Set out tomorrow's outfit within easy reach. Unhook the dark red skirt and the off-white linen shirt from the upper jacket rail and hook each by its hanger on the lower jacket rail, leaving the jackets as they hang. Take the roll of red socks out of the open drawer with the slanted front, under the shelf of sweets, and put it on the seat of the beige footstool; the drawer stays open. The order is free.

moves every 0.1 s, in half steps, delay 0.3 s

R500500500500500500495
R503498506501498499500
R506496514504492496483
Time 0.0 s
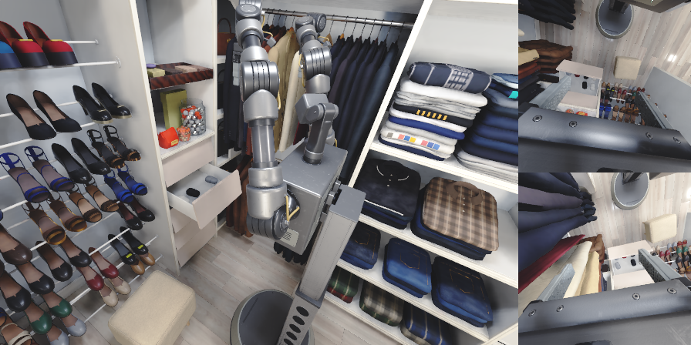C534 R561551546500600500447500415110e554528480 L490551477500600500447500415110e500535411

R514492529508484491500
R519486545512478487488
R523482552516474482500
R523480554518470481488 L500500500
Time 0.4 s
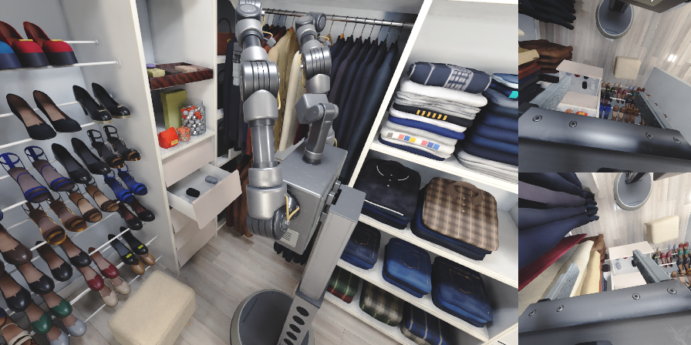C534 R562550548502600502451503413093e554528481 L490551477500600500447500415110e500535411

R522478550518470481500
R521476545516470480497
R521472542515472478500
R520472537513472477500
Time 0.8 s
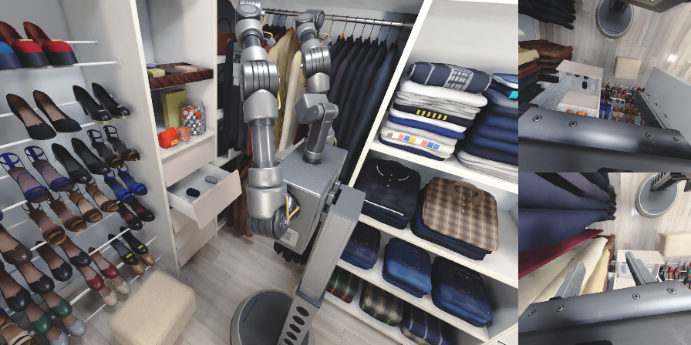C534 R566547559513598514470517406069e555528485 L490551477500600500447500415110e500535411

R517472538513470477500
R517472535513470477500
R515470533512472476500
R514470529510472474500
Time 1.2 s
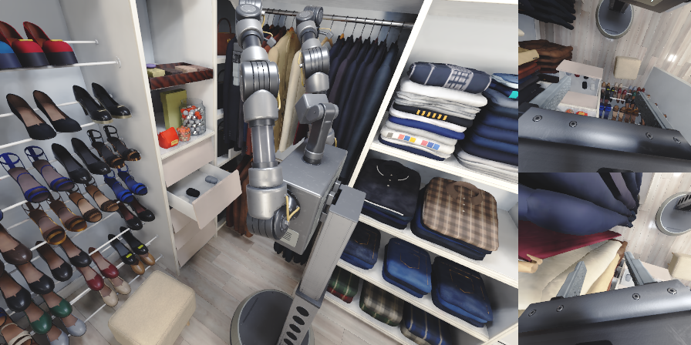C534 R570541567523593527493530405066e555529487 L490551477500600500447500415110e500535411

R512470528510472474500
R510470528509472476500
R508470527508474474500
R505472527507474471500
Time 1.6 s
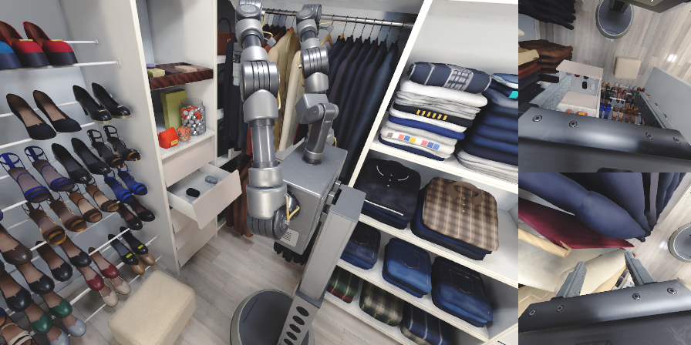C534 R573535574532586540519536408066e554529488 L490551477500600500447500415110e500535411

R501472528507472471500
R498472528505474472500
R494474530505474472500
R486478533505474472500
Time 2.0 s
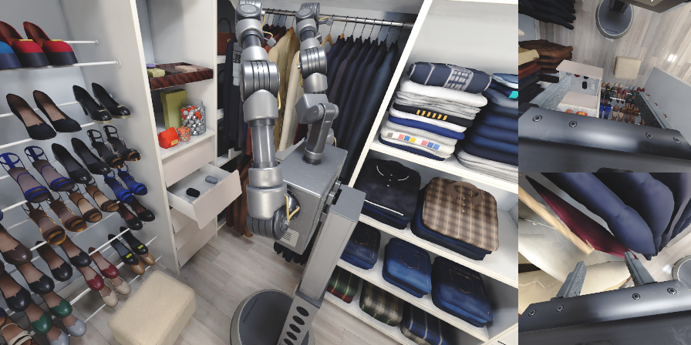C534 R575529580539577551542534416066e553529487 L490551477500600500447500415110e500535411

R479482538503474470500
R476484540503476470500
R473488543503476470500
R471492546503476470500
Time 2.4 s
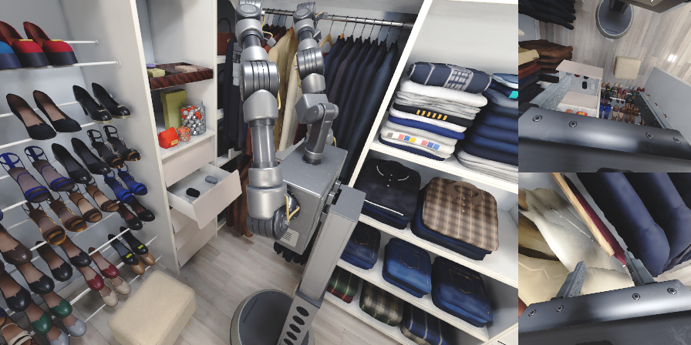C534 R573524586543567561564526427066e551530488 L490551477500600500447500415110e500535411

R472494545503478470500
R473496541502480472500
R480498530501486479500
R488498519501492487500
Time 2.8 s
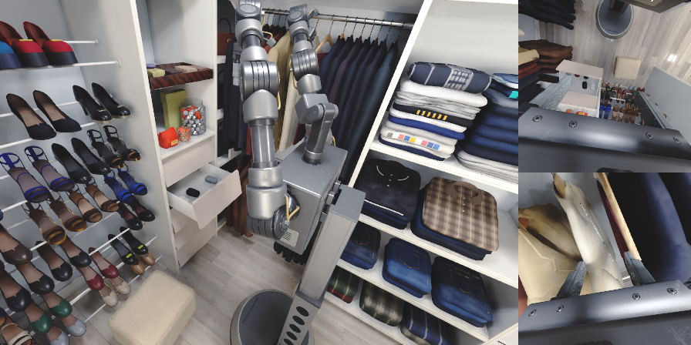C534 R567522596545556569579511440066e547532491 L490551477500600500447500415110e500535411

R495498509501496493500
hold
hold
hold
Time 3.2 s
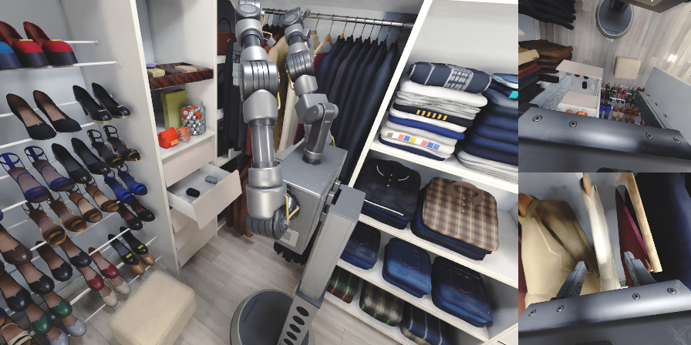C534 R564522601546550574585500447066e543534494 L490551477500600500447500415110e500535411

hold
R504516507504500498500
R509536517508500497500
R514552526512500492500
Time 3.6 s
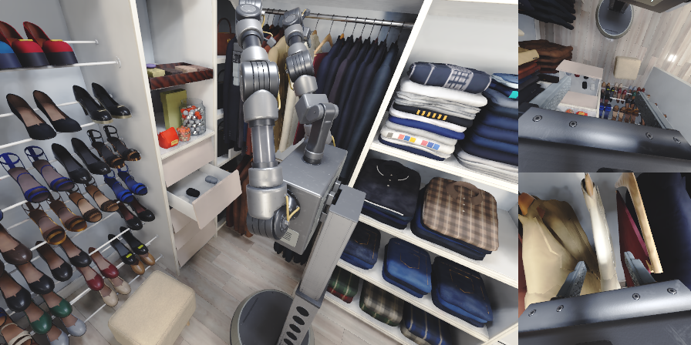C534 R564522601546549574585500447066e543534494 L490551477500600500447500415110e500535411

R515556528515500490500
R514550524515500490500
R510538515512500492500
R504520507507500496500
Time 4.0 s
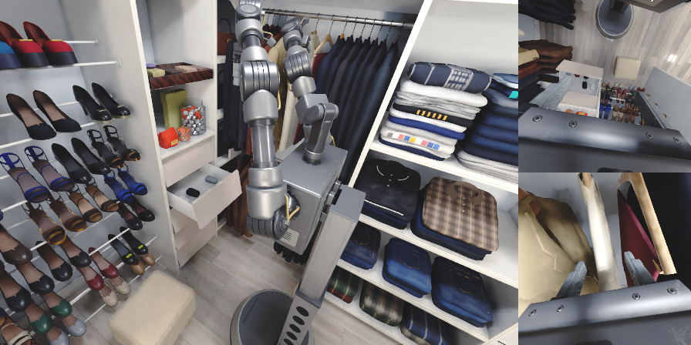C534 R566529605548542577585500448066e540535491 L490551477500600500447500415110e500535411

hold
hold
R501498499500500500460
R500500500500500500460
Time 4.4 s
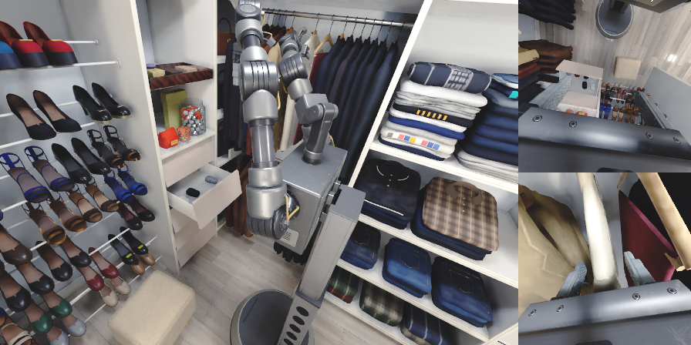C534 R567536608549534580585500448066e536537489 L490551477500600500447500415110e500535411

R500500500500500500460
R500500500500500500460
R500498500500500500462
R501500499
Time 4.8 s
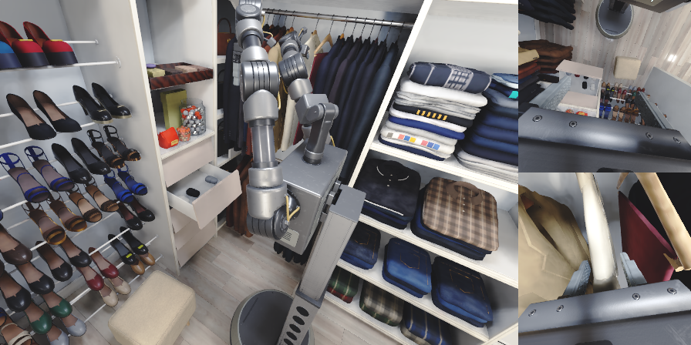C534 R567536608549534580585500447045e536537489 L490551477500600500447500415110e500535411

hold
hold
R503482503
R506464508
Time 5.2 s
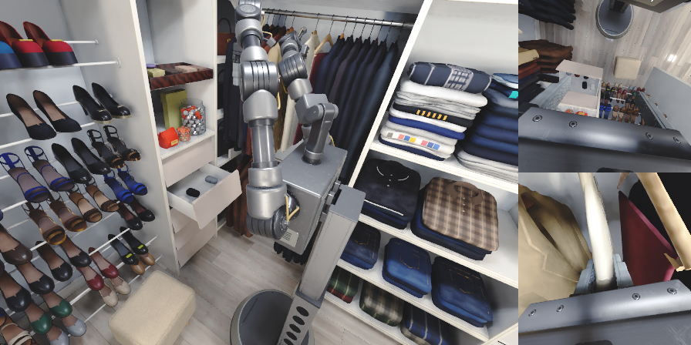C534 R567536608549534580585500448029e536537489 L490551477500600500447500415110e500535411

R513452518
R519458526503498500500
R521484525496498504500
R515516516485500510500
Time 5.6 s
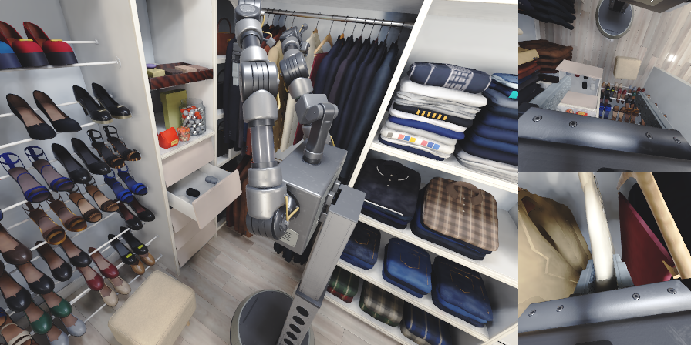C534 R568532609549538578585499447029e537537492 L490551477500600500447500415110e500535411

R496546493485500510500
R478566468489500506500
R461578450490500505500
R458588439485502508500
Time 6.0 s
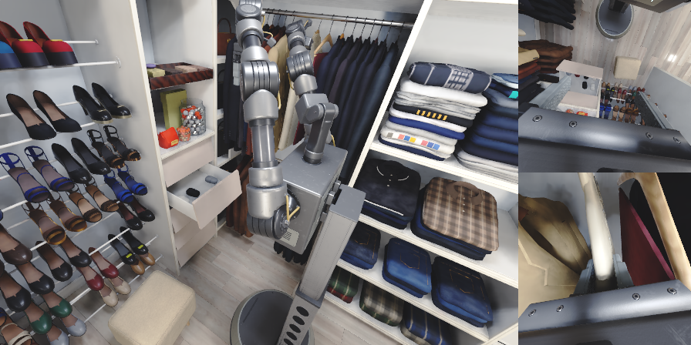C534 R571532614546548575585500448029e544535500 L490551477500600500447500415110e500535411

R461596445479500511500
R471604454478500512500
R480608465479500511500
R481612471481500509500e504496487
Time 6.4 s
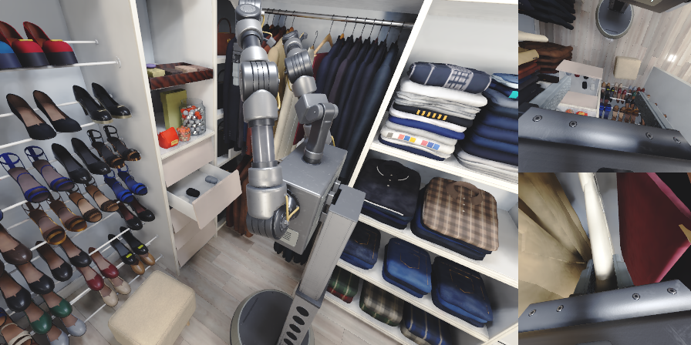C534 R564550604542558570585501448029e541535491 L490551477500600500447500415110e500535411

R481610474483500506500
R479610470482500508500
R479608470485500508500e489506506
R482608470486500506500e478512509
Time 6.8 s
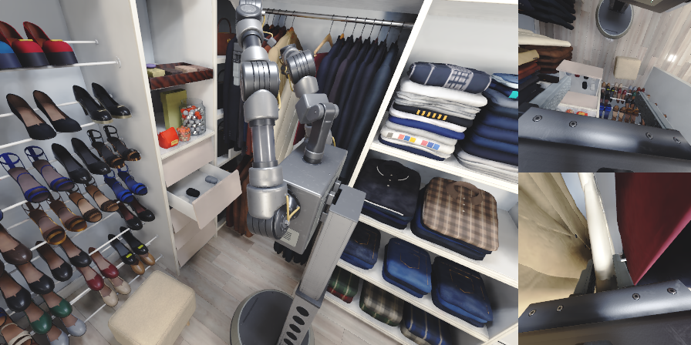C534 R559573598536571560585501448029e542534486 L491551477500600500447500415110e500535411

R485610469487500505500e475514512
R485610469486500503500e479514516
R485610469486500503500
R483610468487500505500e471520522
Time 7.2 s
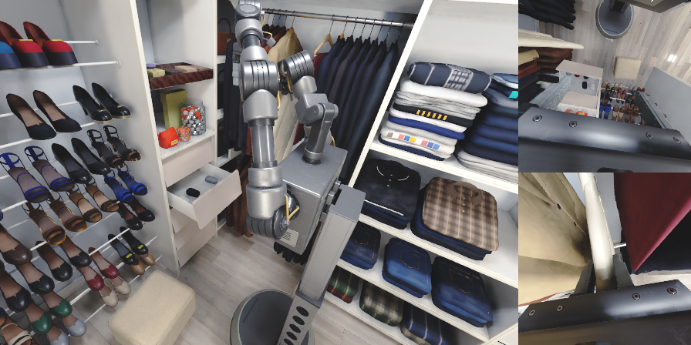C534 R555596592531578554585502448029e540534487 L490551477500600500447500415110e500535411

R483606465487500505500e461528521
R480606463487500505500
R482604461489500503500
R482604461490500502500
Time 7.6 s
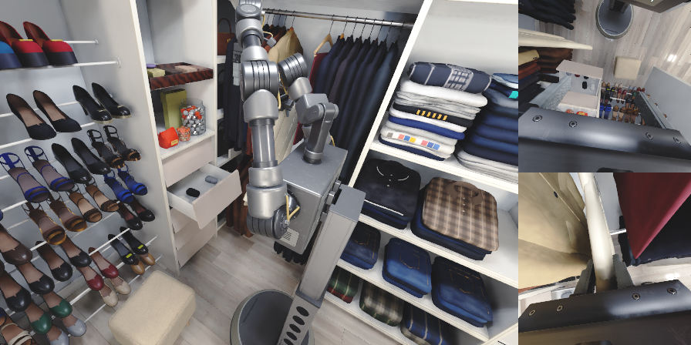C534 R552619586528583548585502448029e535538490 L490551477500600500447500415110e500535411

R482604461489500500500e467532535
R483606462490500502500e467536538
R485606464
R487608466493500502500
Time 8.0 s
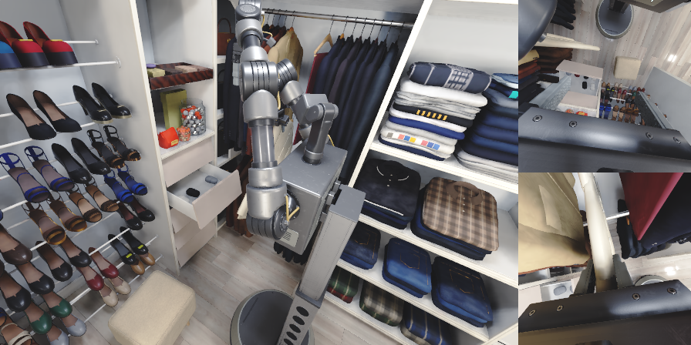C534 R548642579526586544585501447029e526544494 L490551477500600500447500415110e500535411

R490608472e448574542
R494610480e444588543
R500610492e445598544
R504610498e445614539
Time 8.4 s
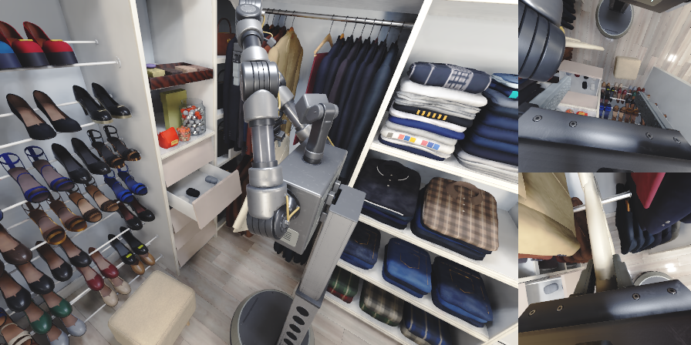C534 R545664572525587542585502447029e517555501 L490551477500600500447500415110e500535411

R509610503e456616541
R512610505e468614541
R513610507e472622534
R514608505e480622528
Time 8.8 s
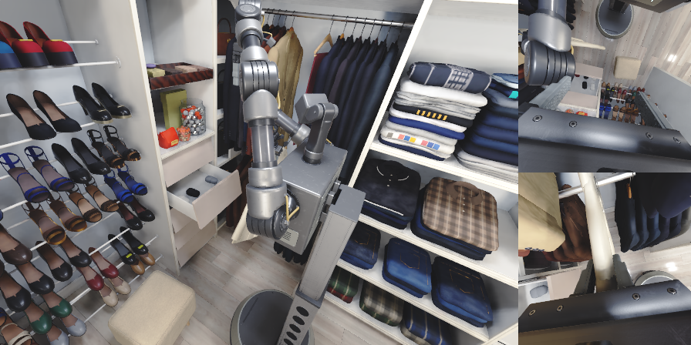C534 R545688571524588541585501447029e504576509 L490551477500600500447500415110e500535411

R514608505e485626519
R514610505e492626514
R513608504e503618511
R516608504499498499500e509618505
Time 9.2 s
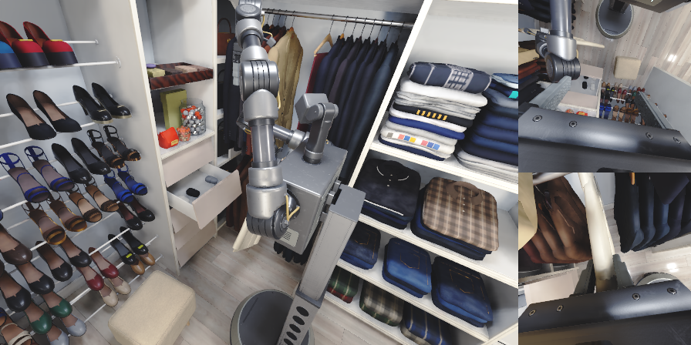C534 R548711573525588541585501447029e497601515 L490551477500600500447500415110e500535411

R519608504e514618499
R520608505499500499500e523614502
R523604510500500497500e530612498
R528604517501498496500e538610500
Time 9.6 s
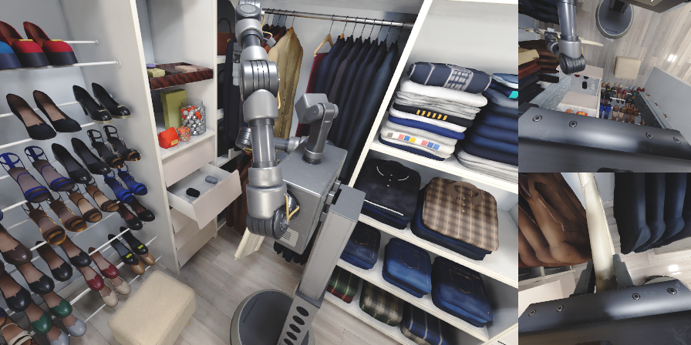C534 R551735575525587542585501447029e496628516 L490551477500600500447500415110e500535411

R535598527504498496500e547610497
R544592538508500494500e557608501
R551580550514500491500e564600505
R560566559515498487500e572598504
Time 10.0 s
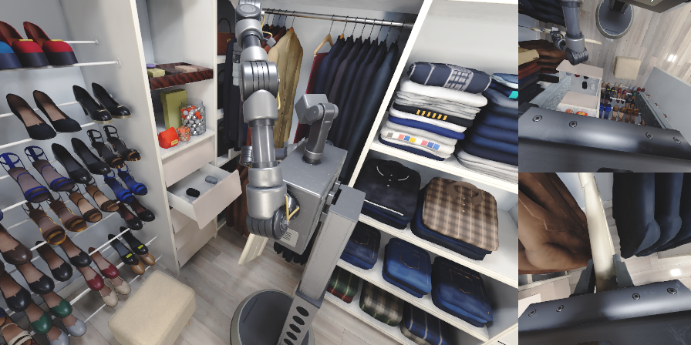C534 R556757578527585545585500447029e502652514 L490551477500600500447500415110e500535411

R563542567519498485500e571584506
R565518571525498485500
R558492570530500482500
R550476558529500481500
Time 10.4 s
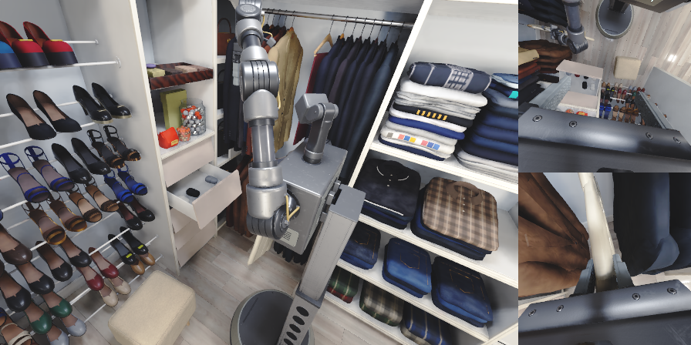C534 R567774589534576555585500447029e515675513 L490551477500600500447500415110e500535411

R538470541529500481500
R526474525530500482500
R511494500526500483500
R501512484519498485500
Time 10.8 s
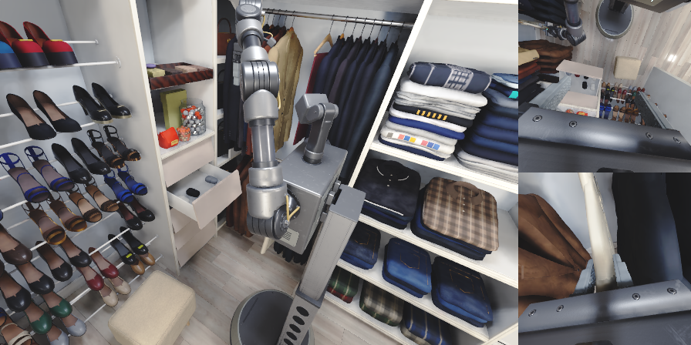C534 R579773602544557570585500447029e528687514 L490551477500600500447500415110e500535411

R495526479514498491500
R495530482510500495500
R497530489504500498500
R498530496
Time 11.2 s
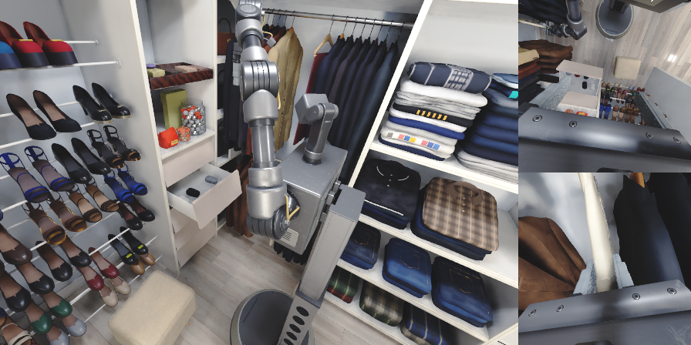C534 R581773602549537579585499447029e536695509 L490551477500600500447500415110e500535411

R499530499503498500500
R501524499
R501516496
hold
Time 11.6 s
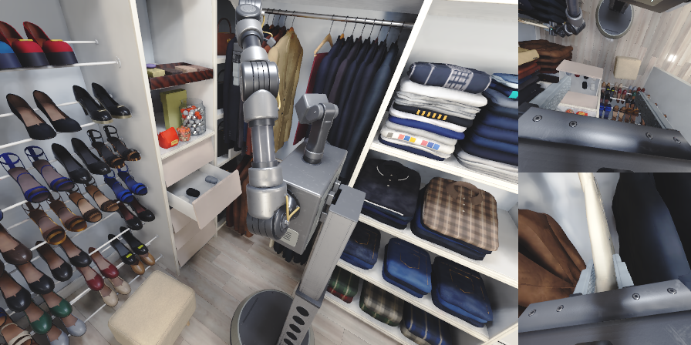C534 R580780600550535579585500447029e544700509 L490551477500600500447500415110e500535411

hold
hold
hold
hold
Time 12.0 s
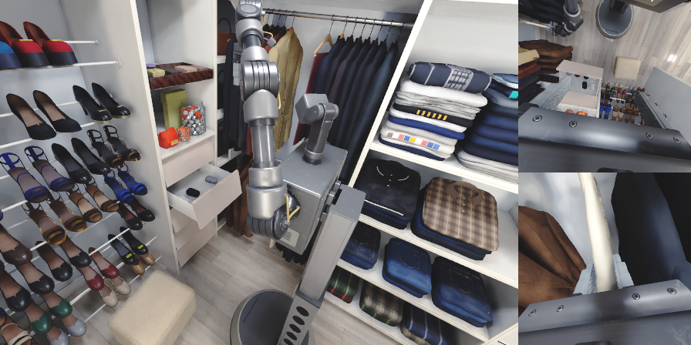C534 R581783600549534580585500448029e551702511 L490551477500600500447500415110e500535411

hold
hold
hold
hold
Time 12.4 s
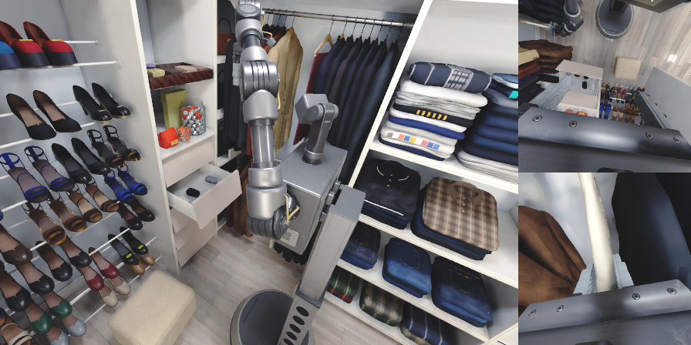C534 R581783600550534580585500447029e550702511 L490551477500600500447500415110e500535411

hold
hold
hold
hold
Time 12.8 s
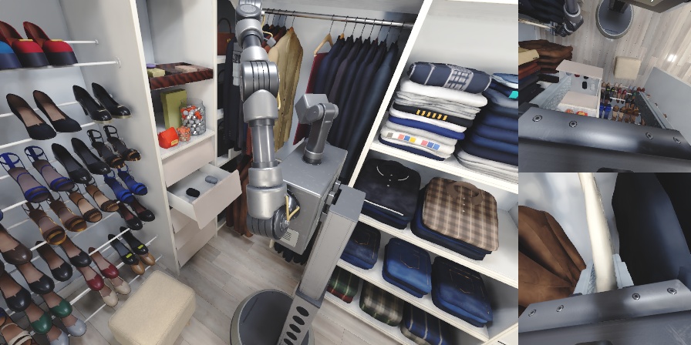C534 R581783600549534580585500448029e551702510 L490551477500600500447500415110e500535411

hold
hold
hold
R501500501500500500537
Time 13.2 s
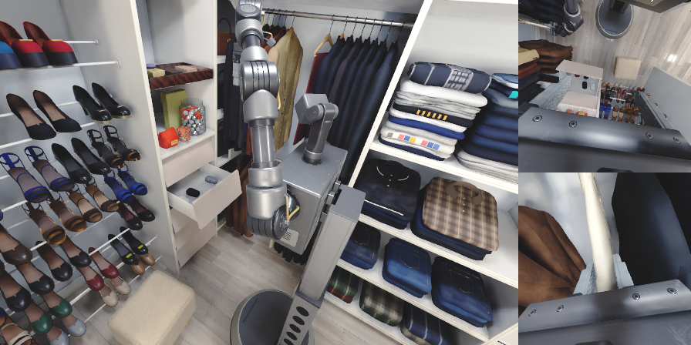C534 R581783600549534580585500448029e551702510 L490551477500600500447500415110e500535411

hold
hold
R500500500
hold
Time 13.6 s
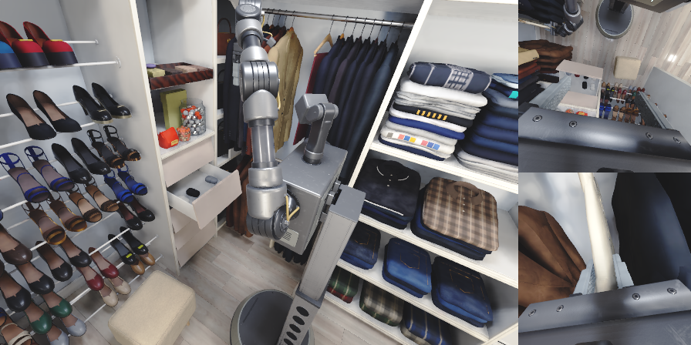C534 R581783600549534580585500448029e551702511 L490551477500600500447500415110e500535411

hold
hold
R500484500499500501500
R500460500
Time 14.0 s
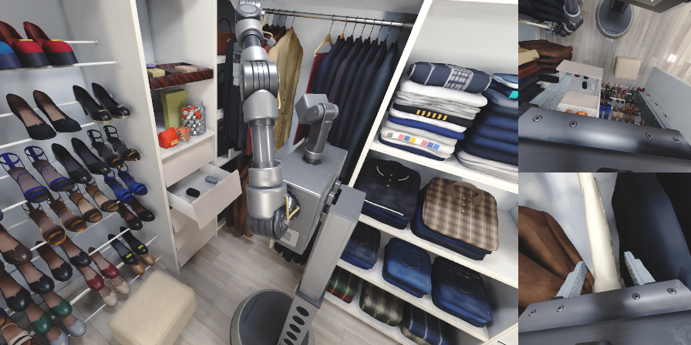C534 R581783600549534580585500448066e551702511 L490551477500600500447500415110e500535411

R496436499496500502500
R496418496493502502496
R496404499492506503500
R497396503490512505491
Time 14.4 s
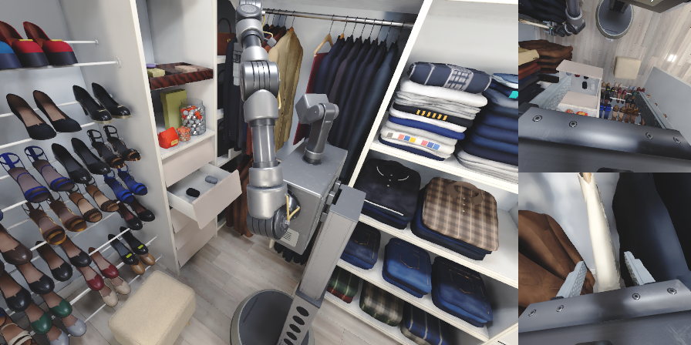C534 R581778600549535580585500448066e545700509 L491551477500600500447500415110e500535411

R499394510490516505500
R499392513490520505494
R498390514490522505500
R493390513487520505495
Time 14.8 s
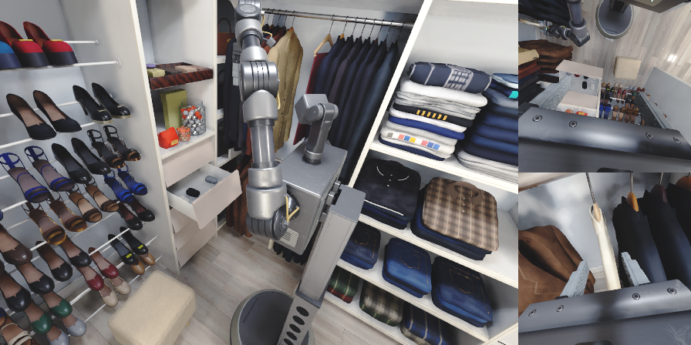C534 R579758601551542575583499444057e524687507 L490551476500600500447500415110e500535411

R493390513487520505500
R493390510489520506500e459388544
R493390507490518507500e468386541
R493388507490518507500
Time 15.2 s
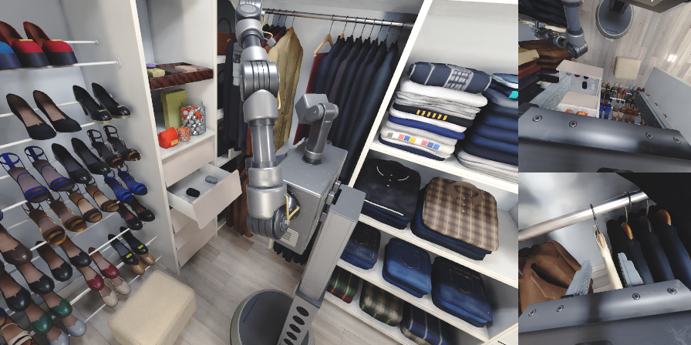C534 R579735603559549564574497433046e510668514 L490551477500600500447500415110e500535411

R493390507490516505500
R492390503490514505497
R492388500490514507497
R490388499492514509497
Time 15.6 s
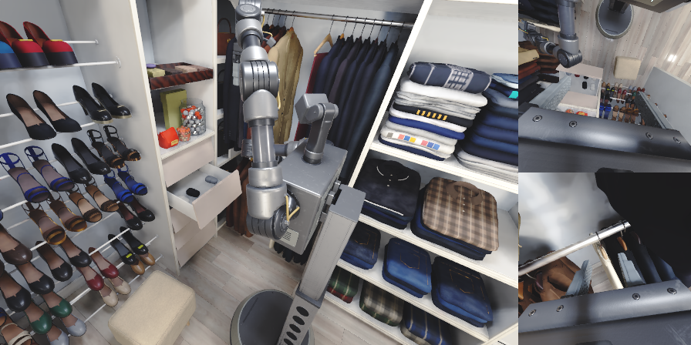C534 R577713605564557552565496424046e503645522 L490551477500600500447500415110e500535411

R489388498493512507500e502390507
R490390496492510506500e506394503
R490388493492508506500e507394493
R490390490493508507500
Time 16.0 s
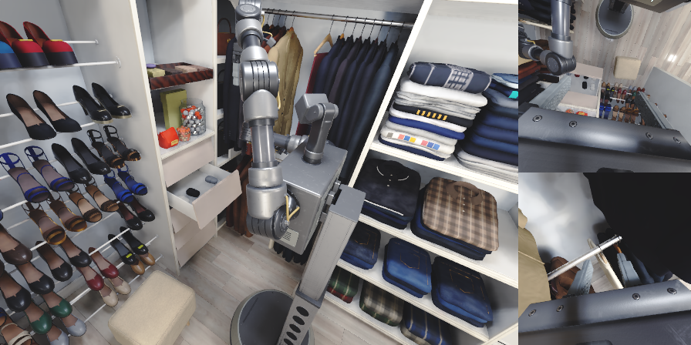C534 R575690605565563542558494419043e501622525 L490551477500600500447500415110e500535411

R488390486495508506500
R488388486496506504500
R487390482494506503500
R488388481494506503500
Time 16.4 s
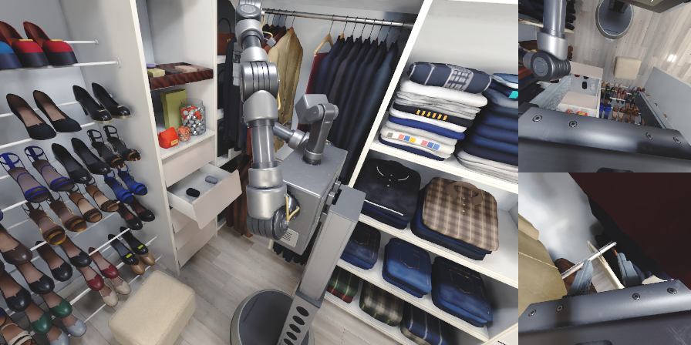C534 R573667603564568535554493416043e502601524 L490551477500600500447500415110e500536411

R488390481494504503500
R487390479496504502500
R486390476496504499500
R485392475496504499500e516442460
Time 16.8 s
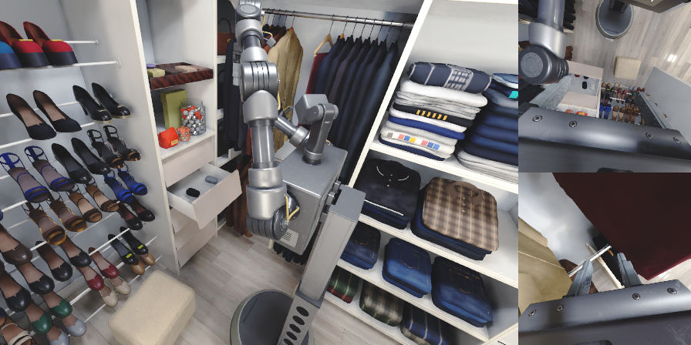C534 R570644600564571530551491414043e504584518 L490551477500600500447500415110e500536411

R486390474497502497500e517444458
R486390471
R490390469498500496500
R493388469500500494500
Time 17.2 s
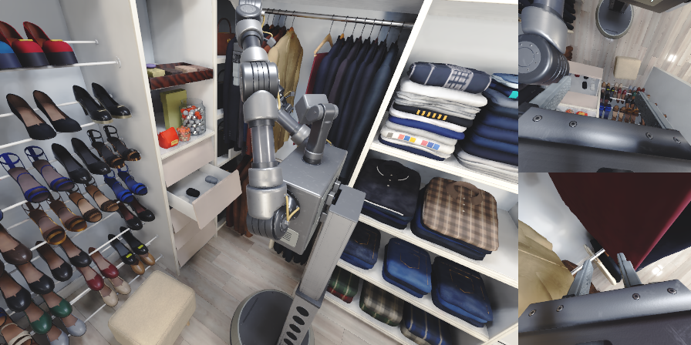C534 R567621595564572527549488413043e507572510 L490551477500600500447500415110e500536411

R498390473503498494500
R502388477504496496500
R508390483505494494500
R515388490507492493500
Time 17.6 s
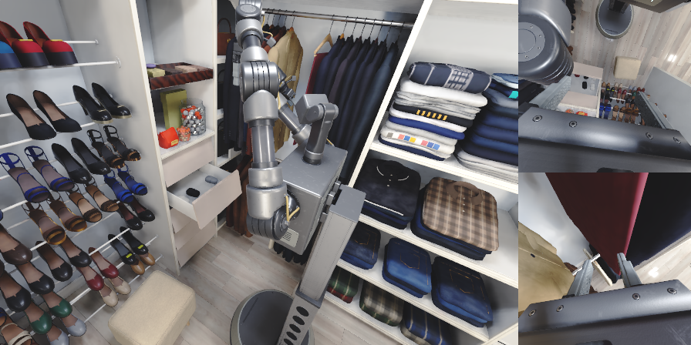C534 R565599589566570527549487414043e510563502 L490551477500600500447500415110e500535411

R517388494507488493500e517478491
R518388495508486494500e518480498
R520388496510484493500e521476498
R520386496512482492500
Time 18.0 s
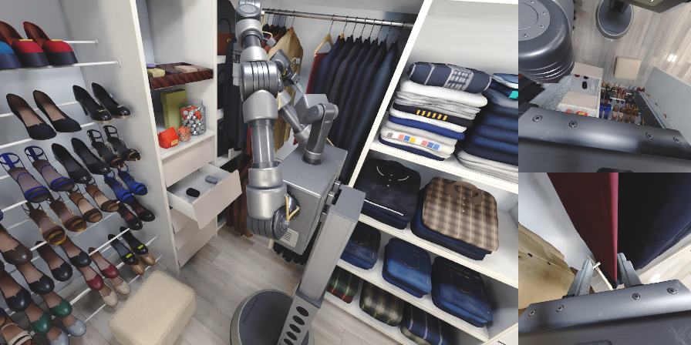C534 R567575586568566533553488416043e514556496 L490551477500600500447500415110e500535411

R521386495512480492500e532468489
R521386492514478494500e536468490
R524388498515474492500
R529390507517472494500
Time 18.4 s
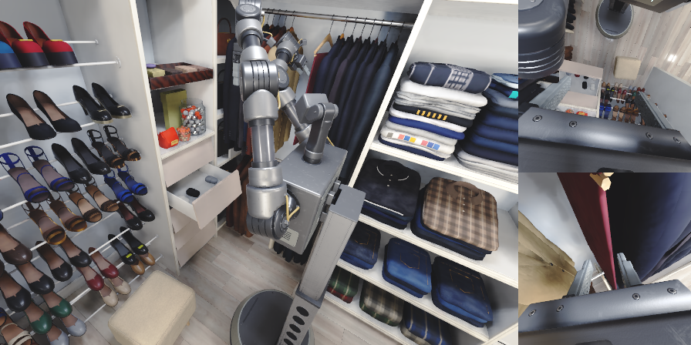C534 R570552585566560546562491422043e519551494 L490551477500600500447500415110e500535411

R533406520518470495500
R538422530517468497500
R532446530513474498500
R523468522508484500500
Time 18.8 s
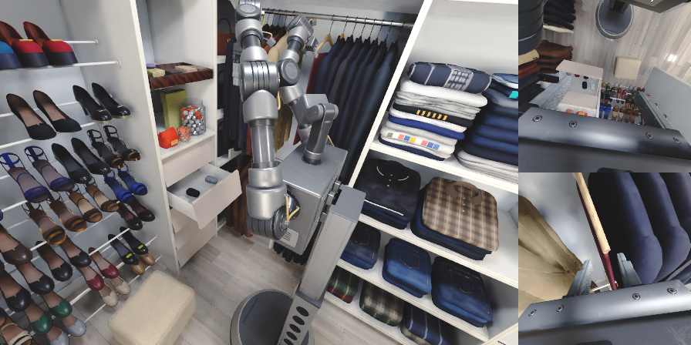C534 R576529585558551563575496434043e528543492 L490551476500600500447500415110e500535411

R509484514506490500500
hold
R496498499501500499500
R497500497
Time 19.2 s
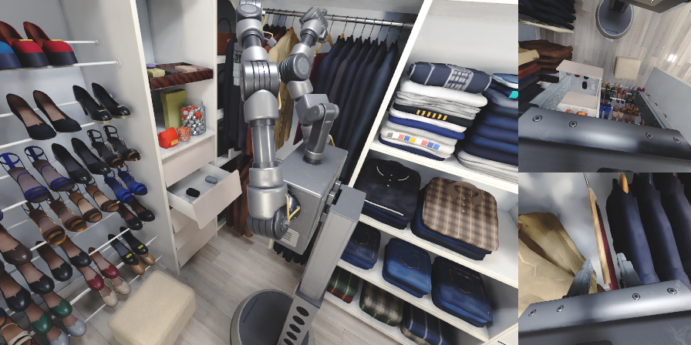C534 R582519590548545576585500447043e537537492 L491551477500600500447500415110e500535411

hold
hold
hold
hold
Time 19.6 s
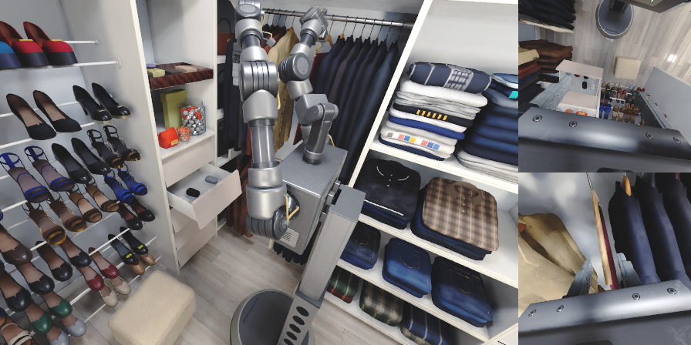C534 R581519590547544576585500447043e537537493 L490551477500600500447500415110e500535411

hold
hold
hold
hold
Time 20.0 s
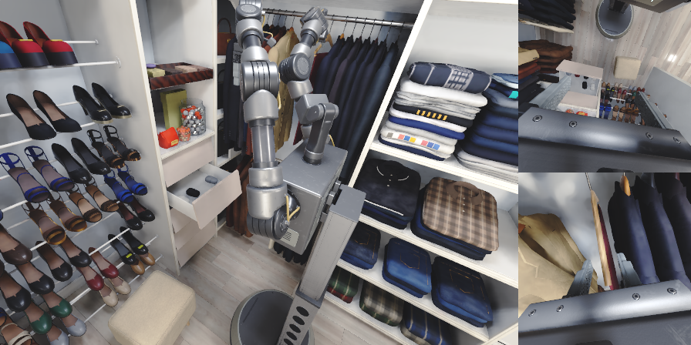C534 R582519591547544576585500447043e537537493 L490551477500600500447500415110e500535411

hold
hold
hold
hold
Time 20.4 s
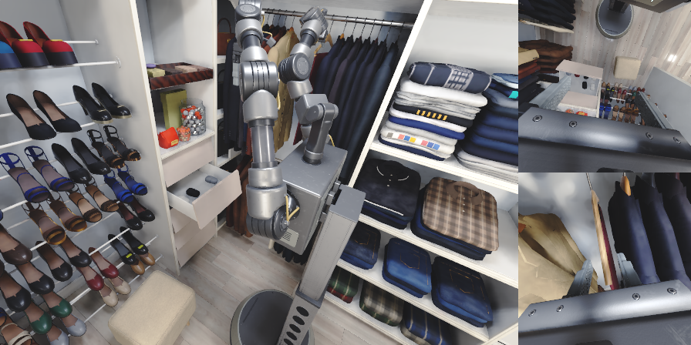C534 R582519590547544576585500447043e537537493 L490551477500600500447500415110e500535411

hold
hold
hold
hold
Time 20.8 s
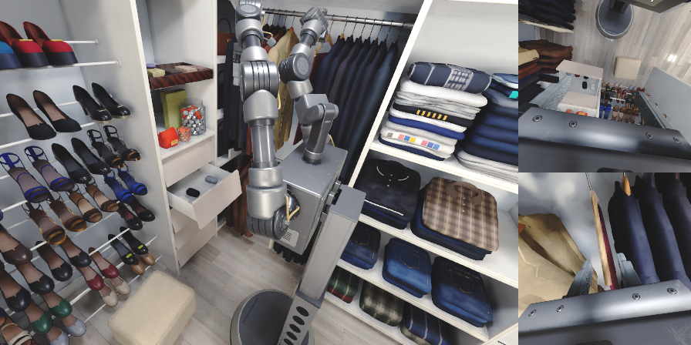C534 R582519591547544576585500447043e537537493 L490551477500600500447500415110e500535411

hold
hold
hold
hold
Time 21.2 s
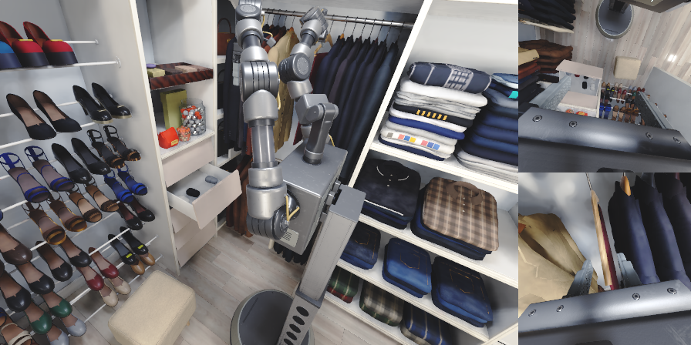C534 R582519591547544576585500447043e537537493 L490551477500600500447500415110e500535411

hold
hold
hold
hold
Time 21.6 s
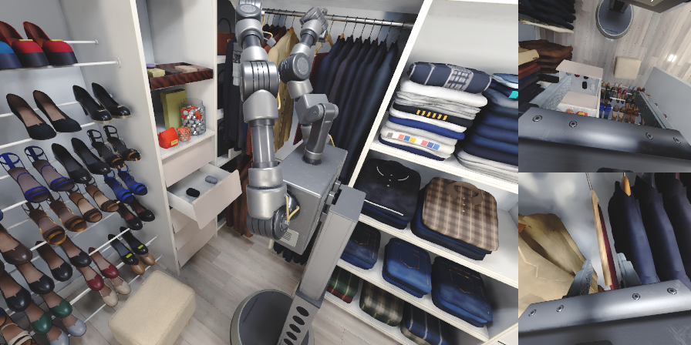C534 R582519591547544576585500447043e537537493 L490551477500600500447500415110e500535411

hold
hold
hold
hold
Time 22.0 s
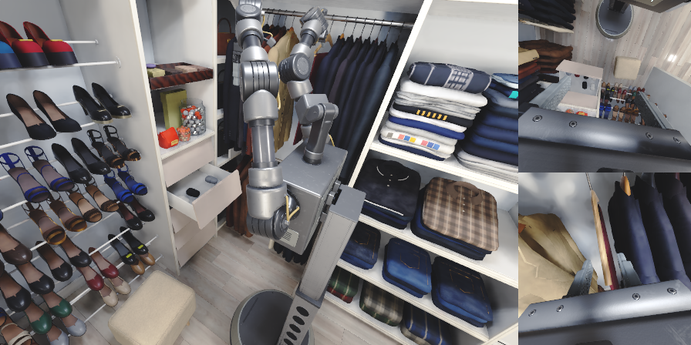C534 R582519591547544576585500447043e537537493 L490551477500600500447500415110e500535411

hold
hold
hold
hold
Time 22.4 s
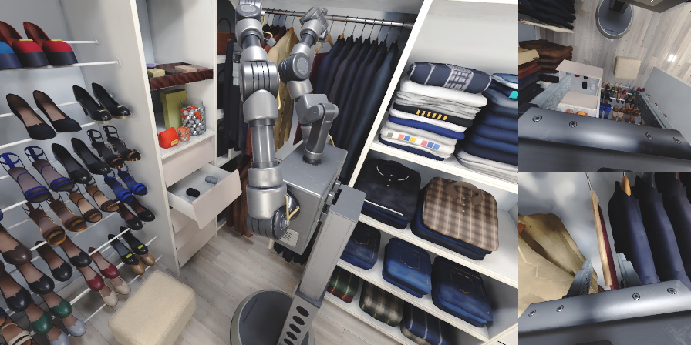C534 R582519591547544576585500447043e537537493 L490551477500600500447500415110e500535411

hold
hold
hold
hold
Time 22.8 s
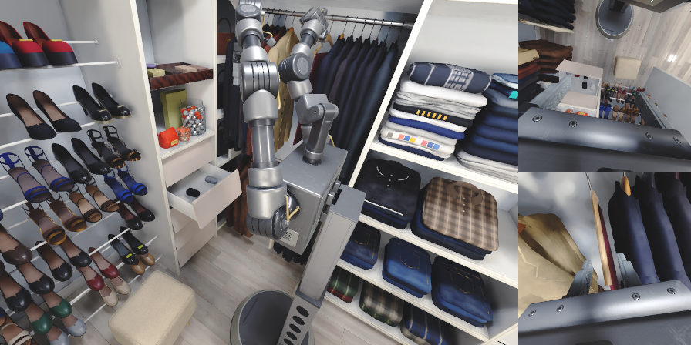C534 R582519591547544576585500447043e537537493 L490551477500600500447500415110e500535411

R509504514501500499500
R518508528504500498500
R527512544506500497500
R533514555507498496500
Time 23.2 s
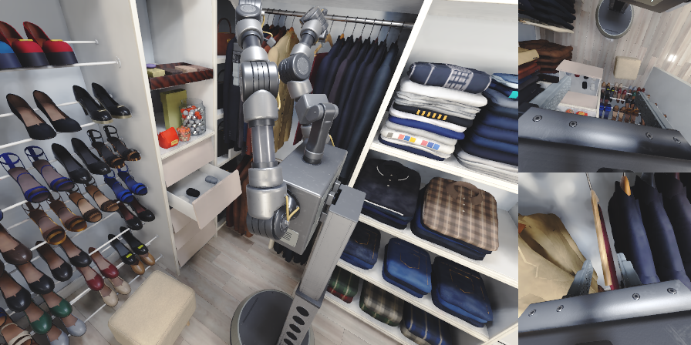C534 R582519591547544576585500447043e537537493 L490551477500600500447500415110e500535411

R536516558508500494500
R532516551508500494500
R524512542507500496500
R517506526506500497500
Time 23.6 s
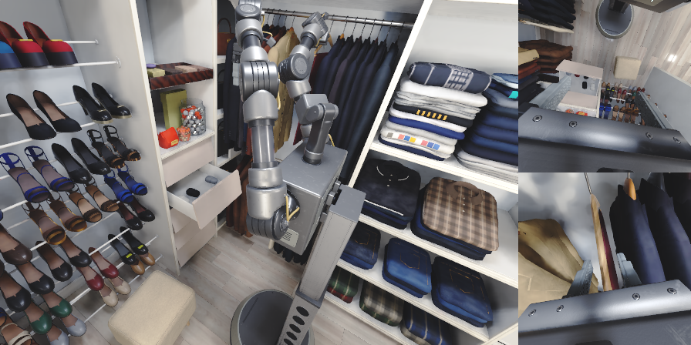C534 R588521600548540578585500448043e537538499 L490551477500600500447500415110e500535411

R509502514504500498500
hold
hold
R500500497500500500460
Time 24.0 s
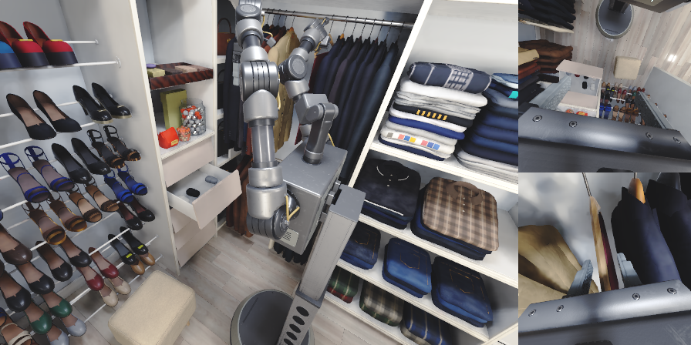C534 R592524608549535580585500447043e537540506 L490551477500600500447500415110e500535411

R500500497500500500460
R500500500500500500460
R500500500500500500464
hold
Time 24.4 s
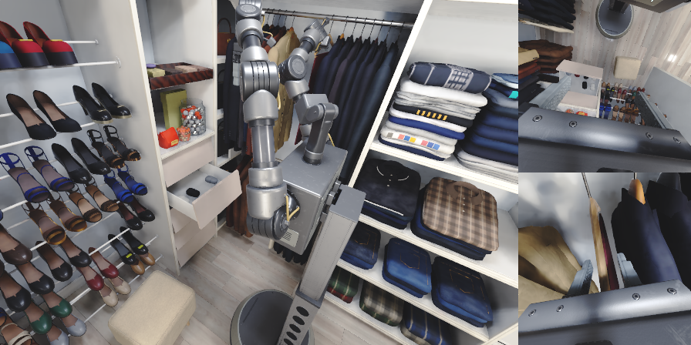C534 R592523608549534580585500448042e537541506 L490551477500600500447500415110e500535411

hold
hold
hold
hold
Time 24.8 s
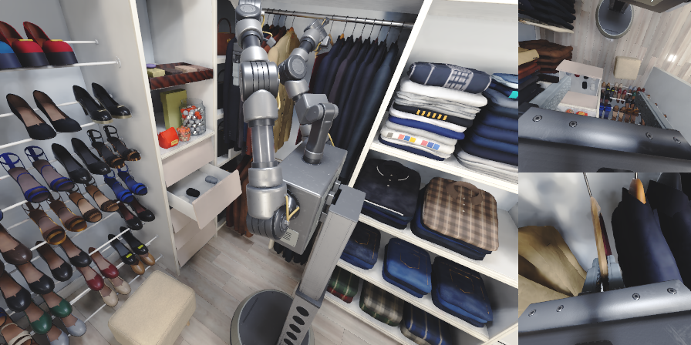C534 R592524608549534580585500448012e537541506 L490551477500600500447500415110e500535411

R503482503
R506464508
R513454518
R518458528503498500500
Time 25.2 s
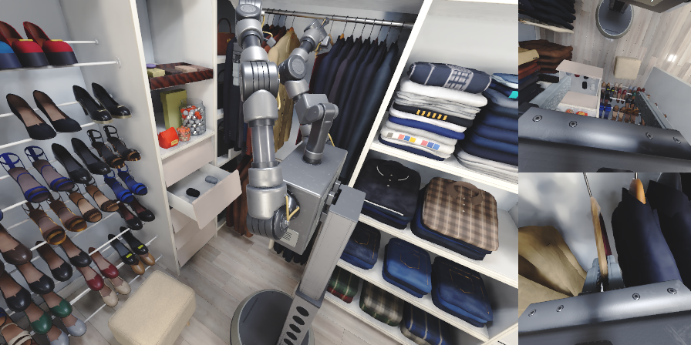C534 R592523608549535580585500448012e537541506 L490551477500600500447500415110e500535411

R518486536499498501500
R510518536492500506500
R494552519489500506500
R476570497490500507500
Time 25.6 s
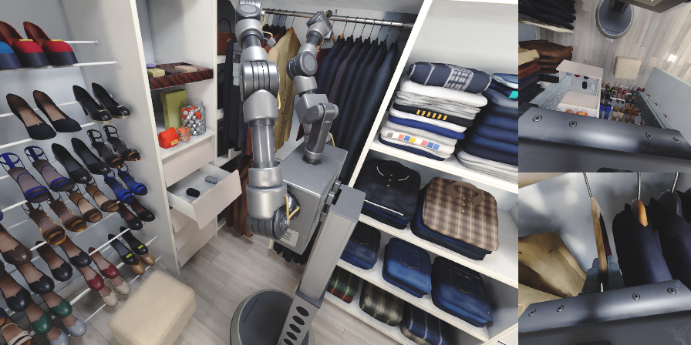C534 R595516612549538579585500447012e548536510 L490551477500600500447500415110e500535411

R459582473490500505500
R452586461487500505500
R453590459486500506500
R458600466485500508500
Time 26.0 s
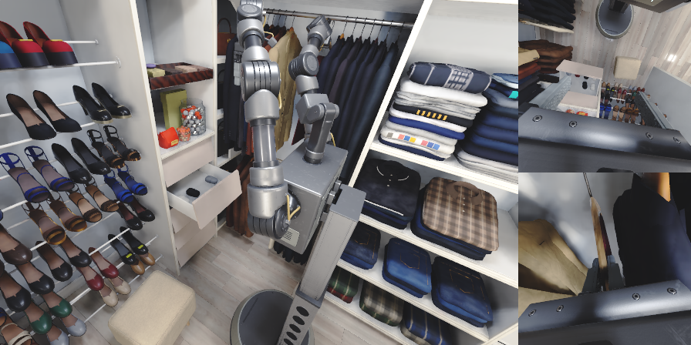C534 R594529616546547575585501448012e550537513 L491551477500600500447499415110e500535411

R464606472485502508500
R465610476485502508500
R462610476483500509500
R461606475485500508500
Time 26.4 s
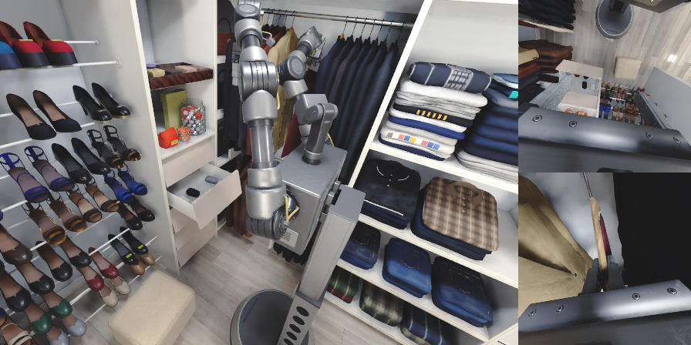C534 R584548608542557570585500448012e536542508 L490551476500600500447500415110e500535411

R459604470487500505500
R461602469487500505500
R462606467489500506500
R463604466490500505500e458538483
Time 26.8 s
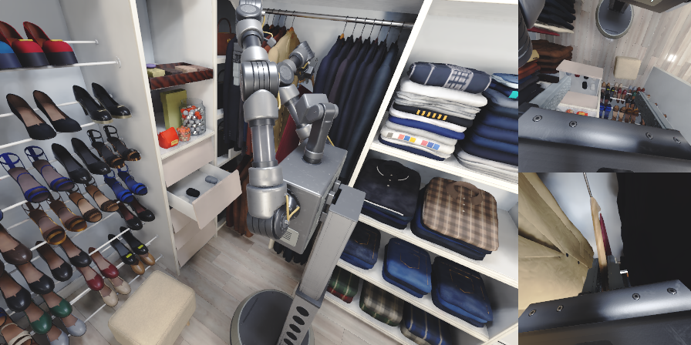C534 R577572604539566564585501448012e525549505 L490551477500600500447500415110e500535411

R463604466490500505500e457540479
R462602465490500505500e460542482
R460602460490500505500e461546480
R460598458e460554479
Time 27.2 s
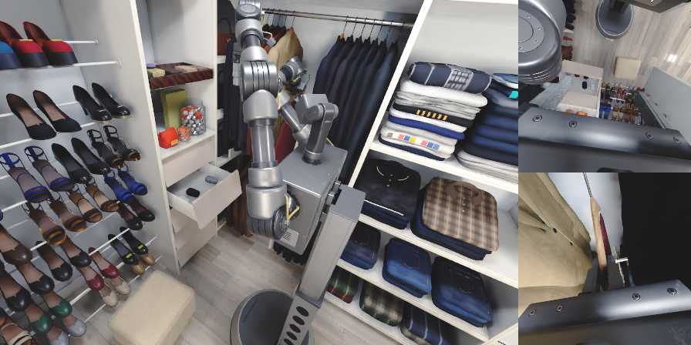C534 R569594598537570561585500448012e514558502 L490551477500600500447500415110e500535411

R462596456493502502500e451574485
R463590457493502502500e452590496
R470572467e463582501
R479546478497500500500e475564501
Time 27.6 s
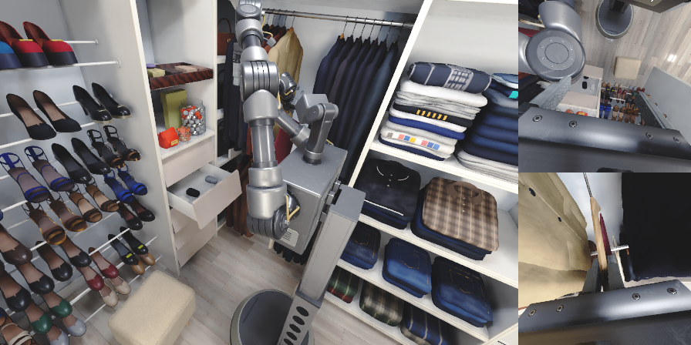C534 R561615590535573558585501448012e505569497 L490551477500600500447500415110e500535411

R491522489497500500500e489532503
R498506493e497510503
hold
hold
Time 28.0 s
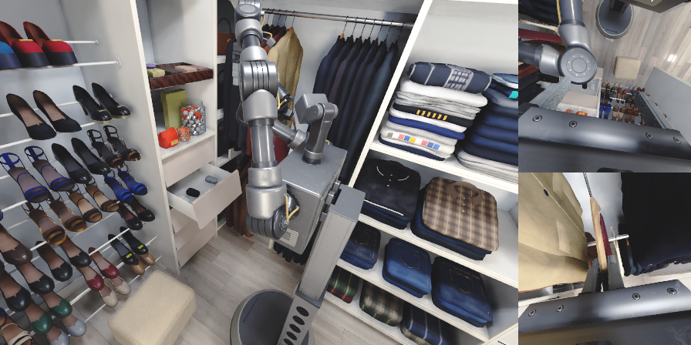C534 R555628585534576556585500447012e496585496 L490551477500600500447500415110e500535411

R500498497499500501500
R499498499
hold
hold
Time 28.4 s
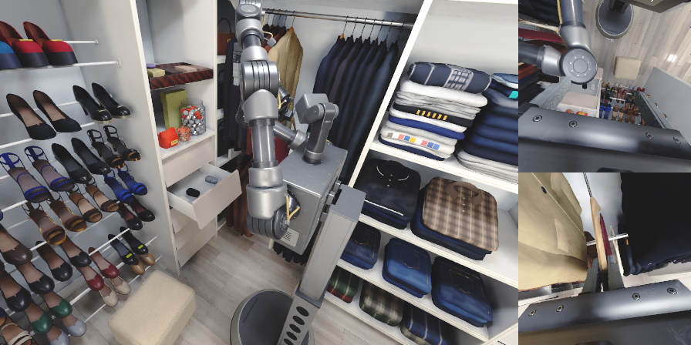C534 R556629584535576556585500447011e495587496 L490551477500600500447500415110e500535411

hold
R500500497499500501500 L501502499
R500506497e501506501 L500508497e500510500
R500516497e501516501 L500518497e500520500
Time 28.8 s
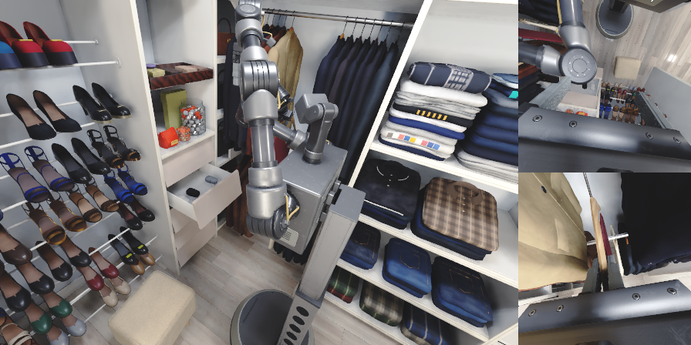C534 R555629585534576555585500447011e496587497 L490551477500600500447500415110e500535411

R500524497e501526499 L500526497e500530500
R499532499e501532499 L500534500e501536501
R500540500e500538500 L500542500e500542500
R501546499e500544500 L501548499e500542497
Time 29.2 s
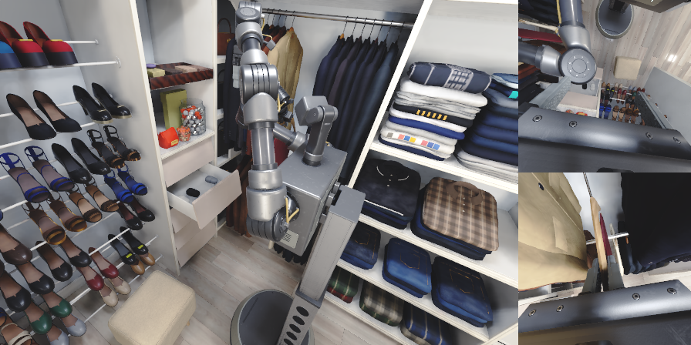C534 R555631584534576555585500447011e496589497 L490554477500600500447500415110e500537411

R500554497e499548501 L500554497e500540492
R500548497e500546500 L500550497e500542494
R500544497e501542501 L500546497e500542497
R500540497e501540501 L500542497e500544500
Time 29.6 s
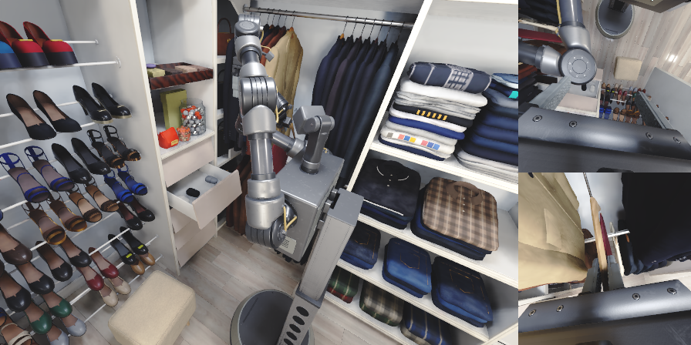C534 R556641584534576555585500447011e496597497 L490563477500600500447500415110e500545410

R500542497e500542500 L501542499e500544500
R500542500e500542500 L501544499e500544500
R500540500e501540499 L501542499e499544501
R499540499e501540499 L499542499e500544500
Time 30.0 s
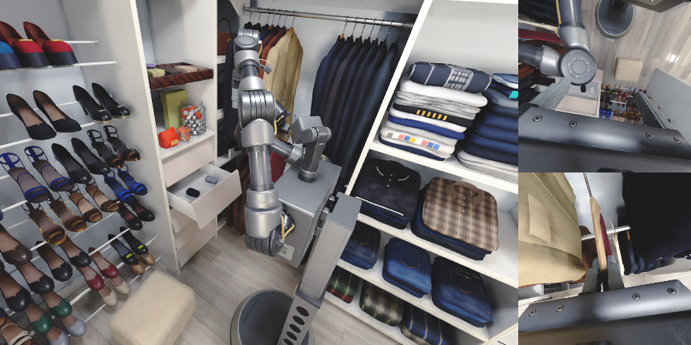C534 R555651584534576555585500447011e495607497 L490573477500600500447500415110e500554409

R500540497e501538499 L499542499e500544500
R500542497e500540500 L500544497e501542499
R500540497e500540500 L501542499e500544500
R500540497e500540500 L501542499e500544500
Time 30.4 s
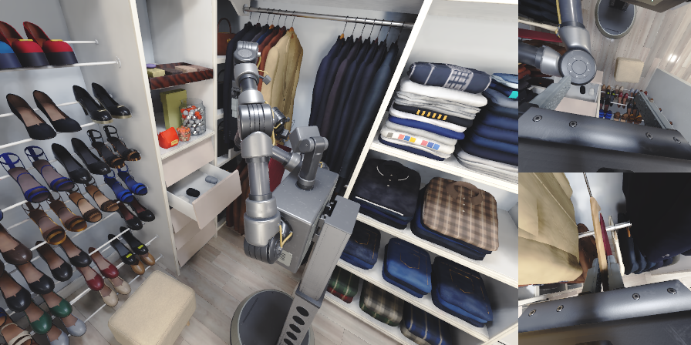C534 R555660584534576555585500447011e495616497 L490582477500600500447500415110e500563409

R501536499e501538499 L501540499e499544501
R501542499e500540500 L500544497e500544500
R499544499e500542500 L500546497e500544500
R499542499e500542500 L499542499e500544500
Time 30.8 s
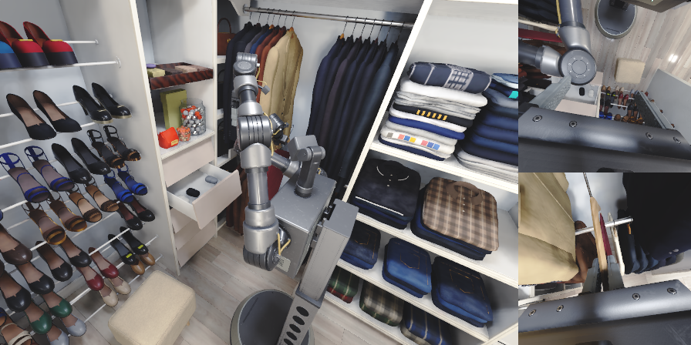C534 R555669584534576555585500447011e495625497 L490591477500600500447500415110e500572410

R500540497e500540500 L500542500e500542500
R501538499e501538499 L501540499e499542501
R501538499e501538499 L501540499e500544500
R499538499e503538500 L500540497e500544500
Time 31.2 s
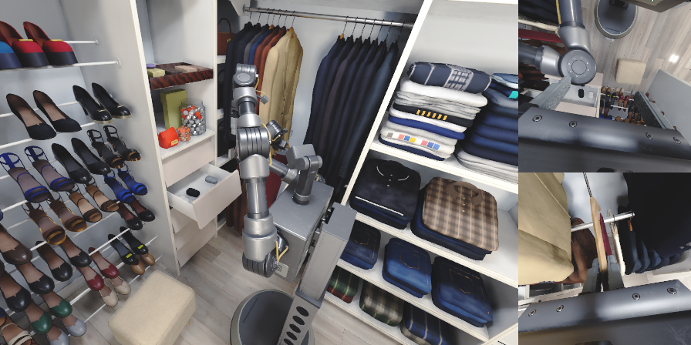C534 R555678584534576555585500447011e495634497 L490600477500600500447500415110e500581409

R500542497e500542500 L500544497e500544500
R500542497e500542500 L500544497e500544500
R500544497e500542500 L500546500e500544500
R499540499e501540499 L500542500e500544500
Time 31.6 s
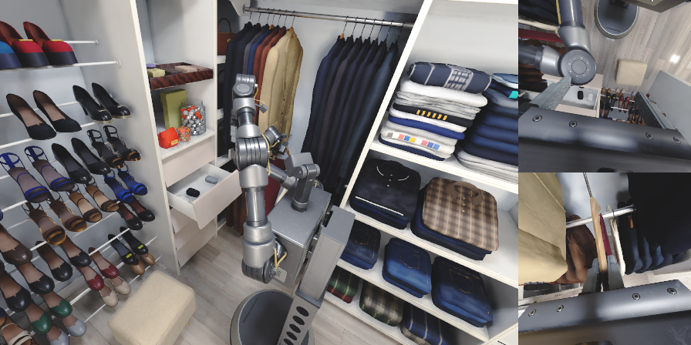C534 R555686584534576555585500447011e495643497 L490609477500600500447500415110e500590410

R500540500e501538499 L501542499e500544500
R501542499e503538503 L501540499e500546503
R501542499e504534504 L500538500e500548506
R501532501e507526504 L500530503e500546508
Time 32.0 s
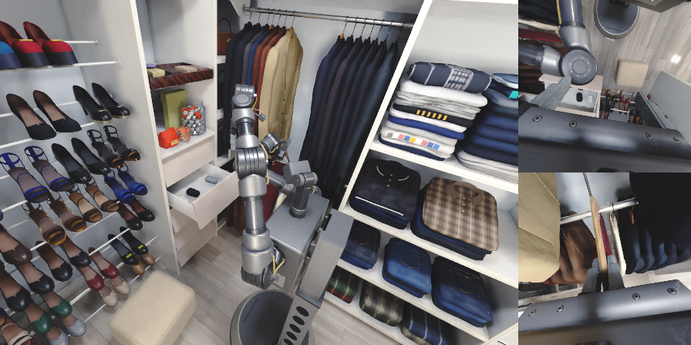C534 R555695584535575556585500447012e495652497 L490618477500600500447500415110e500599410

R501522501494500503500e506516505 L501522501e500532506
R503516503e505508510 L503512500e499516501
Re503500508 Le500502500
L503502506
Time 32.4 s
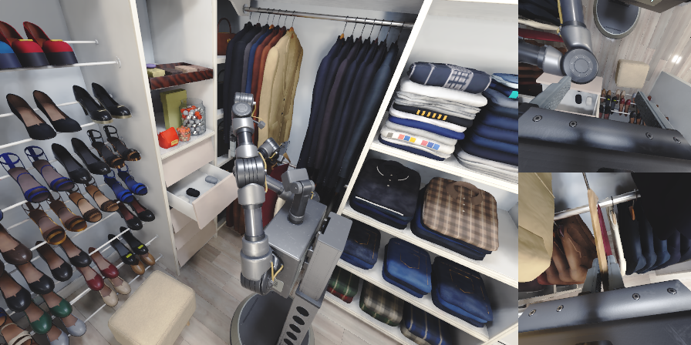C534 R555702584535575556585500447012e495661496 L490625476500600500447500415110e500608410

hold
hold
hold
hold
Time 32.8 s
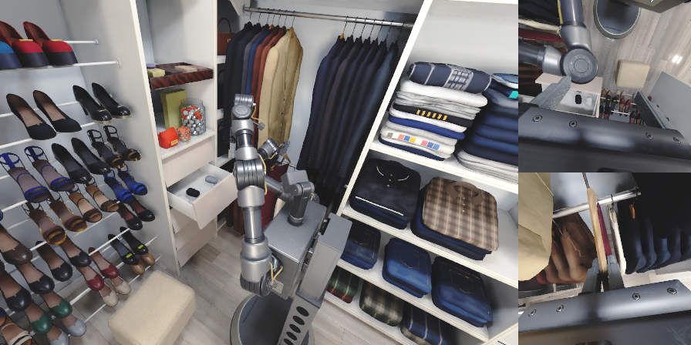C534 R555703583534576555585500447012e495662496 L490626476500600500447500415110e500610411

hold
hold
R505532513496500502500
R502558518494500503500
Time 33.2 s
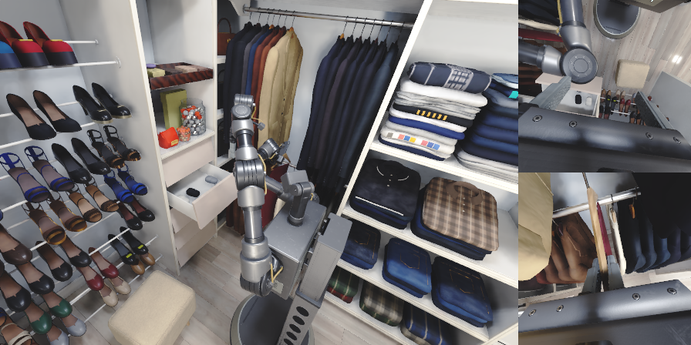C534 R555703583534576555585500447012e496662496 L490626476500600500447500415110e500610411

R505594530493498504500
R512620546493498504500
R522638561
R509510519 L514502526
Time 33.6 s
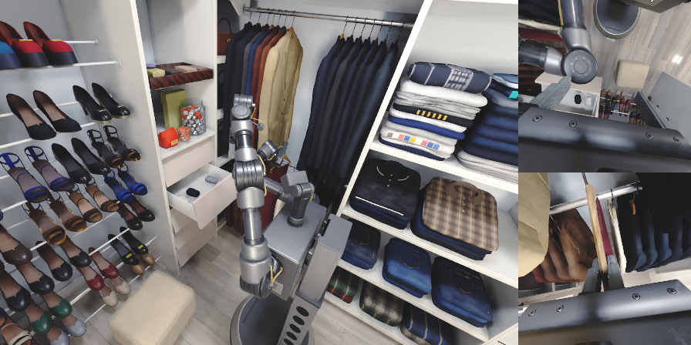C534 R553707582534576555585500447011e495664496 L489626474500600501447501415110e500610411

R513512515
hold
hold
hold
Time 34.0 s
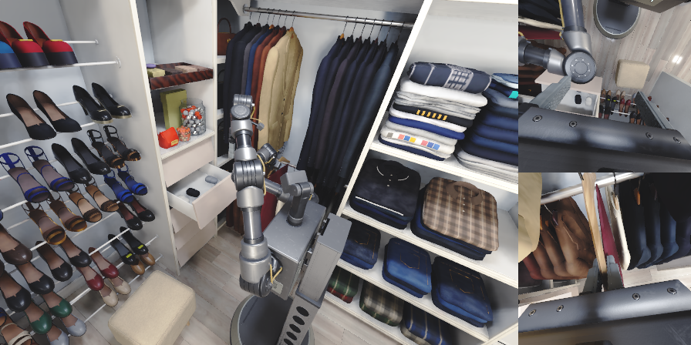C534 R551714583532578553585500448010e494669498 L490626476500600500447500415110e500610411

L503502511
R510510515
R509510514
R509508511
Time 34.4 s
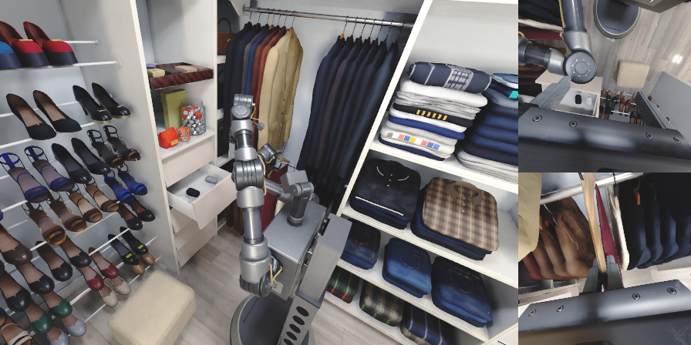C534 R551715583532578554585500448010e494669497 L490626475500600500447500415110e500610411

R507508510
Re499508510 L504500507
R506506505e499518516
Re499516516
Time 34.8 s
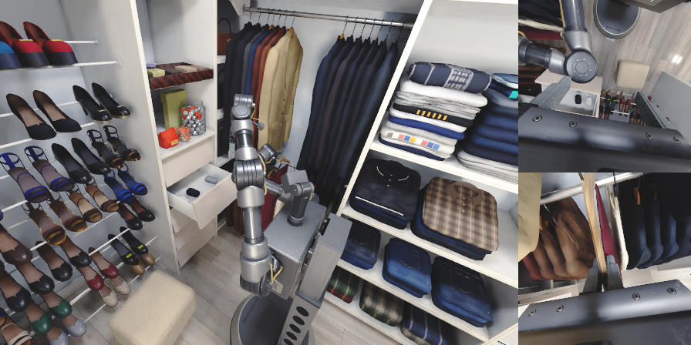C534 R551715583532578554585500448010e493669497 L490626476500600500447500415110e500610411

R504504504
hold
hold
hold
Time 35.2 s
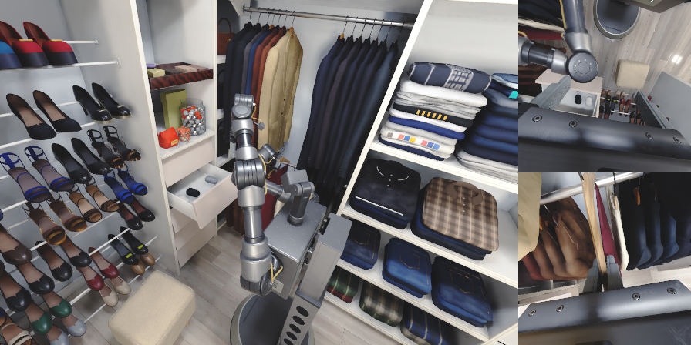C534 R551715583533578554585500448010e493672497 L490626476500600500447500415110e500610411

hold
hold
hold
hold
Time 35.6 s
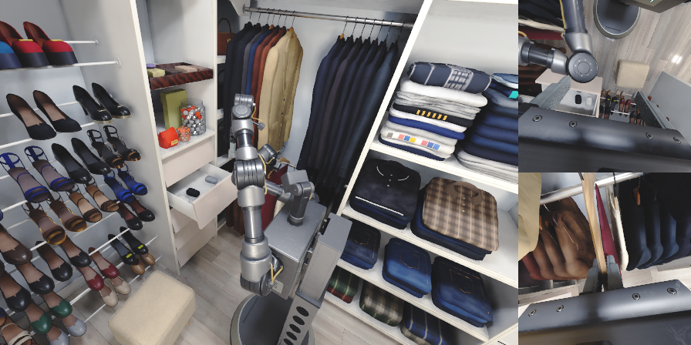C534 R551715583533578554585500448010e493672497 L490626476500600500447500415110e500610411

hold
hold
hold
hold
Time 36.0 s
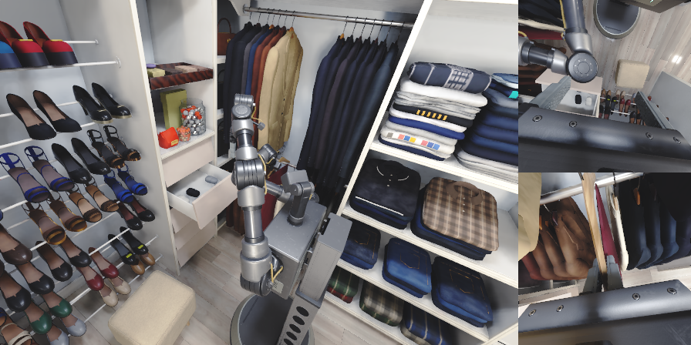C534 R551715583533578554585500448010e493672497 L490626476500600500447500415110e500610411

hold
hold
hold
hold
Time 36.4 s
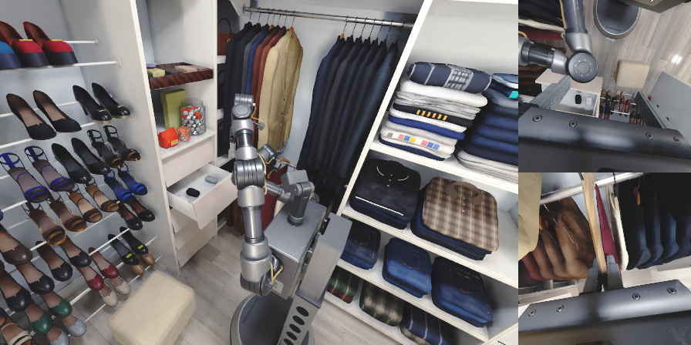C534 R551715583533578554585500448010e493672497 L490626476500600500447500415110e500610411

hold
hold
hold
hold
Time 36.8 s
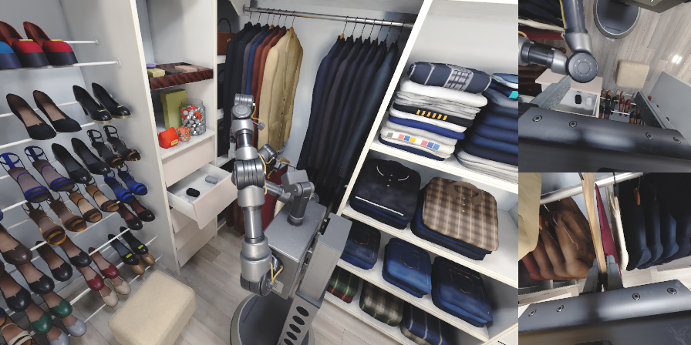C534 R551715583533578554585500448010e493672497 L490626476500600500447500415110e500610411

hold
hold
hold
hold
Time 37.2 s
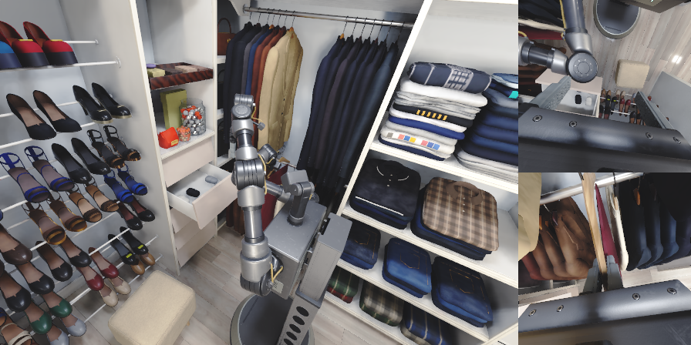C534 R551715583533578554585500448010e493672497 L490626476500600500447500415110e500610411

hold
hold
R503500503
R499486499492500503500
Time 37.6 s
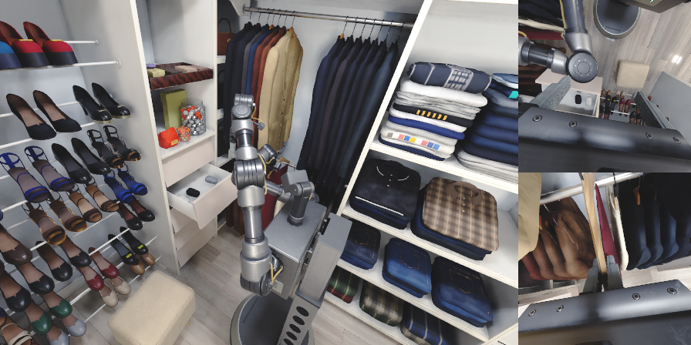C534 R551715583533578554585500448010e493672497 L490626476500600500447500415110e500610411

R494468492488502508500
R488454483482500511500
R484456477481500512500
R484484477479500511500
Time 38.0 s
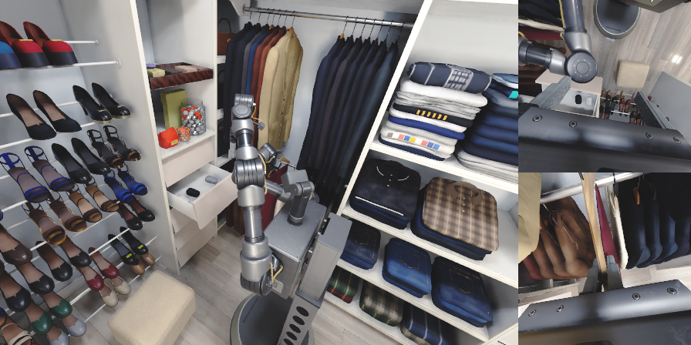C534 R551713583532580551585500448010e493671498 L490626477500600500447500415110e500610411

R484526482482500511500
R490568496488500508500
R497594509493500504500
R508606518
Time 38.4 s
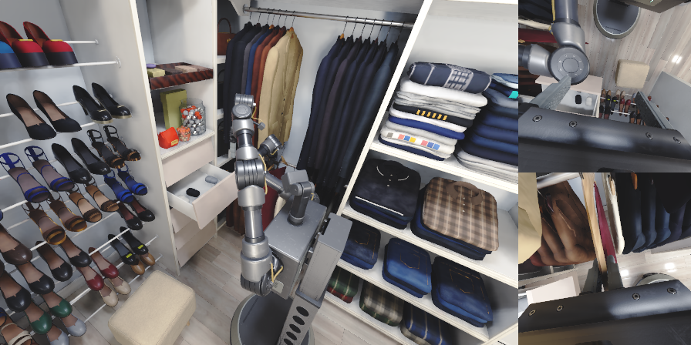C534 R548708578524589538585499447010e498658500 L490626476500600500447500415110e500610411

R512606522496500502500
R514604526
R517604532497500500500
R520602537501500499500
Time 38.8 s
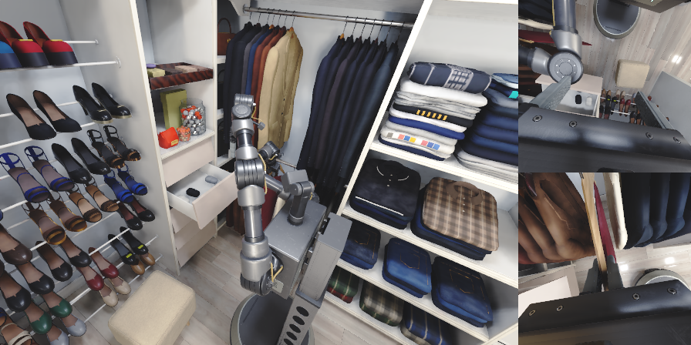C534 R548728581522591535585500447010e497667507 L490626477500600500447500415110e500610411

R521600539e510576545
R526596543501500499500e514572546
R527592547503500497500e523572549
R529584551503500497500e524572542
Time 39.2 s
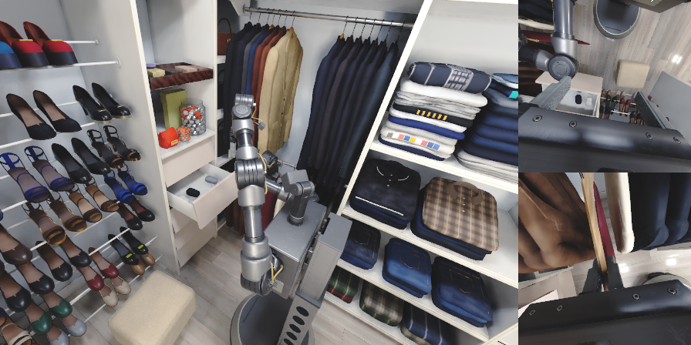C534 R552750588522591535585500447010e497683516 L490626477500600500447500415110e500610411

R527578550503500497500e528562543
R523556540
R514538526503500500500
R508514512
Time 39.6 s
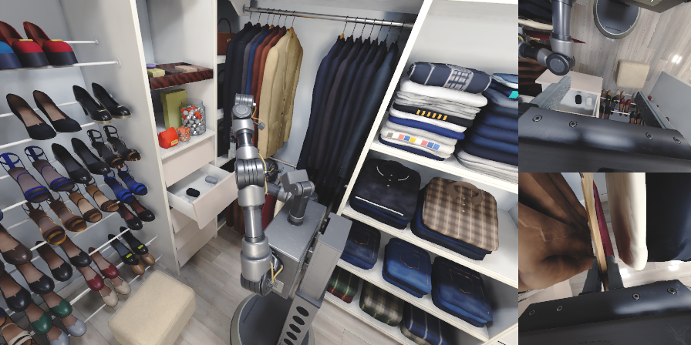C534 R557769598524590537585499447011e501699525 L490626477500600500447500415110e500610411

R501502501
hold
hold
hold
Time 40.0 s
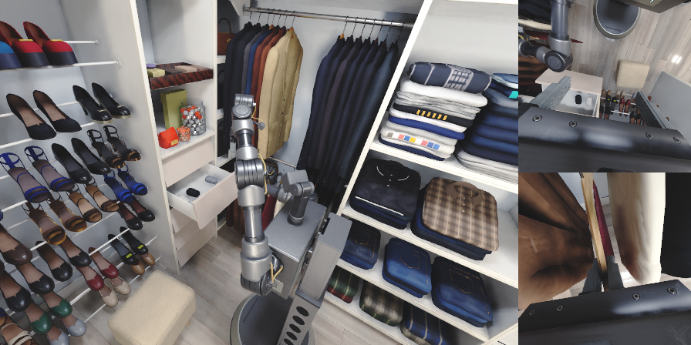C534 R560777603524589539585500447011e504707530 L490626477500600500447500415110e500611411

R500498500
R503498503497500500500
R512502517
R524506536
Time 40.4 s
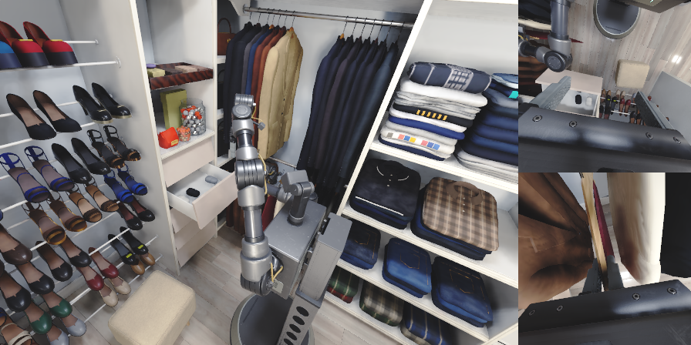C534 R560777603524589539585500447011e504706530 L490626477500600500447500415110e500611411

R535510557
R544506568
R544486568501500499500
R539466561504498498500
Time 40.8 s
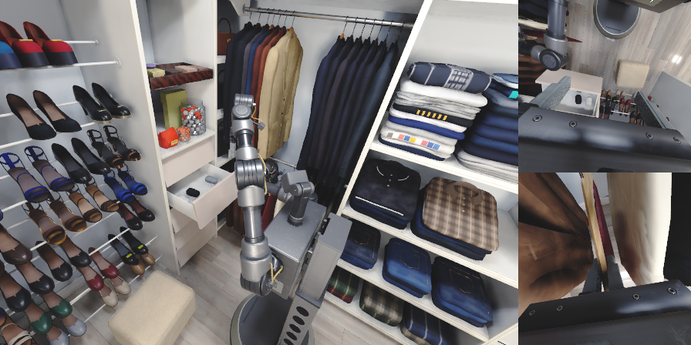C534 R563778608524590537585500447011e507707534 L490626476500600500447500415110e500611411

R529446548507498498500
R522438535507500498500
R513432521506500497500
R504436507506500497500
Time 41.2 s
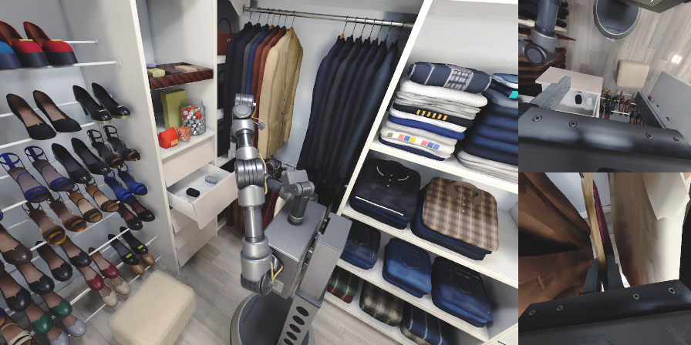C534 R572775622525589539585499448011e517706546 L490626477500600500447500415110e500611411

R491448489506500497500
R482466472506500497500
R478484465506500497500
R479502467506500497500
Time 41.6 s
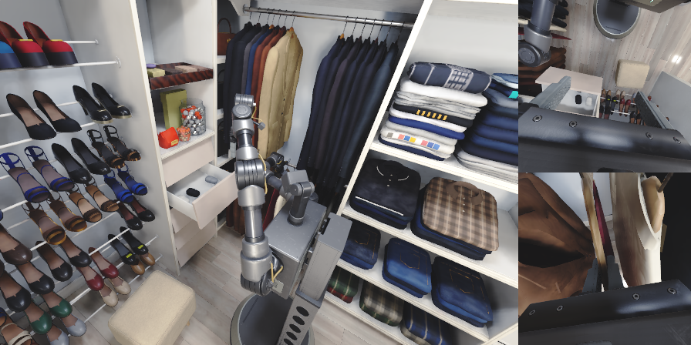C534 R574762626526587542585500448011e519699548 L490626477500600500447500415110e500611411

R485516475504500496500
R492526485
R498528493503502497500
R498528496
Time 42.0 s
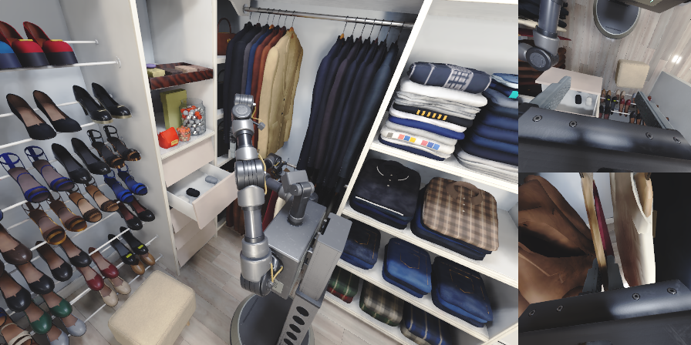C534 R570761619528584546585500448011e512699541 L490626476500600500447500415110e500611411

R500530494503500497500
R498538493504500496500
R500546500510502493500
R503550506514502491500
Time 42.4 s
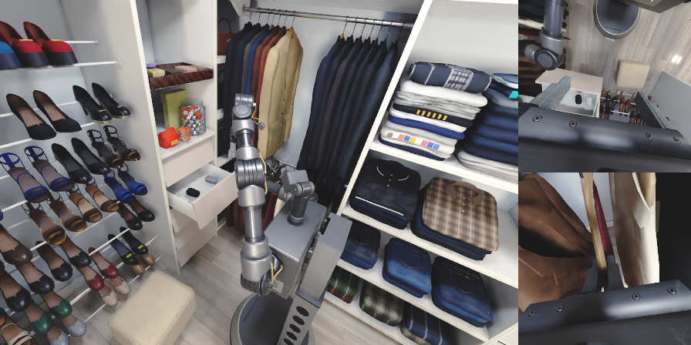C534 R570765619531581549585500447011e510705538 L490626477500600500447500415110e500611411

R497548503511500494500
R491544495506500497500
R487540488
hold
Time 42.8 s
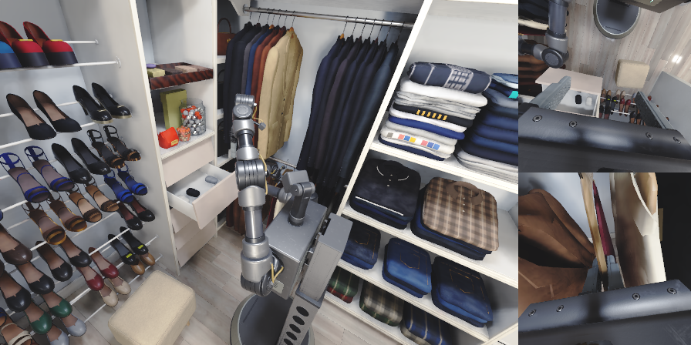C534 R573767623536573558585499447011e510713535 L491626476500600500447500415110e500611411

hold
hold
R491522486492500503500
R493504490489500506500
R496486493485500508500
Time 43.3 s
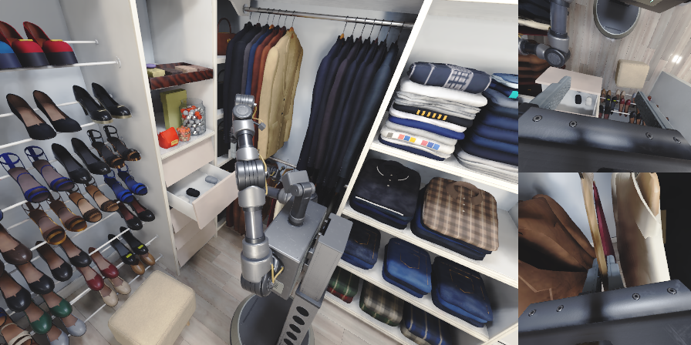C534 R574768624537570560585500447011e509717534 L491626476500600500447500415110e500611411

R496470496485500510500
R497454494486500509500
R497448489488500508500
R492456482492500506500
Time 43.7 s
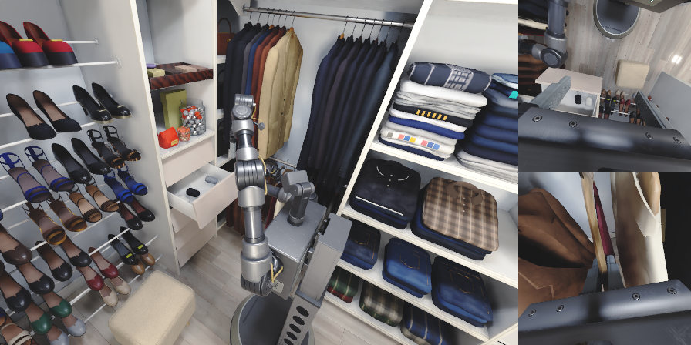C534 R572767623534576555585499447011e510712537 L490626476500600500448500415110e500611411

R489466479493500504500
R485480478494500503500
R484490477497500503500
R484500477
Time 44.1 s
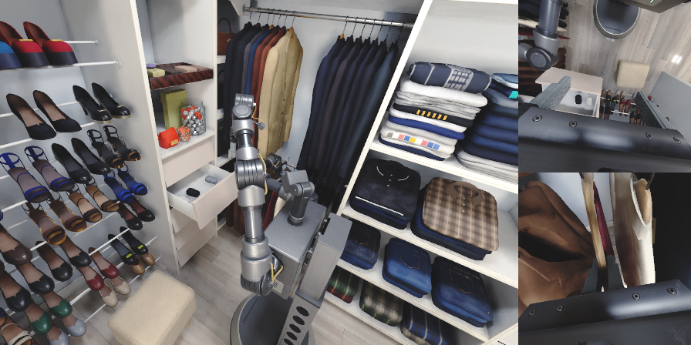C534 R572758621529584547585499448011e513699542 L490626477500600500447500415110e500611411

R485508478
R489514482
R492518488503500497500
R495522490503500497500
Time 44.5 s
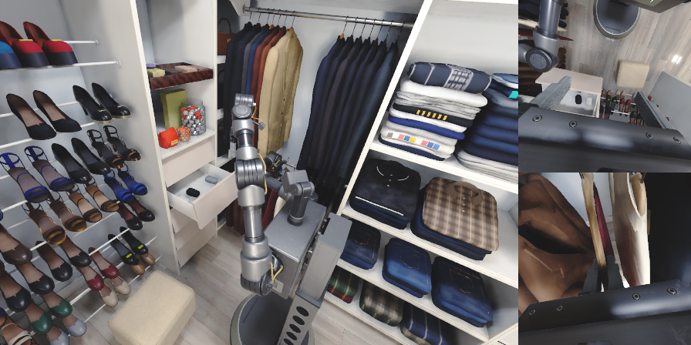C534 R569757617527585544585500448011e511696540 L490626477500600500447500415110e500611411

R497524494501500496500
R498524496
R500520497503500497500
R500512497
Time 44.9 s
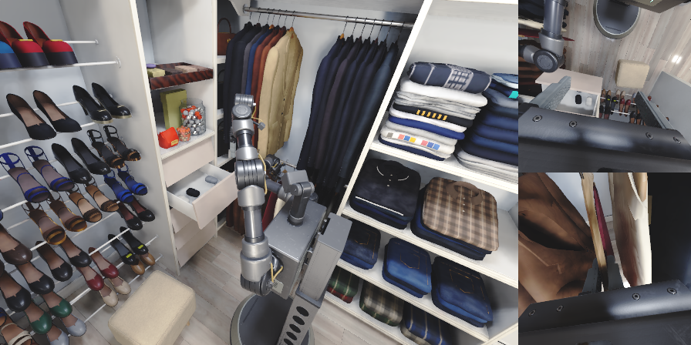C534 R567760614528584546585500448011e508700536 L490626477500600500447500415110e500611411

hold
hold
hold
R504504507507500496500
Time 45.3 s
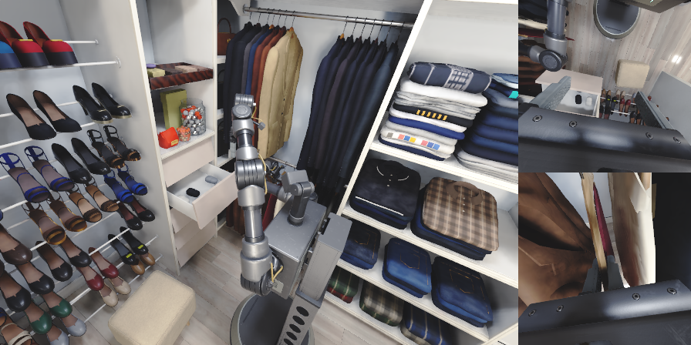C534 R567765614530583547585500447011e507705534 L490626477500600500447500415110e500611411

R509510514514500491500
R513516521521500487500
R516518523522500485500
R513516521517500488500
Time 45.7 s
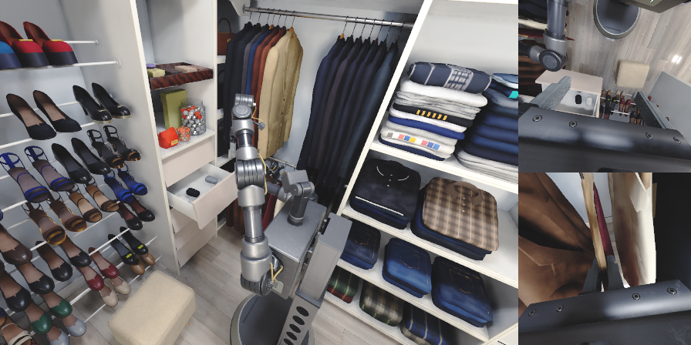C534 R567765614530582548585500447011e507706534 L490626477500600500447500415110e500611411

R509510514511500494500
R503504506506500497500
hold
hold
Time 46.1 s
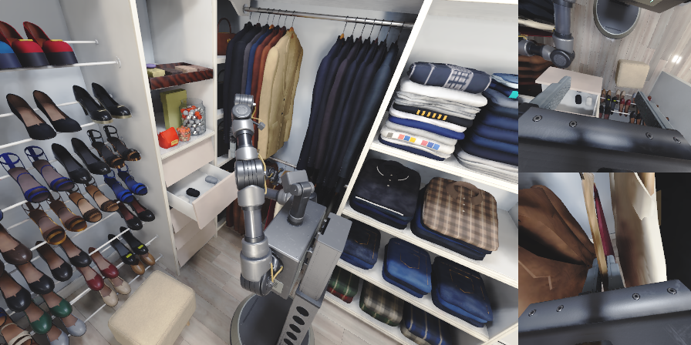C534 R570769619538571560585499447011e506719528 L490626477500600500447500415110e500611411

hold
hold
R501498499501500499533
hold
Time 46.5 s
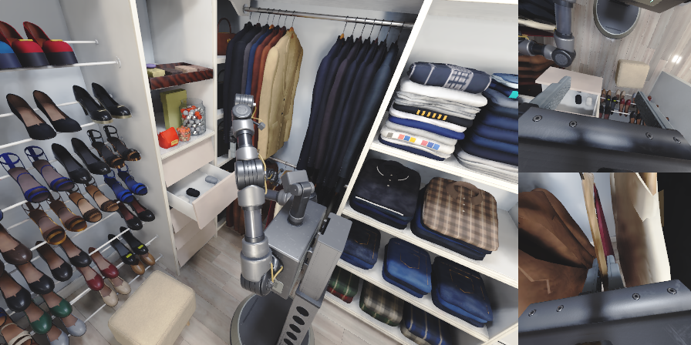C534 R571770620538569561585500447011e507721528 L490626477500600500447500415110e500611411

hold
hold
hold
hold
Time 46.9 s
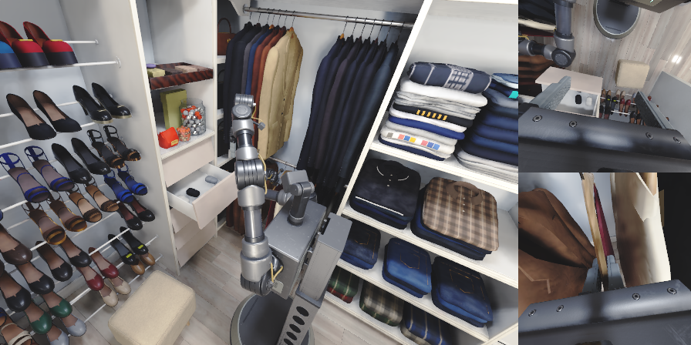C534 R571770620538569561585500447017e507721528 L490626477500600500447500415110e500611411

R494494492499500501500
R485482475497498503500
R470466459496490502500
R454454446496476499500
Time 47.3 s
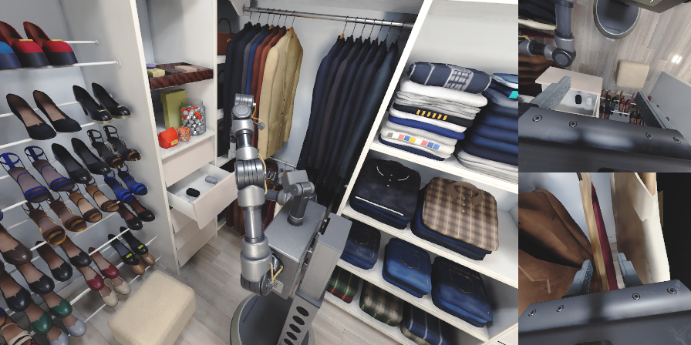C534 R571770620539569561585500447044e506721528 L490626477500600500447500415110e500611411

R434452447497450492503
R416456452497422483500
R404462460499406477505
R398466463503400473500
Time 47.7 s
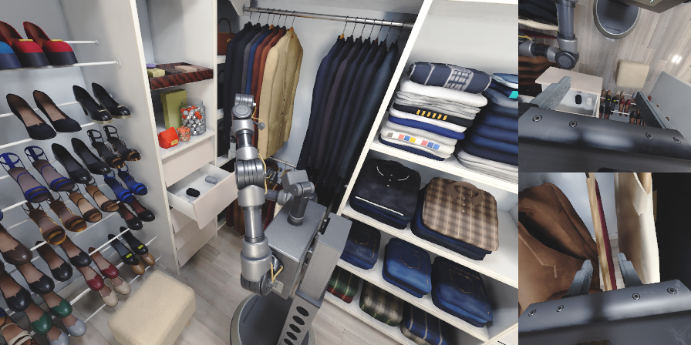C534 R565764613533571562589499454044e502716522 L490626477500600500447500415110e500611411

R394470461509400467500
R391470459514402461500e488446483
R392468457521406457504e488430481
R392464457527408454500e488404481
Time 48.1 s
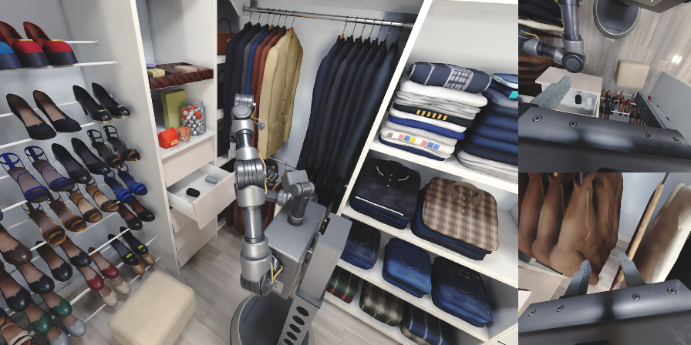C534 R546756603501569573598484513049e496709514 L490626476500600500447500415110e500611411

R394458464534410452500e495386487
R399446474539414452500e504384490
R408438488546420450504e507408490
R418430506555424450500e513420498
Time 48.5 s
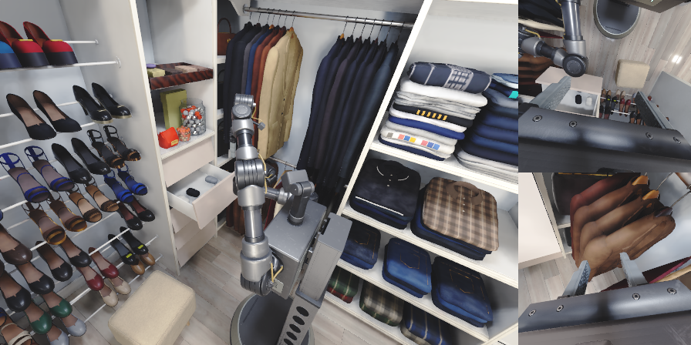C534 R524749595472563573561453564053e493696509 L490626476500600500447500415110e500610411

R424428520562430451500e514438505
R429428527568434451500e515452511
R426434530570436454504e513466515
R422442528573440453500e509486517
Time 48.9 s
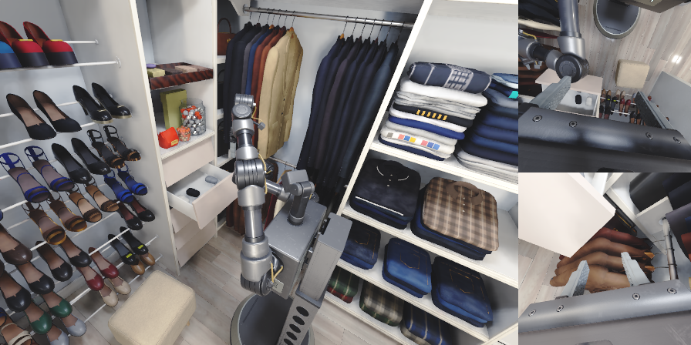C534 R505737592451553569500421561057e494676507 L490626476500600500447500415110e500610411

R416452529576442456500
R413468526578442458500
R407482523579442459504
R407492520579444459500e496566516
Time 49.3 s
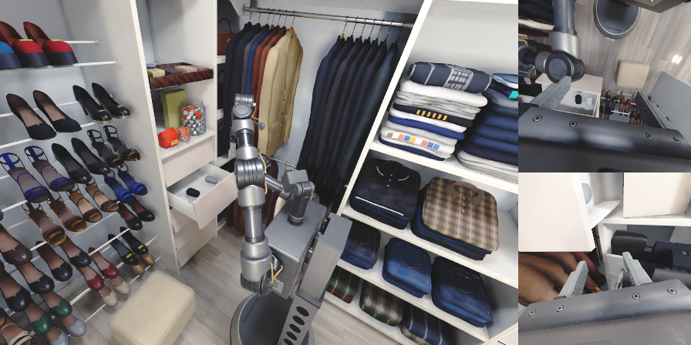C534 R490723598436538566453412506061e497669509 L490626476500600500447500415110e500610411

R408496513581446460500e496566516
R412496506582446462500e499568518
R419500499579444465503e505574527
R425502496579442465500e511584529
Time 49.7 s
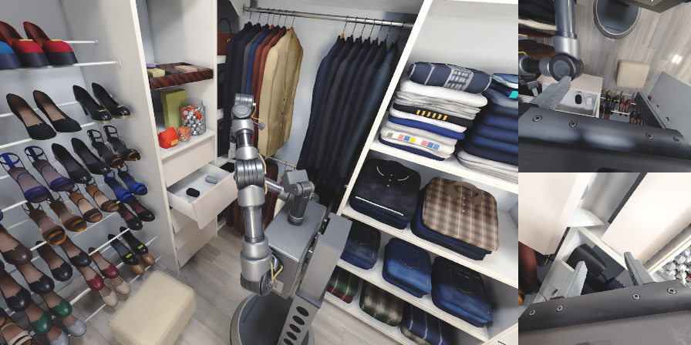C534 R471718603420526554442444441065e496680512 L490626477500600500447500415110e500610411

R435508491578440466500e515598528
R441514481577436465500e524594530
R451518473572432466504e530574539
R462520470570428466500e533552544
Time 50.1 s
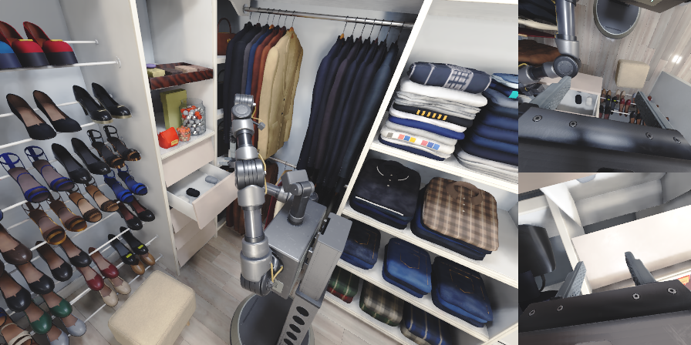C534 R454718604409524533466503406068e497695517 L490626476500600500447500415110e500610411

R475524468565426468500e534532548
R485524467564424467500e534514548
R492524465562424465503e531498546
R496524463560422465500e527486541
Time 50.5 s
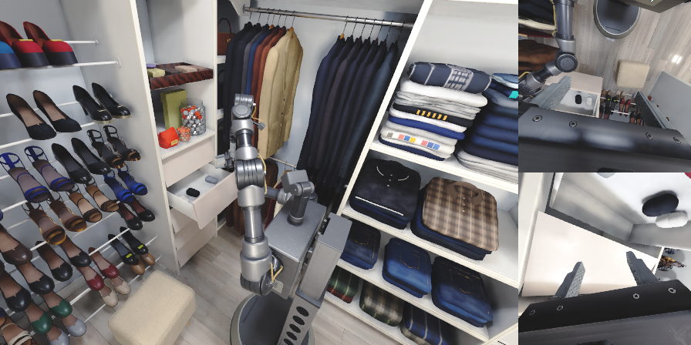C534 R443721599407537503519554418072e502710525 L490626476500600500447500415110e500610411

R501522463558420464500e524476539
R506520464555420464500e522464535
R510518466555422464503e517456532
R513518466555420464500e514448524
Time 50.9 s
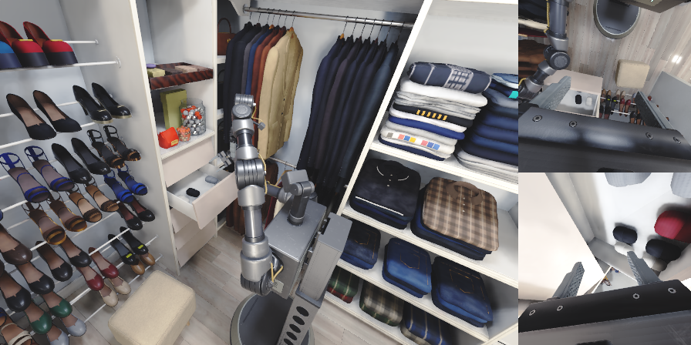C534 R440726592426563478567568471075e509710535 L490626477500600500447500415110e500610411

R518514463554422463500e506446514
R523510458555424461500e496452502
R523508461548436466500e491464492
R517506470537452475500e490472490
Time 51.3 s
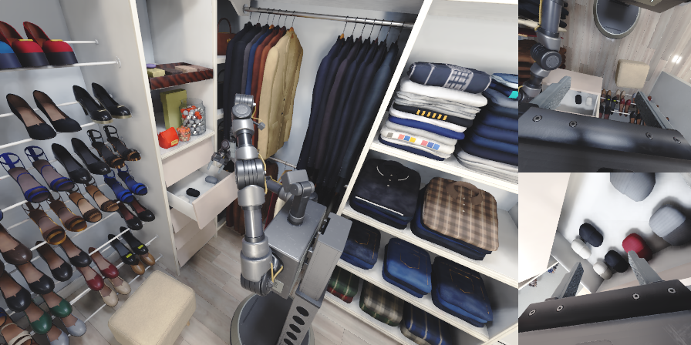C534 R442730585461589476580545540078e512702541 L490626477500600500447500415110e500610411

R512502481523472484503e491482492
R507500490511488494500e496494496
hold
hold
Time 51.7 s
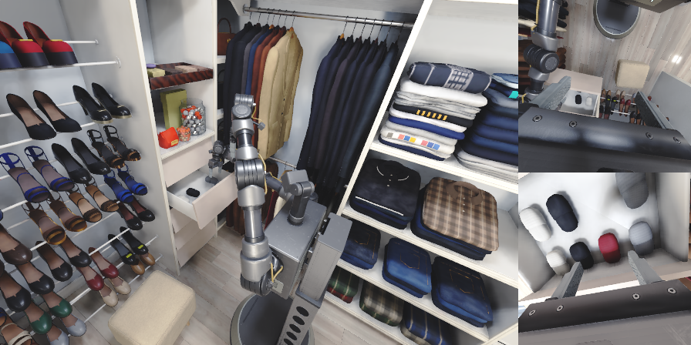C534 R446732577491600499557506582078e511694540 L490626476500600500447500415110e500610411

hold
hold
hold
R500500500
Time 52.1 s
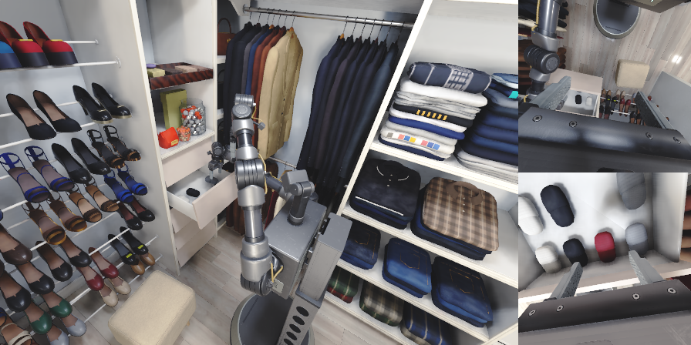C534 R447732576494600504553500585081e511693540 L490626477500600500447500415110e500610411

R500502500
R500520500e506502503
R499540499e507502507
R499564499e506514508
R499580499e504534504
R499592499
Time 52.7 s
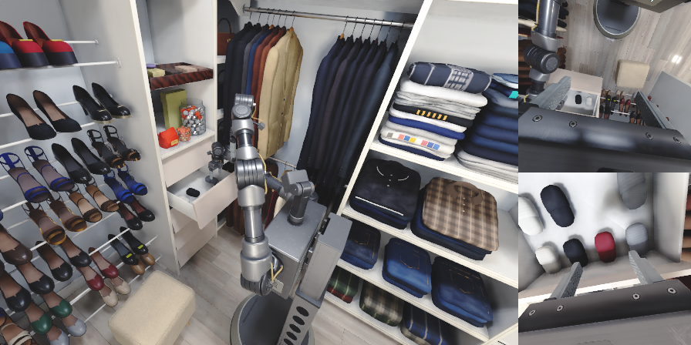C534 R447734576494600503553501585081e511693540 L490626476500600500447500415110e500610411

R499592499
R499590499
R499586499
R499572499500500500500
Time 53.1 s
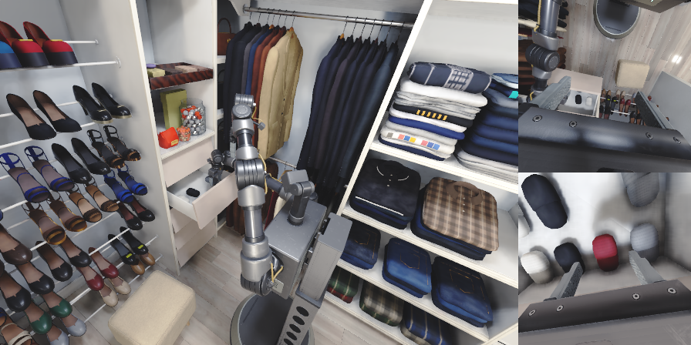C534 R447749576494600503553501585081e512699541 L490626476500600500447500415110e500610411

R499560499
R499546499
R499534499
R500518500
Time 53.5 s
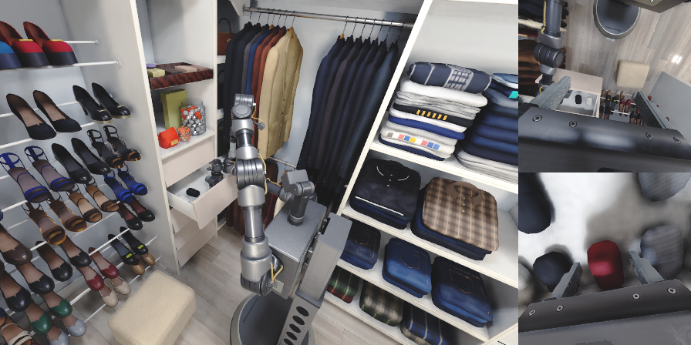C534 R447767576494600503553501585081e513710540 L490626477500600500447500415110e500610411

hold
R500500500
R500500500500500500495
hold
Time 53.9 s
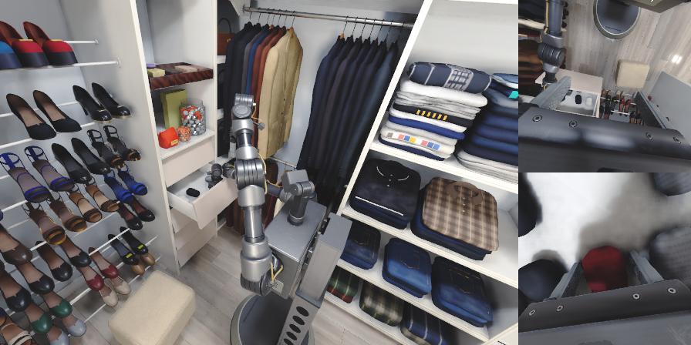C534 R446774575494600503553501585081e513714539 L490626477500600500447500415110e500610411

hold
hold
R500498500500500500495
hold
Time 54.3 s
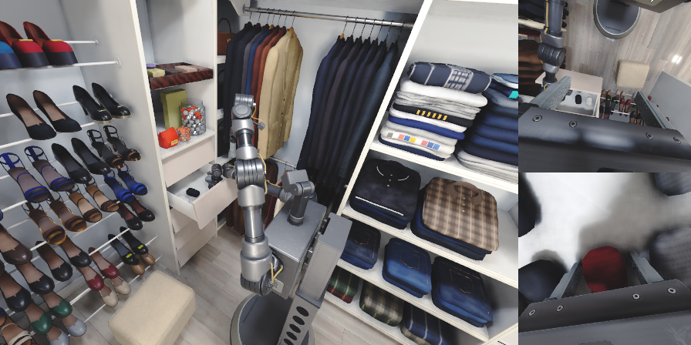C534 R446774576494600503553501585076e513714539 L490626476500600500447500415110e500610411

R500500500500500500495
hold
R500500500500500500495
hold
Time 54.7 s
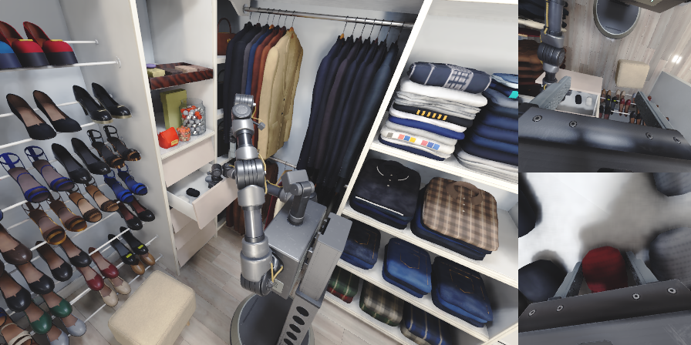C534 R446774576494600503553501585066e513714539 L490626476500600500447500415110e500610411

R501498499500500500495
hold
R500500500500500500495
hold
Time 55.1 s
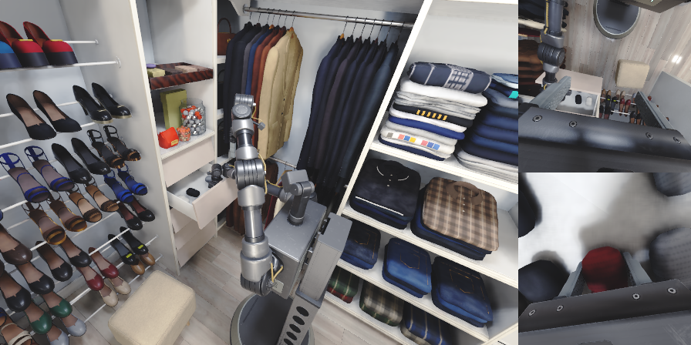C534 R446774576494600503553501585056e513714539 L490626476500600500447500415110e500610411

R500500500500500500495
hold
R500500500500500500495
hold
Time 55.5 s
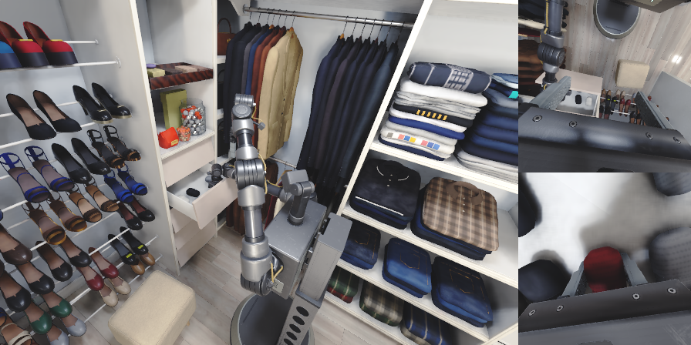C534 R446774576494600503553501585052e513714539 L490626476500600500447500415110e500610411

R500500500500500500495
hold
R494488503503500503495
R485468508507498510500
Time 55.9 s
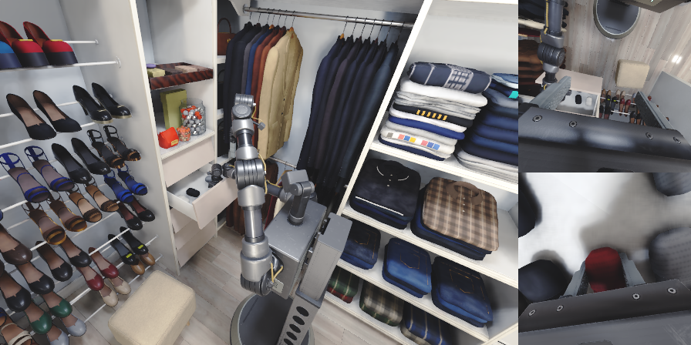C534 R446774576494600503553501585048e513714539 L490626476500600500447500415110e500610411

R475442515511498518495e503504503
R470422521514500524504e503504503
R468412522515500525500e503500503
R468408520517498526504
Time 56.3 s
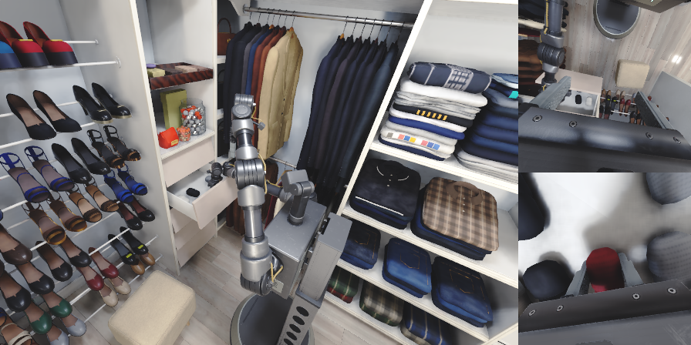C534 R444770577490599506552500585045e513714539 L490626477500600500447500415110e500610411

R470406518518498528500
R469404515518498528500
R465406506517494529504
R459406489518490530500
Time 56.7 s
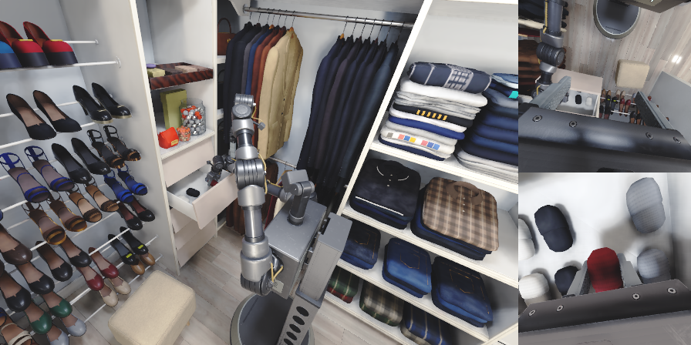C534 R438752581472594517552500586043e514714540 L490626477500600500447500415110e500610411

R451418462517484529500
R444440434515480525500e480524468
R439462413512476522500e477532460
R443480400509474517500e479534458
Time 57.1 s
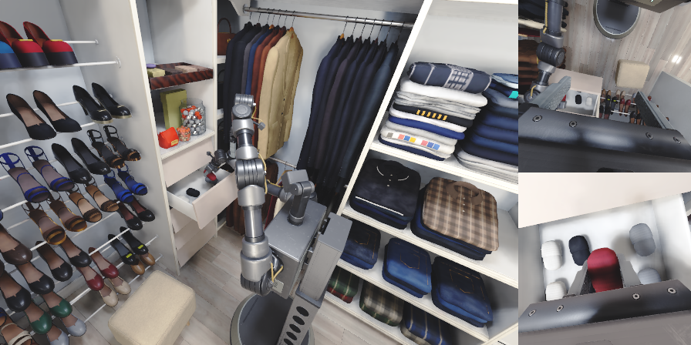C534 R430733581452584527547499588042e513714540 L490626477500600500447500415110e500610411

R449488396506474514500e479528455
R456496391505474513500e480530454
R459500388503474511500e481530453
R463504387503474508500
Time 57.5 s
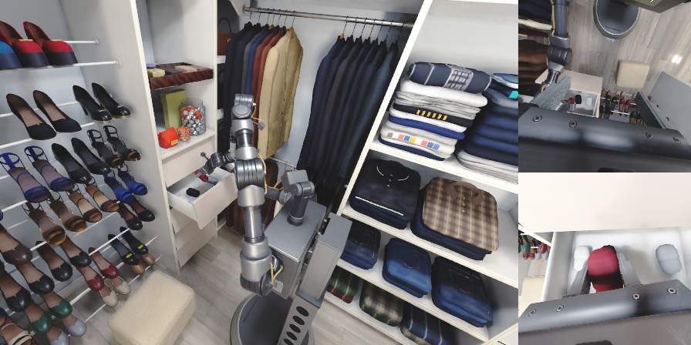C534 R418725563436573523532497595042e509719532 L490626476500600500447500415110e500610411

R465504388502476507500
R462508388500478508500
R459512388499480507500e489522457
R459520391497482506500e489520457
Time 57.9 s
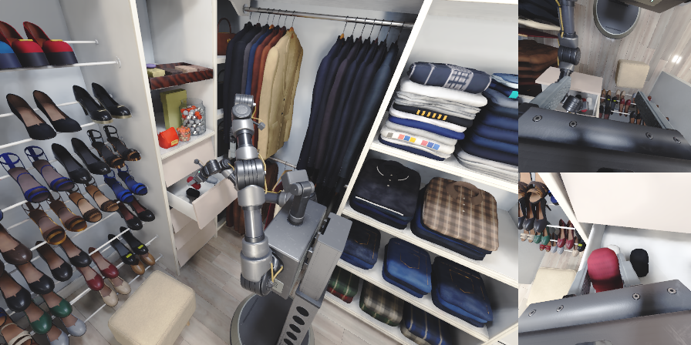C534 R410725540428568513515497599042e505725522 L490626476500600500447500415110e500610411

R461524392497484503500e490518461
R464534395497484503500e493520463
R469540395497484503500e497524465
R476548396497484503500e501528463
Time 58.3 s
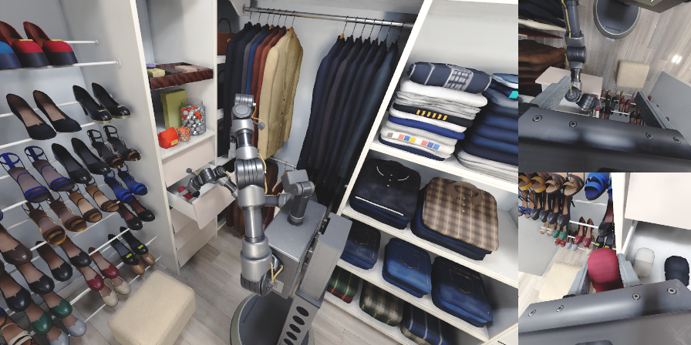C534 R402728517424565502501498600042e502729514 L490626476500600500447500415110e500610411

R485552399496484502500e504532463
R491556398497482500500e504532463
R496560398497482500500
R499562401497484500500
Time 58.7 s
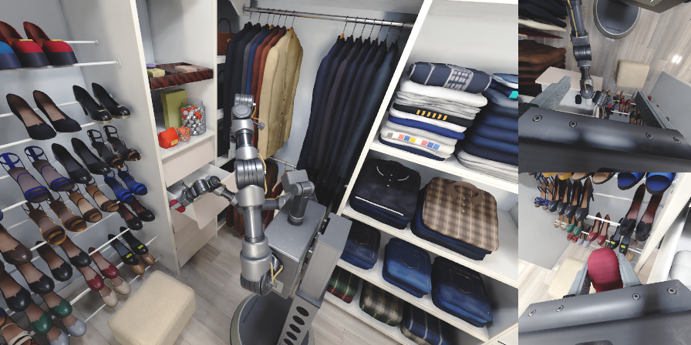C534 R396737496423564493490499599042e501733506 L490626477500600500447500415110e500610411

R502562404499484501500
R505564404499484501500e508520480
R508562403497484500500e508520477
R509562402497484500500e505516477
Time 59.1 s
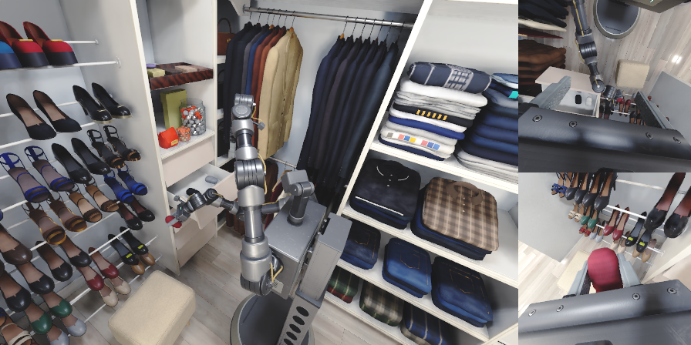C534 R395750475425563482478501598042e503740499 L490626476500600500447500415110e500611411

R511562403499484501500e505516477
R512560408500486500500
R513552419500488500500
R509536440499492501500
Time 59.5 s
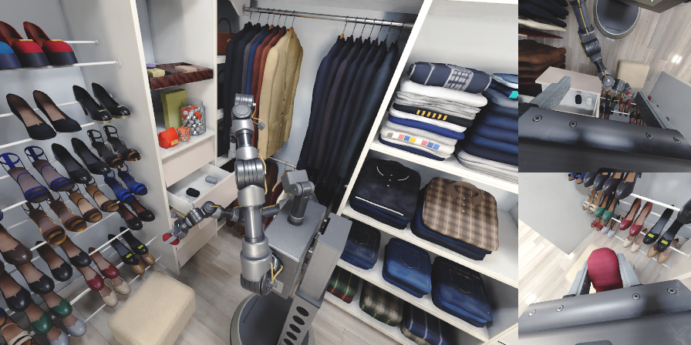C534 R396763454427563473467502594042e504744494 L490626476500600500447500415110e500610411

R506522464e500502492
R502510486500498500500e499498501
hold
R501498501
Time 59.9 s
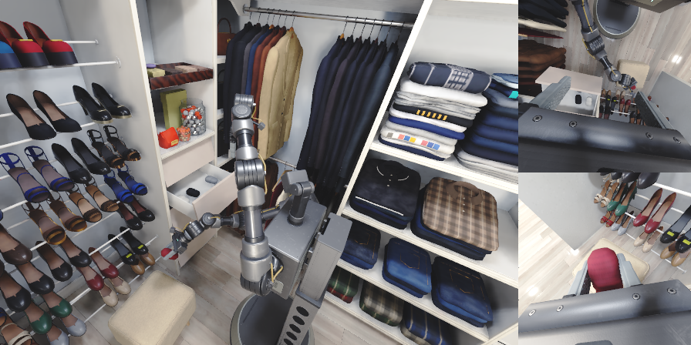C534 R398773439429562467460502592042e505747488 L490626476500600500447500415110e500610411

hold
hold
R500504500 L500504500
R500512500e500512500 L500512500e500508497
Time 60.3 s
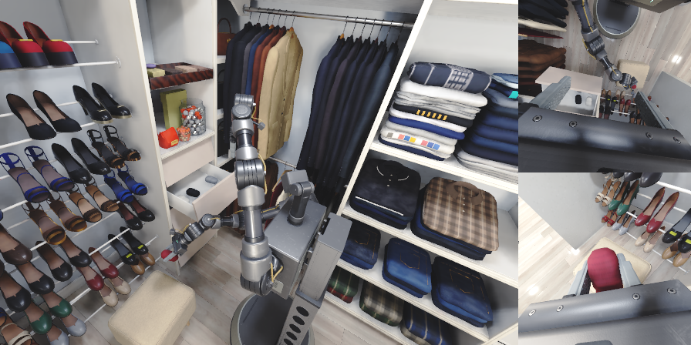C534 R398773439429562467460502591042e505747488 L490626476500600500447500415110e500611411

R500522500e500522500 L500520500e500520500
R500528500e500532500 L500528500e500532500
R500534500e500536500 L500536500e500538500
R500542500e500542500 L500544500e500540497
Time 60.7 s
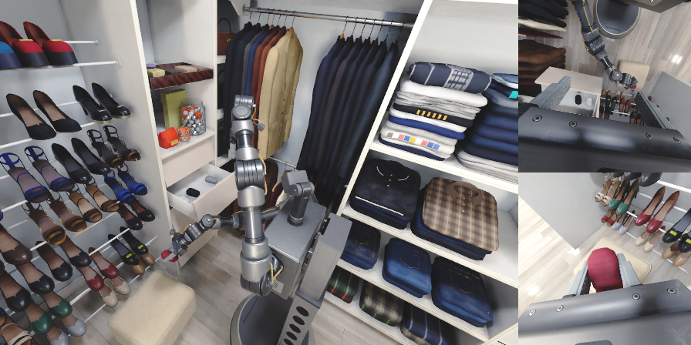C534 R399775439429563467460502591042e505747488 L490628476500600500447500415110e500611410

R500550500e501544501 L501550499e500538492
R500552500e503546500 L501552499e500538492
R500548500e501546501 L500546500e500542497
R500542500e500544500 L500542500e500544500
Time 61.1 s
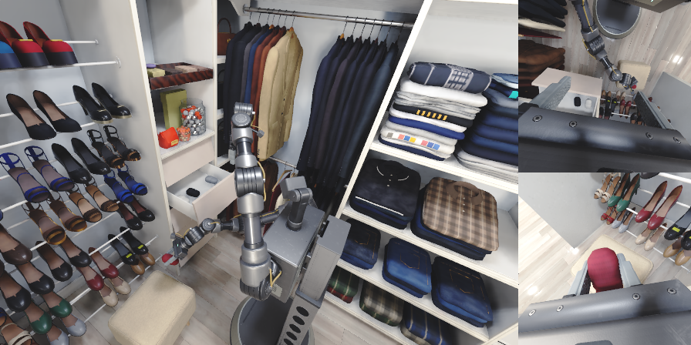C534 R398783439429562467460502592042e505755488 L490636477500600500447500415110e500618410

R501540501e499542501 L500542500e500544500
R503542500e500544500 L500542500e500544500
R500542500e500544500 L500542500e500542500
R500542500e499542499 L501542499e500542500
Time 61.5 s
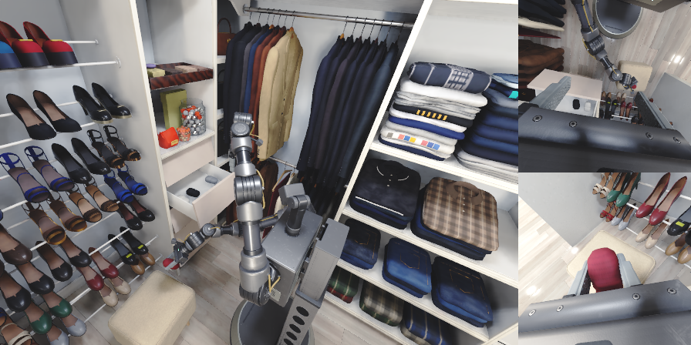C534 R398793439429562467460502592042e505764488 L490646476500600500447500415110e500626409

R500538500e500542500 L501540499e500544500
R500542500e500544500 L500542500e500544500
R500542500e500542500 L500544500e500544500
R500546500e500544500 L500546500e499542499
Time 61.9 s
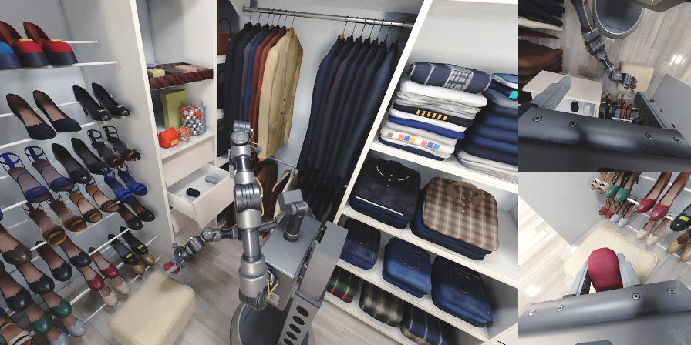C534 R399802439429563467460502592042e505773488 L490654476500600500447500415110e500635409

R500542500e500542500 L500542500e500542500
R501542499e500542500 L500540500e500542500
R501538499e500540500 L500540500e500542500
R500540500e500542500 L503540500e500542500
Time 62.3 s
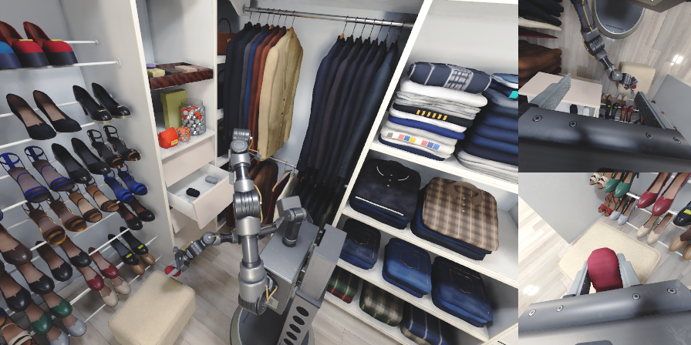C534 R399811439429563467460502592042e505782488 L490664476500600500447500415110e500644409

R500540500e500542500 L501540499e499544501
R500542500e500542500 L500542500e500544500
R500542500e500542500 L500544500e500542500
R500540500e500542500 L500542500e500542500
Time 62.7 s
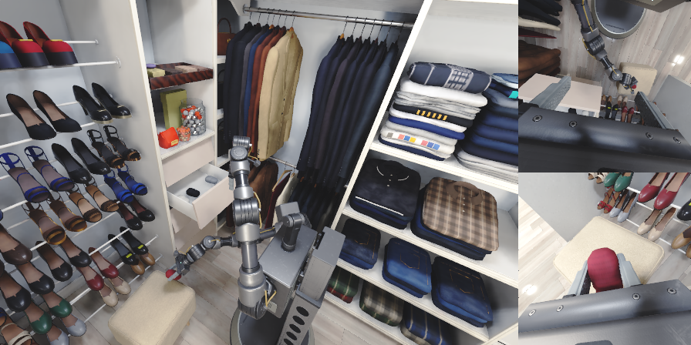C534 R399819439429563467460502592042e505790488 L490672476500600500447500415110e500653409

R500540500e500542500 L500540500e500542500
R500542500e500542500 L500542500e500542500
R500542500e500542500 L500542500e500542500
R500542500e500542500 L500542500e500542500
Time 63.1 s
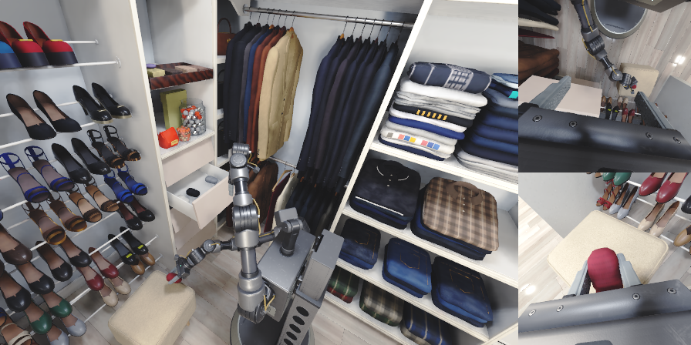C534 R399828439429562467460502592042e505799488 L490681476500600500447500415110e500662409

R500540500e499542501 L501540499e500544500
R500542500e499544501 L501542499e500544500
R501542501e500544500 L500542500e500544500
R501540501e500542500 L500540500e500544503
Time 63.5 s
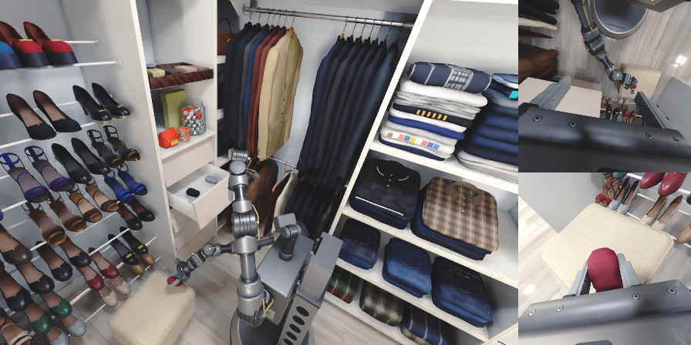C534 R398837439429563467460502592042e505808488 L490690476500600500447500415110e500670409

R500534500e499540501 L501534501e499548507
R500524500e497532500 L501524501e500542508
R500516500e499522499 L500516500e500526506
L500508500e500510500
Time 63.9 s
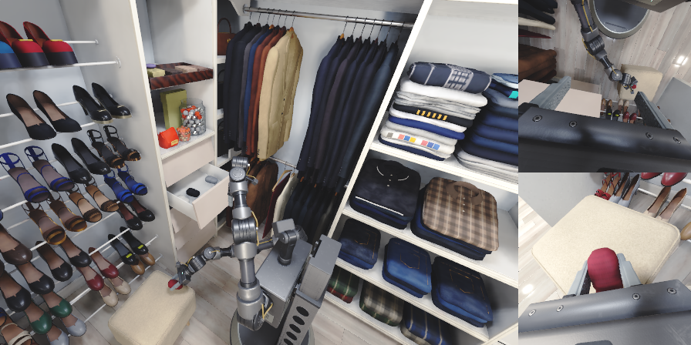C534 R399846439429563467460502591042e505817488 L490698476500600500447500415110e500679409

hold
hold
Re497494509
Re491482522
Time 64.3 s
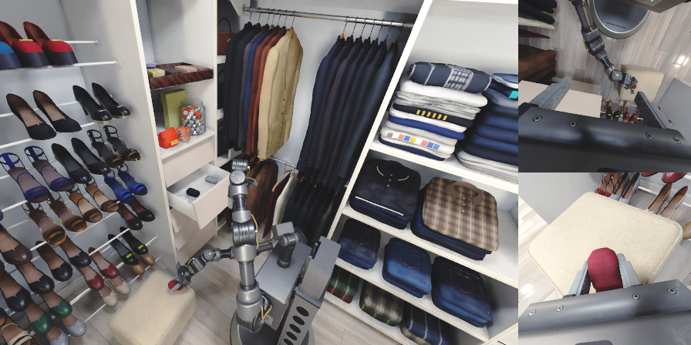C534 R399848439429563467460502591042e505822488 L490701476500600500447500415110e500685411

R500502500e484470532
Re483464533
Re483460533
Re483458530
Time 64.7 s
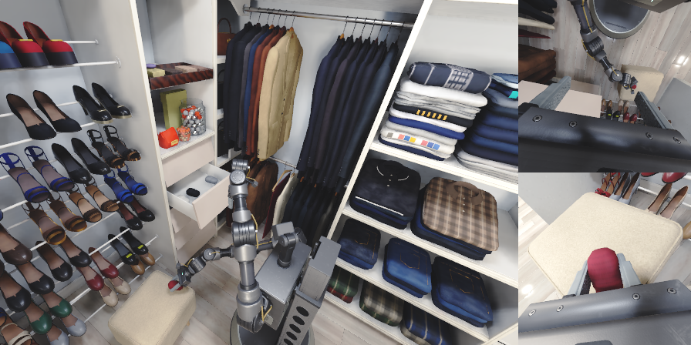C534 R399848439429562467460502592042e504820490 L490701476500600500447500415110e500685411

R501502499e484458526
R501508490e485464510
R501516476501498499500e488478489
R500524465503498497500
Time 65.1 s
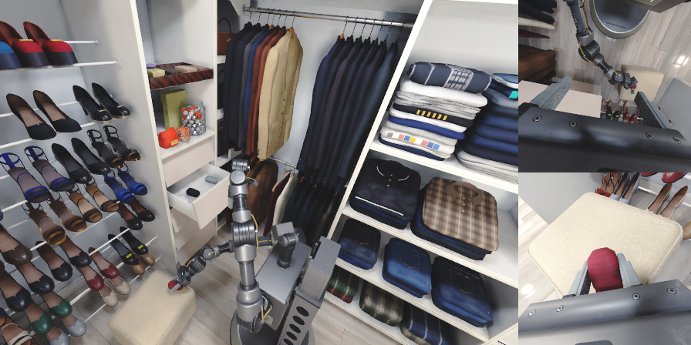C534 R399848439429562467460502592042e501812497 L490701476500600500447500415110e500685411

R497532459
R492534465
R485532475500500500500
R481524485
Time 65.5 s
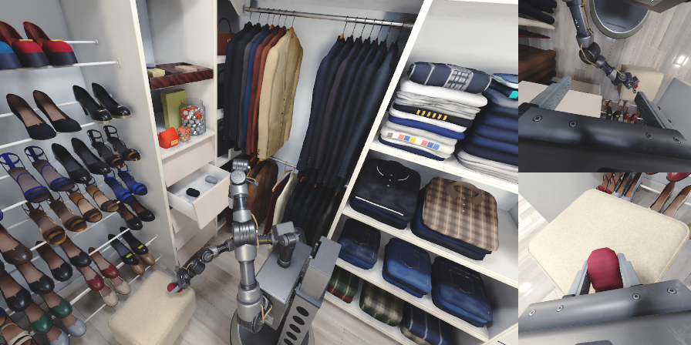C534 R398849435430564468459500591043e498806496 L490701476500600500447500415110e500685411

R478520488
R484514491
hold
hold
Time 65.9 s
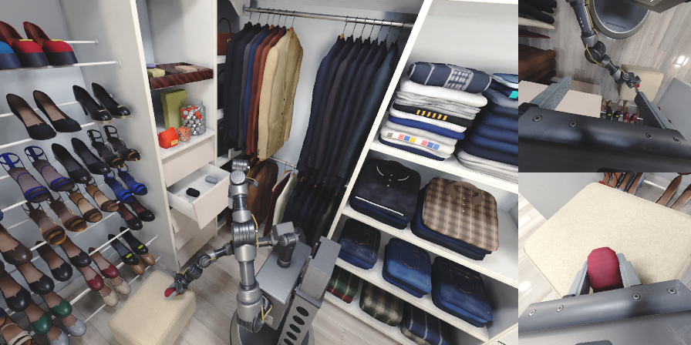C534 R396854430431565469459500591043e496805488 L490701476500600500447500415110e500685411

hold
hold
R496504499497500503540 L499500499
R497504497497500503540
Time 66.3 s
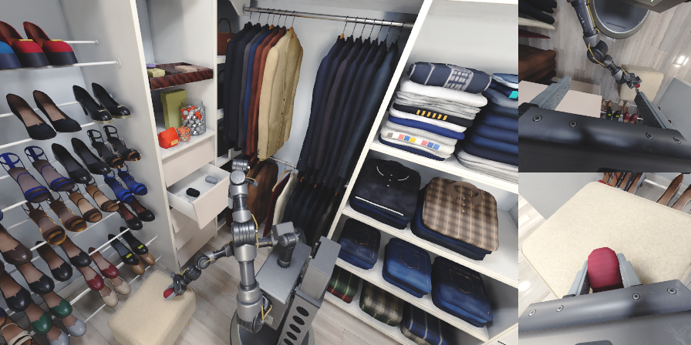C534 R394855430431565469459500591042e495804485 L490701477500600500447500415110e500685411

R497504497497500503540
R497504497499500501540
R497504497499500501540
R497504497499500504540
R499502499499500504540
R500498500499500501528
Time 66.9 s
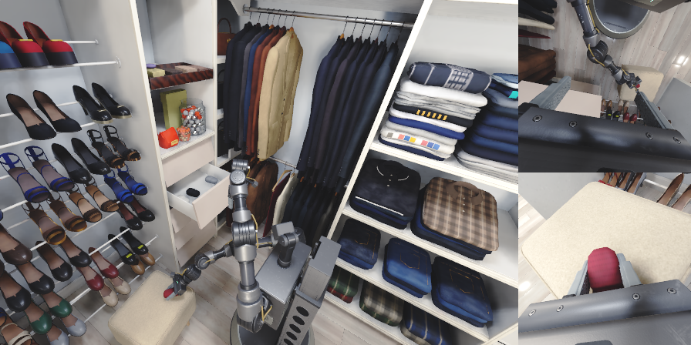C534 R394855430431566469459500591042e495804485 L490701476500600500447500415110e500685411

hold
hold
R501494501
R512480505
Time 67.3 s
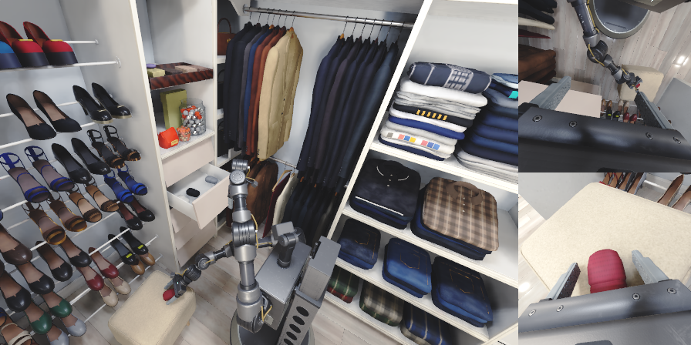C534 R394856429431565468459501591090e496805485 L490701476500600500447500415110e500685411

R523464510
R533448514
R537436518
R540424518
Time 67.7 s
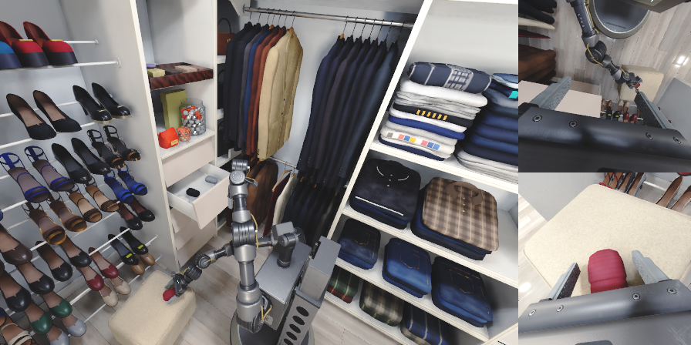C534 R395853430430564468459501591090e496805487 L490701476500600500447500415110e500685411

R542420520
R540420518
R535428516
R526446510
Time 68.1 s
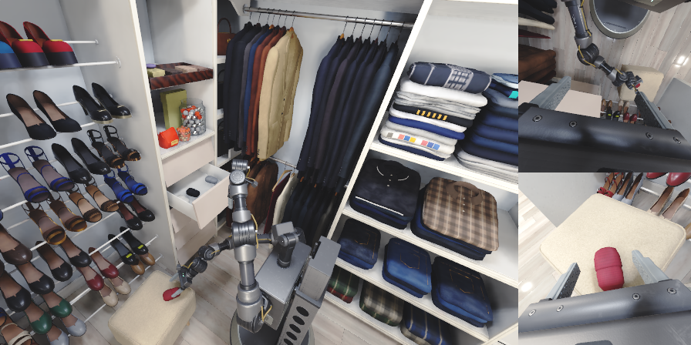C534 R403840434430564468459501591090e497804499 L490701476500600500447500415110e500685411

R514466508e499492507
R507486504
R503496500
hold
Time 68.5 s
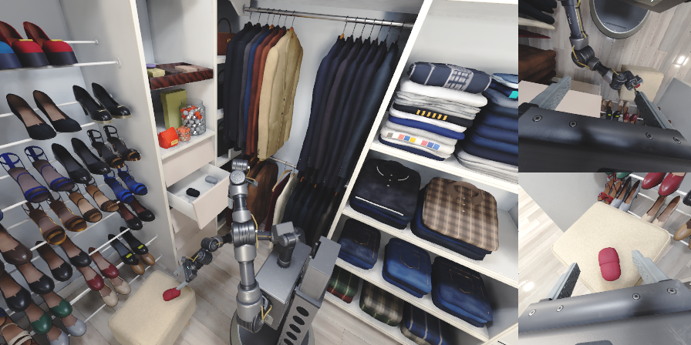C534 R410827437430564468459500591090e498799505 L490701476500600500447500415110e500685410

hold
hold
hold
hold
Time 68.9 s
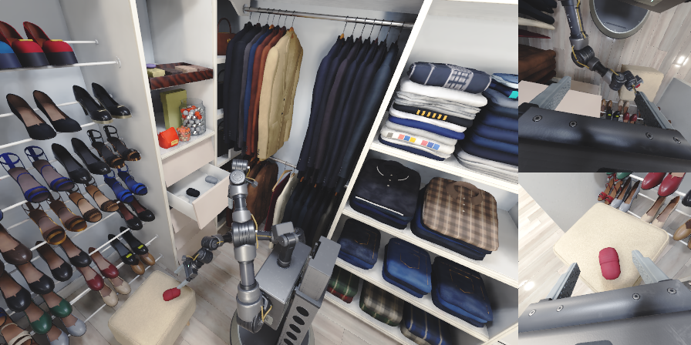C534 R410825437430564468459501591090e497799505 L490701476500600500447500415110e500685411

hold
hold
hold
hold
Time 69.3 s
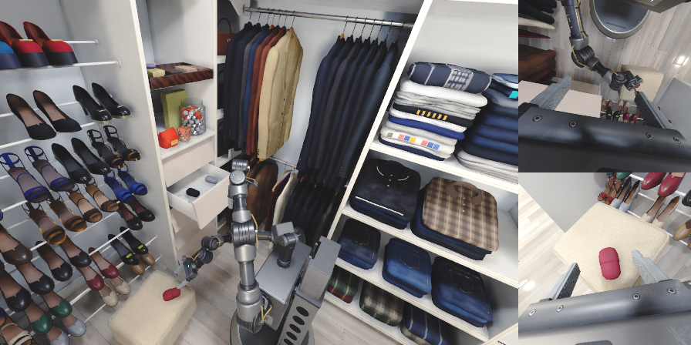C534 R410825437430564468459501591090e497799505 L490701476500600500447500415110e500685411

hold
hold
hold
hold
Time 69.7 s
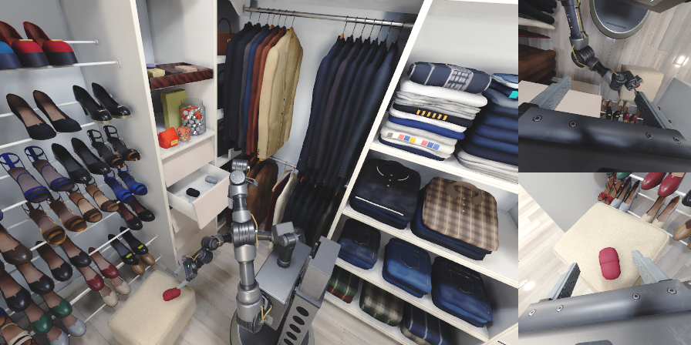C534 R410825437430564468459501591090e497799505 L490701476500600500447500415110e500685411

done
